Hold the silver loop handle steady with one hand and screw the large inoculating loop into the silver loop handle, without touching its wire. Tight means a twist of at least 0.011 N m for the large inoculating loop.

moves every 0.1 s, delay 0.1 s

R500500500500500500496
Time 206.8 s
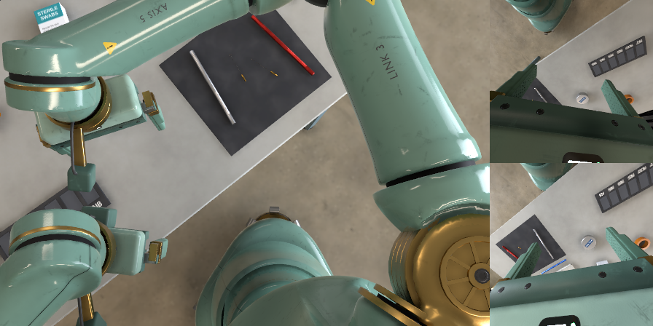C585 R458664273502599488405498469110e522612309 L457667238500600500401500511110e417612178

R504503506500503500500
R509507515500508500488
R516514526500513501500
R522522537500518501494 L501499500500500500496
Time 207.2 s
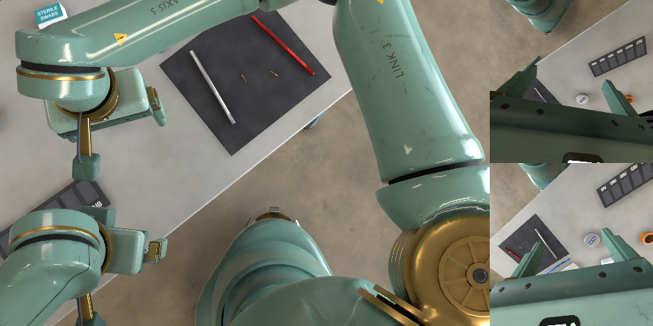C585 R460666278501599487403498477097e525613310 L457667238500600500401500511110e417612178

R523524534499523501500 L500498499499496498500
R519523525499529501495 L498497498497489495492
R513519515500533501500 L495495498495480490500
R508516509500536501494 L493492498494473486492
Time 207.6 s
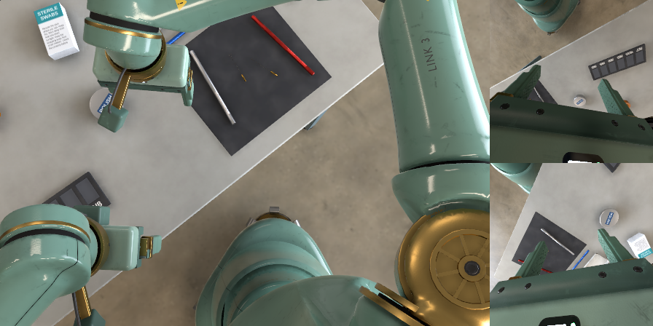C585 R468676290495599487401497514086e540618312 L456667237505600497400505500098e416611178

R508515507499538501500 L492491498493468484500
R508515507499538501495 L493491498492467484493
R509516507499539501500 L492490499492467484500e491503484
R509517506500538501494 L492490500492467484492
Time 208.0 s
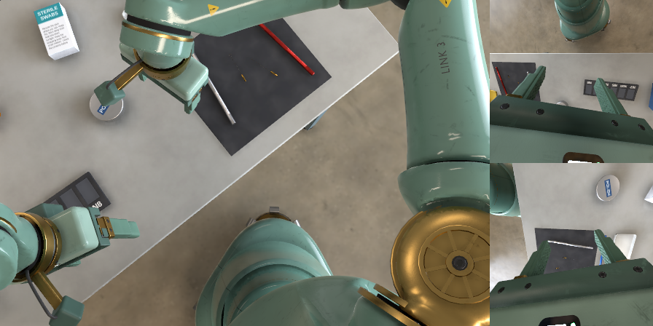C585 R472683294487599491424496565075e548622311 L453663237530595495415524453083e413610173

R510517506500538501500 L492490501492467483500
R510518506500539501495 L491490501492467483492
R510518506499538501500 L491490501493467484500
R510518507499539502494 L490489502492466484492
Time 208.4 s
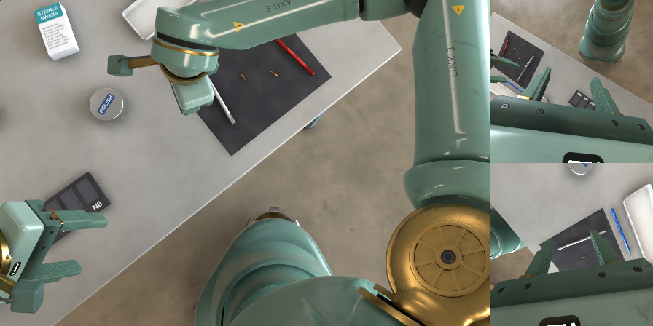C585 R476690297483599499471496596064e555626310 L449659238552585505455532417067e409611165

R511518507500539501500 L490489502492467483500
R511518506500538501494 L489489502493467483493
R511518506499538501500 L489489503493467484500
R511517506500539501495 L488490503492467484492
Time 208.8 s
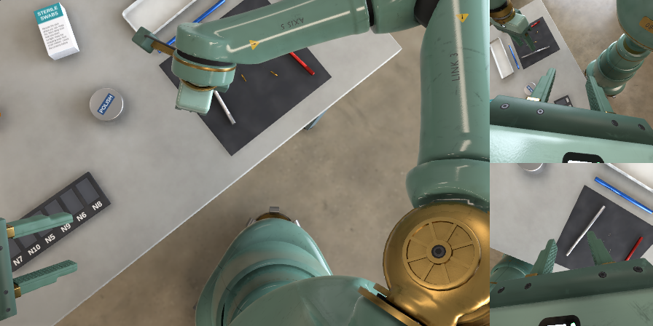C585 R480698300483598507528498596052e558630308 L445654239564572526510526404052e405613154

R512518506500538501500 L487490503492468484500
R512518506500537501497 L487490503493468484496
R510516505500533501500 L488491502494471486500
R508512504500526501500 L491493501495478489500
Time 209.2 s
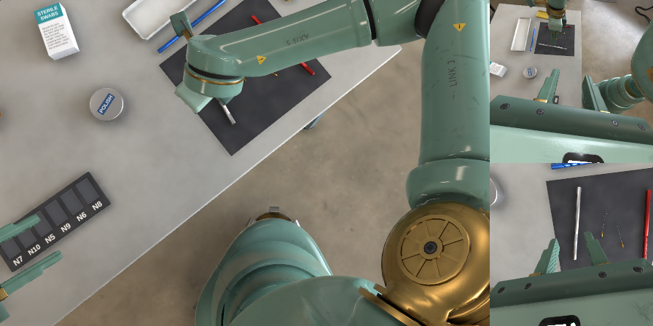C585 R485706303488598515575499567044e560634306 L439650240561562550558508419040e403613142

R505507502500516500500 L495496501497487493500
R503503501500507500500 L498498501499494497500
R501500500
hold
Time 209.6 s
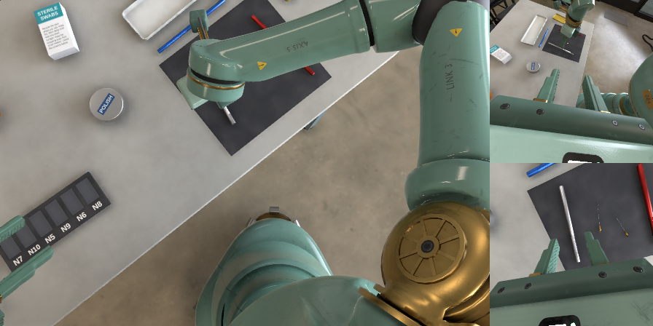C585 R487709304490598517587500550044e560637305 L437649241557559558571500430040e402612137

hold
hold
R497503506500500500496
R493507512500500500489
R488511519
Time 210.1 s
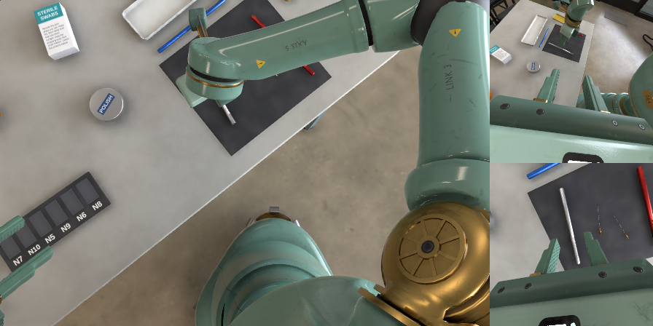C585 R486710305491598517586500550033e560637305 L437649241557559558571500430040e402612137

R485515523499499500491
R487516521
R490516517500500500496
R494513510
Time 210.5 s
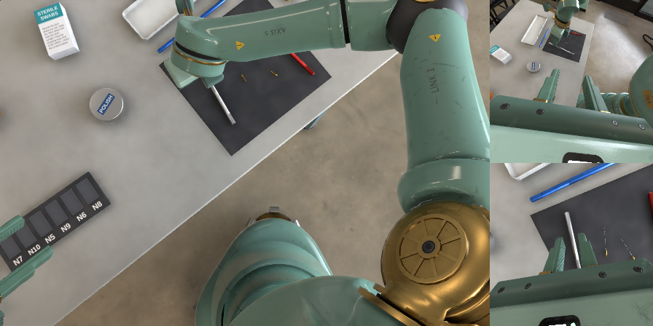C585 R480716314491598515586500551020e554640304 L437649241557559558571500430040e402612137

R497510505
R499507502
R499505500
R500503500
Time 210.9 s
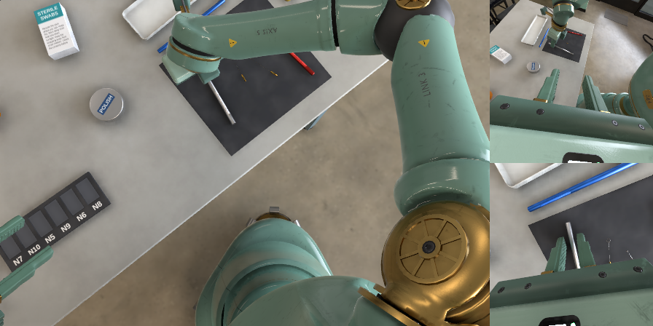C585 R479720316491598516586500551020e552643303 L437649241557559558571500430040e402612137

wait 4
R500501499
hold
hold
hold
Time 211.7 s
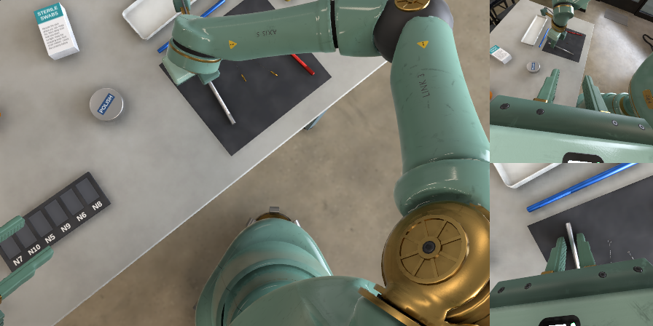C585 R479721316490598516586500551020e551644303 L437649241557559558571500430040e402612137

R501501500500500500480
hold
hold
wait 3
R501494499
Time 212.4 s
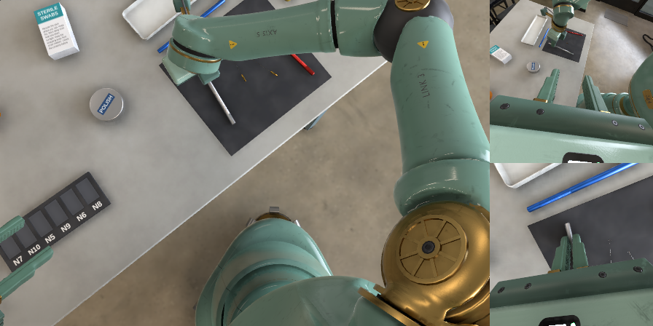C585 R479721316490598516586500551007e552644303 L437649241557559558571500430040e402612137

R502487497
R502477496
R502470495
R501468492
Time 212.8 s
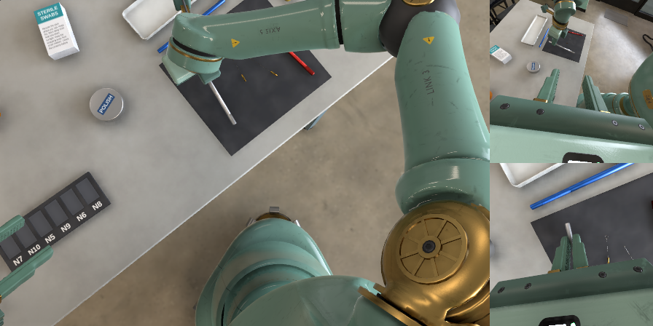C585 R479716315490598516586500551007e553641304 L437649241557559558571500430040e402612137

R499470488500502499500
R496470482498511495500
R493469477497520491500e472491505
R489470471497525489500e461486506
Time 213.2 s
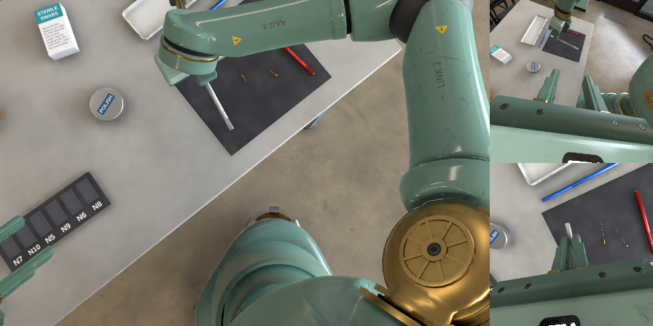C585 R479703310494599516589498545007e553636307 L437649241557559558571500430040e402612137

R487470468497526489500e455481506
R487471466497526488500e454478504
R488470466497527488500e456480500
R487470465497527488500e458482496
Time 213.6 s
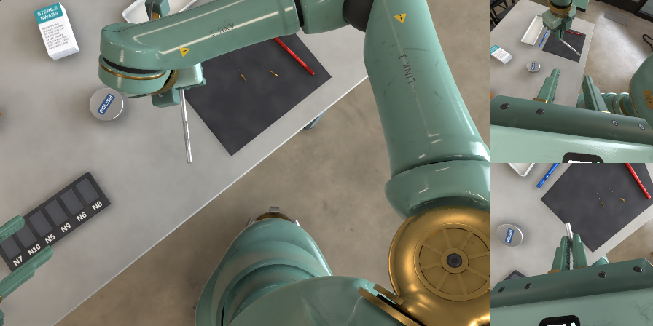C585 R474690297514599510598485510007e536629309 L437649241557559557571500430040e402612137

R487470464497527489500e461484494
R486470465497526489500e465488492
R486470465496526489500e468488491
R486470464496527489500e470490489
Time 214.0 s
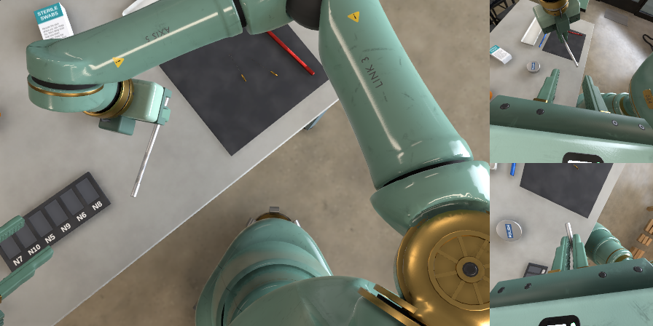C585 R469678282531595496591469473007e520622307 L437649241557559558571500430040e402612137

R487471465497525490500 L502500501
R489476470498521491500 L508503506
R492483479498515494500e486495494 L513506512500500500497
R496491490498508497500 L516507516
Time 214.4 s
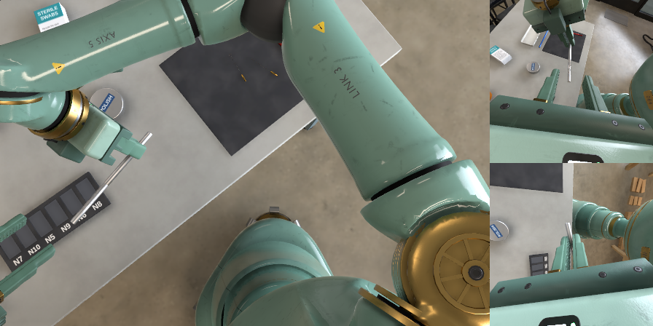C585 R463666268541589479570454445007e508619302 L438649242557559558571500430040e403612138

R499497497 L516506516
L511503510
hold
hold
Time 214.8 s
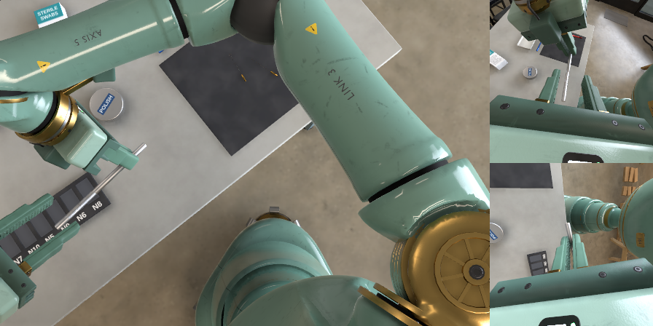C585 R462664266542587474565451441007e507618302 L444652248557559557571500429037e403613145

hold
L502504503500500500497
L504510506500500500492
L506516509
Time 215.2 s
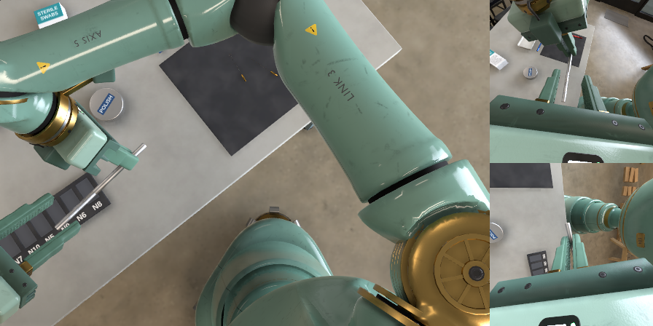C585 R462664265542587475565452441007e507618302 L444652248557559558571500430036e403613145

L507519510500500501495
L506518508
L505513505500499500500
L503510502
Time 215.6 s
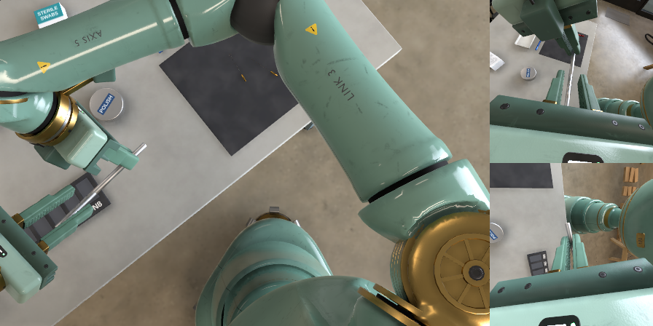C585 R462664266542587475565452441007e507618302 L447660252557559557571500429024e405617150

L502506501
L501503501
L501501500500500500497
hold
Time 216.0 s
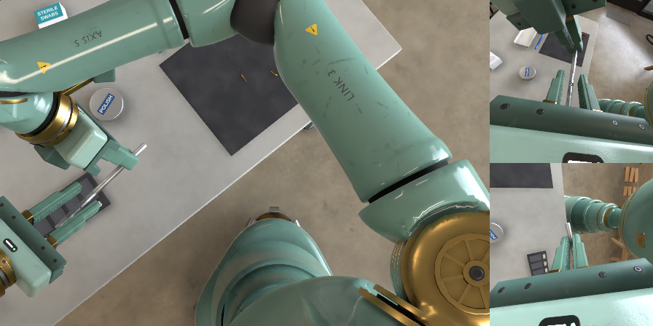C585 R462664265542587475565452441007e507618302 L448663253557559558571500430024e405619151

L500500499500500500478
hold
hold
hold
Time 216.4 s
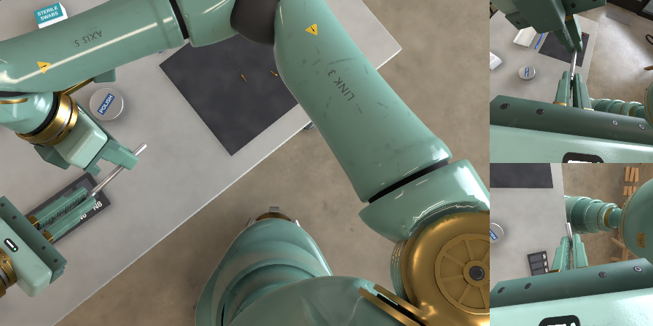C585 R462664266542587475565452441007e507618302 L448663253557559558571500430007e405620151

hold
hold
R501499500500500500517
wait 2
R500500499 L501499500
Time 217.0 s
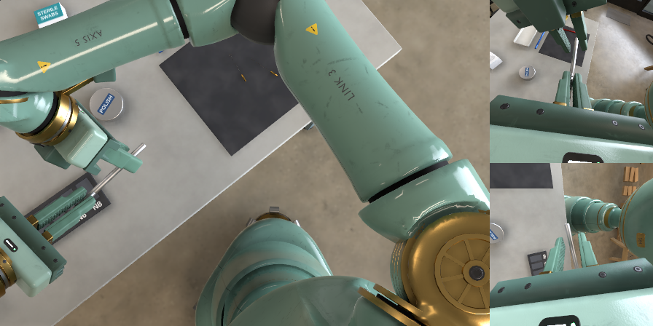C585 R462664266542587475565452441024e507618302 L447663253557559558571500430007e405620151

R503499503
R508498509
R515498518500500500505
R521498526
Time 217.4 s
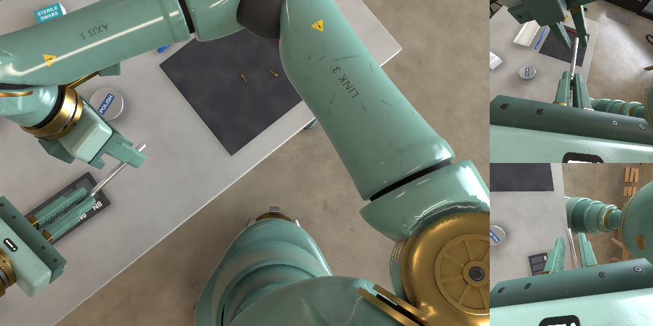C585 R464663268542587475565452441025e509618303 L448663253557559558571500430007e405619151

R525501529500496502500
R527508530501489504500
R527518528503481507500
R526526526504474511500
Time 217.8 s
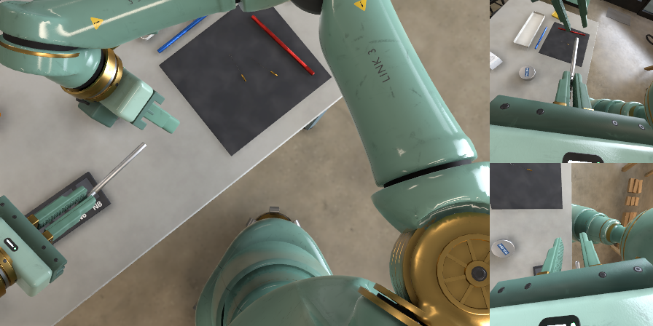C585 R475666281540589480573455448029e520615308 L448663253557559558571500430007e405620151

R527531526504469513500
R527533526504468513500
R527533524504468513500
R526533524504468513500
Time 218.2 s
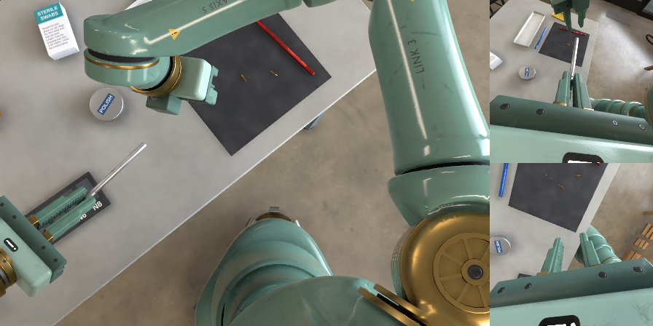C585 R486680292527596501595474484029e537616312 L448663253557559558571500430007e405620151

R525533524504468513500
R525533523504468513500
R522531521504471513500
R518531519503474512500
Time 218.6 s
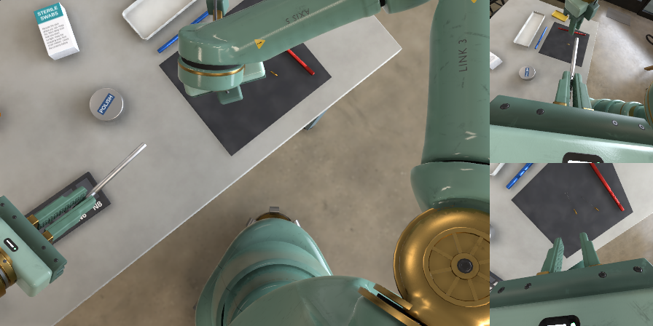C585 R496694302504599514595492530029e558618311 L448663253557559558571500430007e405620151

R511530516502482508500
R504530514501492504500
R499528511
R497522508
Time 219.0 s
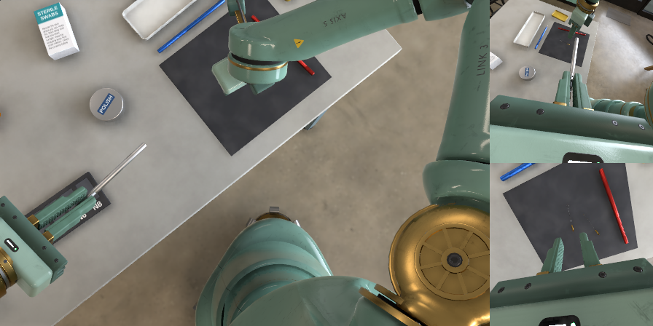C585 R500707308491598516587500550029e568618309 L448663253557559558571500430007e405619151

R498513505501500500500
R500505502
hold
hold
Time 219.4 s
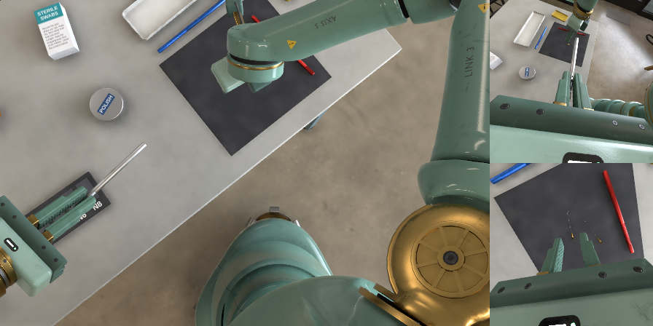C585 R499712310491598517587500550029e565621309 L448663253557559558571500430006e405619151

R499504500500500500497
R499509501500501500487
R499515502
R499519502499501501500
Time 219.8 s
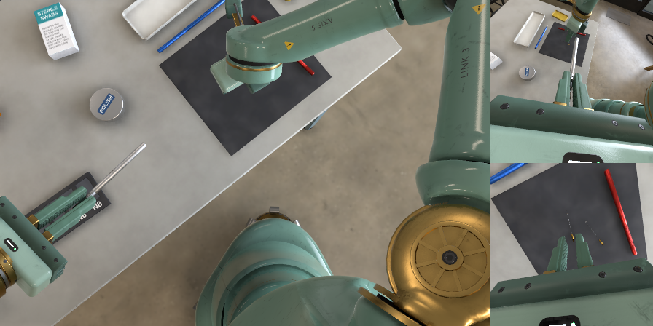C585 R499715311491598517587500549016e565622309 L448663253557559558571500430006e405619151

R499514501
R500507501500500500500
R500503500
R500503500
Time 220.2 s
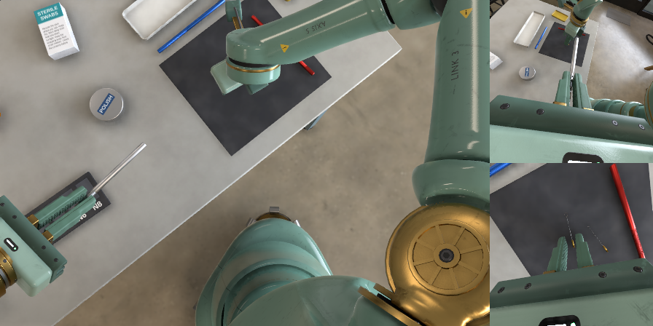C585 R498720311491598516587500549016e563625309 L448663253557559558571500430006e405619151

R500503500
R500502500
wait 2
R500501500
hold
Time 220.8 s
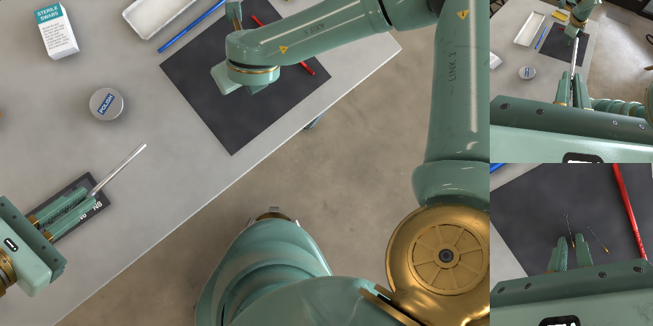C585 R498721311491598516587500549016e562626309 L448663253557559558571500430006e405620151

hold
hold
R500500500500500500485
hold
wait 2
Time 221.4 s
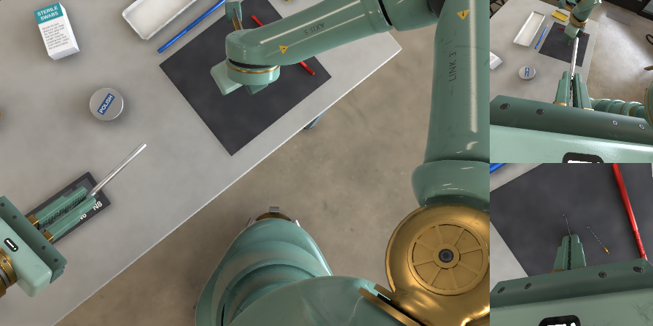C585 R498721312491598516587500549002e562626309 L448663253557559558571500430006e405620151

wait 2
R501493498
R502486497
R502477496
R500470494500501500500
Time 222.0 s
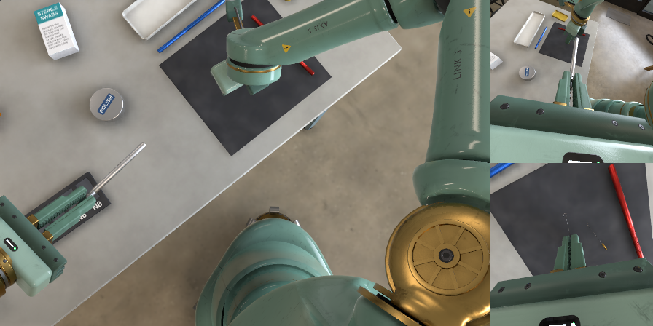C585 R499717311490598516587500549002e563625309 L448663253557559558571500430006e405620151

R497469491499507497500
R495470489498514494500
R491471487497520491500e478495506
R488469485497525489500
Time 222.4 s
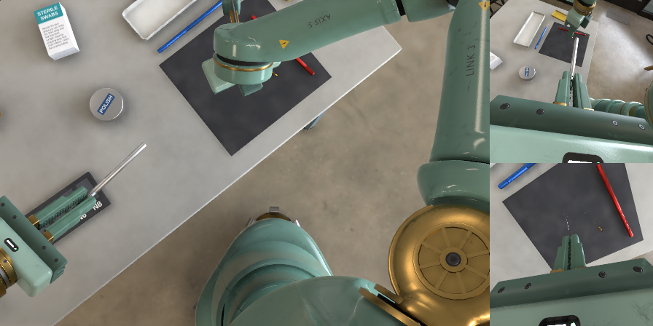C585 R498704307498599515593497536002e564621310 L448663253557559558571500430006e405620151

R487468483497527488500
R487468482496527488500
R486467481496527488500
R486467481497527488500
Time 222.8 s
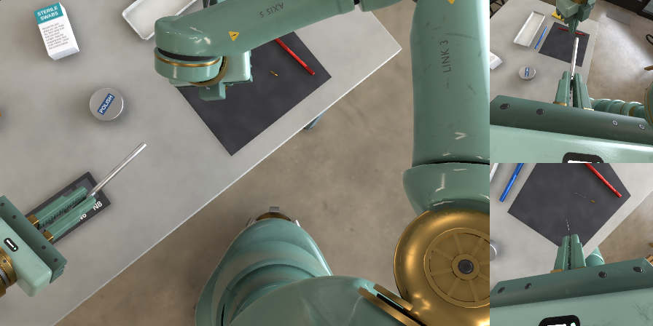C585 R492691300518598507598482499002e551619312 L448663253557559558571500430006e405620151

R485467481497526488500
R485467480496527488500
R485468480496527489500
R486469481497526489500
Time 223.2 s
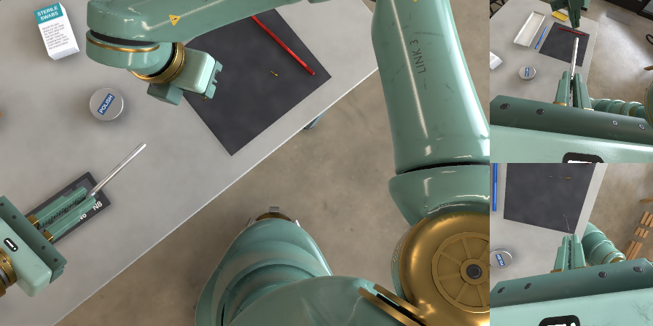C585 R486677292535593491586464463002e538617312 L448663253557559558571500430006e405619151

R486473481497522490500
R485479481497518493500
R484486481499510496500
R483491482
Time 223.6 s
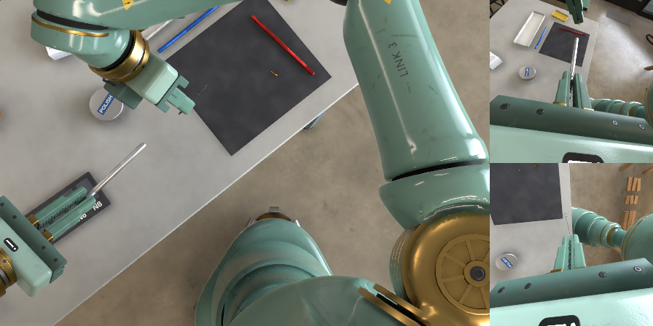C585 R480666284541588475566453442002e528615311 L448663253557559558571500430006e405620151

R485495484500500500500
R490498489
R495499494
hold
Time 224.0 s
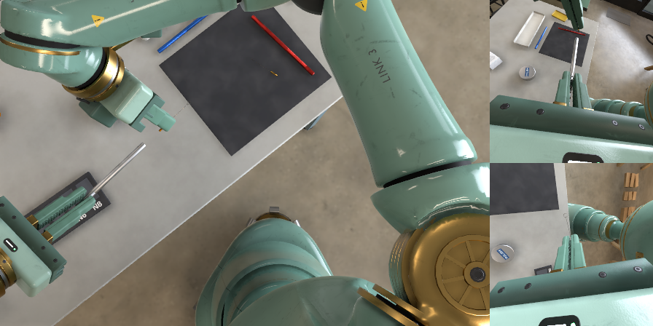C585 R474665278542587475565452441002e521615309 L448663253557559558571500430006e405620151

hold
hold
R498500497
R495500495
R493499494
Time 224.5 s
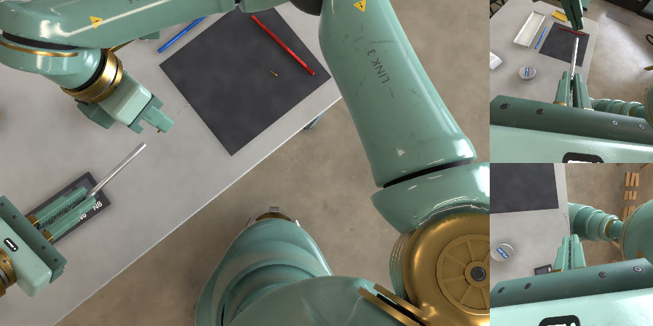C585 R473665277542587475565452441002e520616308 L448663253557559558571500430006e405620151

R494499494
R496499496
hold
hold
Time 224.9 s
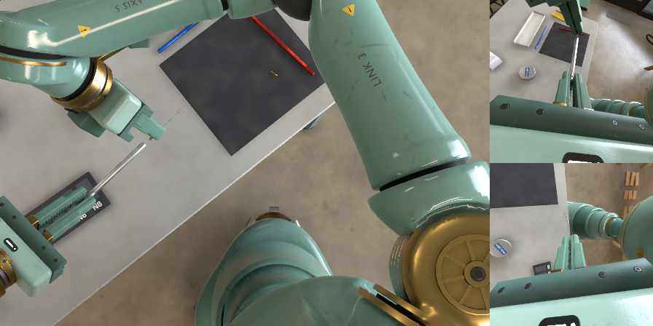C585 R471664275542587475565452441002e517616307 L448663253557559558571500430006e405620151

hold
R499500498
R498500497
R498499497
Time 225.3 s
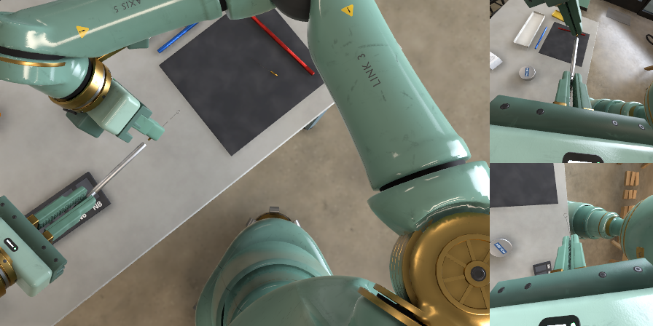C585 R470664275542587475565452441002e517616307 L448663253557559558571500430006e405620151

R498499497
R498499497
hold
R499499498
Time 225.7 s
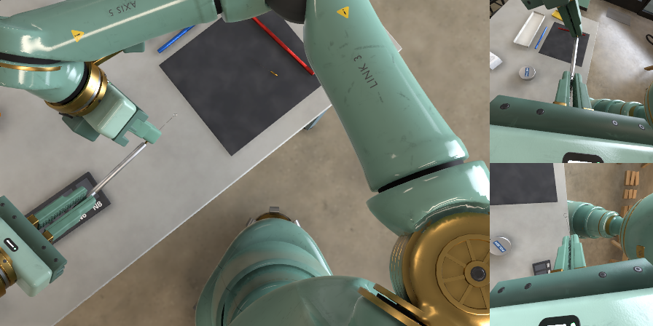C585 R469664274542587475565452441002e516616307 L448663253557559558571500430006e405620151

R499500499499500499500
R500500499496500496500
R500499499492500492500
R500500500489499489500
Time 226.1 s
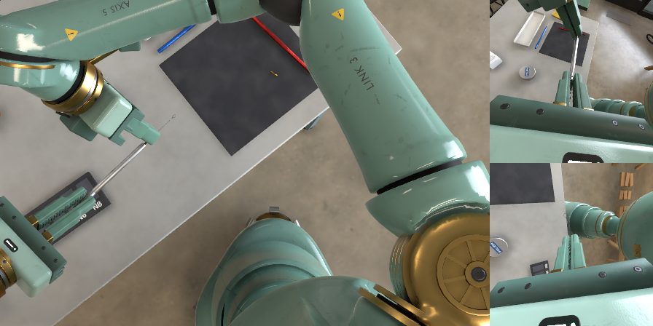C585 R469664274545584472563447443002e514616306 L448663253556559558571500430007e405619151

R500500500488498488500
R500500500488498487500
R500500499487498487500
R500500500487499487500e476490485
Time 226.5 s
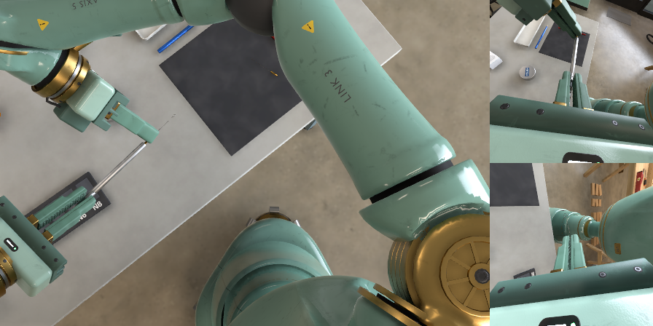C585 R469664274561567459552426457002e507614303 L448663253556559558571500430007e405619151

R500499500489499488500
R500499500494499494500
R500499500
R501499500500500500500
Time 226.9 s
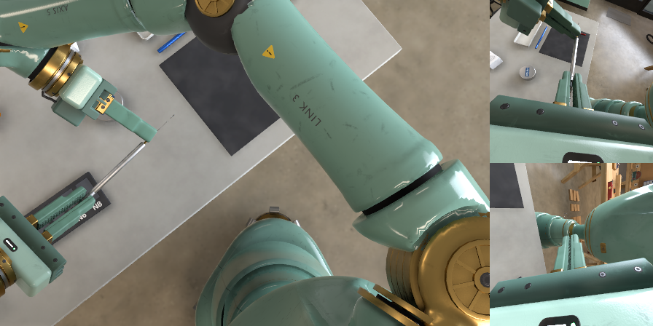C585 R469664274570552451542415469002e498611297 L447663253557559558571500430006e405619151

hold
hold
R500500500
hold
R502500501e499496500
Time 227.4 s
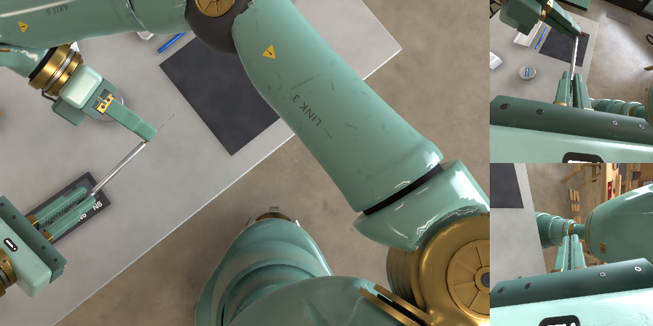C585 R469664274570552451542415469002e498611297 L448663253557559558571500430006e405619151

Re499495500
R502500502
hold
hold
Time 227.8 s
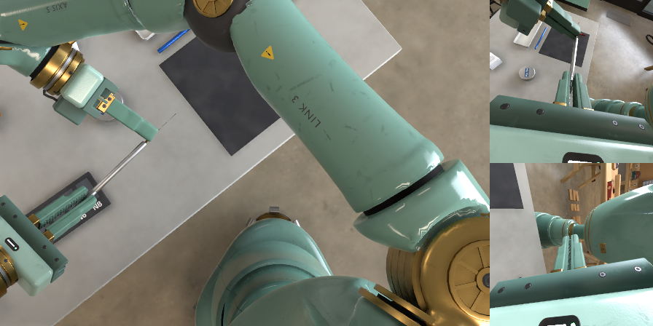C585 R469664274570552451542415469002e498610297 L448663253557559558571500430006e406620151

hold
R501500500
R500500500501499500524
hold
R500499500500500500500
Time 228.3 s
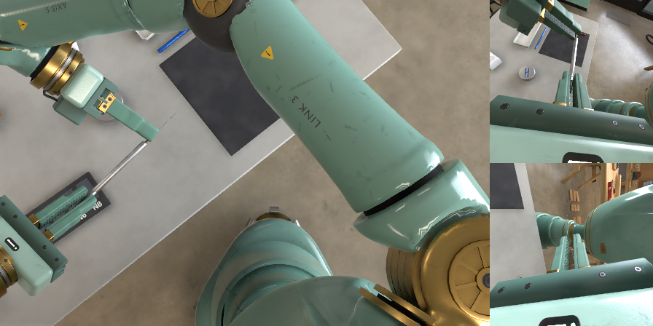C585 R469665274570552451542415469024e498610297 L448663253557559558571500430006e406620151

hold
R500500499500501500500
R500500499498505502500
R500500498494511504500
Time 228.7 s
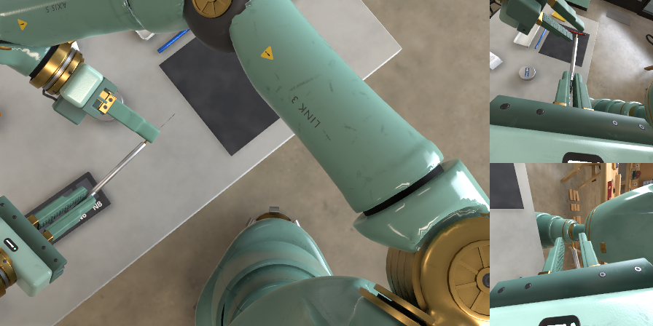C585 R469665274569552450542415468026e498610297 L448663253557559558571500430006e405619151

R500500498490519507500
R499500498487525509500
R498500498485530511500e552528521
R497500497484532512500
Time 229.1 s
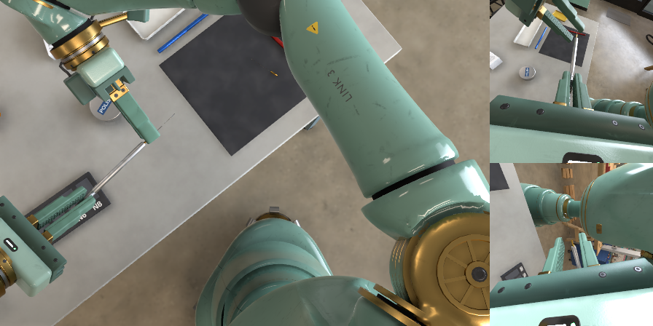C585 R468664273545549425542415469026e510618303 L448663253557559558571500430006e405619151

R497499497483534512500
R498499498483535512500
R498499499484533512500
R498499500485530511500
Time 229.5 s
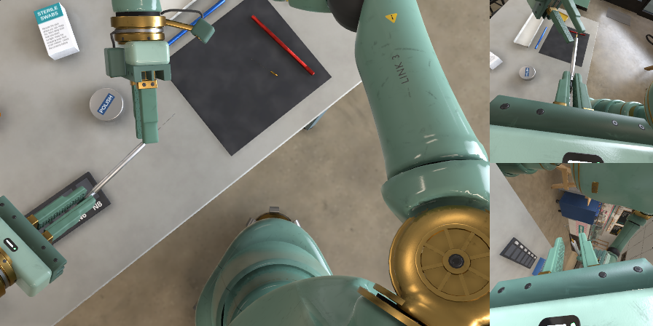C585 R467664273495533406542415468026e535630309 L448663253557559558571500430006e405620151

R499499500486527510500
R500499499489523508500
R500500499491517506500
R500500499494511504500
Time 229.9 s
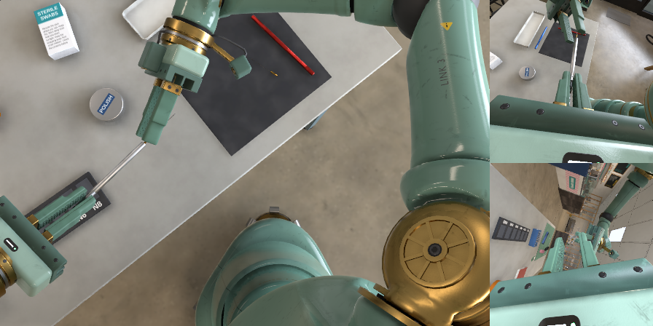C585 R467664272458513410542415468026e555635307 L448663253557559558571500430006e405620151

R500500499497506502500
hold
hold
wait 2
R499497500516502517500
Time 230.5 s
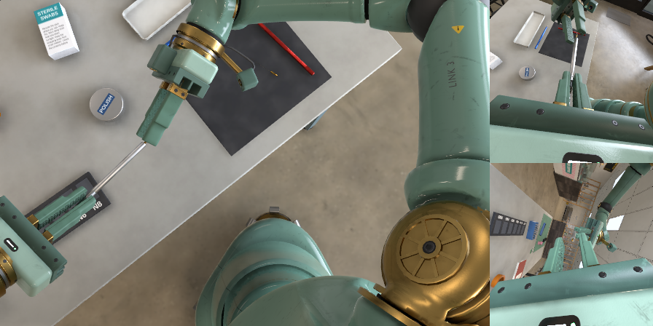C585 R467664272451508413542415469026e560635306 L448663253557559558571500430006e405620151

R498494500532504533500
R500494499539505540500
R502497499540505540500
R503499499539505540500
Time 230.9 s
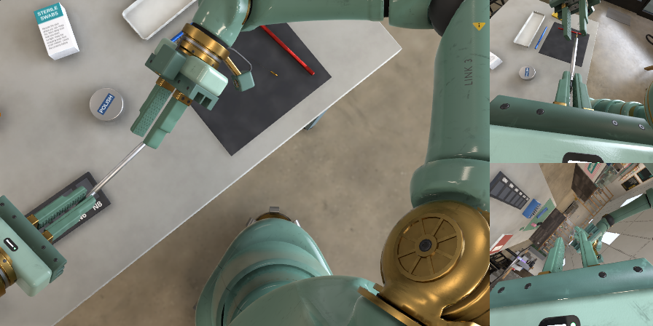C585 R466662272442519421566453441026e566631306 L448663253557559558571500430006e405620151

R503499499538505539500
R503500498540505540500
R503501498540505539500
R502502498539505539500
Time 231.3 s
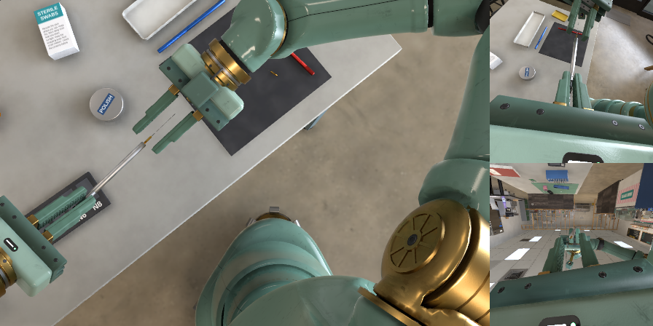C585 R467662271424521438565534432026e577628303 L448663253557559558571500430006e405620151

R502502498539505540500
R501503498539505540500e518552460
R501503498539505539500
R500503498540505540500
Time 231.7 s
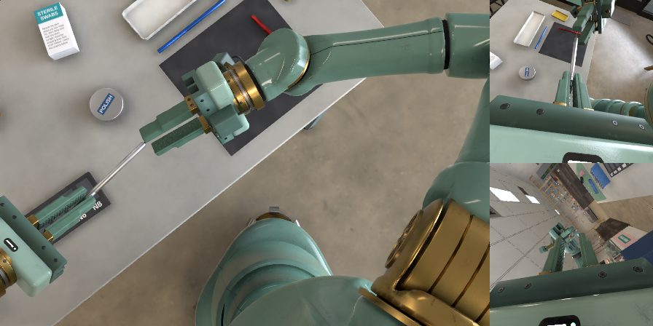C585 R467663271413503452522592467026e585642292 L448663253557559558571500430006e405619151

R499503498539505539500
R498503498539505539500
R498502499539504540500
R498501499539504540500
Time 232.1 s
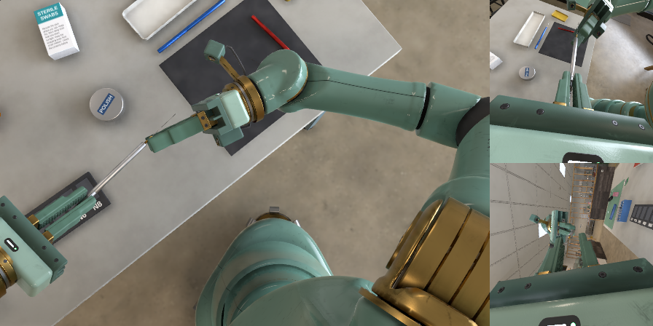C585 R468664271414479453464590525026e582663273 L448663253557559558571500430006e405619151

R497501500540505540500
R497500500539505539500
R498500501537504537500
R499500501523502523500
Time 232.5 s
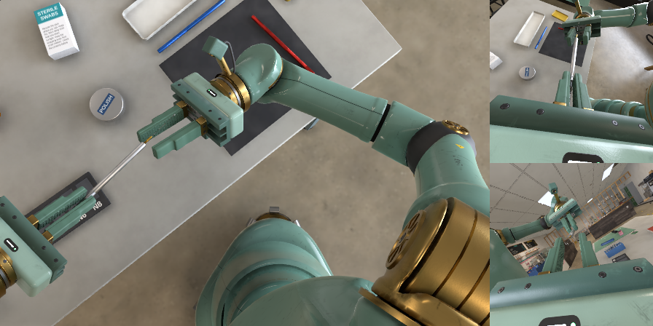C585 R467665271428462441431529566026e568672268 L448663253557559558571500430006e405619151

R500499500509501509500
hold
hold
hold
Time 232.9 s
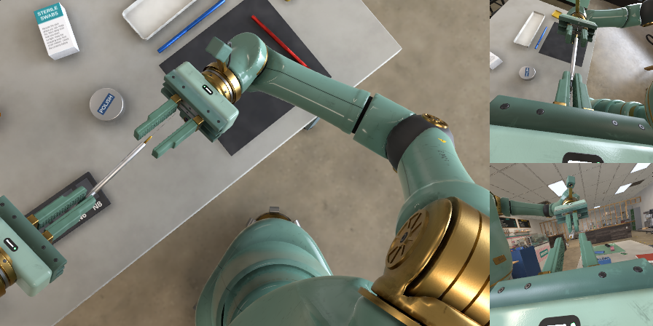C585 R467665271435461435429499571026e563673270 L448663253557559558571500430006e405619151

hold
R501499501499500500486
R501499502499499499474
hold
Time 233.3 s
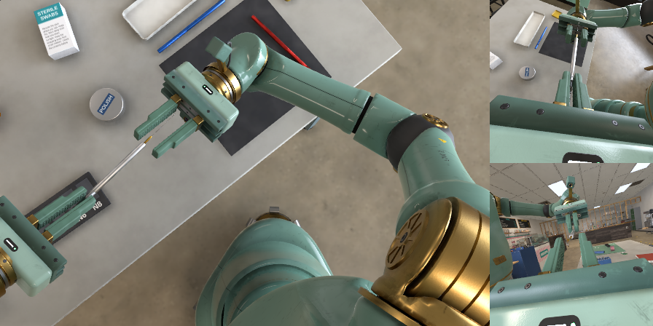C585 R467665272435461435429500571026e563673270 L448663253557559558571500430006e405619151

R500500501500500500500
R500500500
R501500500498500497500
R501499499484498484500
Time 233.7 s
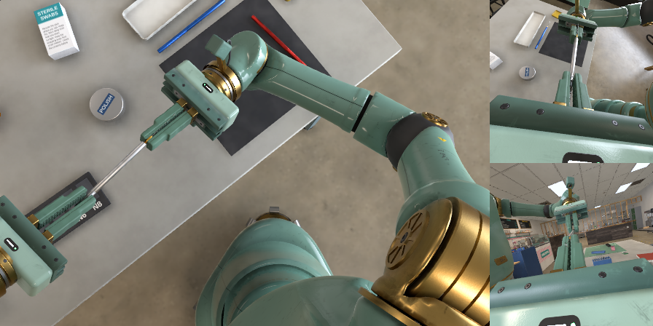C585 R467665272435461435429501570002e563672271 L448663253557559558572500430006e405619151

R502499499469496469500
R503499499462496462500
R504499499462496461500
R503499500462496461500
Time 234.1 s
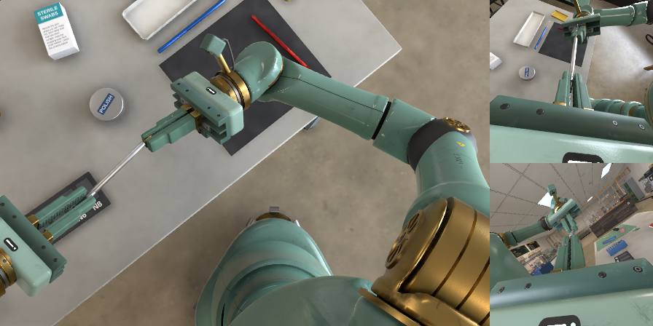C585 R467664272424466445436552557002e572671269 L448663253557559558571500430007e405620151

R503498501461496461500
R503497501460496460500e525461534
R502497502461496461500
R502498502462495461500
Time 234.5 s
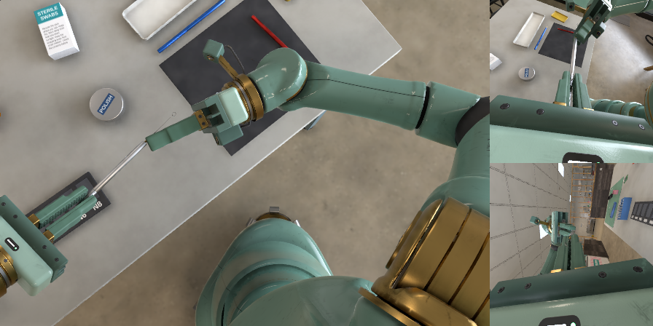C585 R468663271412486454480598507002e584659277 L448663253557558558571500430007e406620151

R501497503461495461500
R500497503461496460500
R500497503462495461500
R500497503462495461500
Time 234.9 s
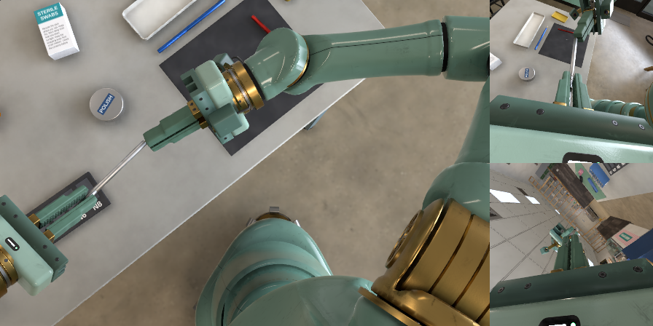C585 R467663271415509449537580453002e583637296 L448663253557558558571500430007e405620151

R500498503462495460500
R499498503461495460500
R499499503462495460500
R499500503462495460500
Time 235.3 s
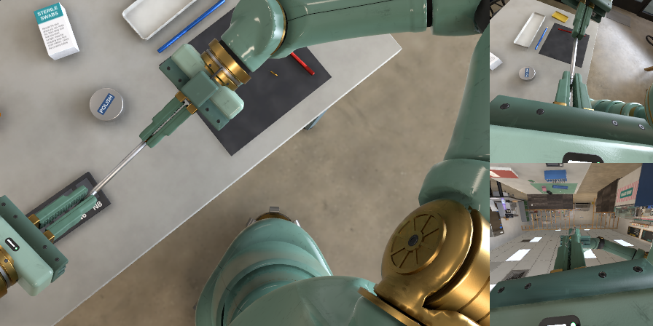C585 R467662272429521433570511429002e574628304 L448663253557558558572500430007e405620151

R498501503461495460500
R499501502461495461500
R499501501461495461500
R499502501461495460500
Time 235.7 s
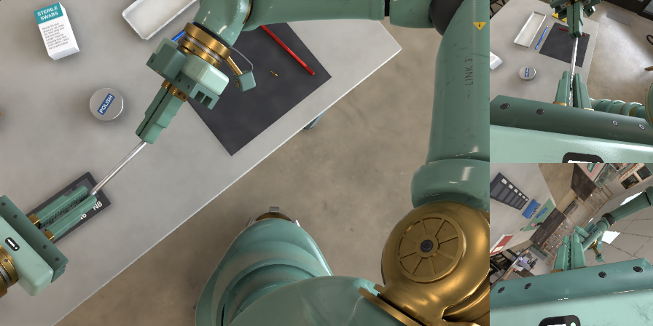C585 R466662272446515417558435451002e563632306 L448663253556559558572500430007e405619151

R499502501461495460500
R500502500462495461500
R500502500464496464511
R501501500477497477500
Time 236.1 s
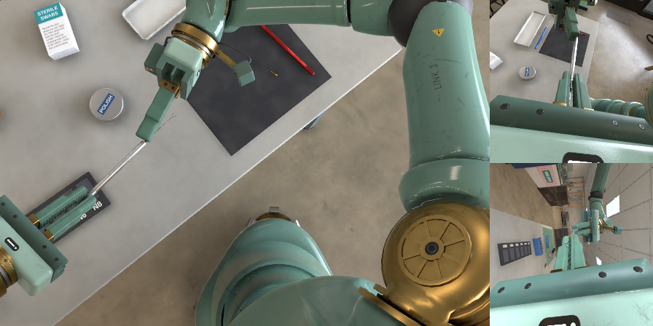C585 R466663273455493411508400504002e554638305 L448663253556559558571500430007e405619151

R501500499492499492500
R500500499499500499500
R500500499503500503500
R500498499517502518500
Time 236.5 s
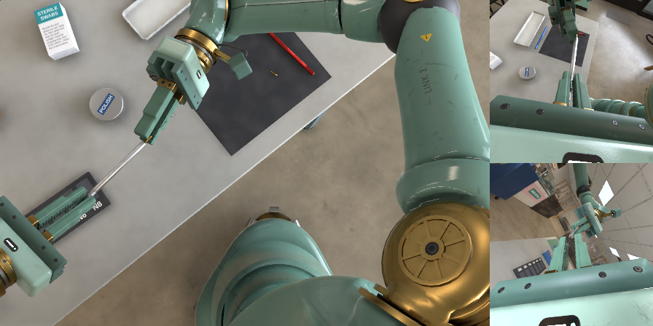C585 R466664273455483412487404525013e552640305 L448663253557559558571500430006e405620151

R501497500533504533500
R502497501540505540500
R502497500542505542500
R502497499542505543500
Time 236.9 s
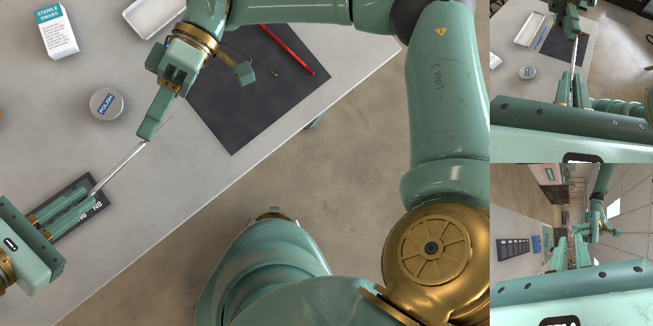C585 R466663273454500411527405486013e556637306 L448663253557559558571500430006e405620151

R502497500542505543500
R502498499541505541500
R503498499541505541500
R503499499540505541500
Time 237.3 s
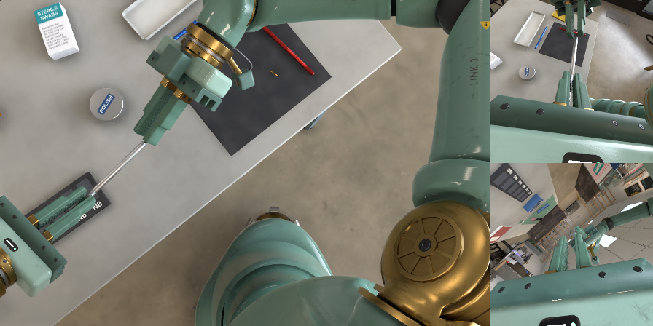C585 R466662272440520423569464437013e568630306 L448663253557559558571500430006e405620151

R503500498541505542500
R502501498542506542500
R502502498541506542500e522519482
R502503498541505542500
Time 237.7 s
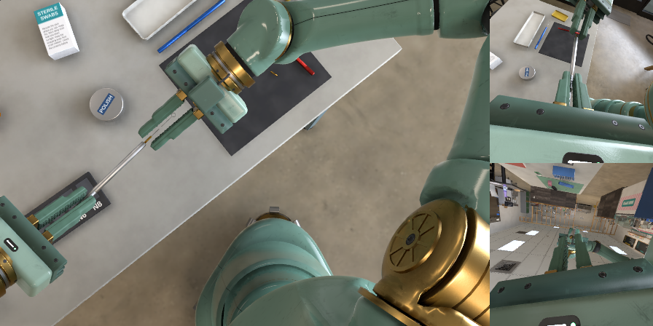C585 R467662272421519441560547435013e578628303 L448663253557559558571500430006e405620151

R502503499541505541500e519551461
R501503499541506542500
R500504499541506542500
R499503498542505542500
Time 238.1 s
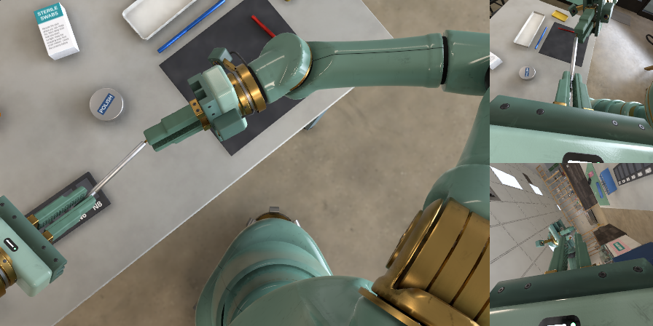C585 R468663271412497453508598480013e586647287 L448663253557559558571500430006e405619151

R498502498542505542500
R497502499541505542500
R497502500541505542500
R497500500542505542500
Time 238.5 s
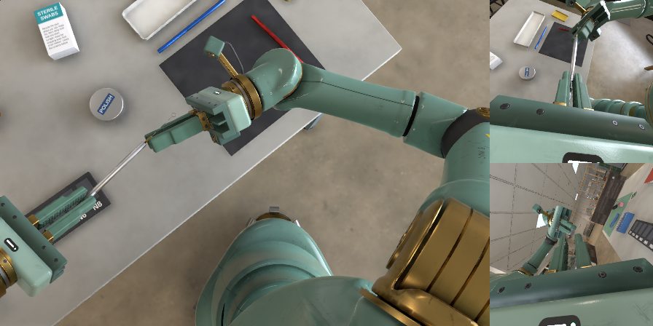C585 R468664271418472451450577540013e578667270 L448663253557559558571500430006e405619151

R497500500542505542500
R498499501542505542500
R498499501539504539500
R499499501525502525500
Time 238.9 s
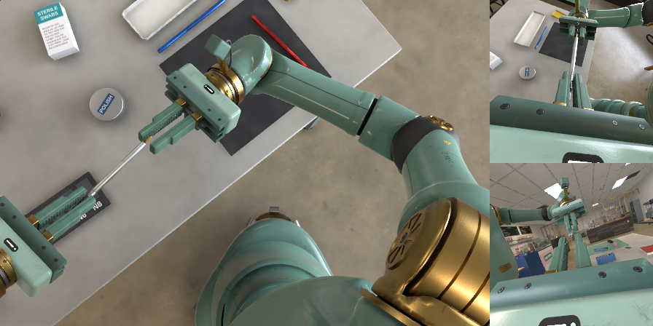C585 R467665272435461435429501571013e563672271 L448663253557559558571500430006e405619151

R500499500
hold
R501499499500500500500
hold
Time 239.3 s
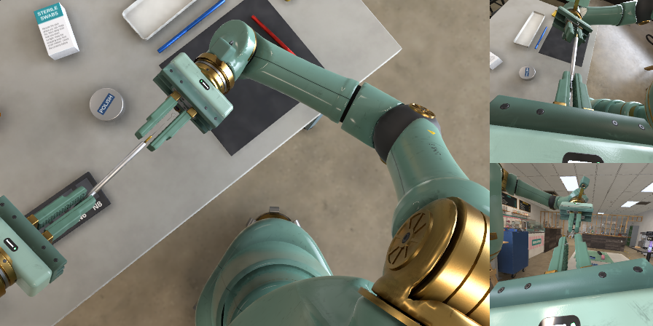C585 R466665272442462428434470569013e558672274 L448663253557559558571500430006e405619151

hold
hold
R501500500500501501487
hold
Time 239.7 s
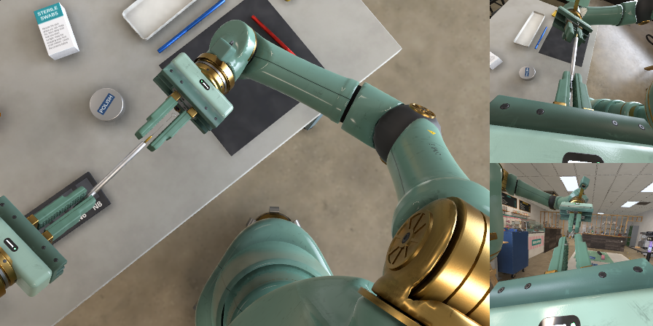C585 R466665272442462428434470569013e558672274 L448663253557559558571500430006e405619151

hold
hold
R501499500498499497500
R501499499483498482500
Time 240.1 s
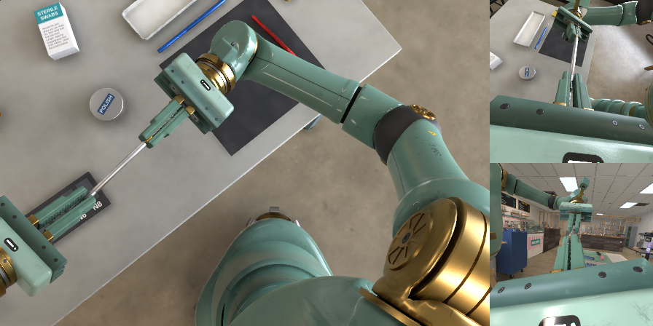C585 R466665273442462428435469569002e558672274 L448663253557559558571500430006e405619151

R502500498467496467500
R503500498459495460500
R504499499458495458500
R503499500458495457500
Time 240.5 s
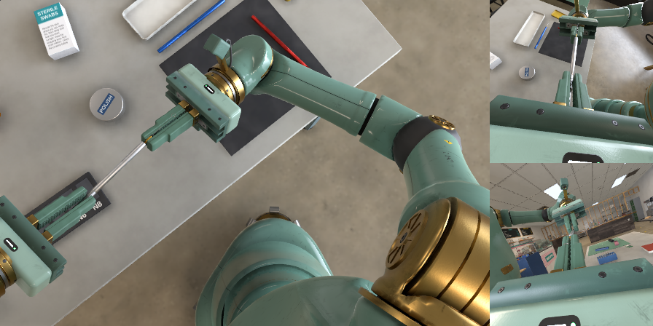C585 R467665272430462440430525566002e567672269 L448663253557559557571500430007e405620151

R503499500459496459500e536478511
R503498501458496458500
R503497501457495458500
R502497502458495458500
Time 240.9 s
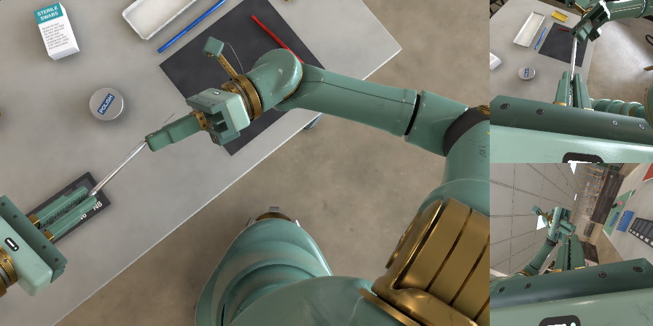C585 R468664271414479453465591523002e582663273 L448663253557559558571500430007e405620151

R502497502459495458500
R501497503459495459500
R500497503459495458500
R500497503459495457500
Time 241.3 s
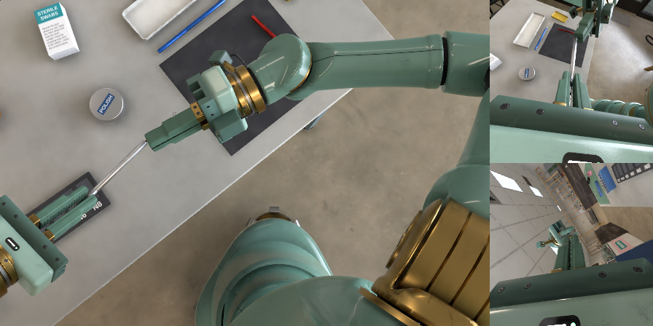C585 R468663271413504451525589463002e585642292 L448663253557558558571500430007e406620151

R500497504459495458500
R500498504458495458500
R499499504459495458500
R499500503459494457500
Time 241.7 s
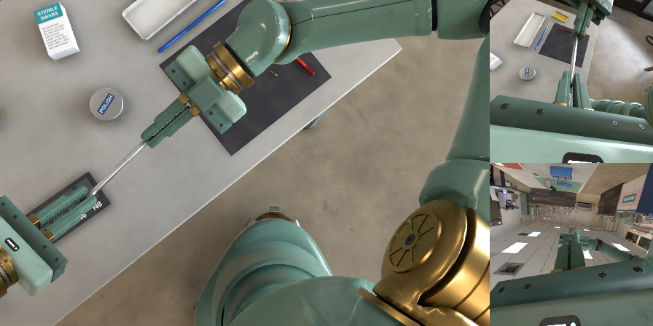C585 R467662271426520436568522429002e576628304 L448663253557558558572500430007e405620151

R499500503459494457500
R499501502458494457500
R499501502458495458500
R499502501458495458500
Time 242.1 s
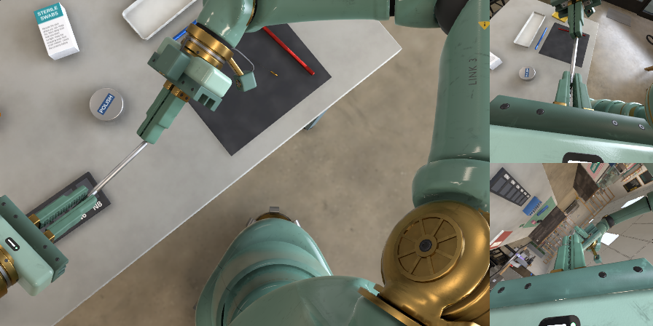C585 R467662272445516418560439448002e564632306 L448663253557559558572500430007e405619151

R499502501458494458500
R500502500459495458500
R500502500462495461511
R501501499475497475500
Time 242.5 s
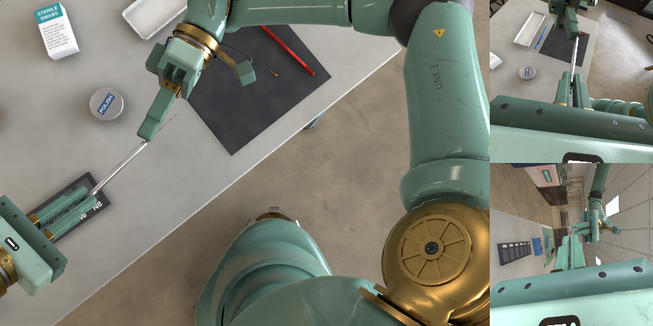C585 R466663273455492411508400505002e554638305 L448663253557559558571500430007e405619151

R501500499
R501500499499500499500
R500500500503500503500
R500498500518502518500
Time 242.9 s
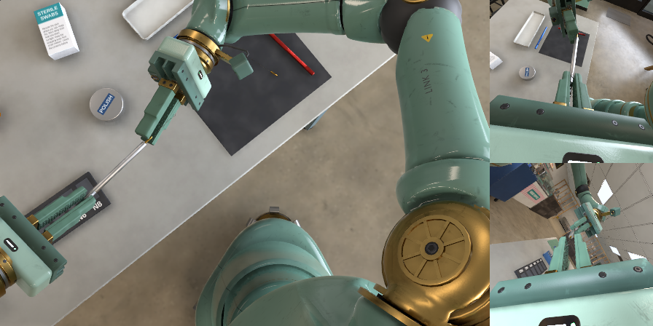C585 R466664273455482413485405527013e553640305 L448663253557559558571500430006e405619151

R500497500533504534500
R501497500540505541500
R502497500542505542500
R502497500542505541500
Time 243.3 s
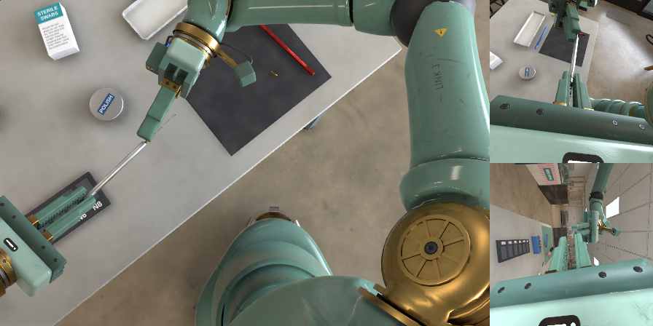C585 R466663273454499411526404487013e556637306 L448663253557559558571500430006e405620151

R502497499542505542500
R503498499541505542500
R503498499541505541500
R503499499541506541500
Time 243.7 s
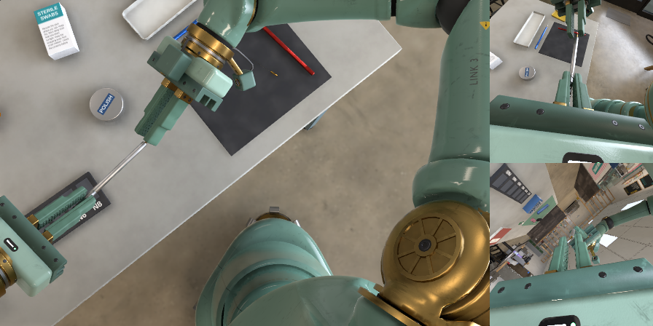C585 R467662273440520422568462438013e568630306 L448663253557559558571500430006e405620151

R503500498542506542500
R503501498542505542500
R502502498542505542500e522519482
R501503499541505542500
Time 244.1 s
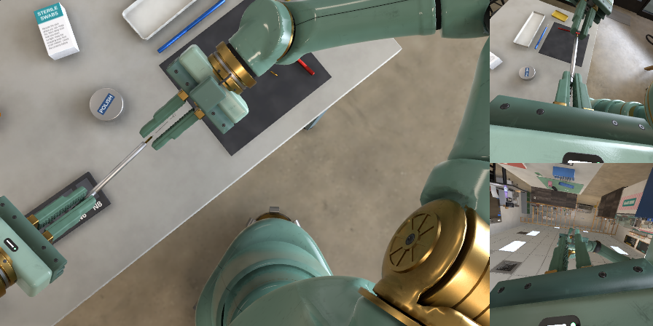C585 R468662272421519441560547435013e579627303 L448663253557559558571500430006e405620151

R501503499542506542500
R501503499542506543500
R500503498542506542500
R499503498542505542500
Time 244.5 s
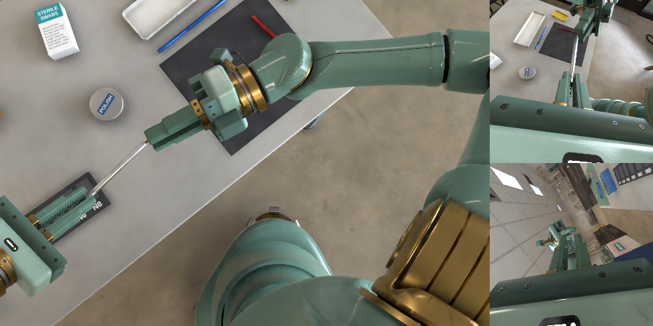C585 R468663271412497453508598480013e586647288 L448663253557559558571500430006e405619151

R498503498541505541500
R498502499541505542500
R498501499542505543500
R497500500542505542500
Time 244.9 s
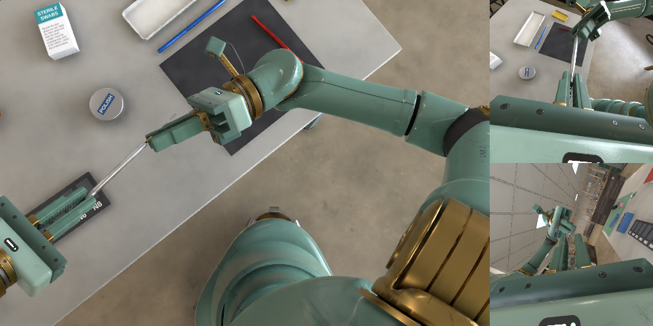C585 R468664272418472451450577540013e579667270 L448663253557559558571500430006e405619151

R497500501542505542500
R497499501542505542500
R498499501539504539500
R499499501525503525500
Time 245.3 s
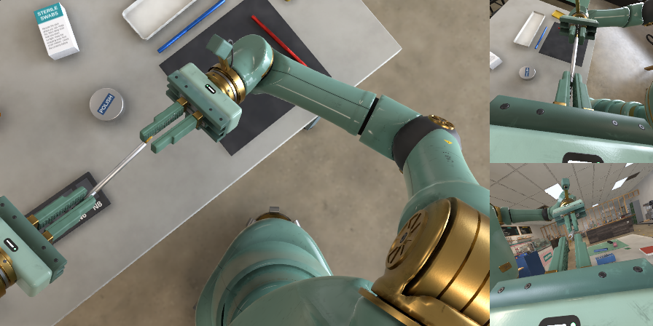C585 R467665272435461435429500571013e563672271 L448663253557559558571500430006e405619151

R500499500509501509500
hold
hold
hold
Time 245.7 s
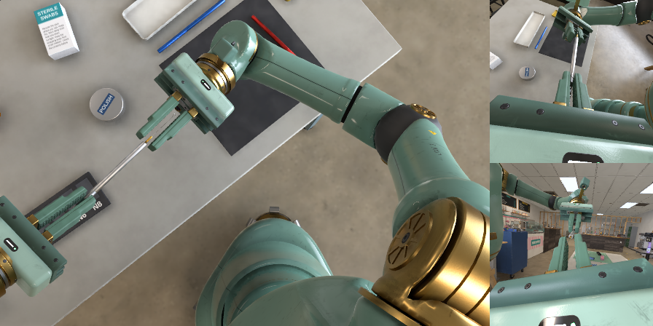C585 R467665272442462428435469569013e558672274 L448663253557559558571500430006e405619151

hold
R500500500500500500487
hold
hold
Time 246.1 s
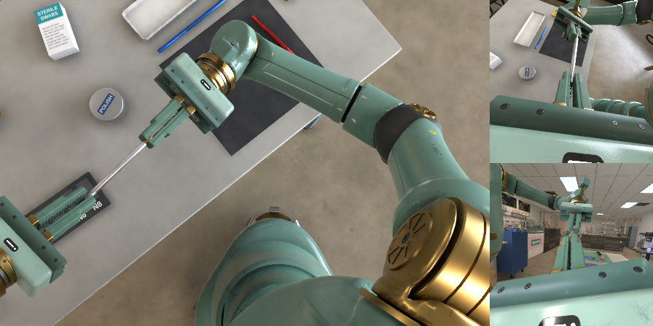C585 R467665273442462428434469569002e558672274 L448663253557559558571500430006e405619151

hold
R501499499491499491500
R502500498475497474500
R502500498463496462500
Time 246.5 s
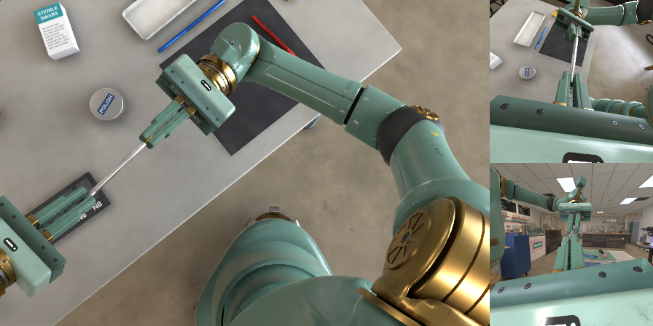C585 R467665272439461431431483570002e559672273 L448663253557559557571500430007e405619151

R503500499459496458500
R503499499458496458500
R503498500458496458500
R503498500458495458500
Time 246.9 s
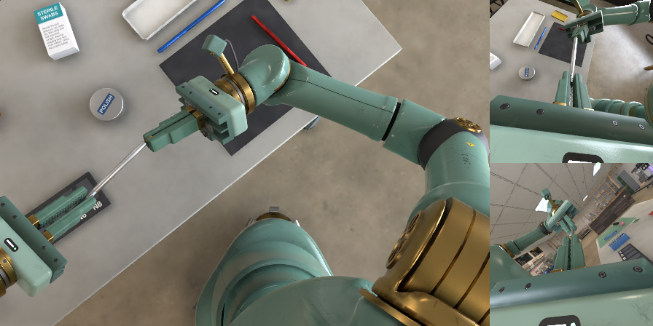C585 R467664271420469448442564550002e573670269 L448663253557559557571500430007e405620151

R503498501458495459500e529464530
R502497501458496458500
R501497502458496457500
R501497502458495458500
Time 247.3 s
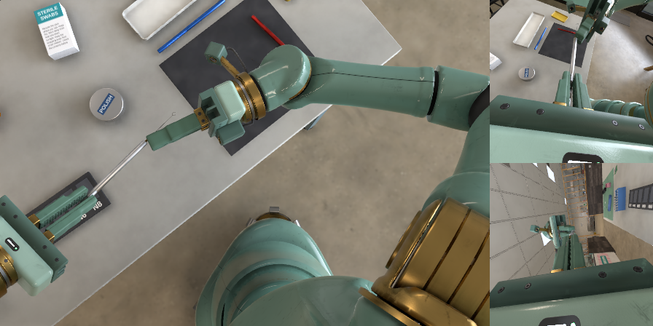C585 R468663271411492454495600493002e585656280 L448663253557558558571500430007e405620151

R500497503458495458500
R500497503458495458500
R500497503458495457500
R499497504458495457500
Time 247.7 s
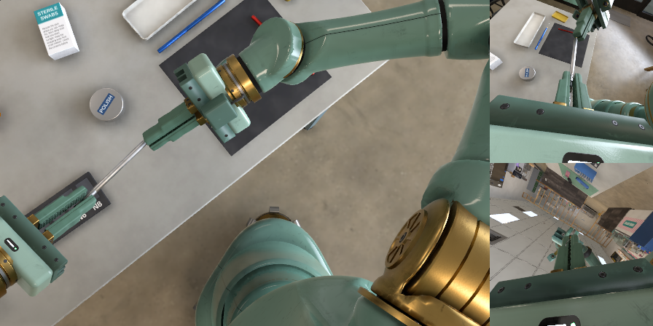C585 R467663271418515444552561441002e582633299 L448663253557558558572500430007e405620151

R499498504459495458500
R499499503458495457500
R498500503459495458500
R498500502459494458500
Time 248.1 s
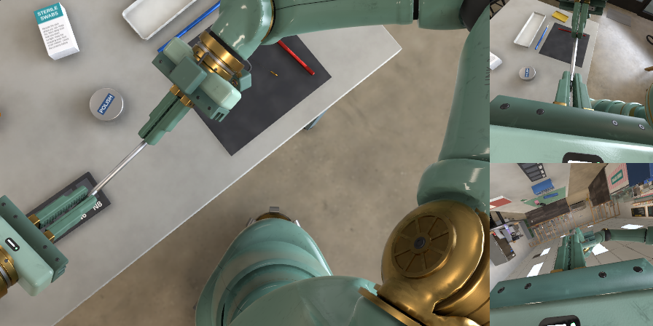C585 R467662272436521427570478432002e572628305 L448663253556559558572500430007e405620151

R498501502458494457500
R499501502459495458500
R499502501459496458500
R500502500458496458500
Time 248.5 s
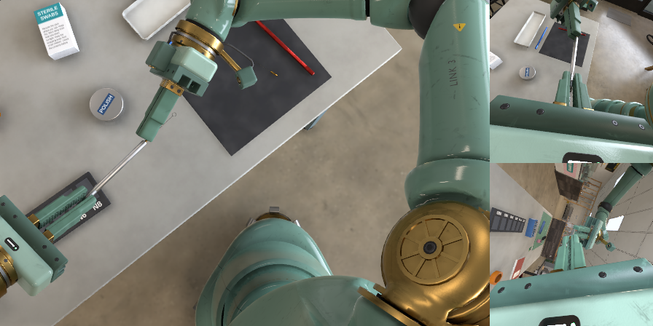C585 R466663273452506412536410474002e560634306 L448663253556559558572500430007e405619151

R500502499459495459500
R500502499468496468511
R500501500484498484500
hold
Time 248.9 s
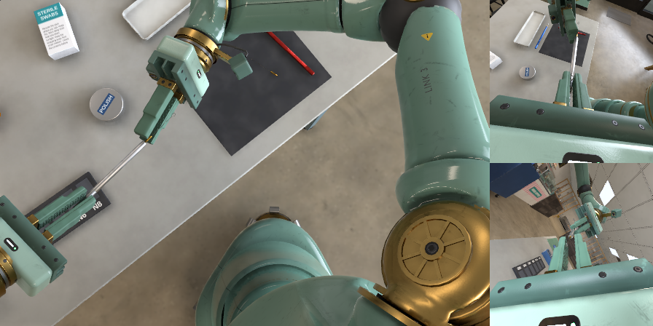C585 R466664273455483412486404526013e552640305 L448663253557559558571500430006e405619151

hold
R501499499510501510500
R501498500526503526500
R501497500538505538500
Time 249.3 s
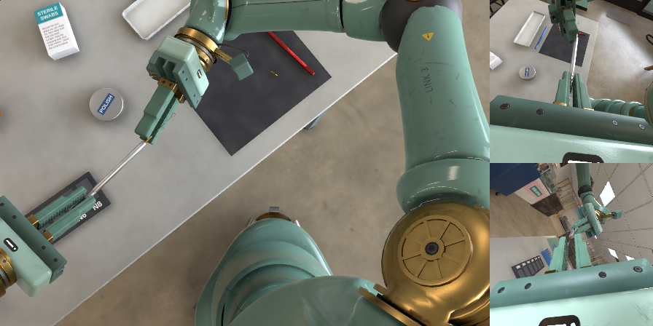C585 R466664273455487412495402517013e553640305 L448663253557559558571500430006e405620151

R501497500542505542500
R502497500542505542500
R502497500542505542500
R502498499542505541500
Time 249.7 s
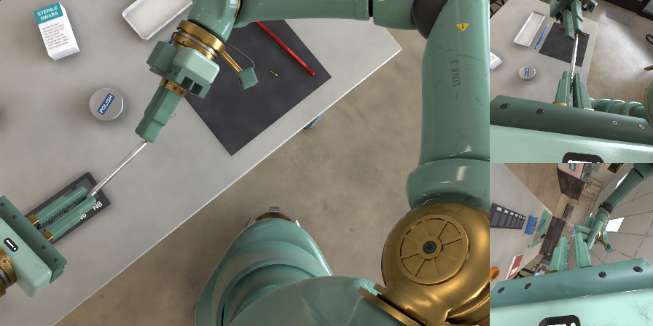C585 R466662273448512416551425458013e560634306 L448663253557559558571500430006e405620151

R502498499542505542500
R503499499542504542500
R503499499542505542500
R503500498542505542500
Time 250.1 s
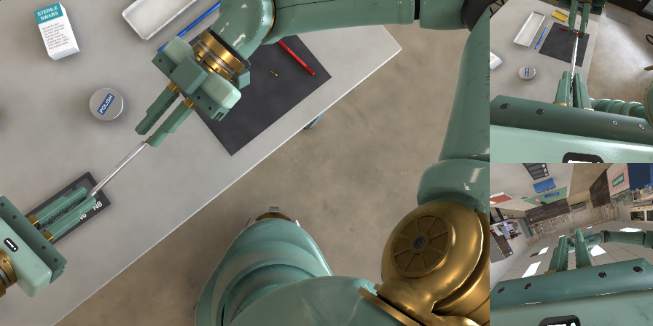C585 R467662272430523432571505429013e572628305 L448663253557559558571500430006e405620151

R503501498542505542500
R502502498542505541500e522527478
R501503498541505541500
R501504499542505542500
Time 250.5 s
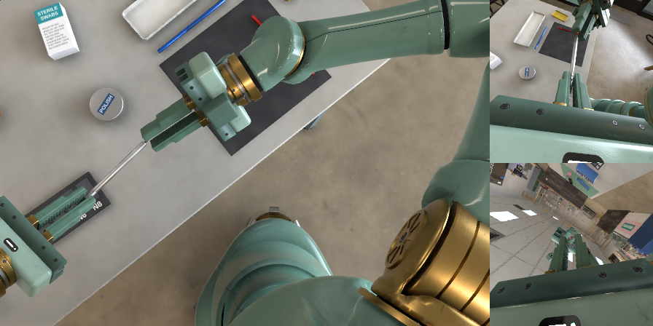C585 R467662271415511449539579453013e582632299 L448663253557559558571500430006e405620151

R501504499542505543500
R500503499542505542500
R499503498542505542500
R497502498541505542500
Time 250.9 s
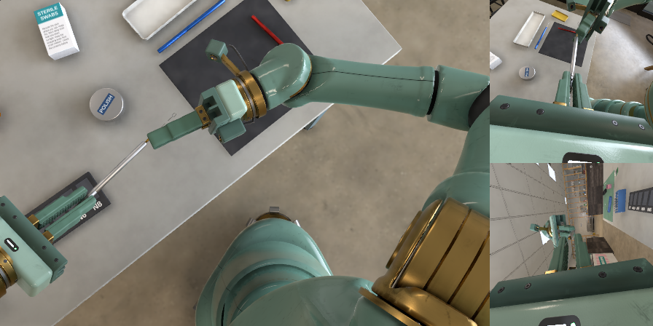C585 R468664272412485454478597511013e585656280 L448663253557559558571500430006e405620151

R497502499542505543500
R497501500542505542500
R498500500542504542500
R498499501542504542500
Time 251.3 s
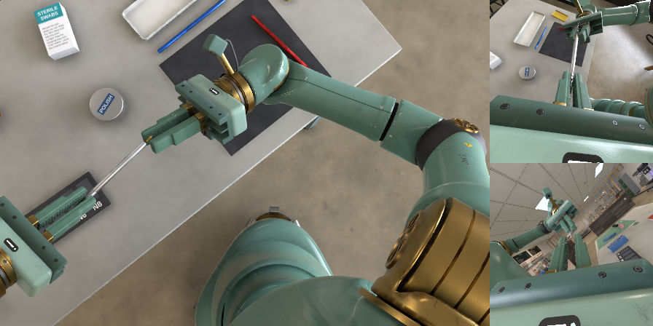C585 R467665272425464444434543562013e573671268 L448663253557559558571500430006e405619151

R497499501543505543500
R498499501533504533500
R499499500517501516500
R501499500504500504500
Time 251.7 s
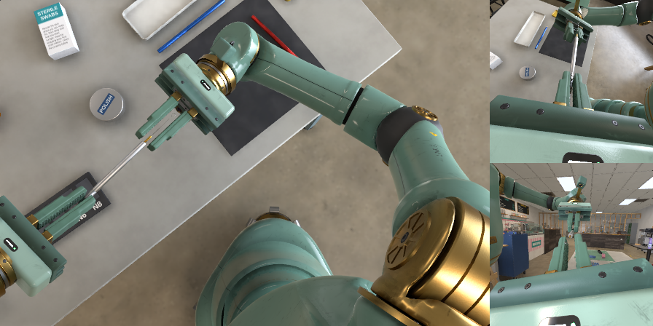C585 R466665273441462429434471570013e559672273 L448663253557559558571500430006e405619151

hold
hold
R500500499500500500487
hold
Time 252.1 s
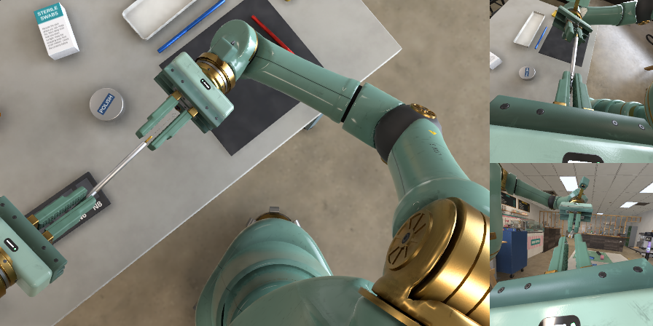C585 R466665273442462428435469569012e558672274 L448663253557559558571500430006e405620151

hold
R500499500
R501499499491499490500
R502500499475497474500
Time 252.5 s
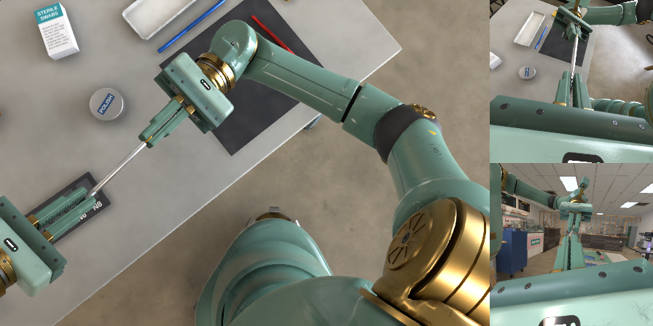C585 R466665273441462428434471569002e558672274 L448663253557559558571500430006e405619151

R503499498463495462500
R504499498458495458500
R503499499457496458500
R503499500458496458500e537481506
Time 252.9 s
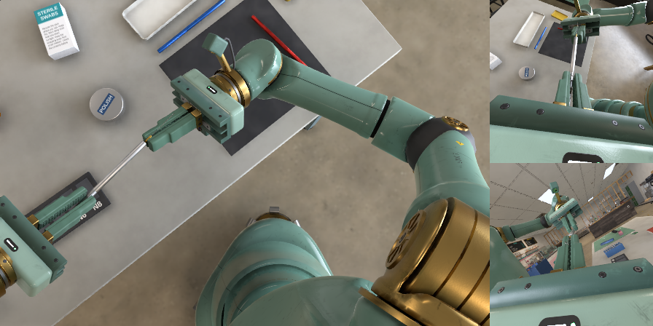C585 R467665272425465444434546560002e569671269 L448663253557559557571500430007e405620151

R503498500458496458500
R503498501458496458500
R503497501458496458500
R502497502458495459500
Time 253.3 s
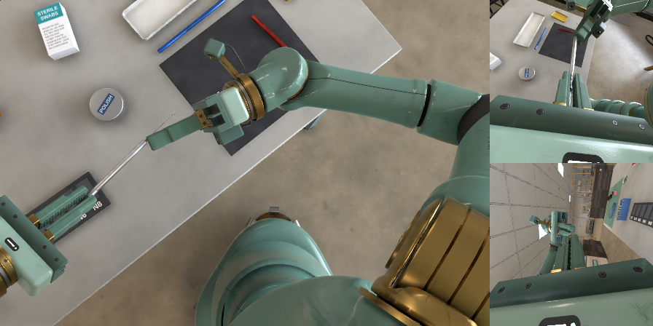C585 R468664271412486454480598509002e584661275 L448663253557558558571500430007e405620151

R501497503458495458500
R500497503459495458500
R500497503459495457500
R500497503459495458500
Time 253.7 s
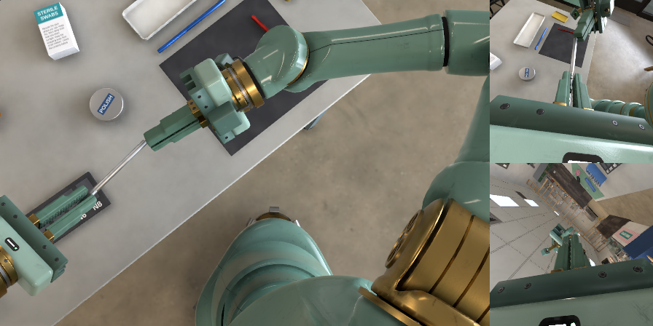C585 R467663271416511448540577451002e584638295 L448663253557558558571500430007e405620151

R500497504459495458500
R499498504458495457500
R499499503459495457500
R499500503459495457500
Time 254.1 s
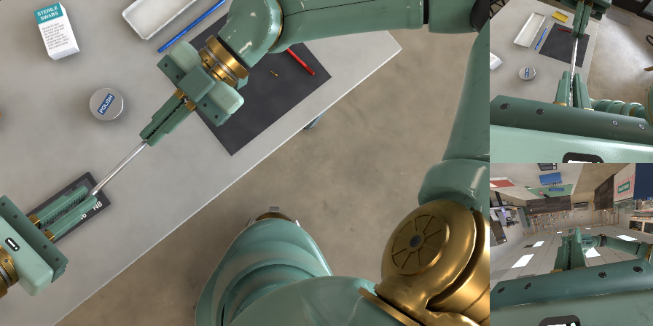C585 R467662272431522431571500429002e574628304 L448663253557559558572500430007e405620151

R499500502458495457500
R499501502459495458500
R499502502458494458500
R499502501459495458500
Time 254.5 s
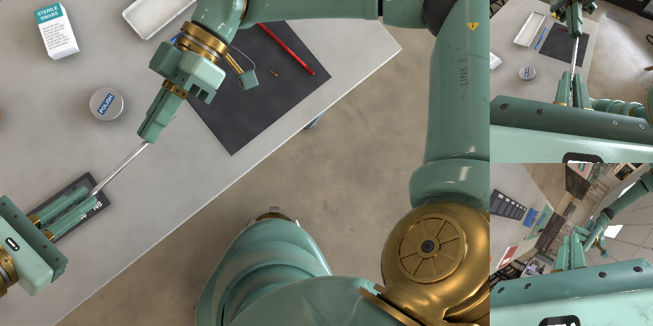C585 R466662273449511415549422461002e563633306 L448663253557559558571500430007e405620151

R500502500459495458500
R500502499458495458500
R500502500468496468511
R501501500485498484500
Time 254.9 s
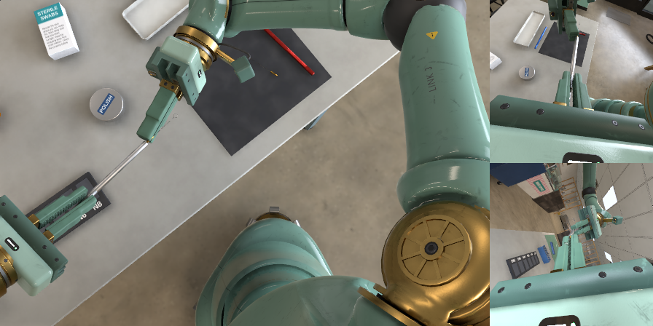C585 R466664273455486412493402519002e554639305 L448663253557559557571500430007e405619151

hold
hold
R500499499510502510500
R500497500526503527500
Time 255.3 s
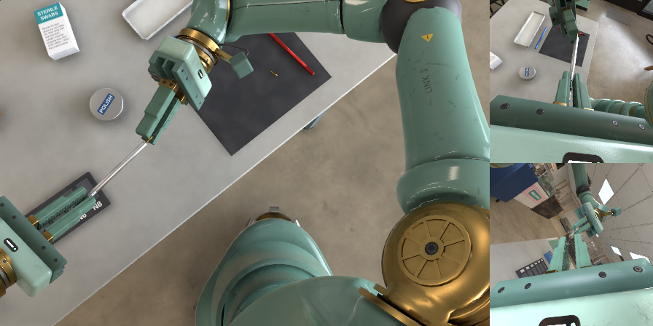C585 R466664273455484412486404525013e553640305 L448663253557559558571500430006e405620151

R501497501538504538500
R501497500542505542500
R502497500541505542500
R502497500542504543500
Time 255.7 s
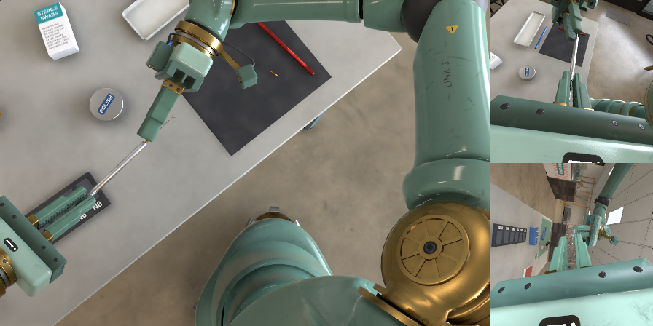C585 R466663273451507413539413471013e558636306 L448663253557559558571500430006e405620151

R502498499542505542500
R502498499542505542500
R503498499542505542500
R503499499542505542500
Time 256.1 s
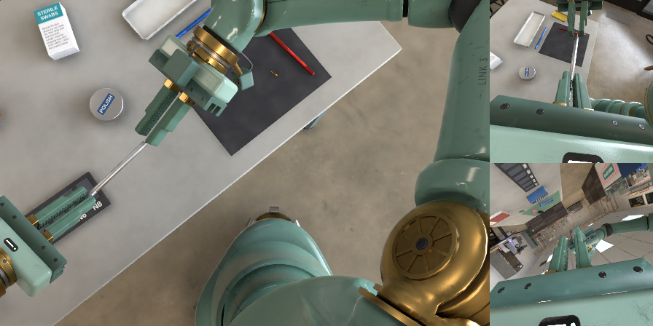C585 R467662272435522427571482432013e569629306 L448663253557559558571500430006e405620151

R503501498541505542500
R503502498542505542500
R502502498542505542500
R501503498542505542500e521544468
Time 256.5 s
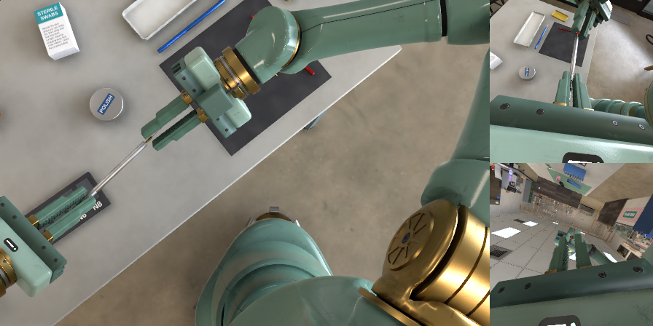C585 R468662271418516445551564442013e580628302 L448663253557559558571500430006e405620151

R501503499542505543500
R501503499541506542500
R500504498542506543500
R499503498541505542500
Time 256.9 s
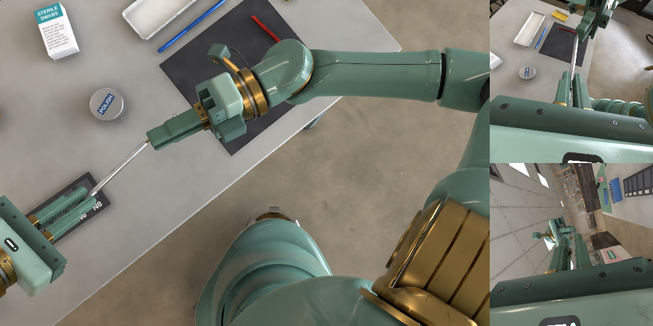C585 R468663271411492454493600495013e586649285 L448663253557559558571500430006e405620151

R498502499542504542500
R497502499542505542500
R497501500542505542500
R497500500542504542500
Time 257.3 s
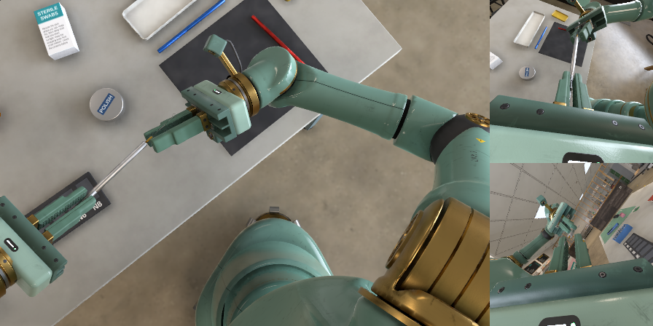C585 R468665272421468448441562552013e577668270 L448663253557559558571500430006e405619151

R497499501542504543500
R498499501541505542500
R499499501532504533500
R500499500517502516500
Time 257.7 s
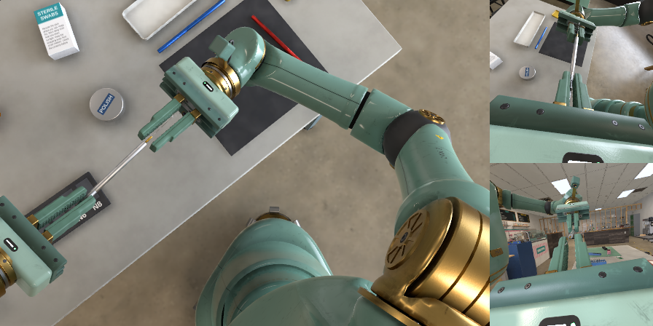C585 R467665273439461431432481571013e562672272 L448663253557559558571500430006e405619151

hold
hold
hold
R500500500500500500487
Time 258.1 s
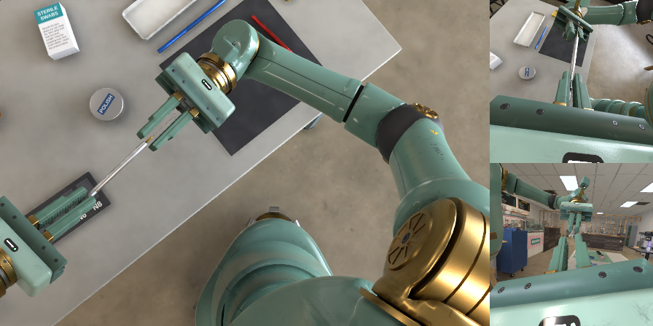C585 R467665272441463428435469569013e559672274 L448663253557559558571500430006e405620151

hold
hold
hold
R500499499491498491500
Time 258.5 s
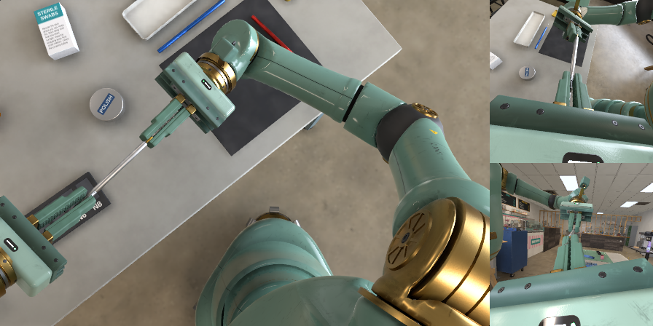C585 R467665273442463428435469569002e559672274 L448663253557559558571500430006e405620151

R501499498474496474500
R502499497462496462500
R503499498458496458500
R503499499458496458500
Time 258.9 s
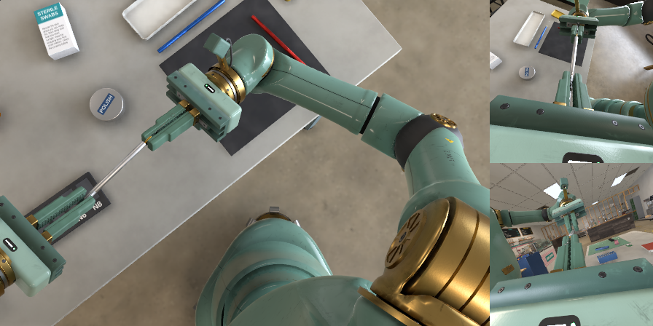C585 R467665272429463440430525566002e566672270 L448663253557559557571500430007e405620151

R502499499458495458500e536480507
R502498500458495459500
R502498500457495458500
R502497501458496457500
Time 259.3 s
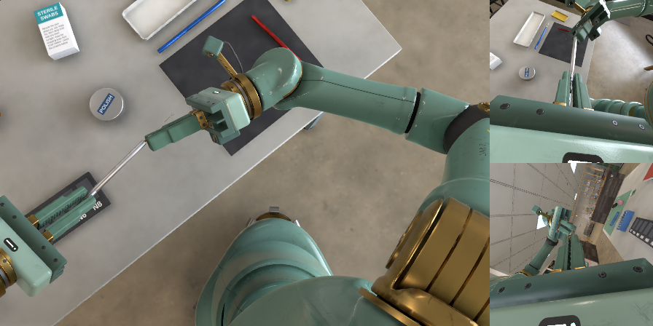C585 R468664271414479453465591523002e580664273 L448663253557559558571500430007e405620151

R502497501459495458500
R501497502458495458500
R500497503459495459500
R499496503459495458500
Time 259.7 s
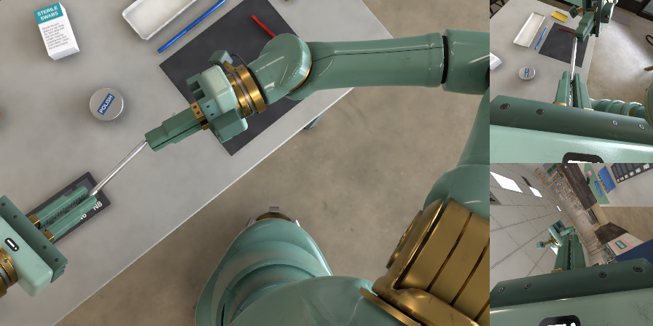C585 R468663271413505451527589462002e585644290 L448663253557558558571500430007e406620151

R499497503459495458500
R499497503458495457500
R499498503459495458500
R498499503459494458500
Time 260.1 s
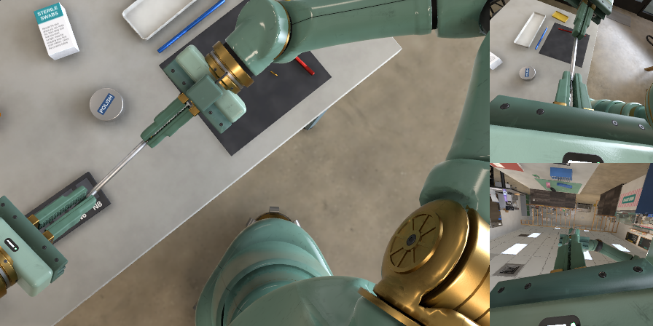C585 R467662272426521436568522430002e577627303 L448663253557558558572500430007e405620151

R498500502458494458500
R498500501458494457500
R498501501459494457500
R498501501458495457500
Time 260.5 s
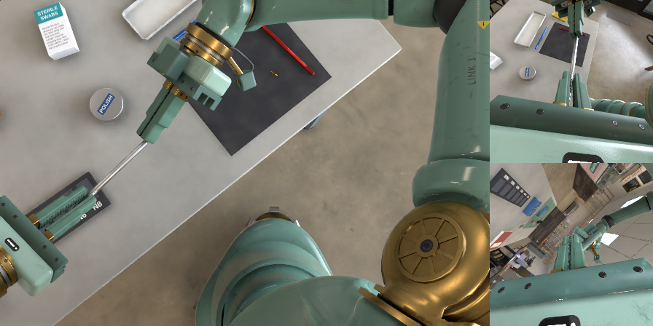C585 R466662273446516418560438449002e566631306 L448663253556559558572500430007e405619151

R499502500458495458500
R500502500458495458500
R500502499459495458500
R500502499469496467511
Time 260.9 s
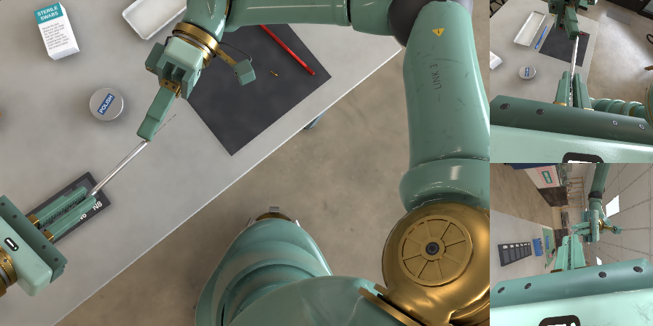C585 R466663273455492411507400506002e555637306 L448663253556559558571500430007e405619151

R500501499485498484500
hold
hold
R500499500510502510500
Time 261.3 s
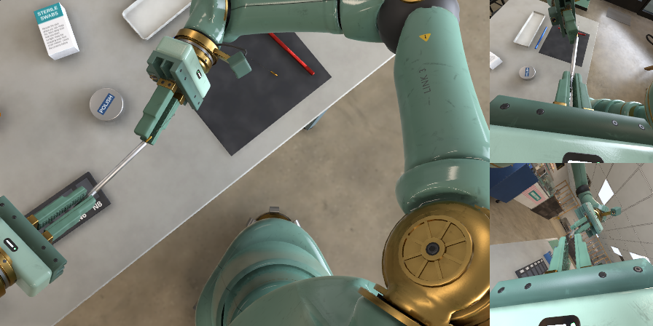C585 R466664273455483412484405527013e552640305 L448663253557559558571500430006e405619151

R500498500526504527500
R501497500537504538500
R502496501542504542500
R502497500542505542500
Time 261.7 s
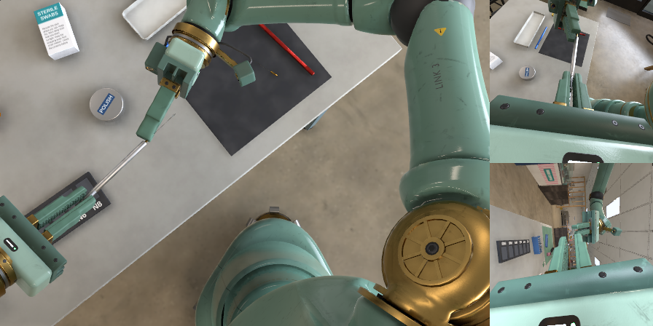C585 R466663273454500411525404487013e555637306 L448663253557559558571500430006e405620151

R502498499541505542500
R502498499541505542500
R503498499542505542500
R503499499542505542500
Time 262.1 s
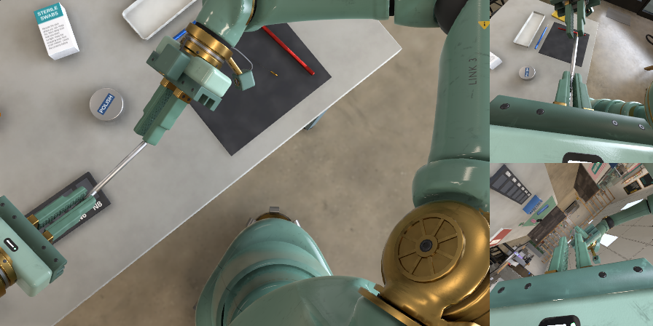C585 R466662273440520422568461438013e566631306 L448663253557559558571500430006e405620151

R503499499542505542500
R503500499541505542500
R502501498542505543500
R502503498542506543500e522526479
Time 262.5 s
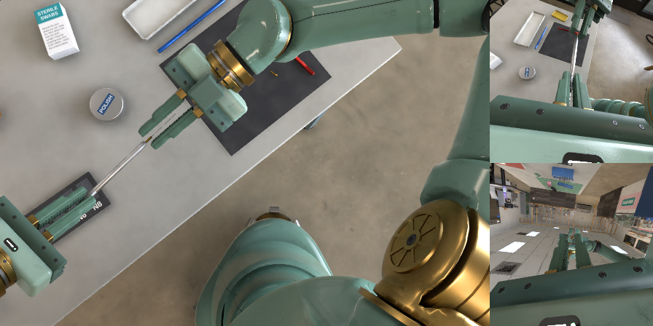C585 R467662272422519440561545435013e577627304 L448663253557559558571500430006e405620151

R502503498542506542500
R502503498542506542500
R500503498542505543500
R499504499542505543500
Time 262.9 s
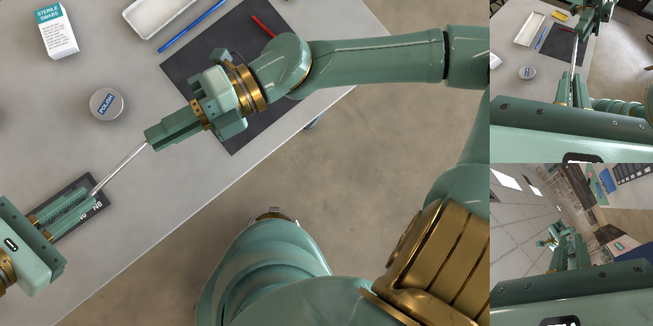C585 R468663271412498453509598480013e585642292 L448663253557559558571500430006e405620151

R498503499542505542500
R498502499542505542500
R498502499541505542500
R497501499541505542500
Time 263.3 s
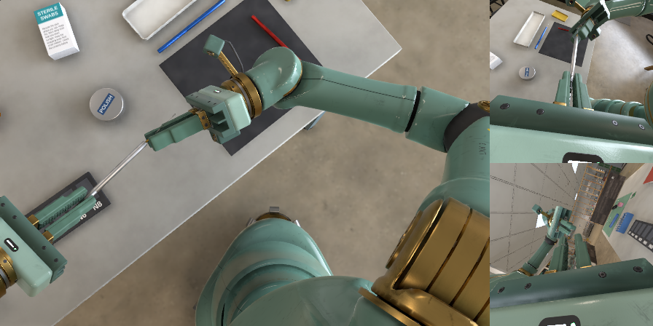C585 R468664272418473451450577540013e580664273 L448663253557559558571500430006e405620151

R497500500542505542500
R497499501542504542500
R498499501542504542500
R499499501532504533500
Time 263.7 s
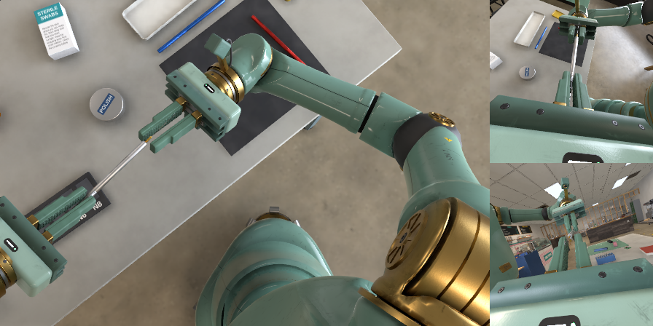C585 R467665272435461435429500570013e565672271 L448663253557559558571500430006e405619151

R500499500516502517500
R500499499
hold
hold
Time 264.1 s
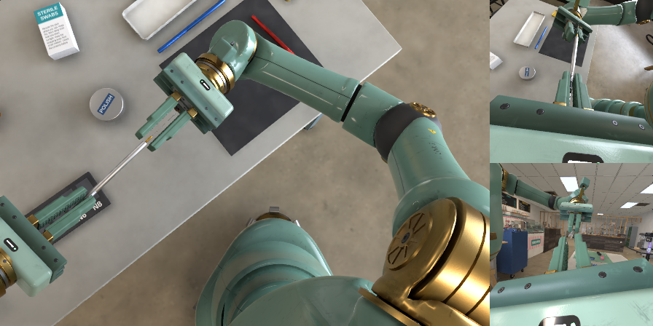C585 R466665272442462428434469569013e558672274 L448663253557559558571500430006e405620151

R501499500
R501499500501500499487
hold
hold
hold
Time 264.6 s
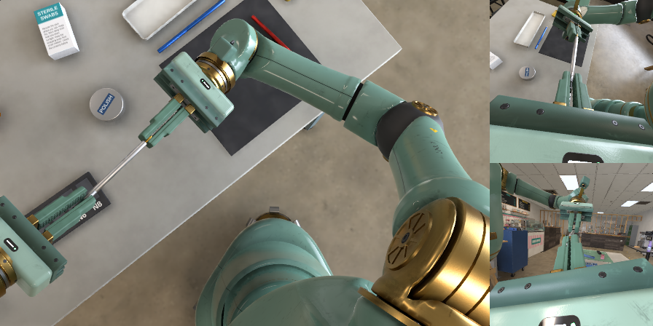C585 R467665273442463428434469569002e559671275 L448663253557559558571500430006e405620151

R501500500497500497500
R502500499482498483500
R502500499467496467500
R503499499460496459500
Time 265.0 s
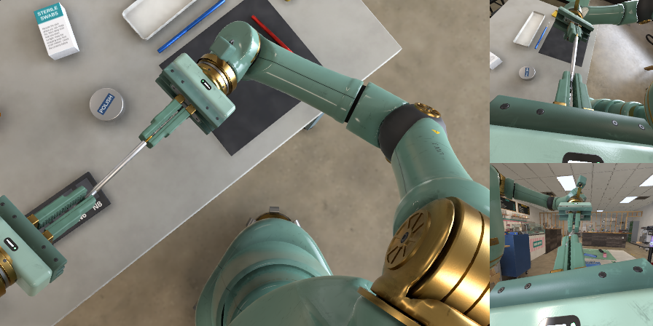C585 R467665272439462431431484570002e561672273 L448663253557559557571500430007e405620151

R503499499458496458500
R503499499458496458500
R503499500458496458500
R503498501458496457500
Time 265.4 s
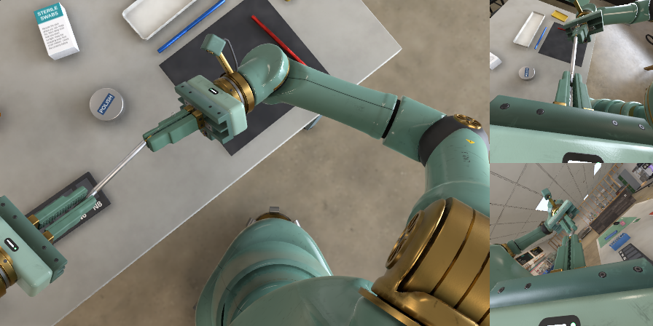C585 R467664271421469448442564550002e575669270 L448663253557559558571500430007e405620151

R503497502458496458500
R503497502458496458500e516448545
R502497502459496458500
R501497503459495458500
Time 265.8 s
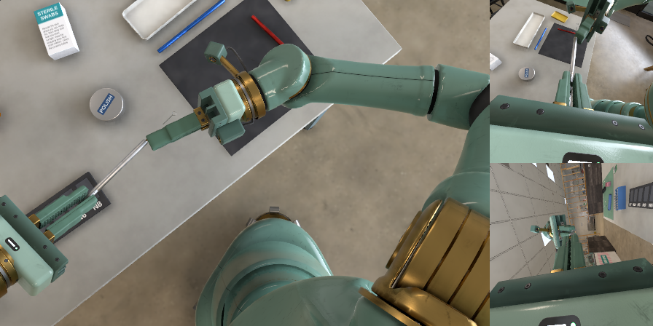C585 R468663271412492454495600492002e586652283 L448663253557558558571500430007e406620151

R500497503459495458500
R500498504459495458500
R500497504458496457500
R499498504459495457500
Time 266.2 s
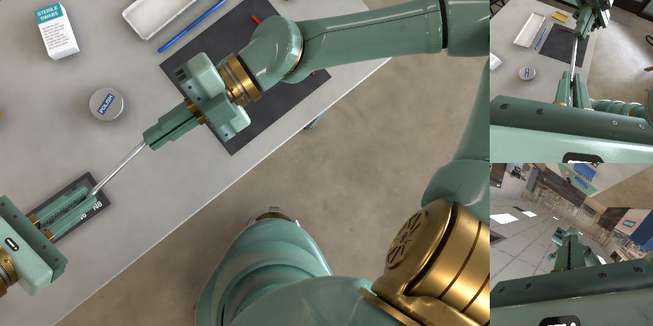C585 R467662271419515444553561441002e580630301 L448663253557558558572500430007e406620151

R499499503459495457500
R499500503459495457500
R498500503459495457500
R498501503459495457500
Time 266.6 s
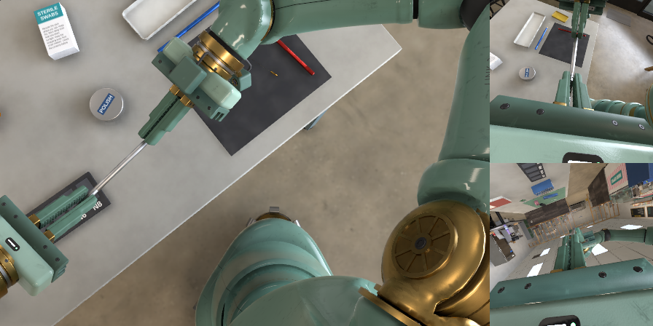C585 R467662272436522426570478433002e570628306 L448663253557559558572500430007e405620151

R499501502459495458500
R500502501458495458500
R500502501459495458500
R500502500459495458500
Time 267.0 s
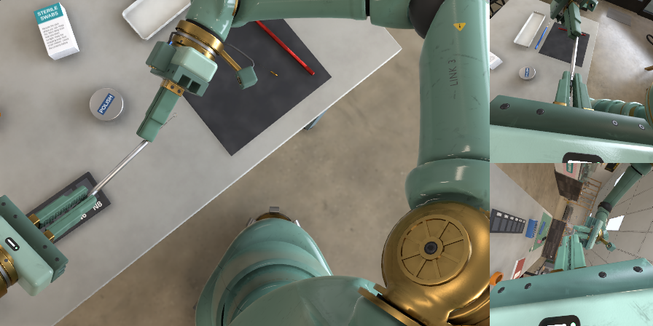C585 R466663273452505412536410475002e558635306 L448663253556559558571500430007e405619151

R500502500462496461511
R500501500476498476500
R501500500491499491500
hold
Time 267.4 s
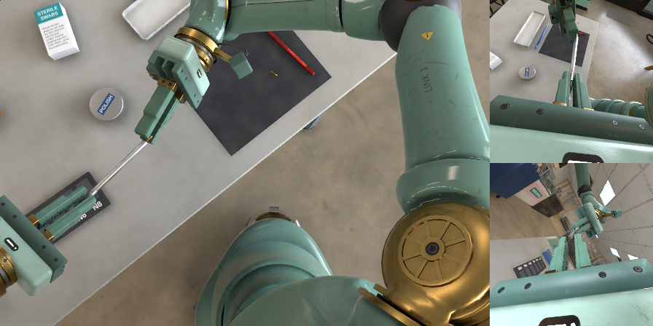C585 R466664273455484412485404525013e552640305 L448663253557559558571500430006e405619151

R500500499503500503500
R500498500518502518500
R500497500533504534500
R501497500541505542500
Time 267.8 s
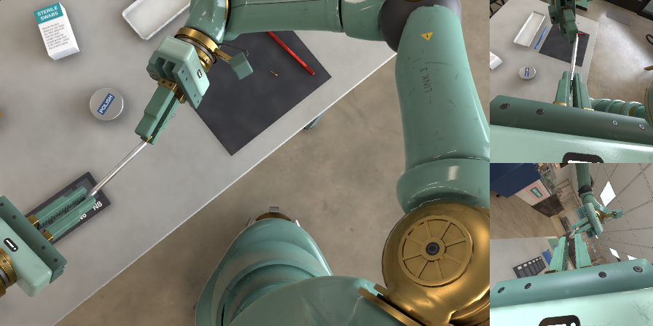C585 R466664273456487411494402517013e553639305 L448663253557559558571500430006e405620151

R502497500542505543500
R502497500542505542500
R502498500541504542500
R503498499541504541500
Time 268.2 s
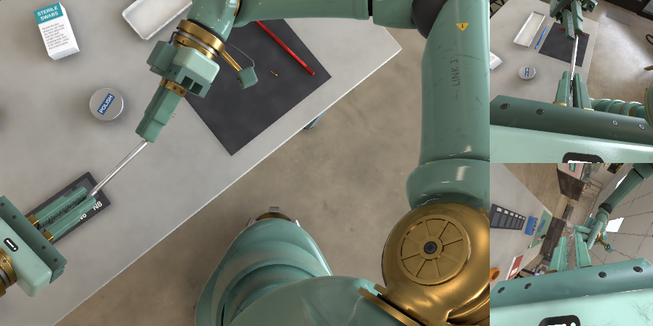C585 R466662273448512415552426457013e562633307 L448663253557559558571500430006e405620151

R503498499542505542500
R503499498541505542500
R503500498542505542500
R502501499542505542500
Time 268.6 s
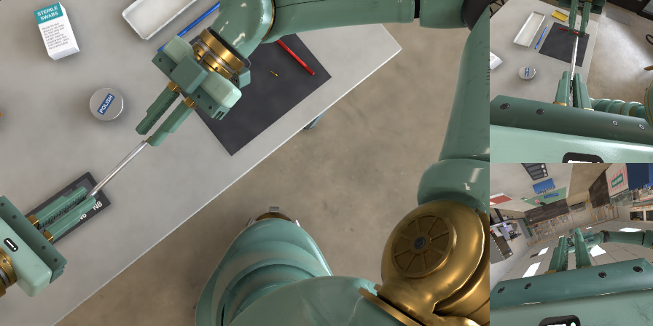C585 R467662272431523431571504430013e573627305 L448663253557559558571500430006e405620151

R502502499541505542500e522517483
R502503498542505543500
R502503498542505542500
R501503499542505542500
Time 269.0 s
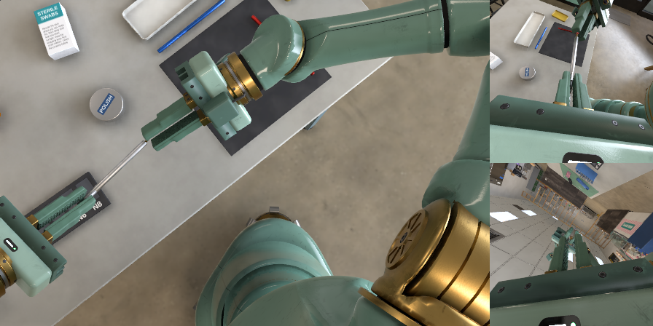C585 R468662271415511448539579453013e583633298 L448663253557559558571500430006e405619151

R500503499542505543500
R499503498541505542500
R498503498541505542500
R497502499541505542500
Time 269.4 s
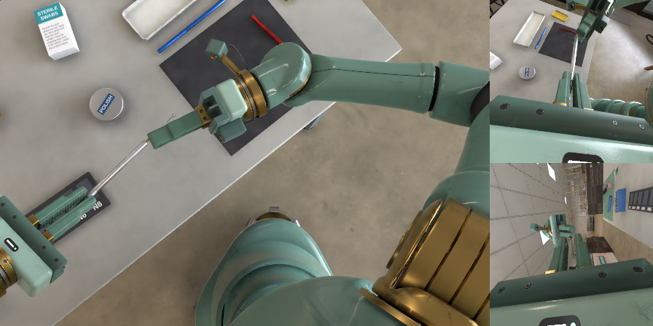C585 R468664272413485454478597511013e585657279 L448663253557559558571500430006e405619151

R497502499542504543500
R497501500543504543500
R498500501542505542500
R498499501542505542500
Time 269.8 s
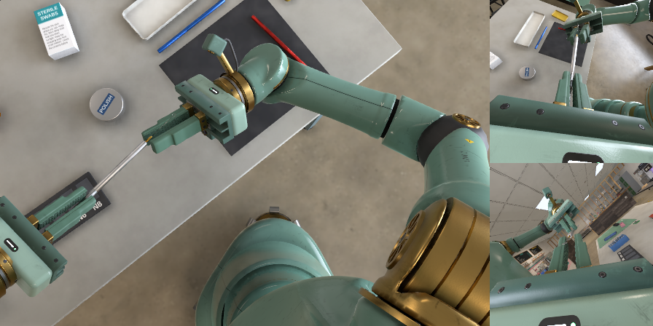C585 R467665272426465443433543561013e571670270 L448663253557559558571500430006e405619151

R498498501539504539500
R498498500525502525500
R500499500
hold
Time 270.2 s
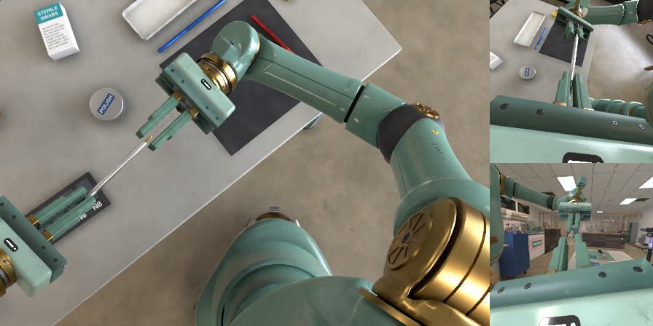C585 R466665273441463428434471569013e559671274 L448663253557559558571500430006e405619151

R501500499500500500500
hold
hold
R500499500500500500487
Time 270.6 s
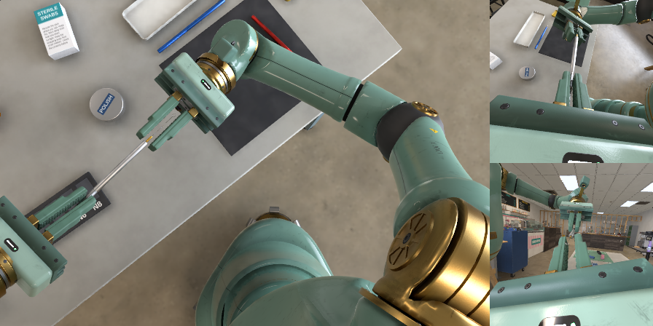C585 R467665273442463428434469569013e559671275 L448663253557559558571500430006e405619151

hold
hold
hold
R500500500497499497500
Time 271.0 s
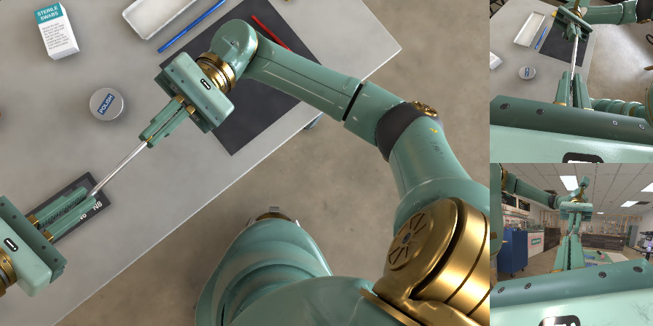C585 R467665273442463428434469569002e559671275 L448663253557559558571500430006e406619151

R501500499483498483500
R502500498467496467500
R503499498460496460500
R504499499459496459500
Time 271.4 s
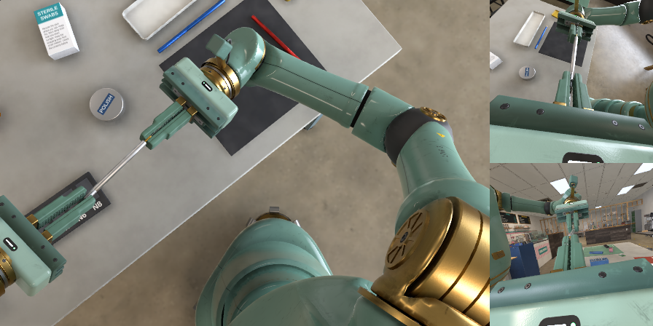C585 R467665272434462435428505570002e564672272 L448663253557559557571500430007e405619151

R503498500458496458500
R503498500457495457500
R503497501458495458500
R503497501458496458500e526459535
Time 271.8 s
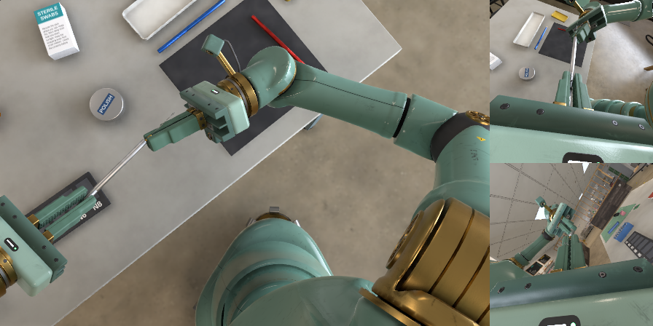C585 R467664271417473451452579538002e579666271 L448663253557559558571500430007e406620151

R502497502458496458500
R501497503458495458500
R500497503459495458500
R500497503460495458500
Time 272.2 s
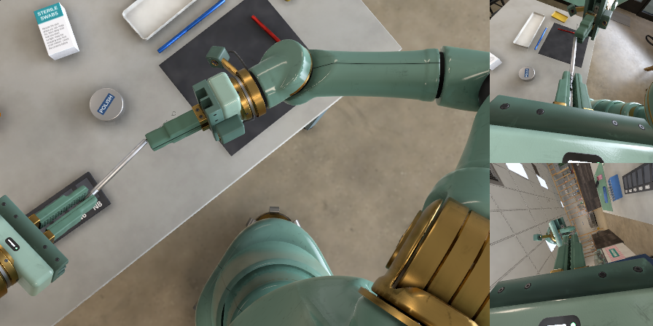C585 R468663271412498453511597476002e586646289 L448663253557558558571500430007e405620151

R500497503459495457500
R500497504459495458500
R499497504458495457500
R499498504458495457500
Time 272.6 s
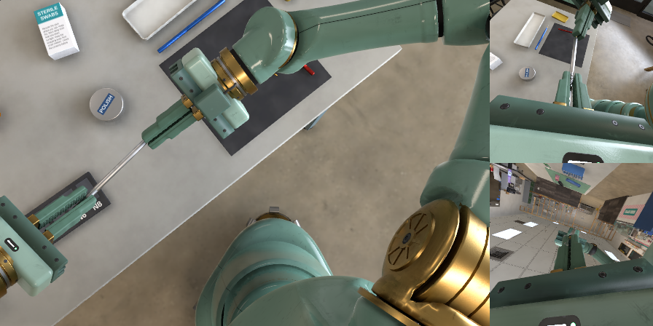C585 R467662271422519440561543434002e578628303 L448663253557558558572500430007e405620151

R498500503459494458500
R498501503459494457500
R498501502459494458500
R499501502459495458500
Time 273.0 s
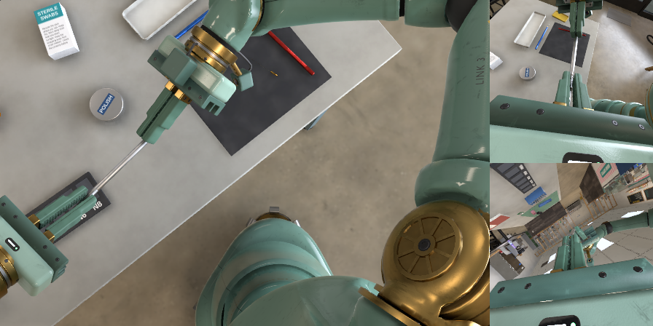C585 R466662273441519421567457440002e567630306 L448663253556559558572500430007e405619151

R499501501459495457500
R500502501459495457500
R500502500458495458500
R500502500462496461511
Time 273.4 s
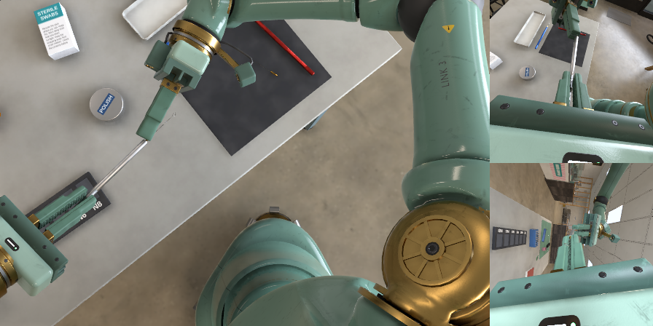C585 R466663273454499411522403490002e556636306 L448663253556559558572500430007e405619151

R500501500476497476500
hold
R500499499499500499500
R500499499503501503500
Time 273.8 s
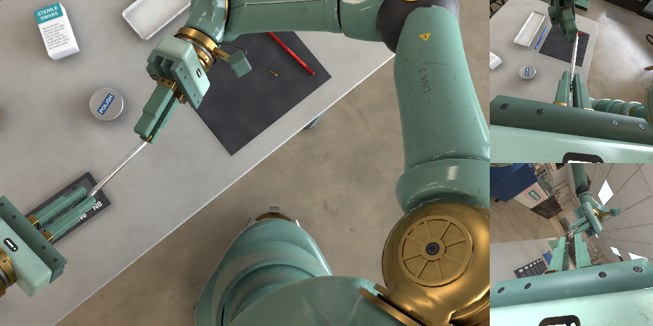C585 R466663273455482412485405527013e552640305 L448663253557559558571500430006e405620151

R501498500518502518500
R501498500533504534500
R501497500540505541500
R502497500542505542500
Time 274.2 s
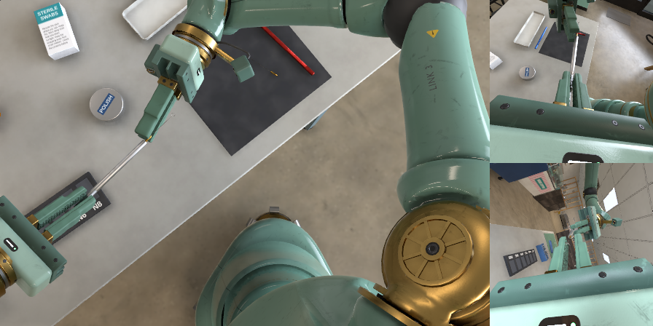C585 R466663273455493411510401503013e554638306 L448663253557559558571500430006e405620151

R502497500542505542500
R502498499542505542500
R503498499541505542500
R503498499542505542500
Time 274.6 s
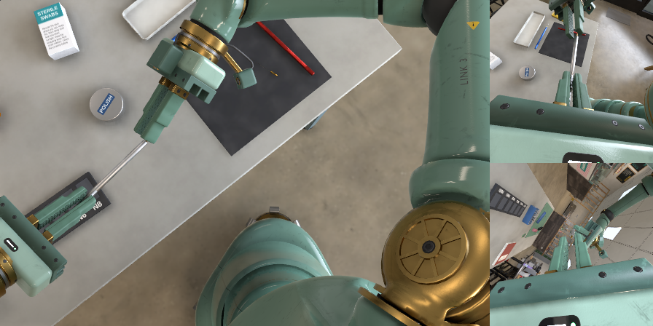C585 R466662273445516418561442447013e564631306 L448663253557559558571500430006e405620151

R503499499542505542500
R503500498542505542500
R502501498542505542500
R502502498542505542500
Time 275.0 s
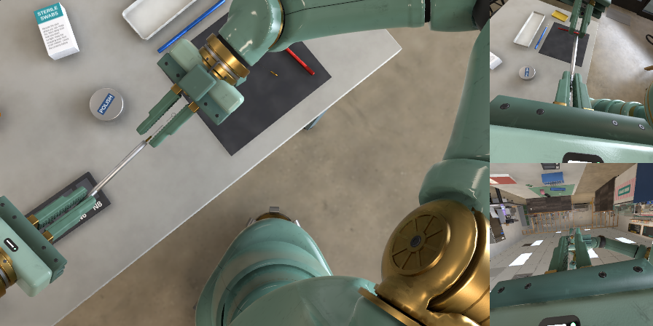C585 R467662272426521436567525431013e576627304 L448663253557559558571500430006e405620151

R502502499542505542500e522535474
R502503499541505543500
R501504499541506542500
R500503498542506543500
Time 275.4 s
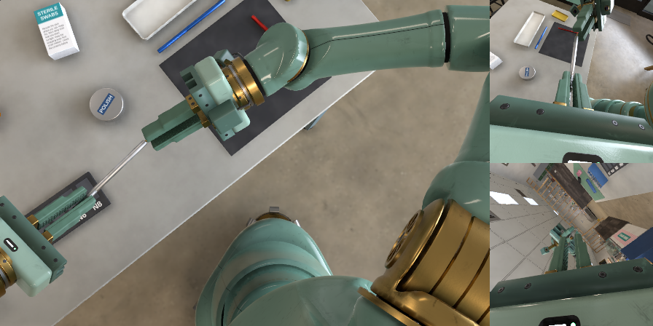C585 R468662272413505450524591466013e585640294 L448663253557559558571500430006e405620151

R499503498542505543500
R498503499541505542500e480544462
R497502499542505542500
R497501499542505542500
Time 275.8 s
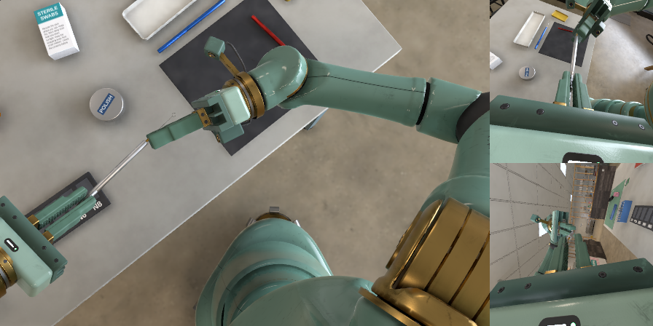C585 R468664272415478453463589526013e582662274 L448663253557559558571500430006e405619151

R497501500542505542500
R498500500542504542500
R498499501542504543500
R498498501539504540500
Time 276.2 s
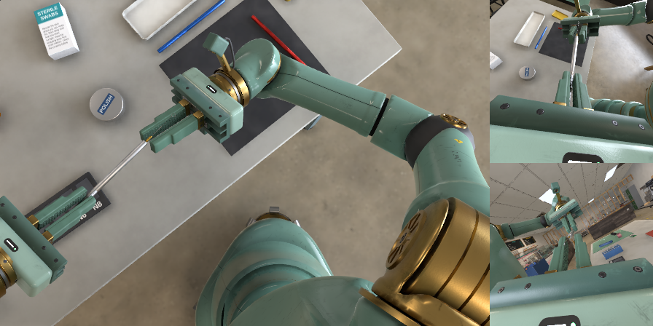C585 R467665272430462439430522567013e567671271 L448663253557559558571500430006e405619151

R499499500524503525500
R500499500509501509500
hold
hold
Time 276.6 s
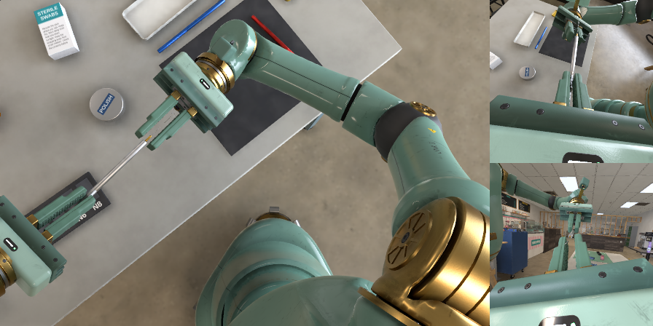C585 R466665273442462428434469569013e558671275 L448663253557559558571500430006e405619151

R501499501
R502499501500500500487
hold
hold
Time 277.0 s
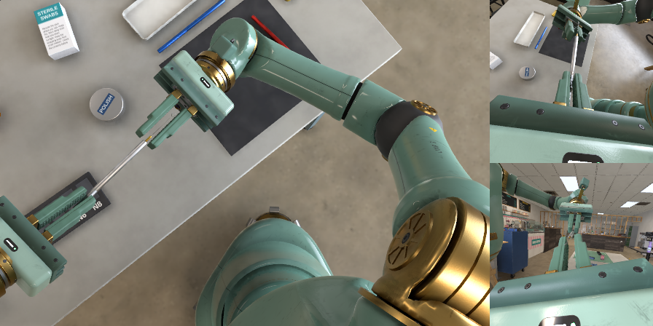C585 R467664273442462428434469569002e559671275 L448663253557559558571500430007e405619151

hold
R500500500498500497500
R501500499483498482500
R503500498467497467500
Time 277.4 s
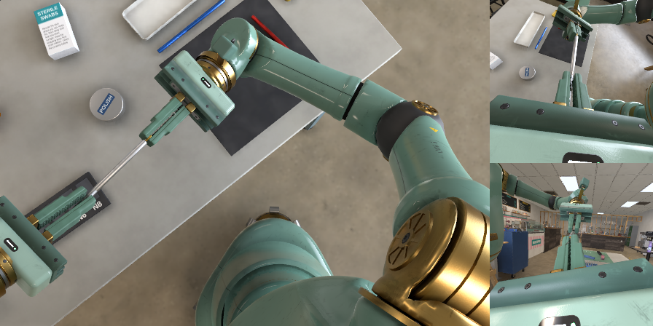C585 R467664273441463428434471569002e559671275 L448663253557559558571500430006e405619151

R504500498459496459500
R503500499458496458500
R503499500458496458500
R503499500458496458500
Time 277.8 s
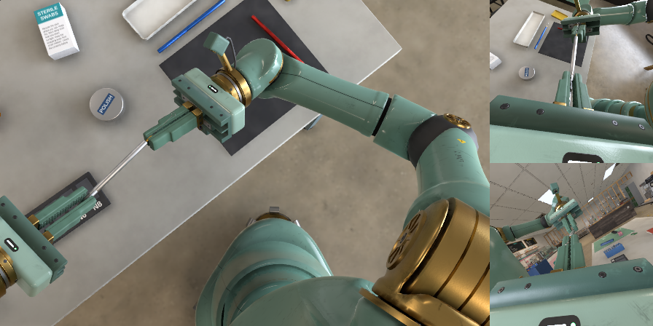C585 R468664272425465444434546560002e572670270 L448663253557559557571500430007e406620151

R503498501458496458500e531467524
R503498501458495458500
R503498502458495459500
R502497502458496458500
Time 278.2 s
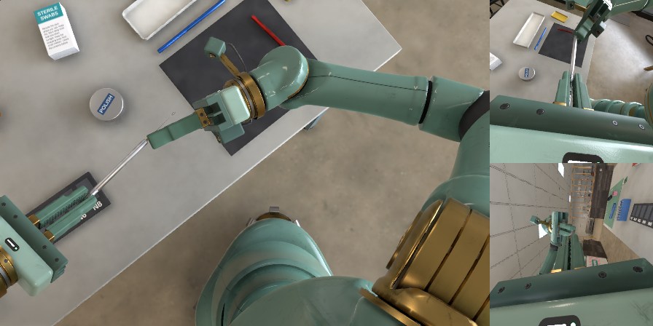C585 R468663271412486454480597509002e585657279 L448663253557558558571500430007e406620151

R501497502459496457500
R500497502459495458500
R500497503458495458500
R500498504459495458500
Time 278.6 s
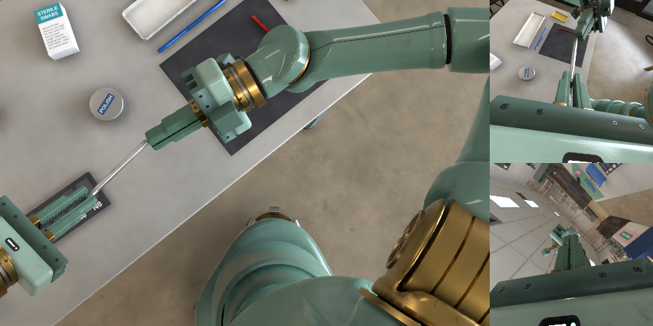C585 R468663271415511448540577450002e583634298 L448663253557558558571500430007e406620151

R499498504458495457500
R499499503459495458500
R499500503458494457500
R499501503458494457500
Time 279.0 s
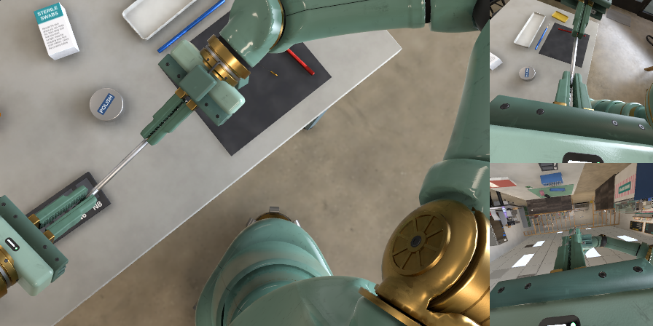C585 R467662272431522431571500429002e573627305 L448663253557559558572500430007e405620151

R498501502459495457500
R499501502459495457500
R499501501459495458500
R500502501458495458500
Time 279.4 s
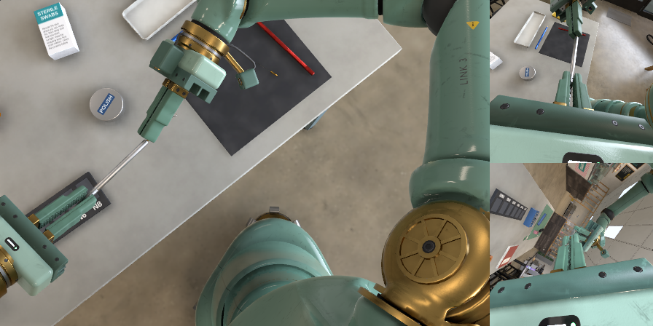C585 R467663273449512415549423460002e561633306 L448663253556559558572500430007e405619151

R500503500459495459500
R500503499462496461511
R500501500476498475500
R501500500491499491500
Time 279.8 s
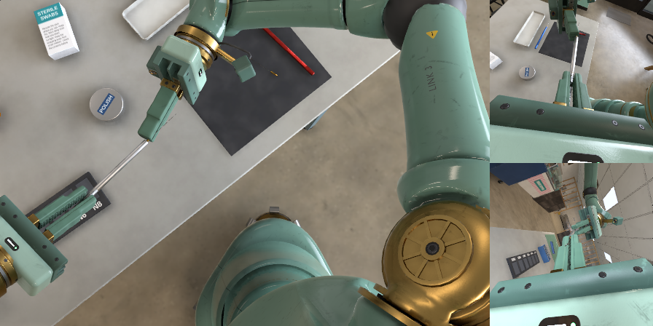C585 R466664273455486412493402519006e553639305 L448663253557559557571500430007e405619151

hold
R500500499503500503500
R500498499518502518500
R501497500533504534500
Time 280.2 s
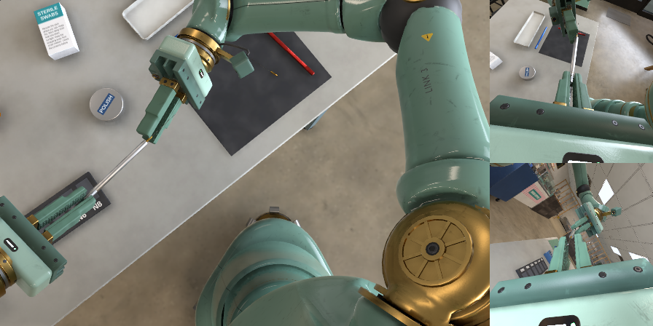C585 R466664273455484412486404525013e553640305 L448663253557559558571500430006e405619151

R501496501541505542500
R501497500541505542500
R502497500542505542500
R502497500542505541500
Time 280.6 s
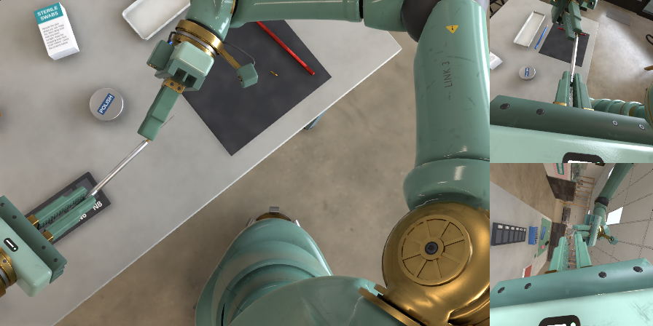C585 R467663273451506413540413471013e559635306 L448663253557559558571500430006e405620151

R503498499542505541500
R503498498541504542500
R503499498541504542500
R502500499542505542500
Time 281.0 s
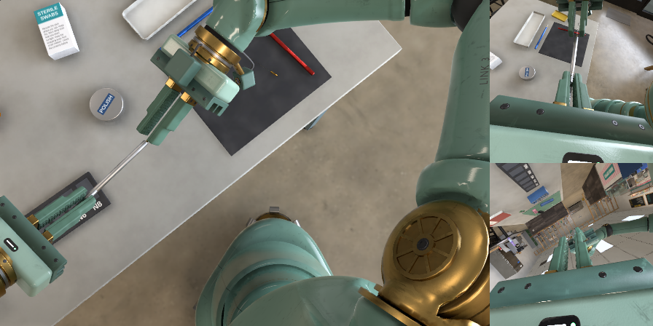C585 R467662273435522427571482432013e571628305 L448663253557559558571500430006e405620151

R502501499541506541500
R502502498542505542500
R502502498542505542500e522534475
R502502498541505542500
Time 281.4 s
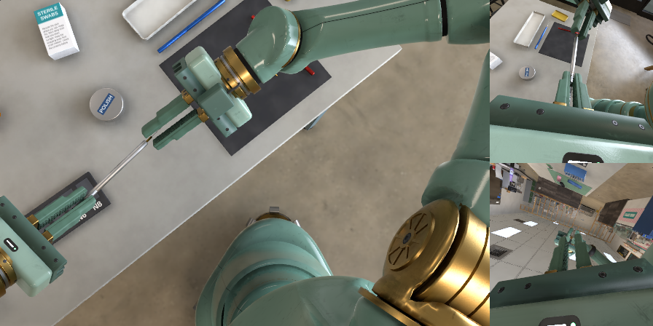C585 R468662272418515445550565443013e581629301 L448663253557559558571500430006e405620151

R501504499542505542500
R500503499542505542500
R499503498542505542500
R498503498542505543500
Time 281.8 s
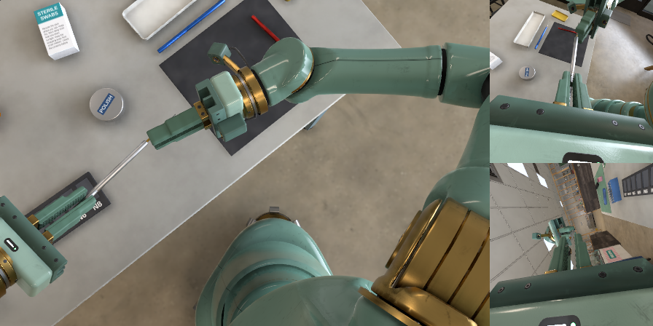C585 R468663272412492454494600495013e586651284 L448663253557559558571500430006e405620151

R497502499541505542500
R497501500541504542500
R498500500542504543500
R498500500542505542500
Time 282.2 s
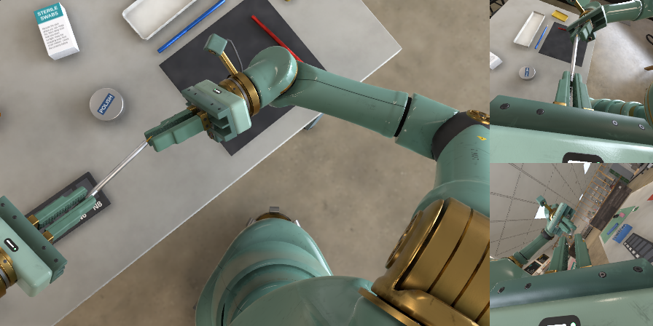C585 R468665272421468448441562552013e575669270 L448663253557559558571500430006e405620151

R497499501542505542500
R498498501540504540500
R499499501526502526500
hold
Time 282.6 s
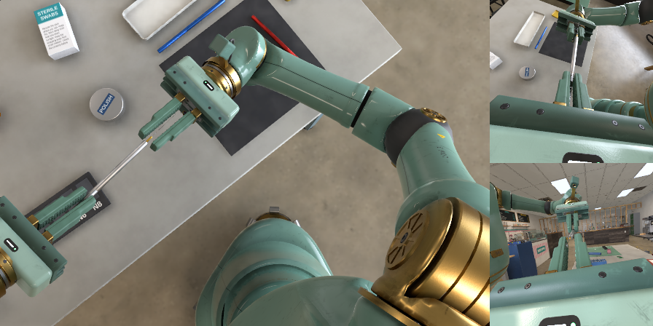C585 R467665273439462430432481570013e561672273 L448663253557559558571500430006e405620151

hold
R501499499500500500500
hold
R500500500500500500487
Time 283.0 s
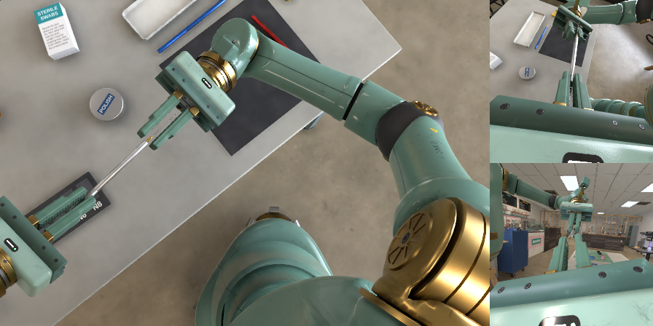C585 R467665273442463428434469569013e559671275 L448663253557559558571500430006e405620151

hold
hold
hold
R500499499497500497500
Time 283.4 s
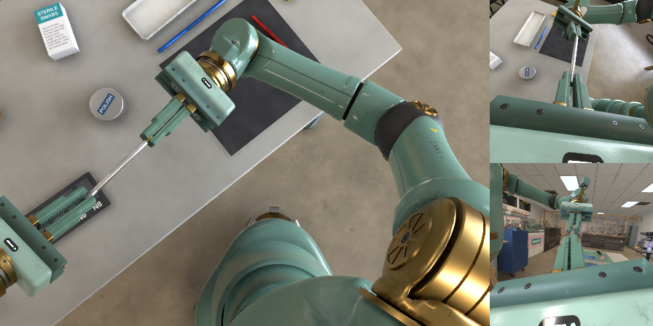C585 R467665273442463428434469569002e559671275 L448663253557559558571500430006e405620151

R501500499483499482500
R502501498467497467500
R503500498459496460500
R503499499458495459500
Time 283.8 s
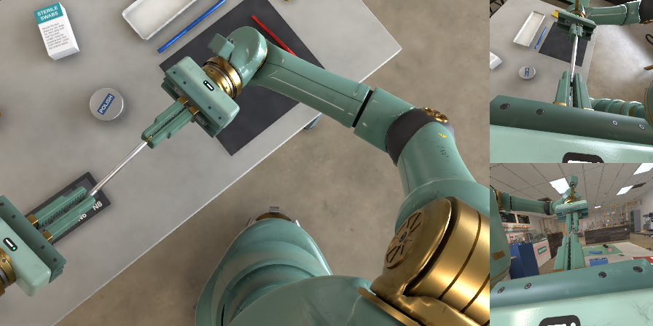C585 R467665273434462435429504570002e564672272 L448663253557559557571500430007e405620151

R503499500457495458500e537482502
R503498500457495457500
R503498500458496458500
R503498501459496459500
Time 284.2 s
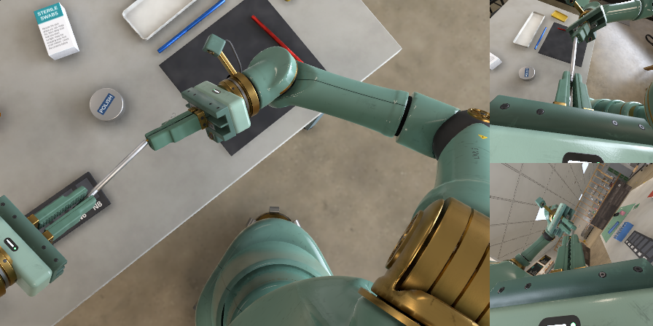C585 R468664272417473451453580537002e579665272 L448663253557559558571500430007e406620151

R502497502458495458500
R501496502458495458500
R501497503459495459500
R501497503459495458500
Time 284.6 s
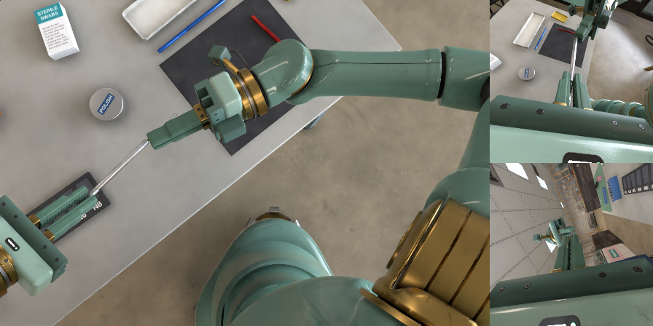C585 R468663271412499453511597477002e586646288 L448663253557558558571500430007e406620151

R500497503458495457500
R499497503459495458500
R499497504458495458500
R499498504459494458500
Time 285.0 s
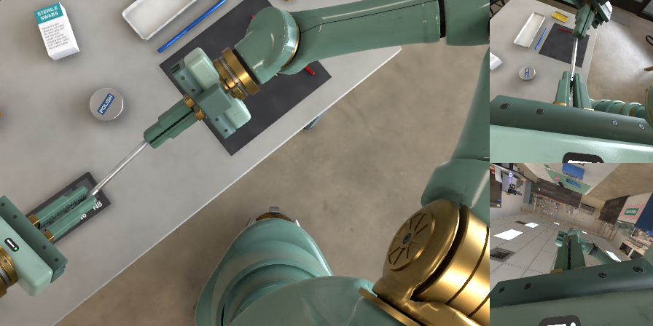C585 R468662272422519440561542433002e578627303 L448663253557558558572500430007e406620151

R499500503458494457500
R498500503458494457500
R498501502459495458500
R499501502459495458500
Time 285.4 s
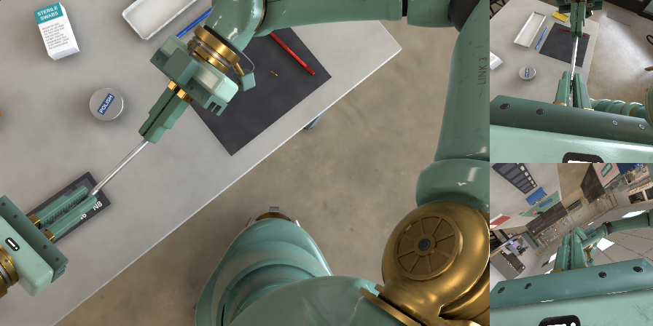C585 R467662273441519422566457439002e567630306 L448663253556559558572500430007e405619151

R500502501458495458500
R500502501458495458500
R500502500459495458500
R500502500461495461511
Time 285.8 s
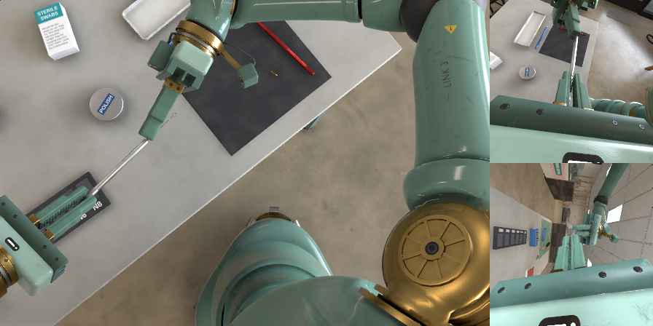C585 R466663273454499411523403489002e556636306 L448663253556559558572500430007e405619151

R500501500476497476500
hold
R500499499499500499500
R500499499503501503500
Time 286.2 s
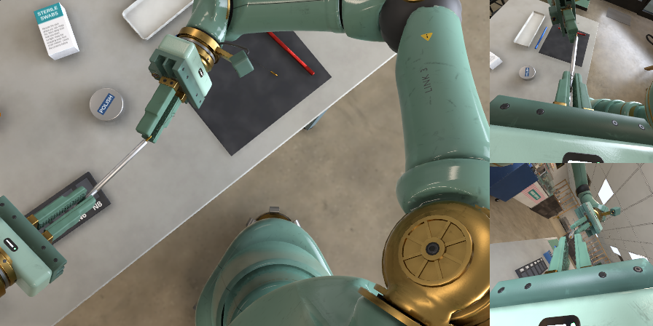C585 R466664274455483413485405527013e552640305 L448663253557559558571500430006e405619151

R501499499517502518500
R501498500533504533500
R501497500541505541500
R501497500542505542500
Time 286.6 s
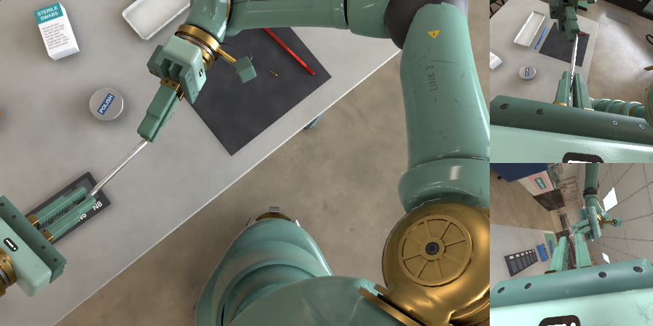C585 R466663274455493411510401503013e555638306 L448663253557559558571500430006e405619151

R502497500542505542500
R502497500543505542500
R503498499542505542500
R503498499541505541500
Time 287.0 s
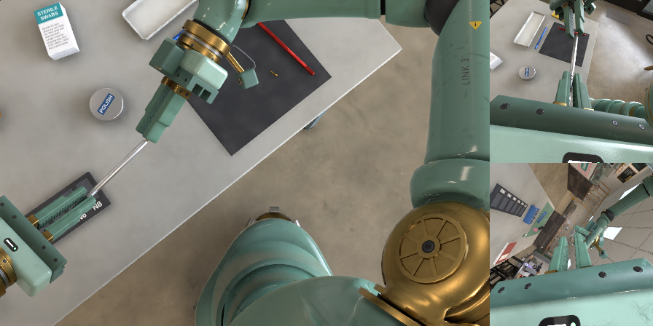C585 R467662273444517419561442446013e565631306 L448663253557559558571500430006e406620151

R503499498542505542500
R503500498542505542500
R502501498542505542500
R502501498541505541500
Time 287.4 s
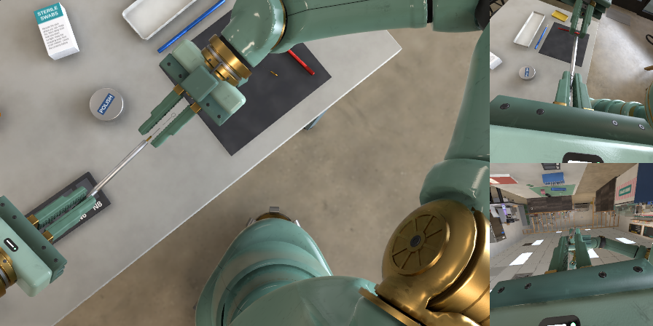C585 R468662272426521437567526430013e576626304 L448663253557559558571500430006e405620151

R502502498542505542500e522533475
R502503498542506542500
R501504499542506542500
R500504499542505543500
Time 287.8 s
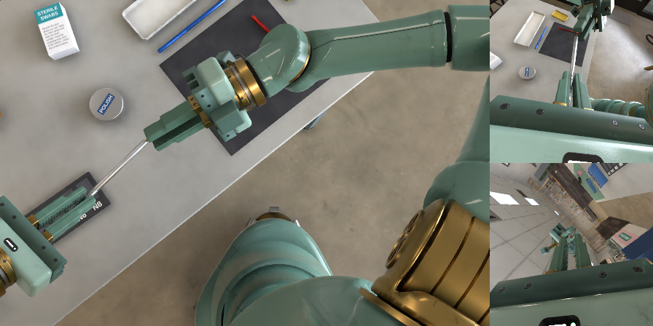C585 R468663271413505451524590465013e585638294 L448663253557559558571500430006e405619151

R499503499542505542500
R498502499542505542500
R497502499542505542500
R497502499542505543500
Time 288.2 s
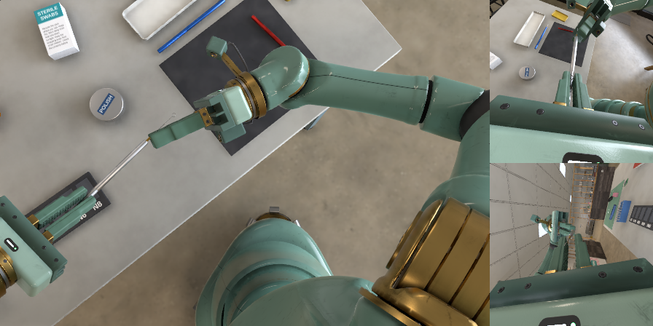C585 R468664272414478453464590525013e582661275 L448663253557559558571500430006e405619151

R497500499542505542500
R498500500543505543500
R498499501543505542500
R498498502539504539500
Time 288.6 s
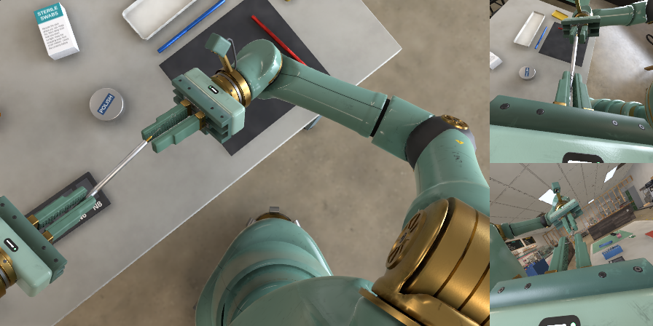C585 R468665272430462440430521568013e567671270 L448663253557559558571500430006e405619151

R499499501524502524500
R500499500509501509500
hold
hold
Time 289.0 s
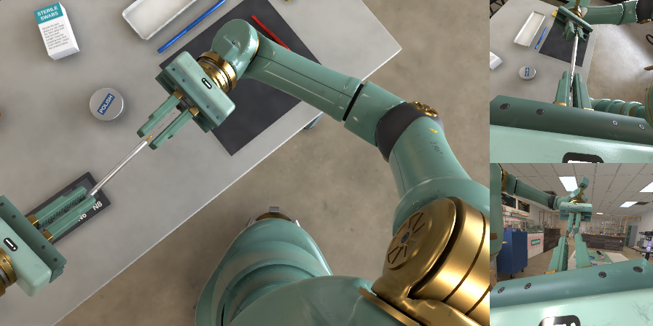C585 R467665273441462428435470569013e559671274 L448663253557559558571500430006e405619151

R500500500501500500500
R500500501501499500487
hold
hold
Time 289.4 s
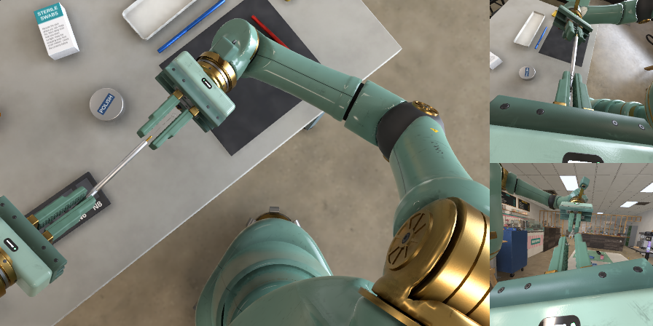C585 R467665273442463428434469569003e559671275 L448663253557559558571500430006e405619151

hold
R501499499497500498500
R501500499483498483500
R502500498467496467500
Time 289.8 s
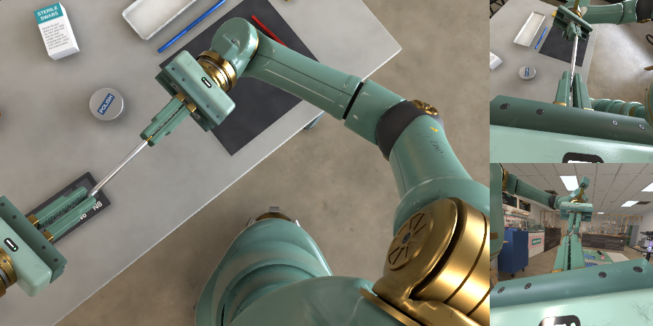C585 R467665273442463428434471569002e559671275 L448663253557559558571500430006e405619151

R503500498460496460500
R504499499458496458500
R503499500457495457500e539483502
R503498500458495458500
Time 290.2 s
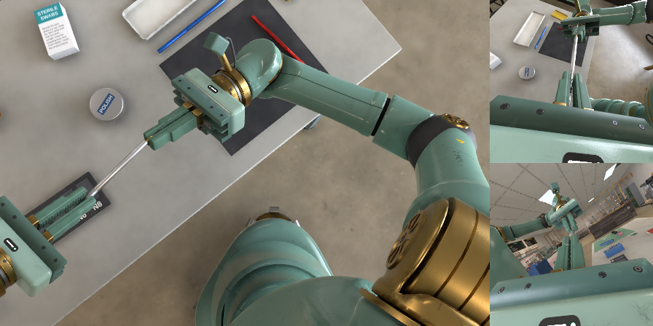C585 R468665272425465444434546560002e572670270 L448663253557559557571500430007e406620151

R503498501458496457500
R503498501459496458500
R502497502459496459500
R502497502458495458500
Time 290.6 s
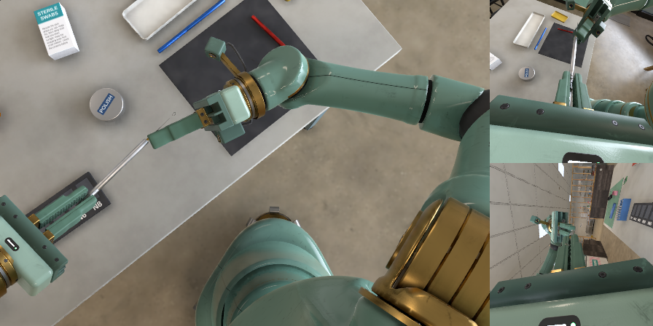C585 R468664272412486454480598508002e585657279 L448663253557558558571500430007e406620151

R501497503459495458500
R500497503459495458500
R500497503458495457500
R500497503459495458500
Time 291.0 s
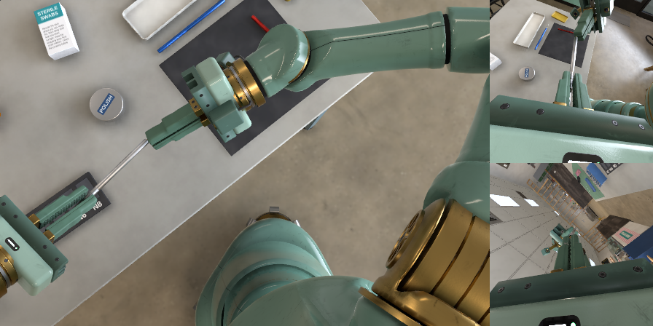C585 R468663271415510448540577450002e583634298 L448663253557558558571500430007e406620151

R499498504459495458500
R499499504459494457500
R499500503459494457500
R498500503459495457500
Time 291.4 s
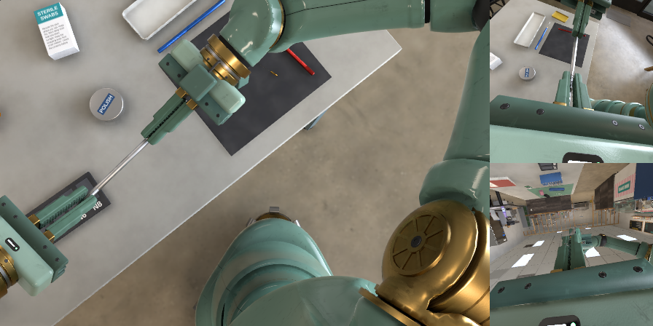C585 R468662272431522431571500430002e573627305 L448663253557559558572500430007e405620151

R498501502459495458500
R499501501459495458500
R499502501459495458500
R499502500459495458500
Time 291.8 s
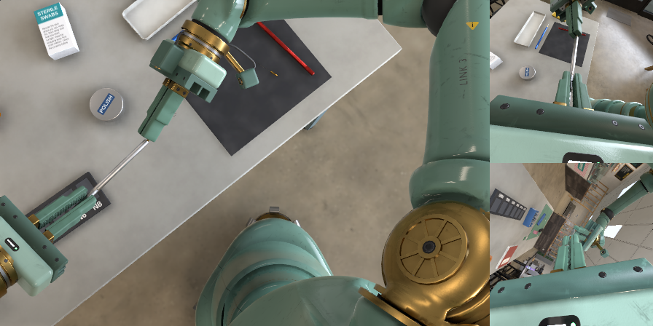C585 R467663273449511415549422461002e561633306 L448663253556559558572500430007e405619151

R500502499459495458500
R500502499462495462511
R500502500476497476500
R500500500492499492500
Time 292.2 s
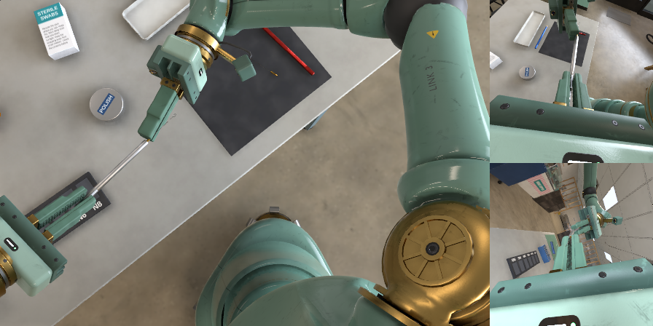C585 R466664274456486412492402519013e553639305 L448663253557559557571500430006e405619151

hold
hold
hold
hold
R501500499501500501515
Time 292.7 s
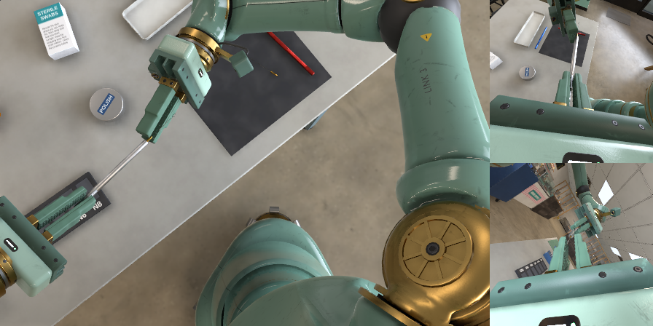C585 R466664274455483412485405526013e552640305 L448663253557559558571500430006e405619151

R501500499502498502500
R500499499504494506500
R499499499506490510500
R499498498511483515500
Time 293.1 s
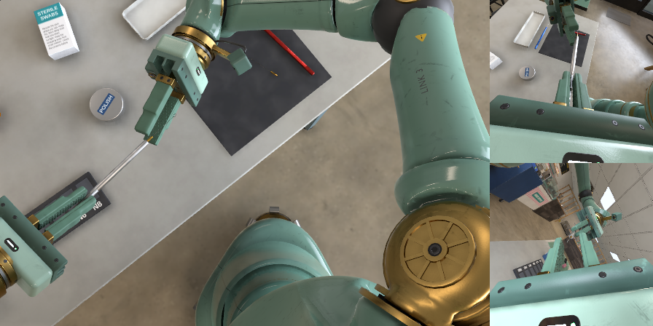C585 R467664274461484409490403521028e550640305 L448663253557559558571500430006e405619151

R499498497515478518500
R498497497518476518500
R498497496520476518500
R499498496522475516500
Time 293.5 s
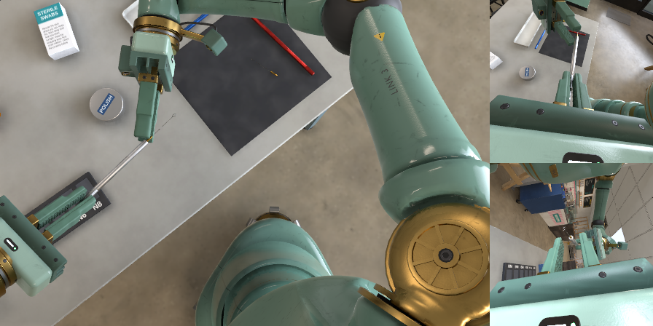C585 R466663273493500400512401499028e535639305 L448663253557559558571500430006e405619151

R499499496524476514500
R498499495526476513500
R498499495526478511500
R497499495528479509500
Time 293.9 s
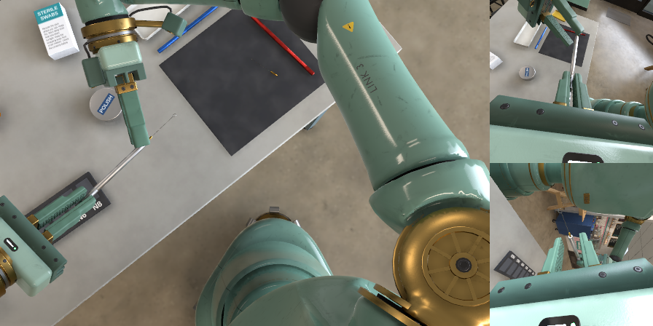C585 R465663271524536410536411474028e522629306 L448663253557559558571500430006e405619151

R497500494530480508500
R497500494531482507500
R496500494531484505500
R496500495527487503500
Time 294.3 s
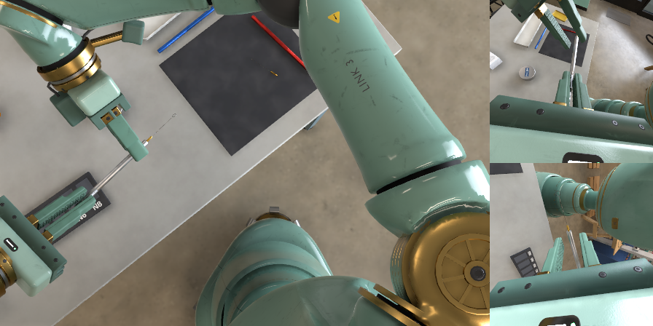C585 R464664268539573443556433451028e514617306 L448663253557559558571500430006e405620151

R497500495521490502500
R498499497515494502500
R499499498510497501500
R500500499505498501500
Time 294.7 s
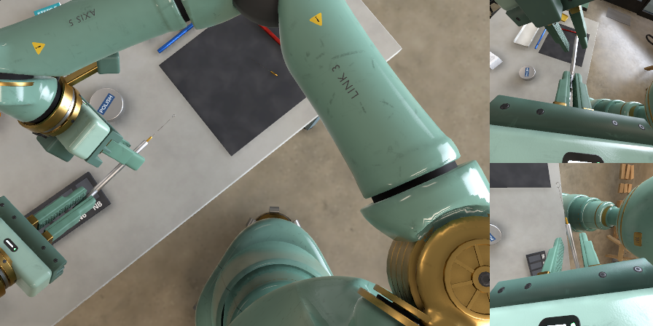C585 R462664266542586471564450442028e508610303 L448663253557559558571500430006e405620151

R500500499502499500500
hold
hold
hold
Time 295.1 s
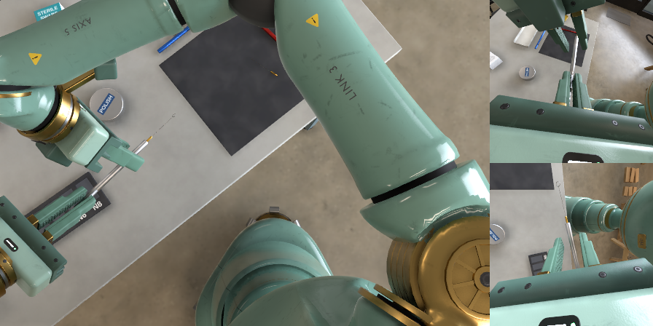C585 R462664266542587475565452441028e507609303 L448663253557559558571500430006e405619151

hold
R501499499
hold
hold
hold
R501500500500500500472
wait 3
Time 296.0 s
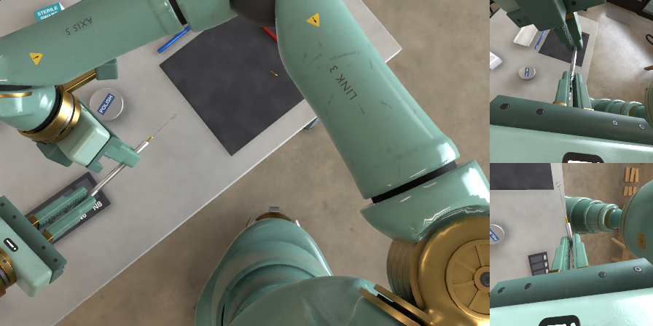C585 R462664266542587475565452441007e507609303 L448663253557559558571500430007e405620151

hold
hold
L500499500500500500523
hold
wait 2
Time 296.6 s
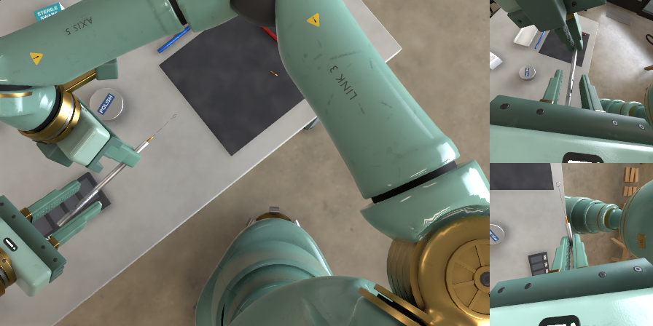C585 R462664266542587475565452441007e507609303 L448663253557559557571500430029e405619151

R500499499 L498497497500500500503
L495492493
L490485488500500500506
L484479483
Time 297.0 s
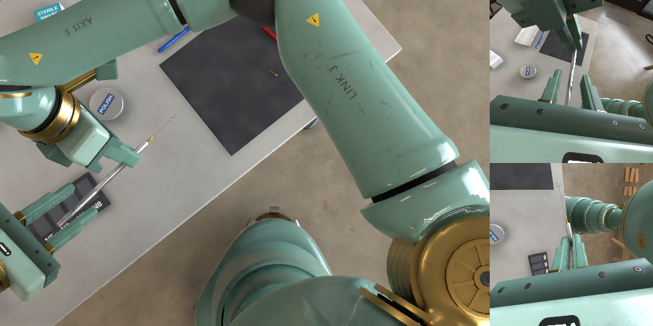C585 R462664266542587475565452441007e507609303 L446661251557559557571500430039e405619149

R504500503 L478478478
R509501508 L474482472
R515503515 L473486472
R521505521 L478491477500501500500
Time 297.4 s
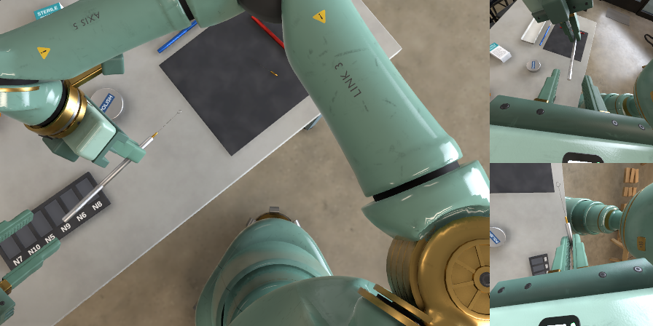C585 R465664268542587475565452441007e509609304 L436653241556559558572500430038e403615139

R522510525501495502500 L486495485
R518515525502486506500
R514519522503479508500
R511523522503475509500 L500500500
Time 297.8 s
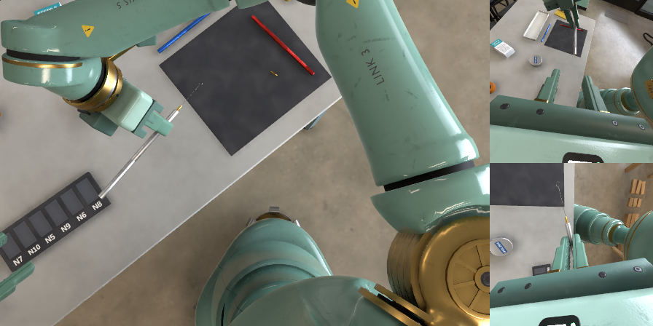C585 R473670278540590482575457449007e518609308 L431651236557559557571500430038e403614132

R511526523503474510500
R511527522503474511500
R510526522504474511500
R510526522504474511500
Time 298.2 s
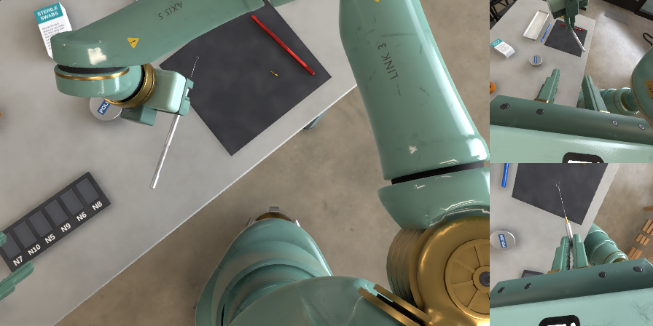C585 R477681288529596499594471481007e526610311 L431651236557559557571500430038e403614132

R510526521503475511500
R509527521503474511500
R509527521503474511500
R509525520503475511500
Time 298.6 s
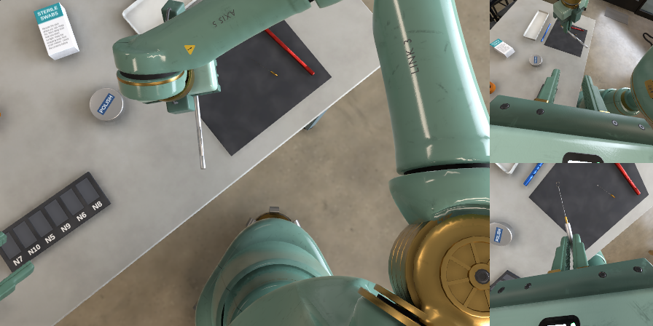C585 R481693297511599512598487517007e537613312 L431651236557559557571500430038e403614132

R508525518503476510500
R506526515503479509500
R503525512502486507500
R501524510501494503500 L500500499
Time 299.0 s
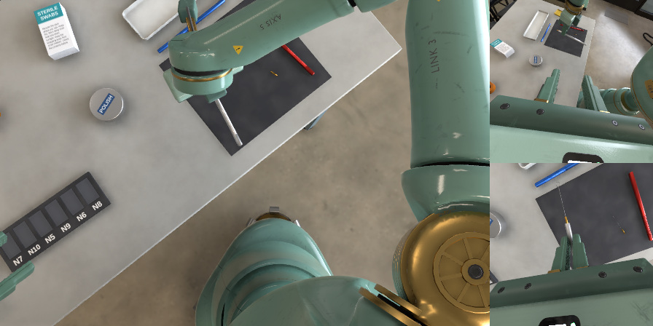C585 R484704304492598517588499548007e549617312 L431651236557559557571500430038e403614132

R500525508
R498525506
R498523505
R498517504500500501500
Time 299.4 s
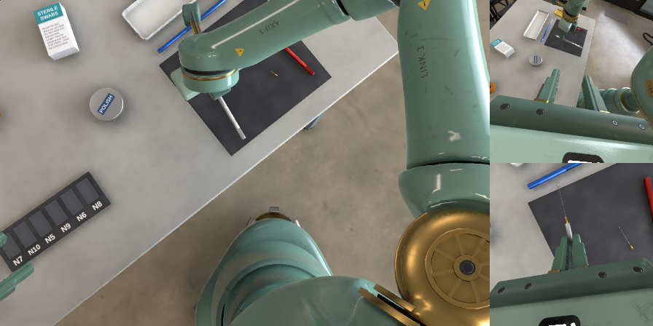C585 R483715308491598517586500550007e548622312 L431651236557559557571500430038e403614132

R499510502
hold
hold
hold
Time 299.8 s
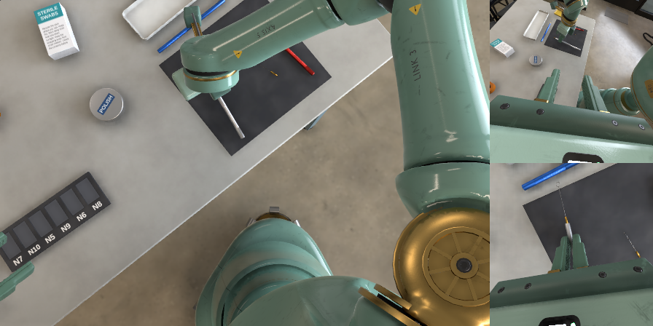C585 R483719309490598517586500550007e547624311 L431651236557559557571500430038e403614132

hold
hold
R499499500
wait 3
R500501500
hold
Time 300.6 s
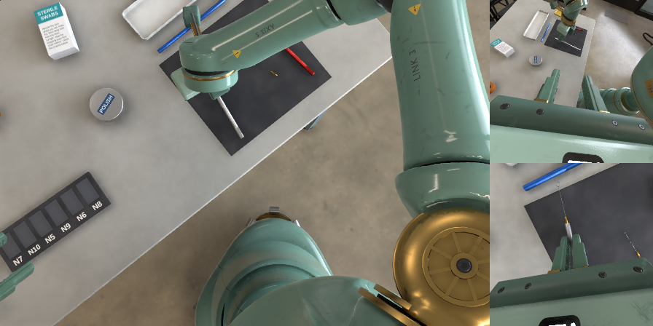C585 R483719309490598517586500550007e546624311 L431651236557559557571500430038e403614132

R501502499
R501503499
R500503500
R500503500
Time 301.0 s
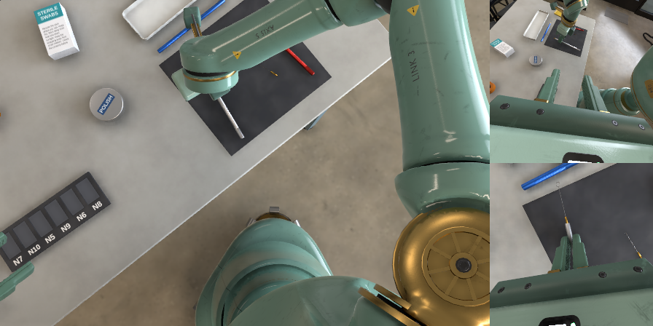C585 R483720309490598517586500550007e546625311 L431651236557559557571500430038e403614132

hold
R500502499
hold
hold
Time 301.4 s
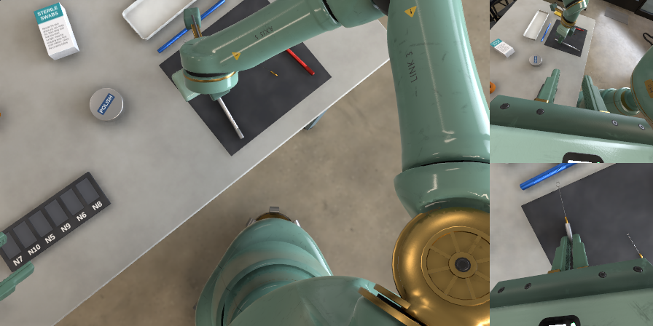C585 R483721309490598517586500550007e546625311 L431651236557559557571500430038e403614132

hold
R501500500
R501501500
hold
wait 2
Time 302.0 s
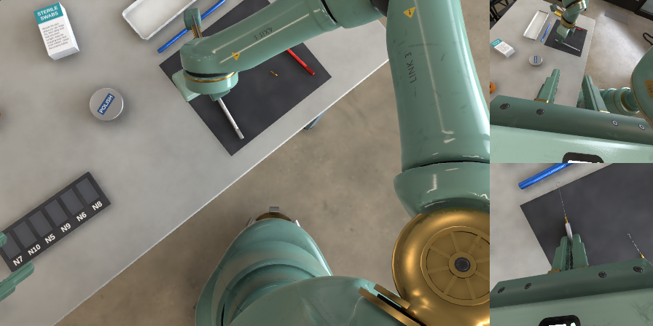C585 R483721309490598517586500550007e546626311 L431651236557559557571500430038e403614132

hold
R500501500
hold
hold
R500500500500500500500
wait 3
R500500500500500500515
hold
hold
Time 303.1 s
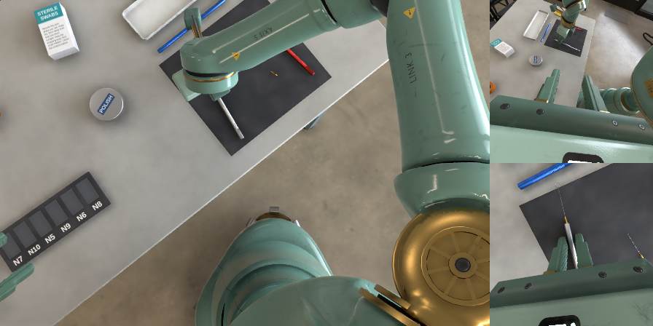C585 R483721309490598517586500550022e546626311 L431651236557559557571500430038e403614132

hold
R500498499
R501493499
R502487498
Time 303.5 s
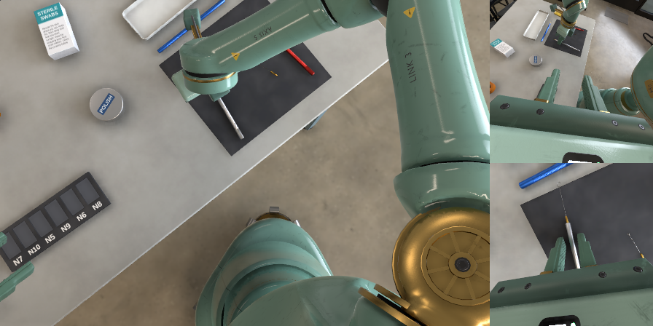C585 R483721309490598517586500550022e545626311 L431651236557559557571500430038e403614132

R503480496500500500503
R504475493501500500506
R508472487
R512470480500500500507
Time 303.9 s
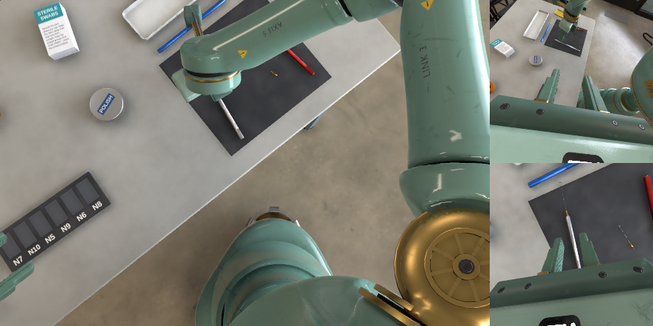C585 R484712306490598518586500550028e549622311 L431651236557559557571500430038e403614132

R516468473
R518466468499500500506
R519466466
R518469469500500499503
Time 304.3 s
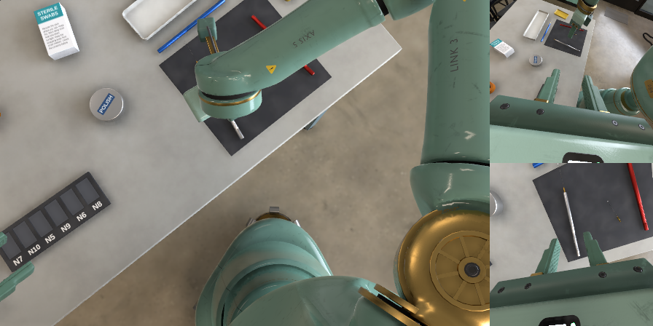C585 R491698295489598517586501551041e557617312 L431651236557559557571500430038e403614132

R515475475
R510483483
R505492491
hold
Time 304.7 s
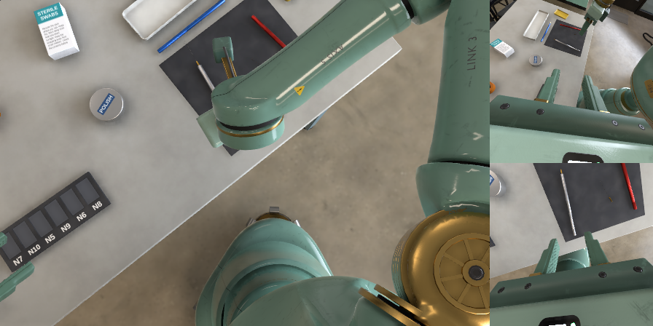C585 R496688285490598518586500551044e561614311 L431651236557559557571500430038e403614132

hold
R500500500
hold
hold
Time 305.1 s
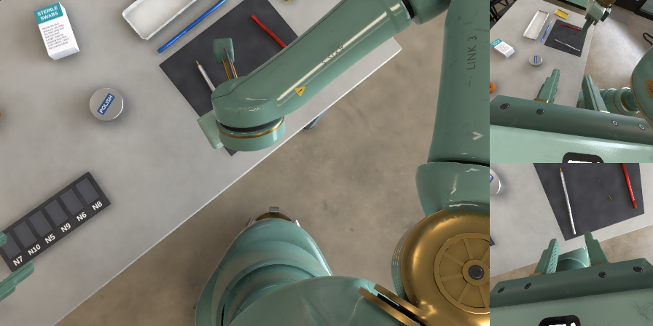C585 R497688285490598518586500551044e561613311 L431651236557559557571500430038e403614132

hold
hold
hold
hold
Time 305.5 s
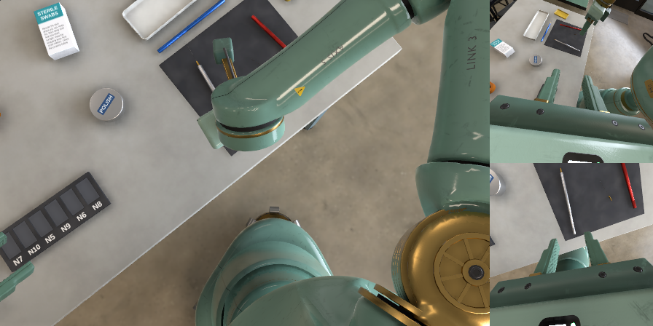C585 R497688285490598517586500551044e561613311 L431651236557559557571500430038e403614132

hold
hold
hold
hold
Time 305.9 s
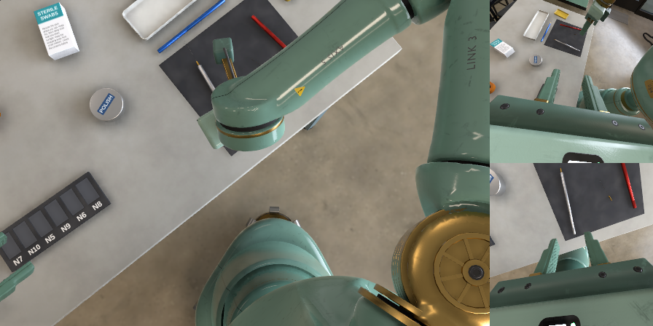C585 R497688285490598517586500551044e561613311 L431651236557559557571500430038e403614132

done
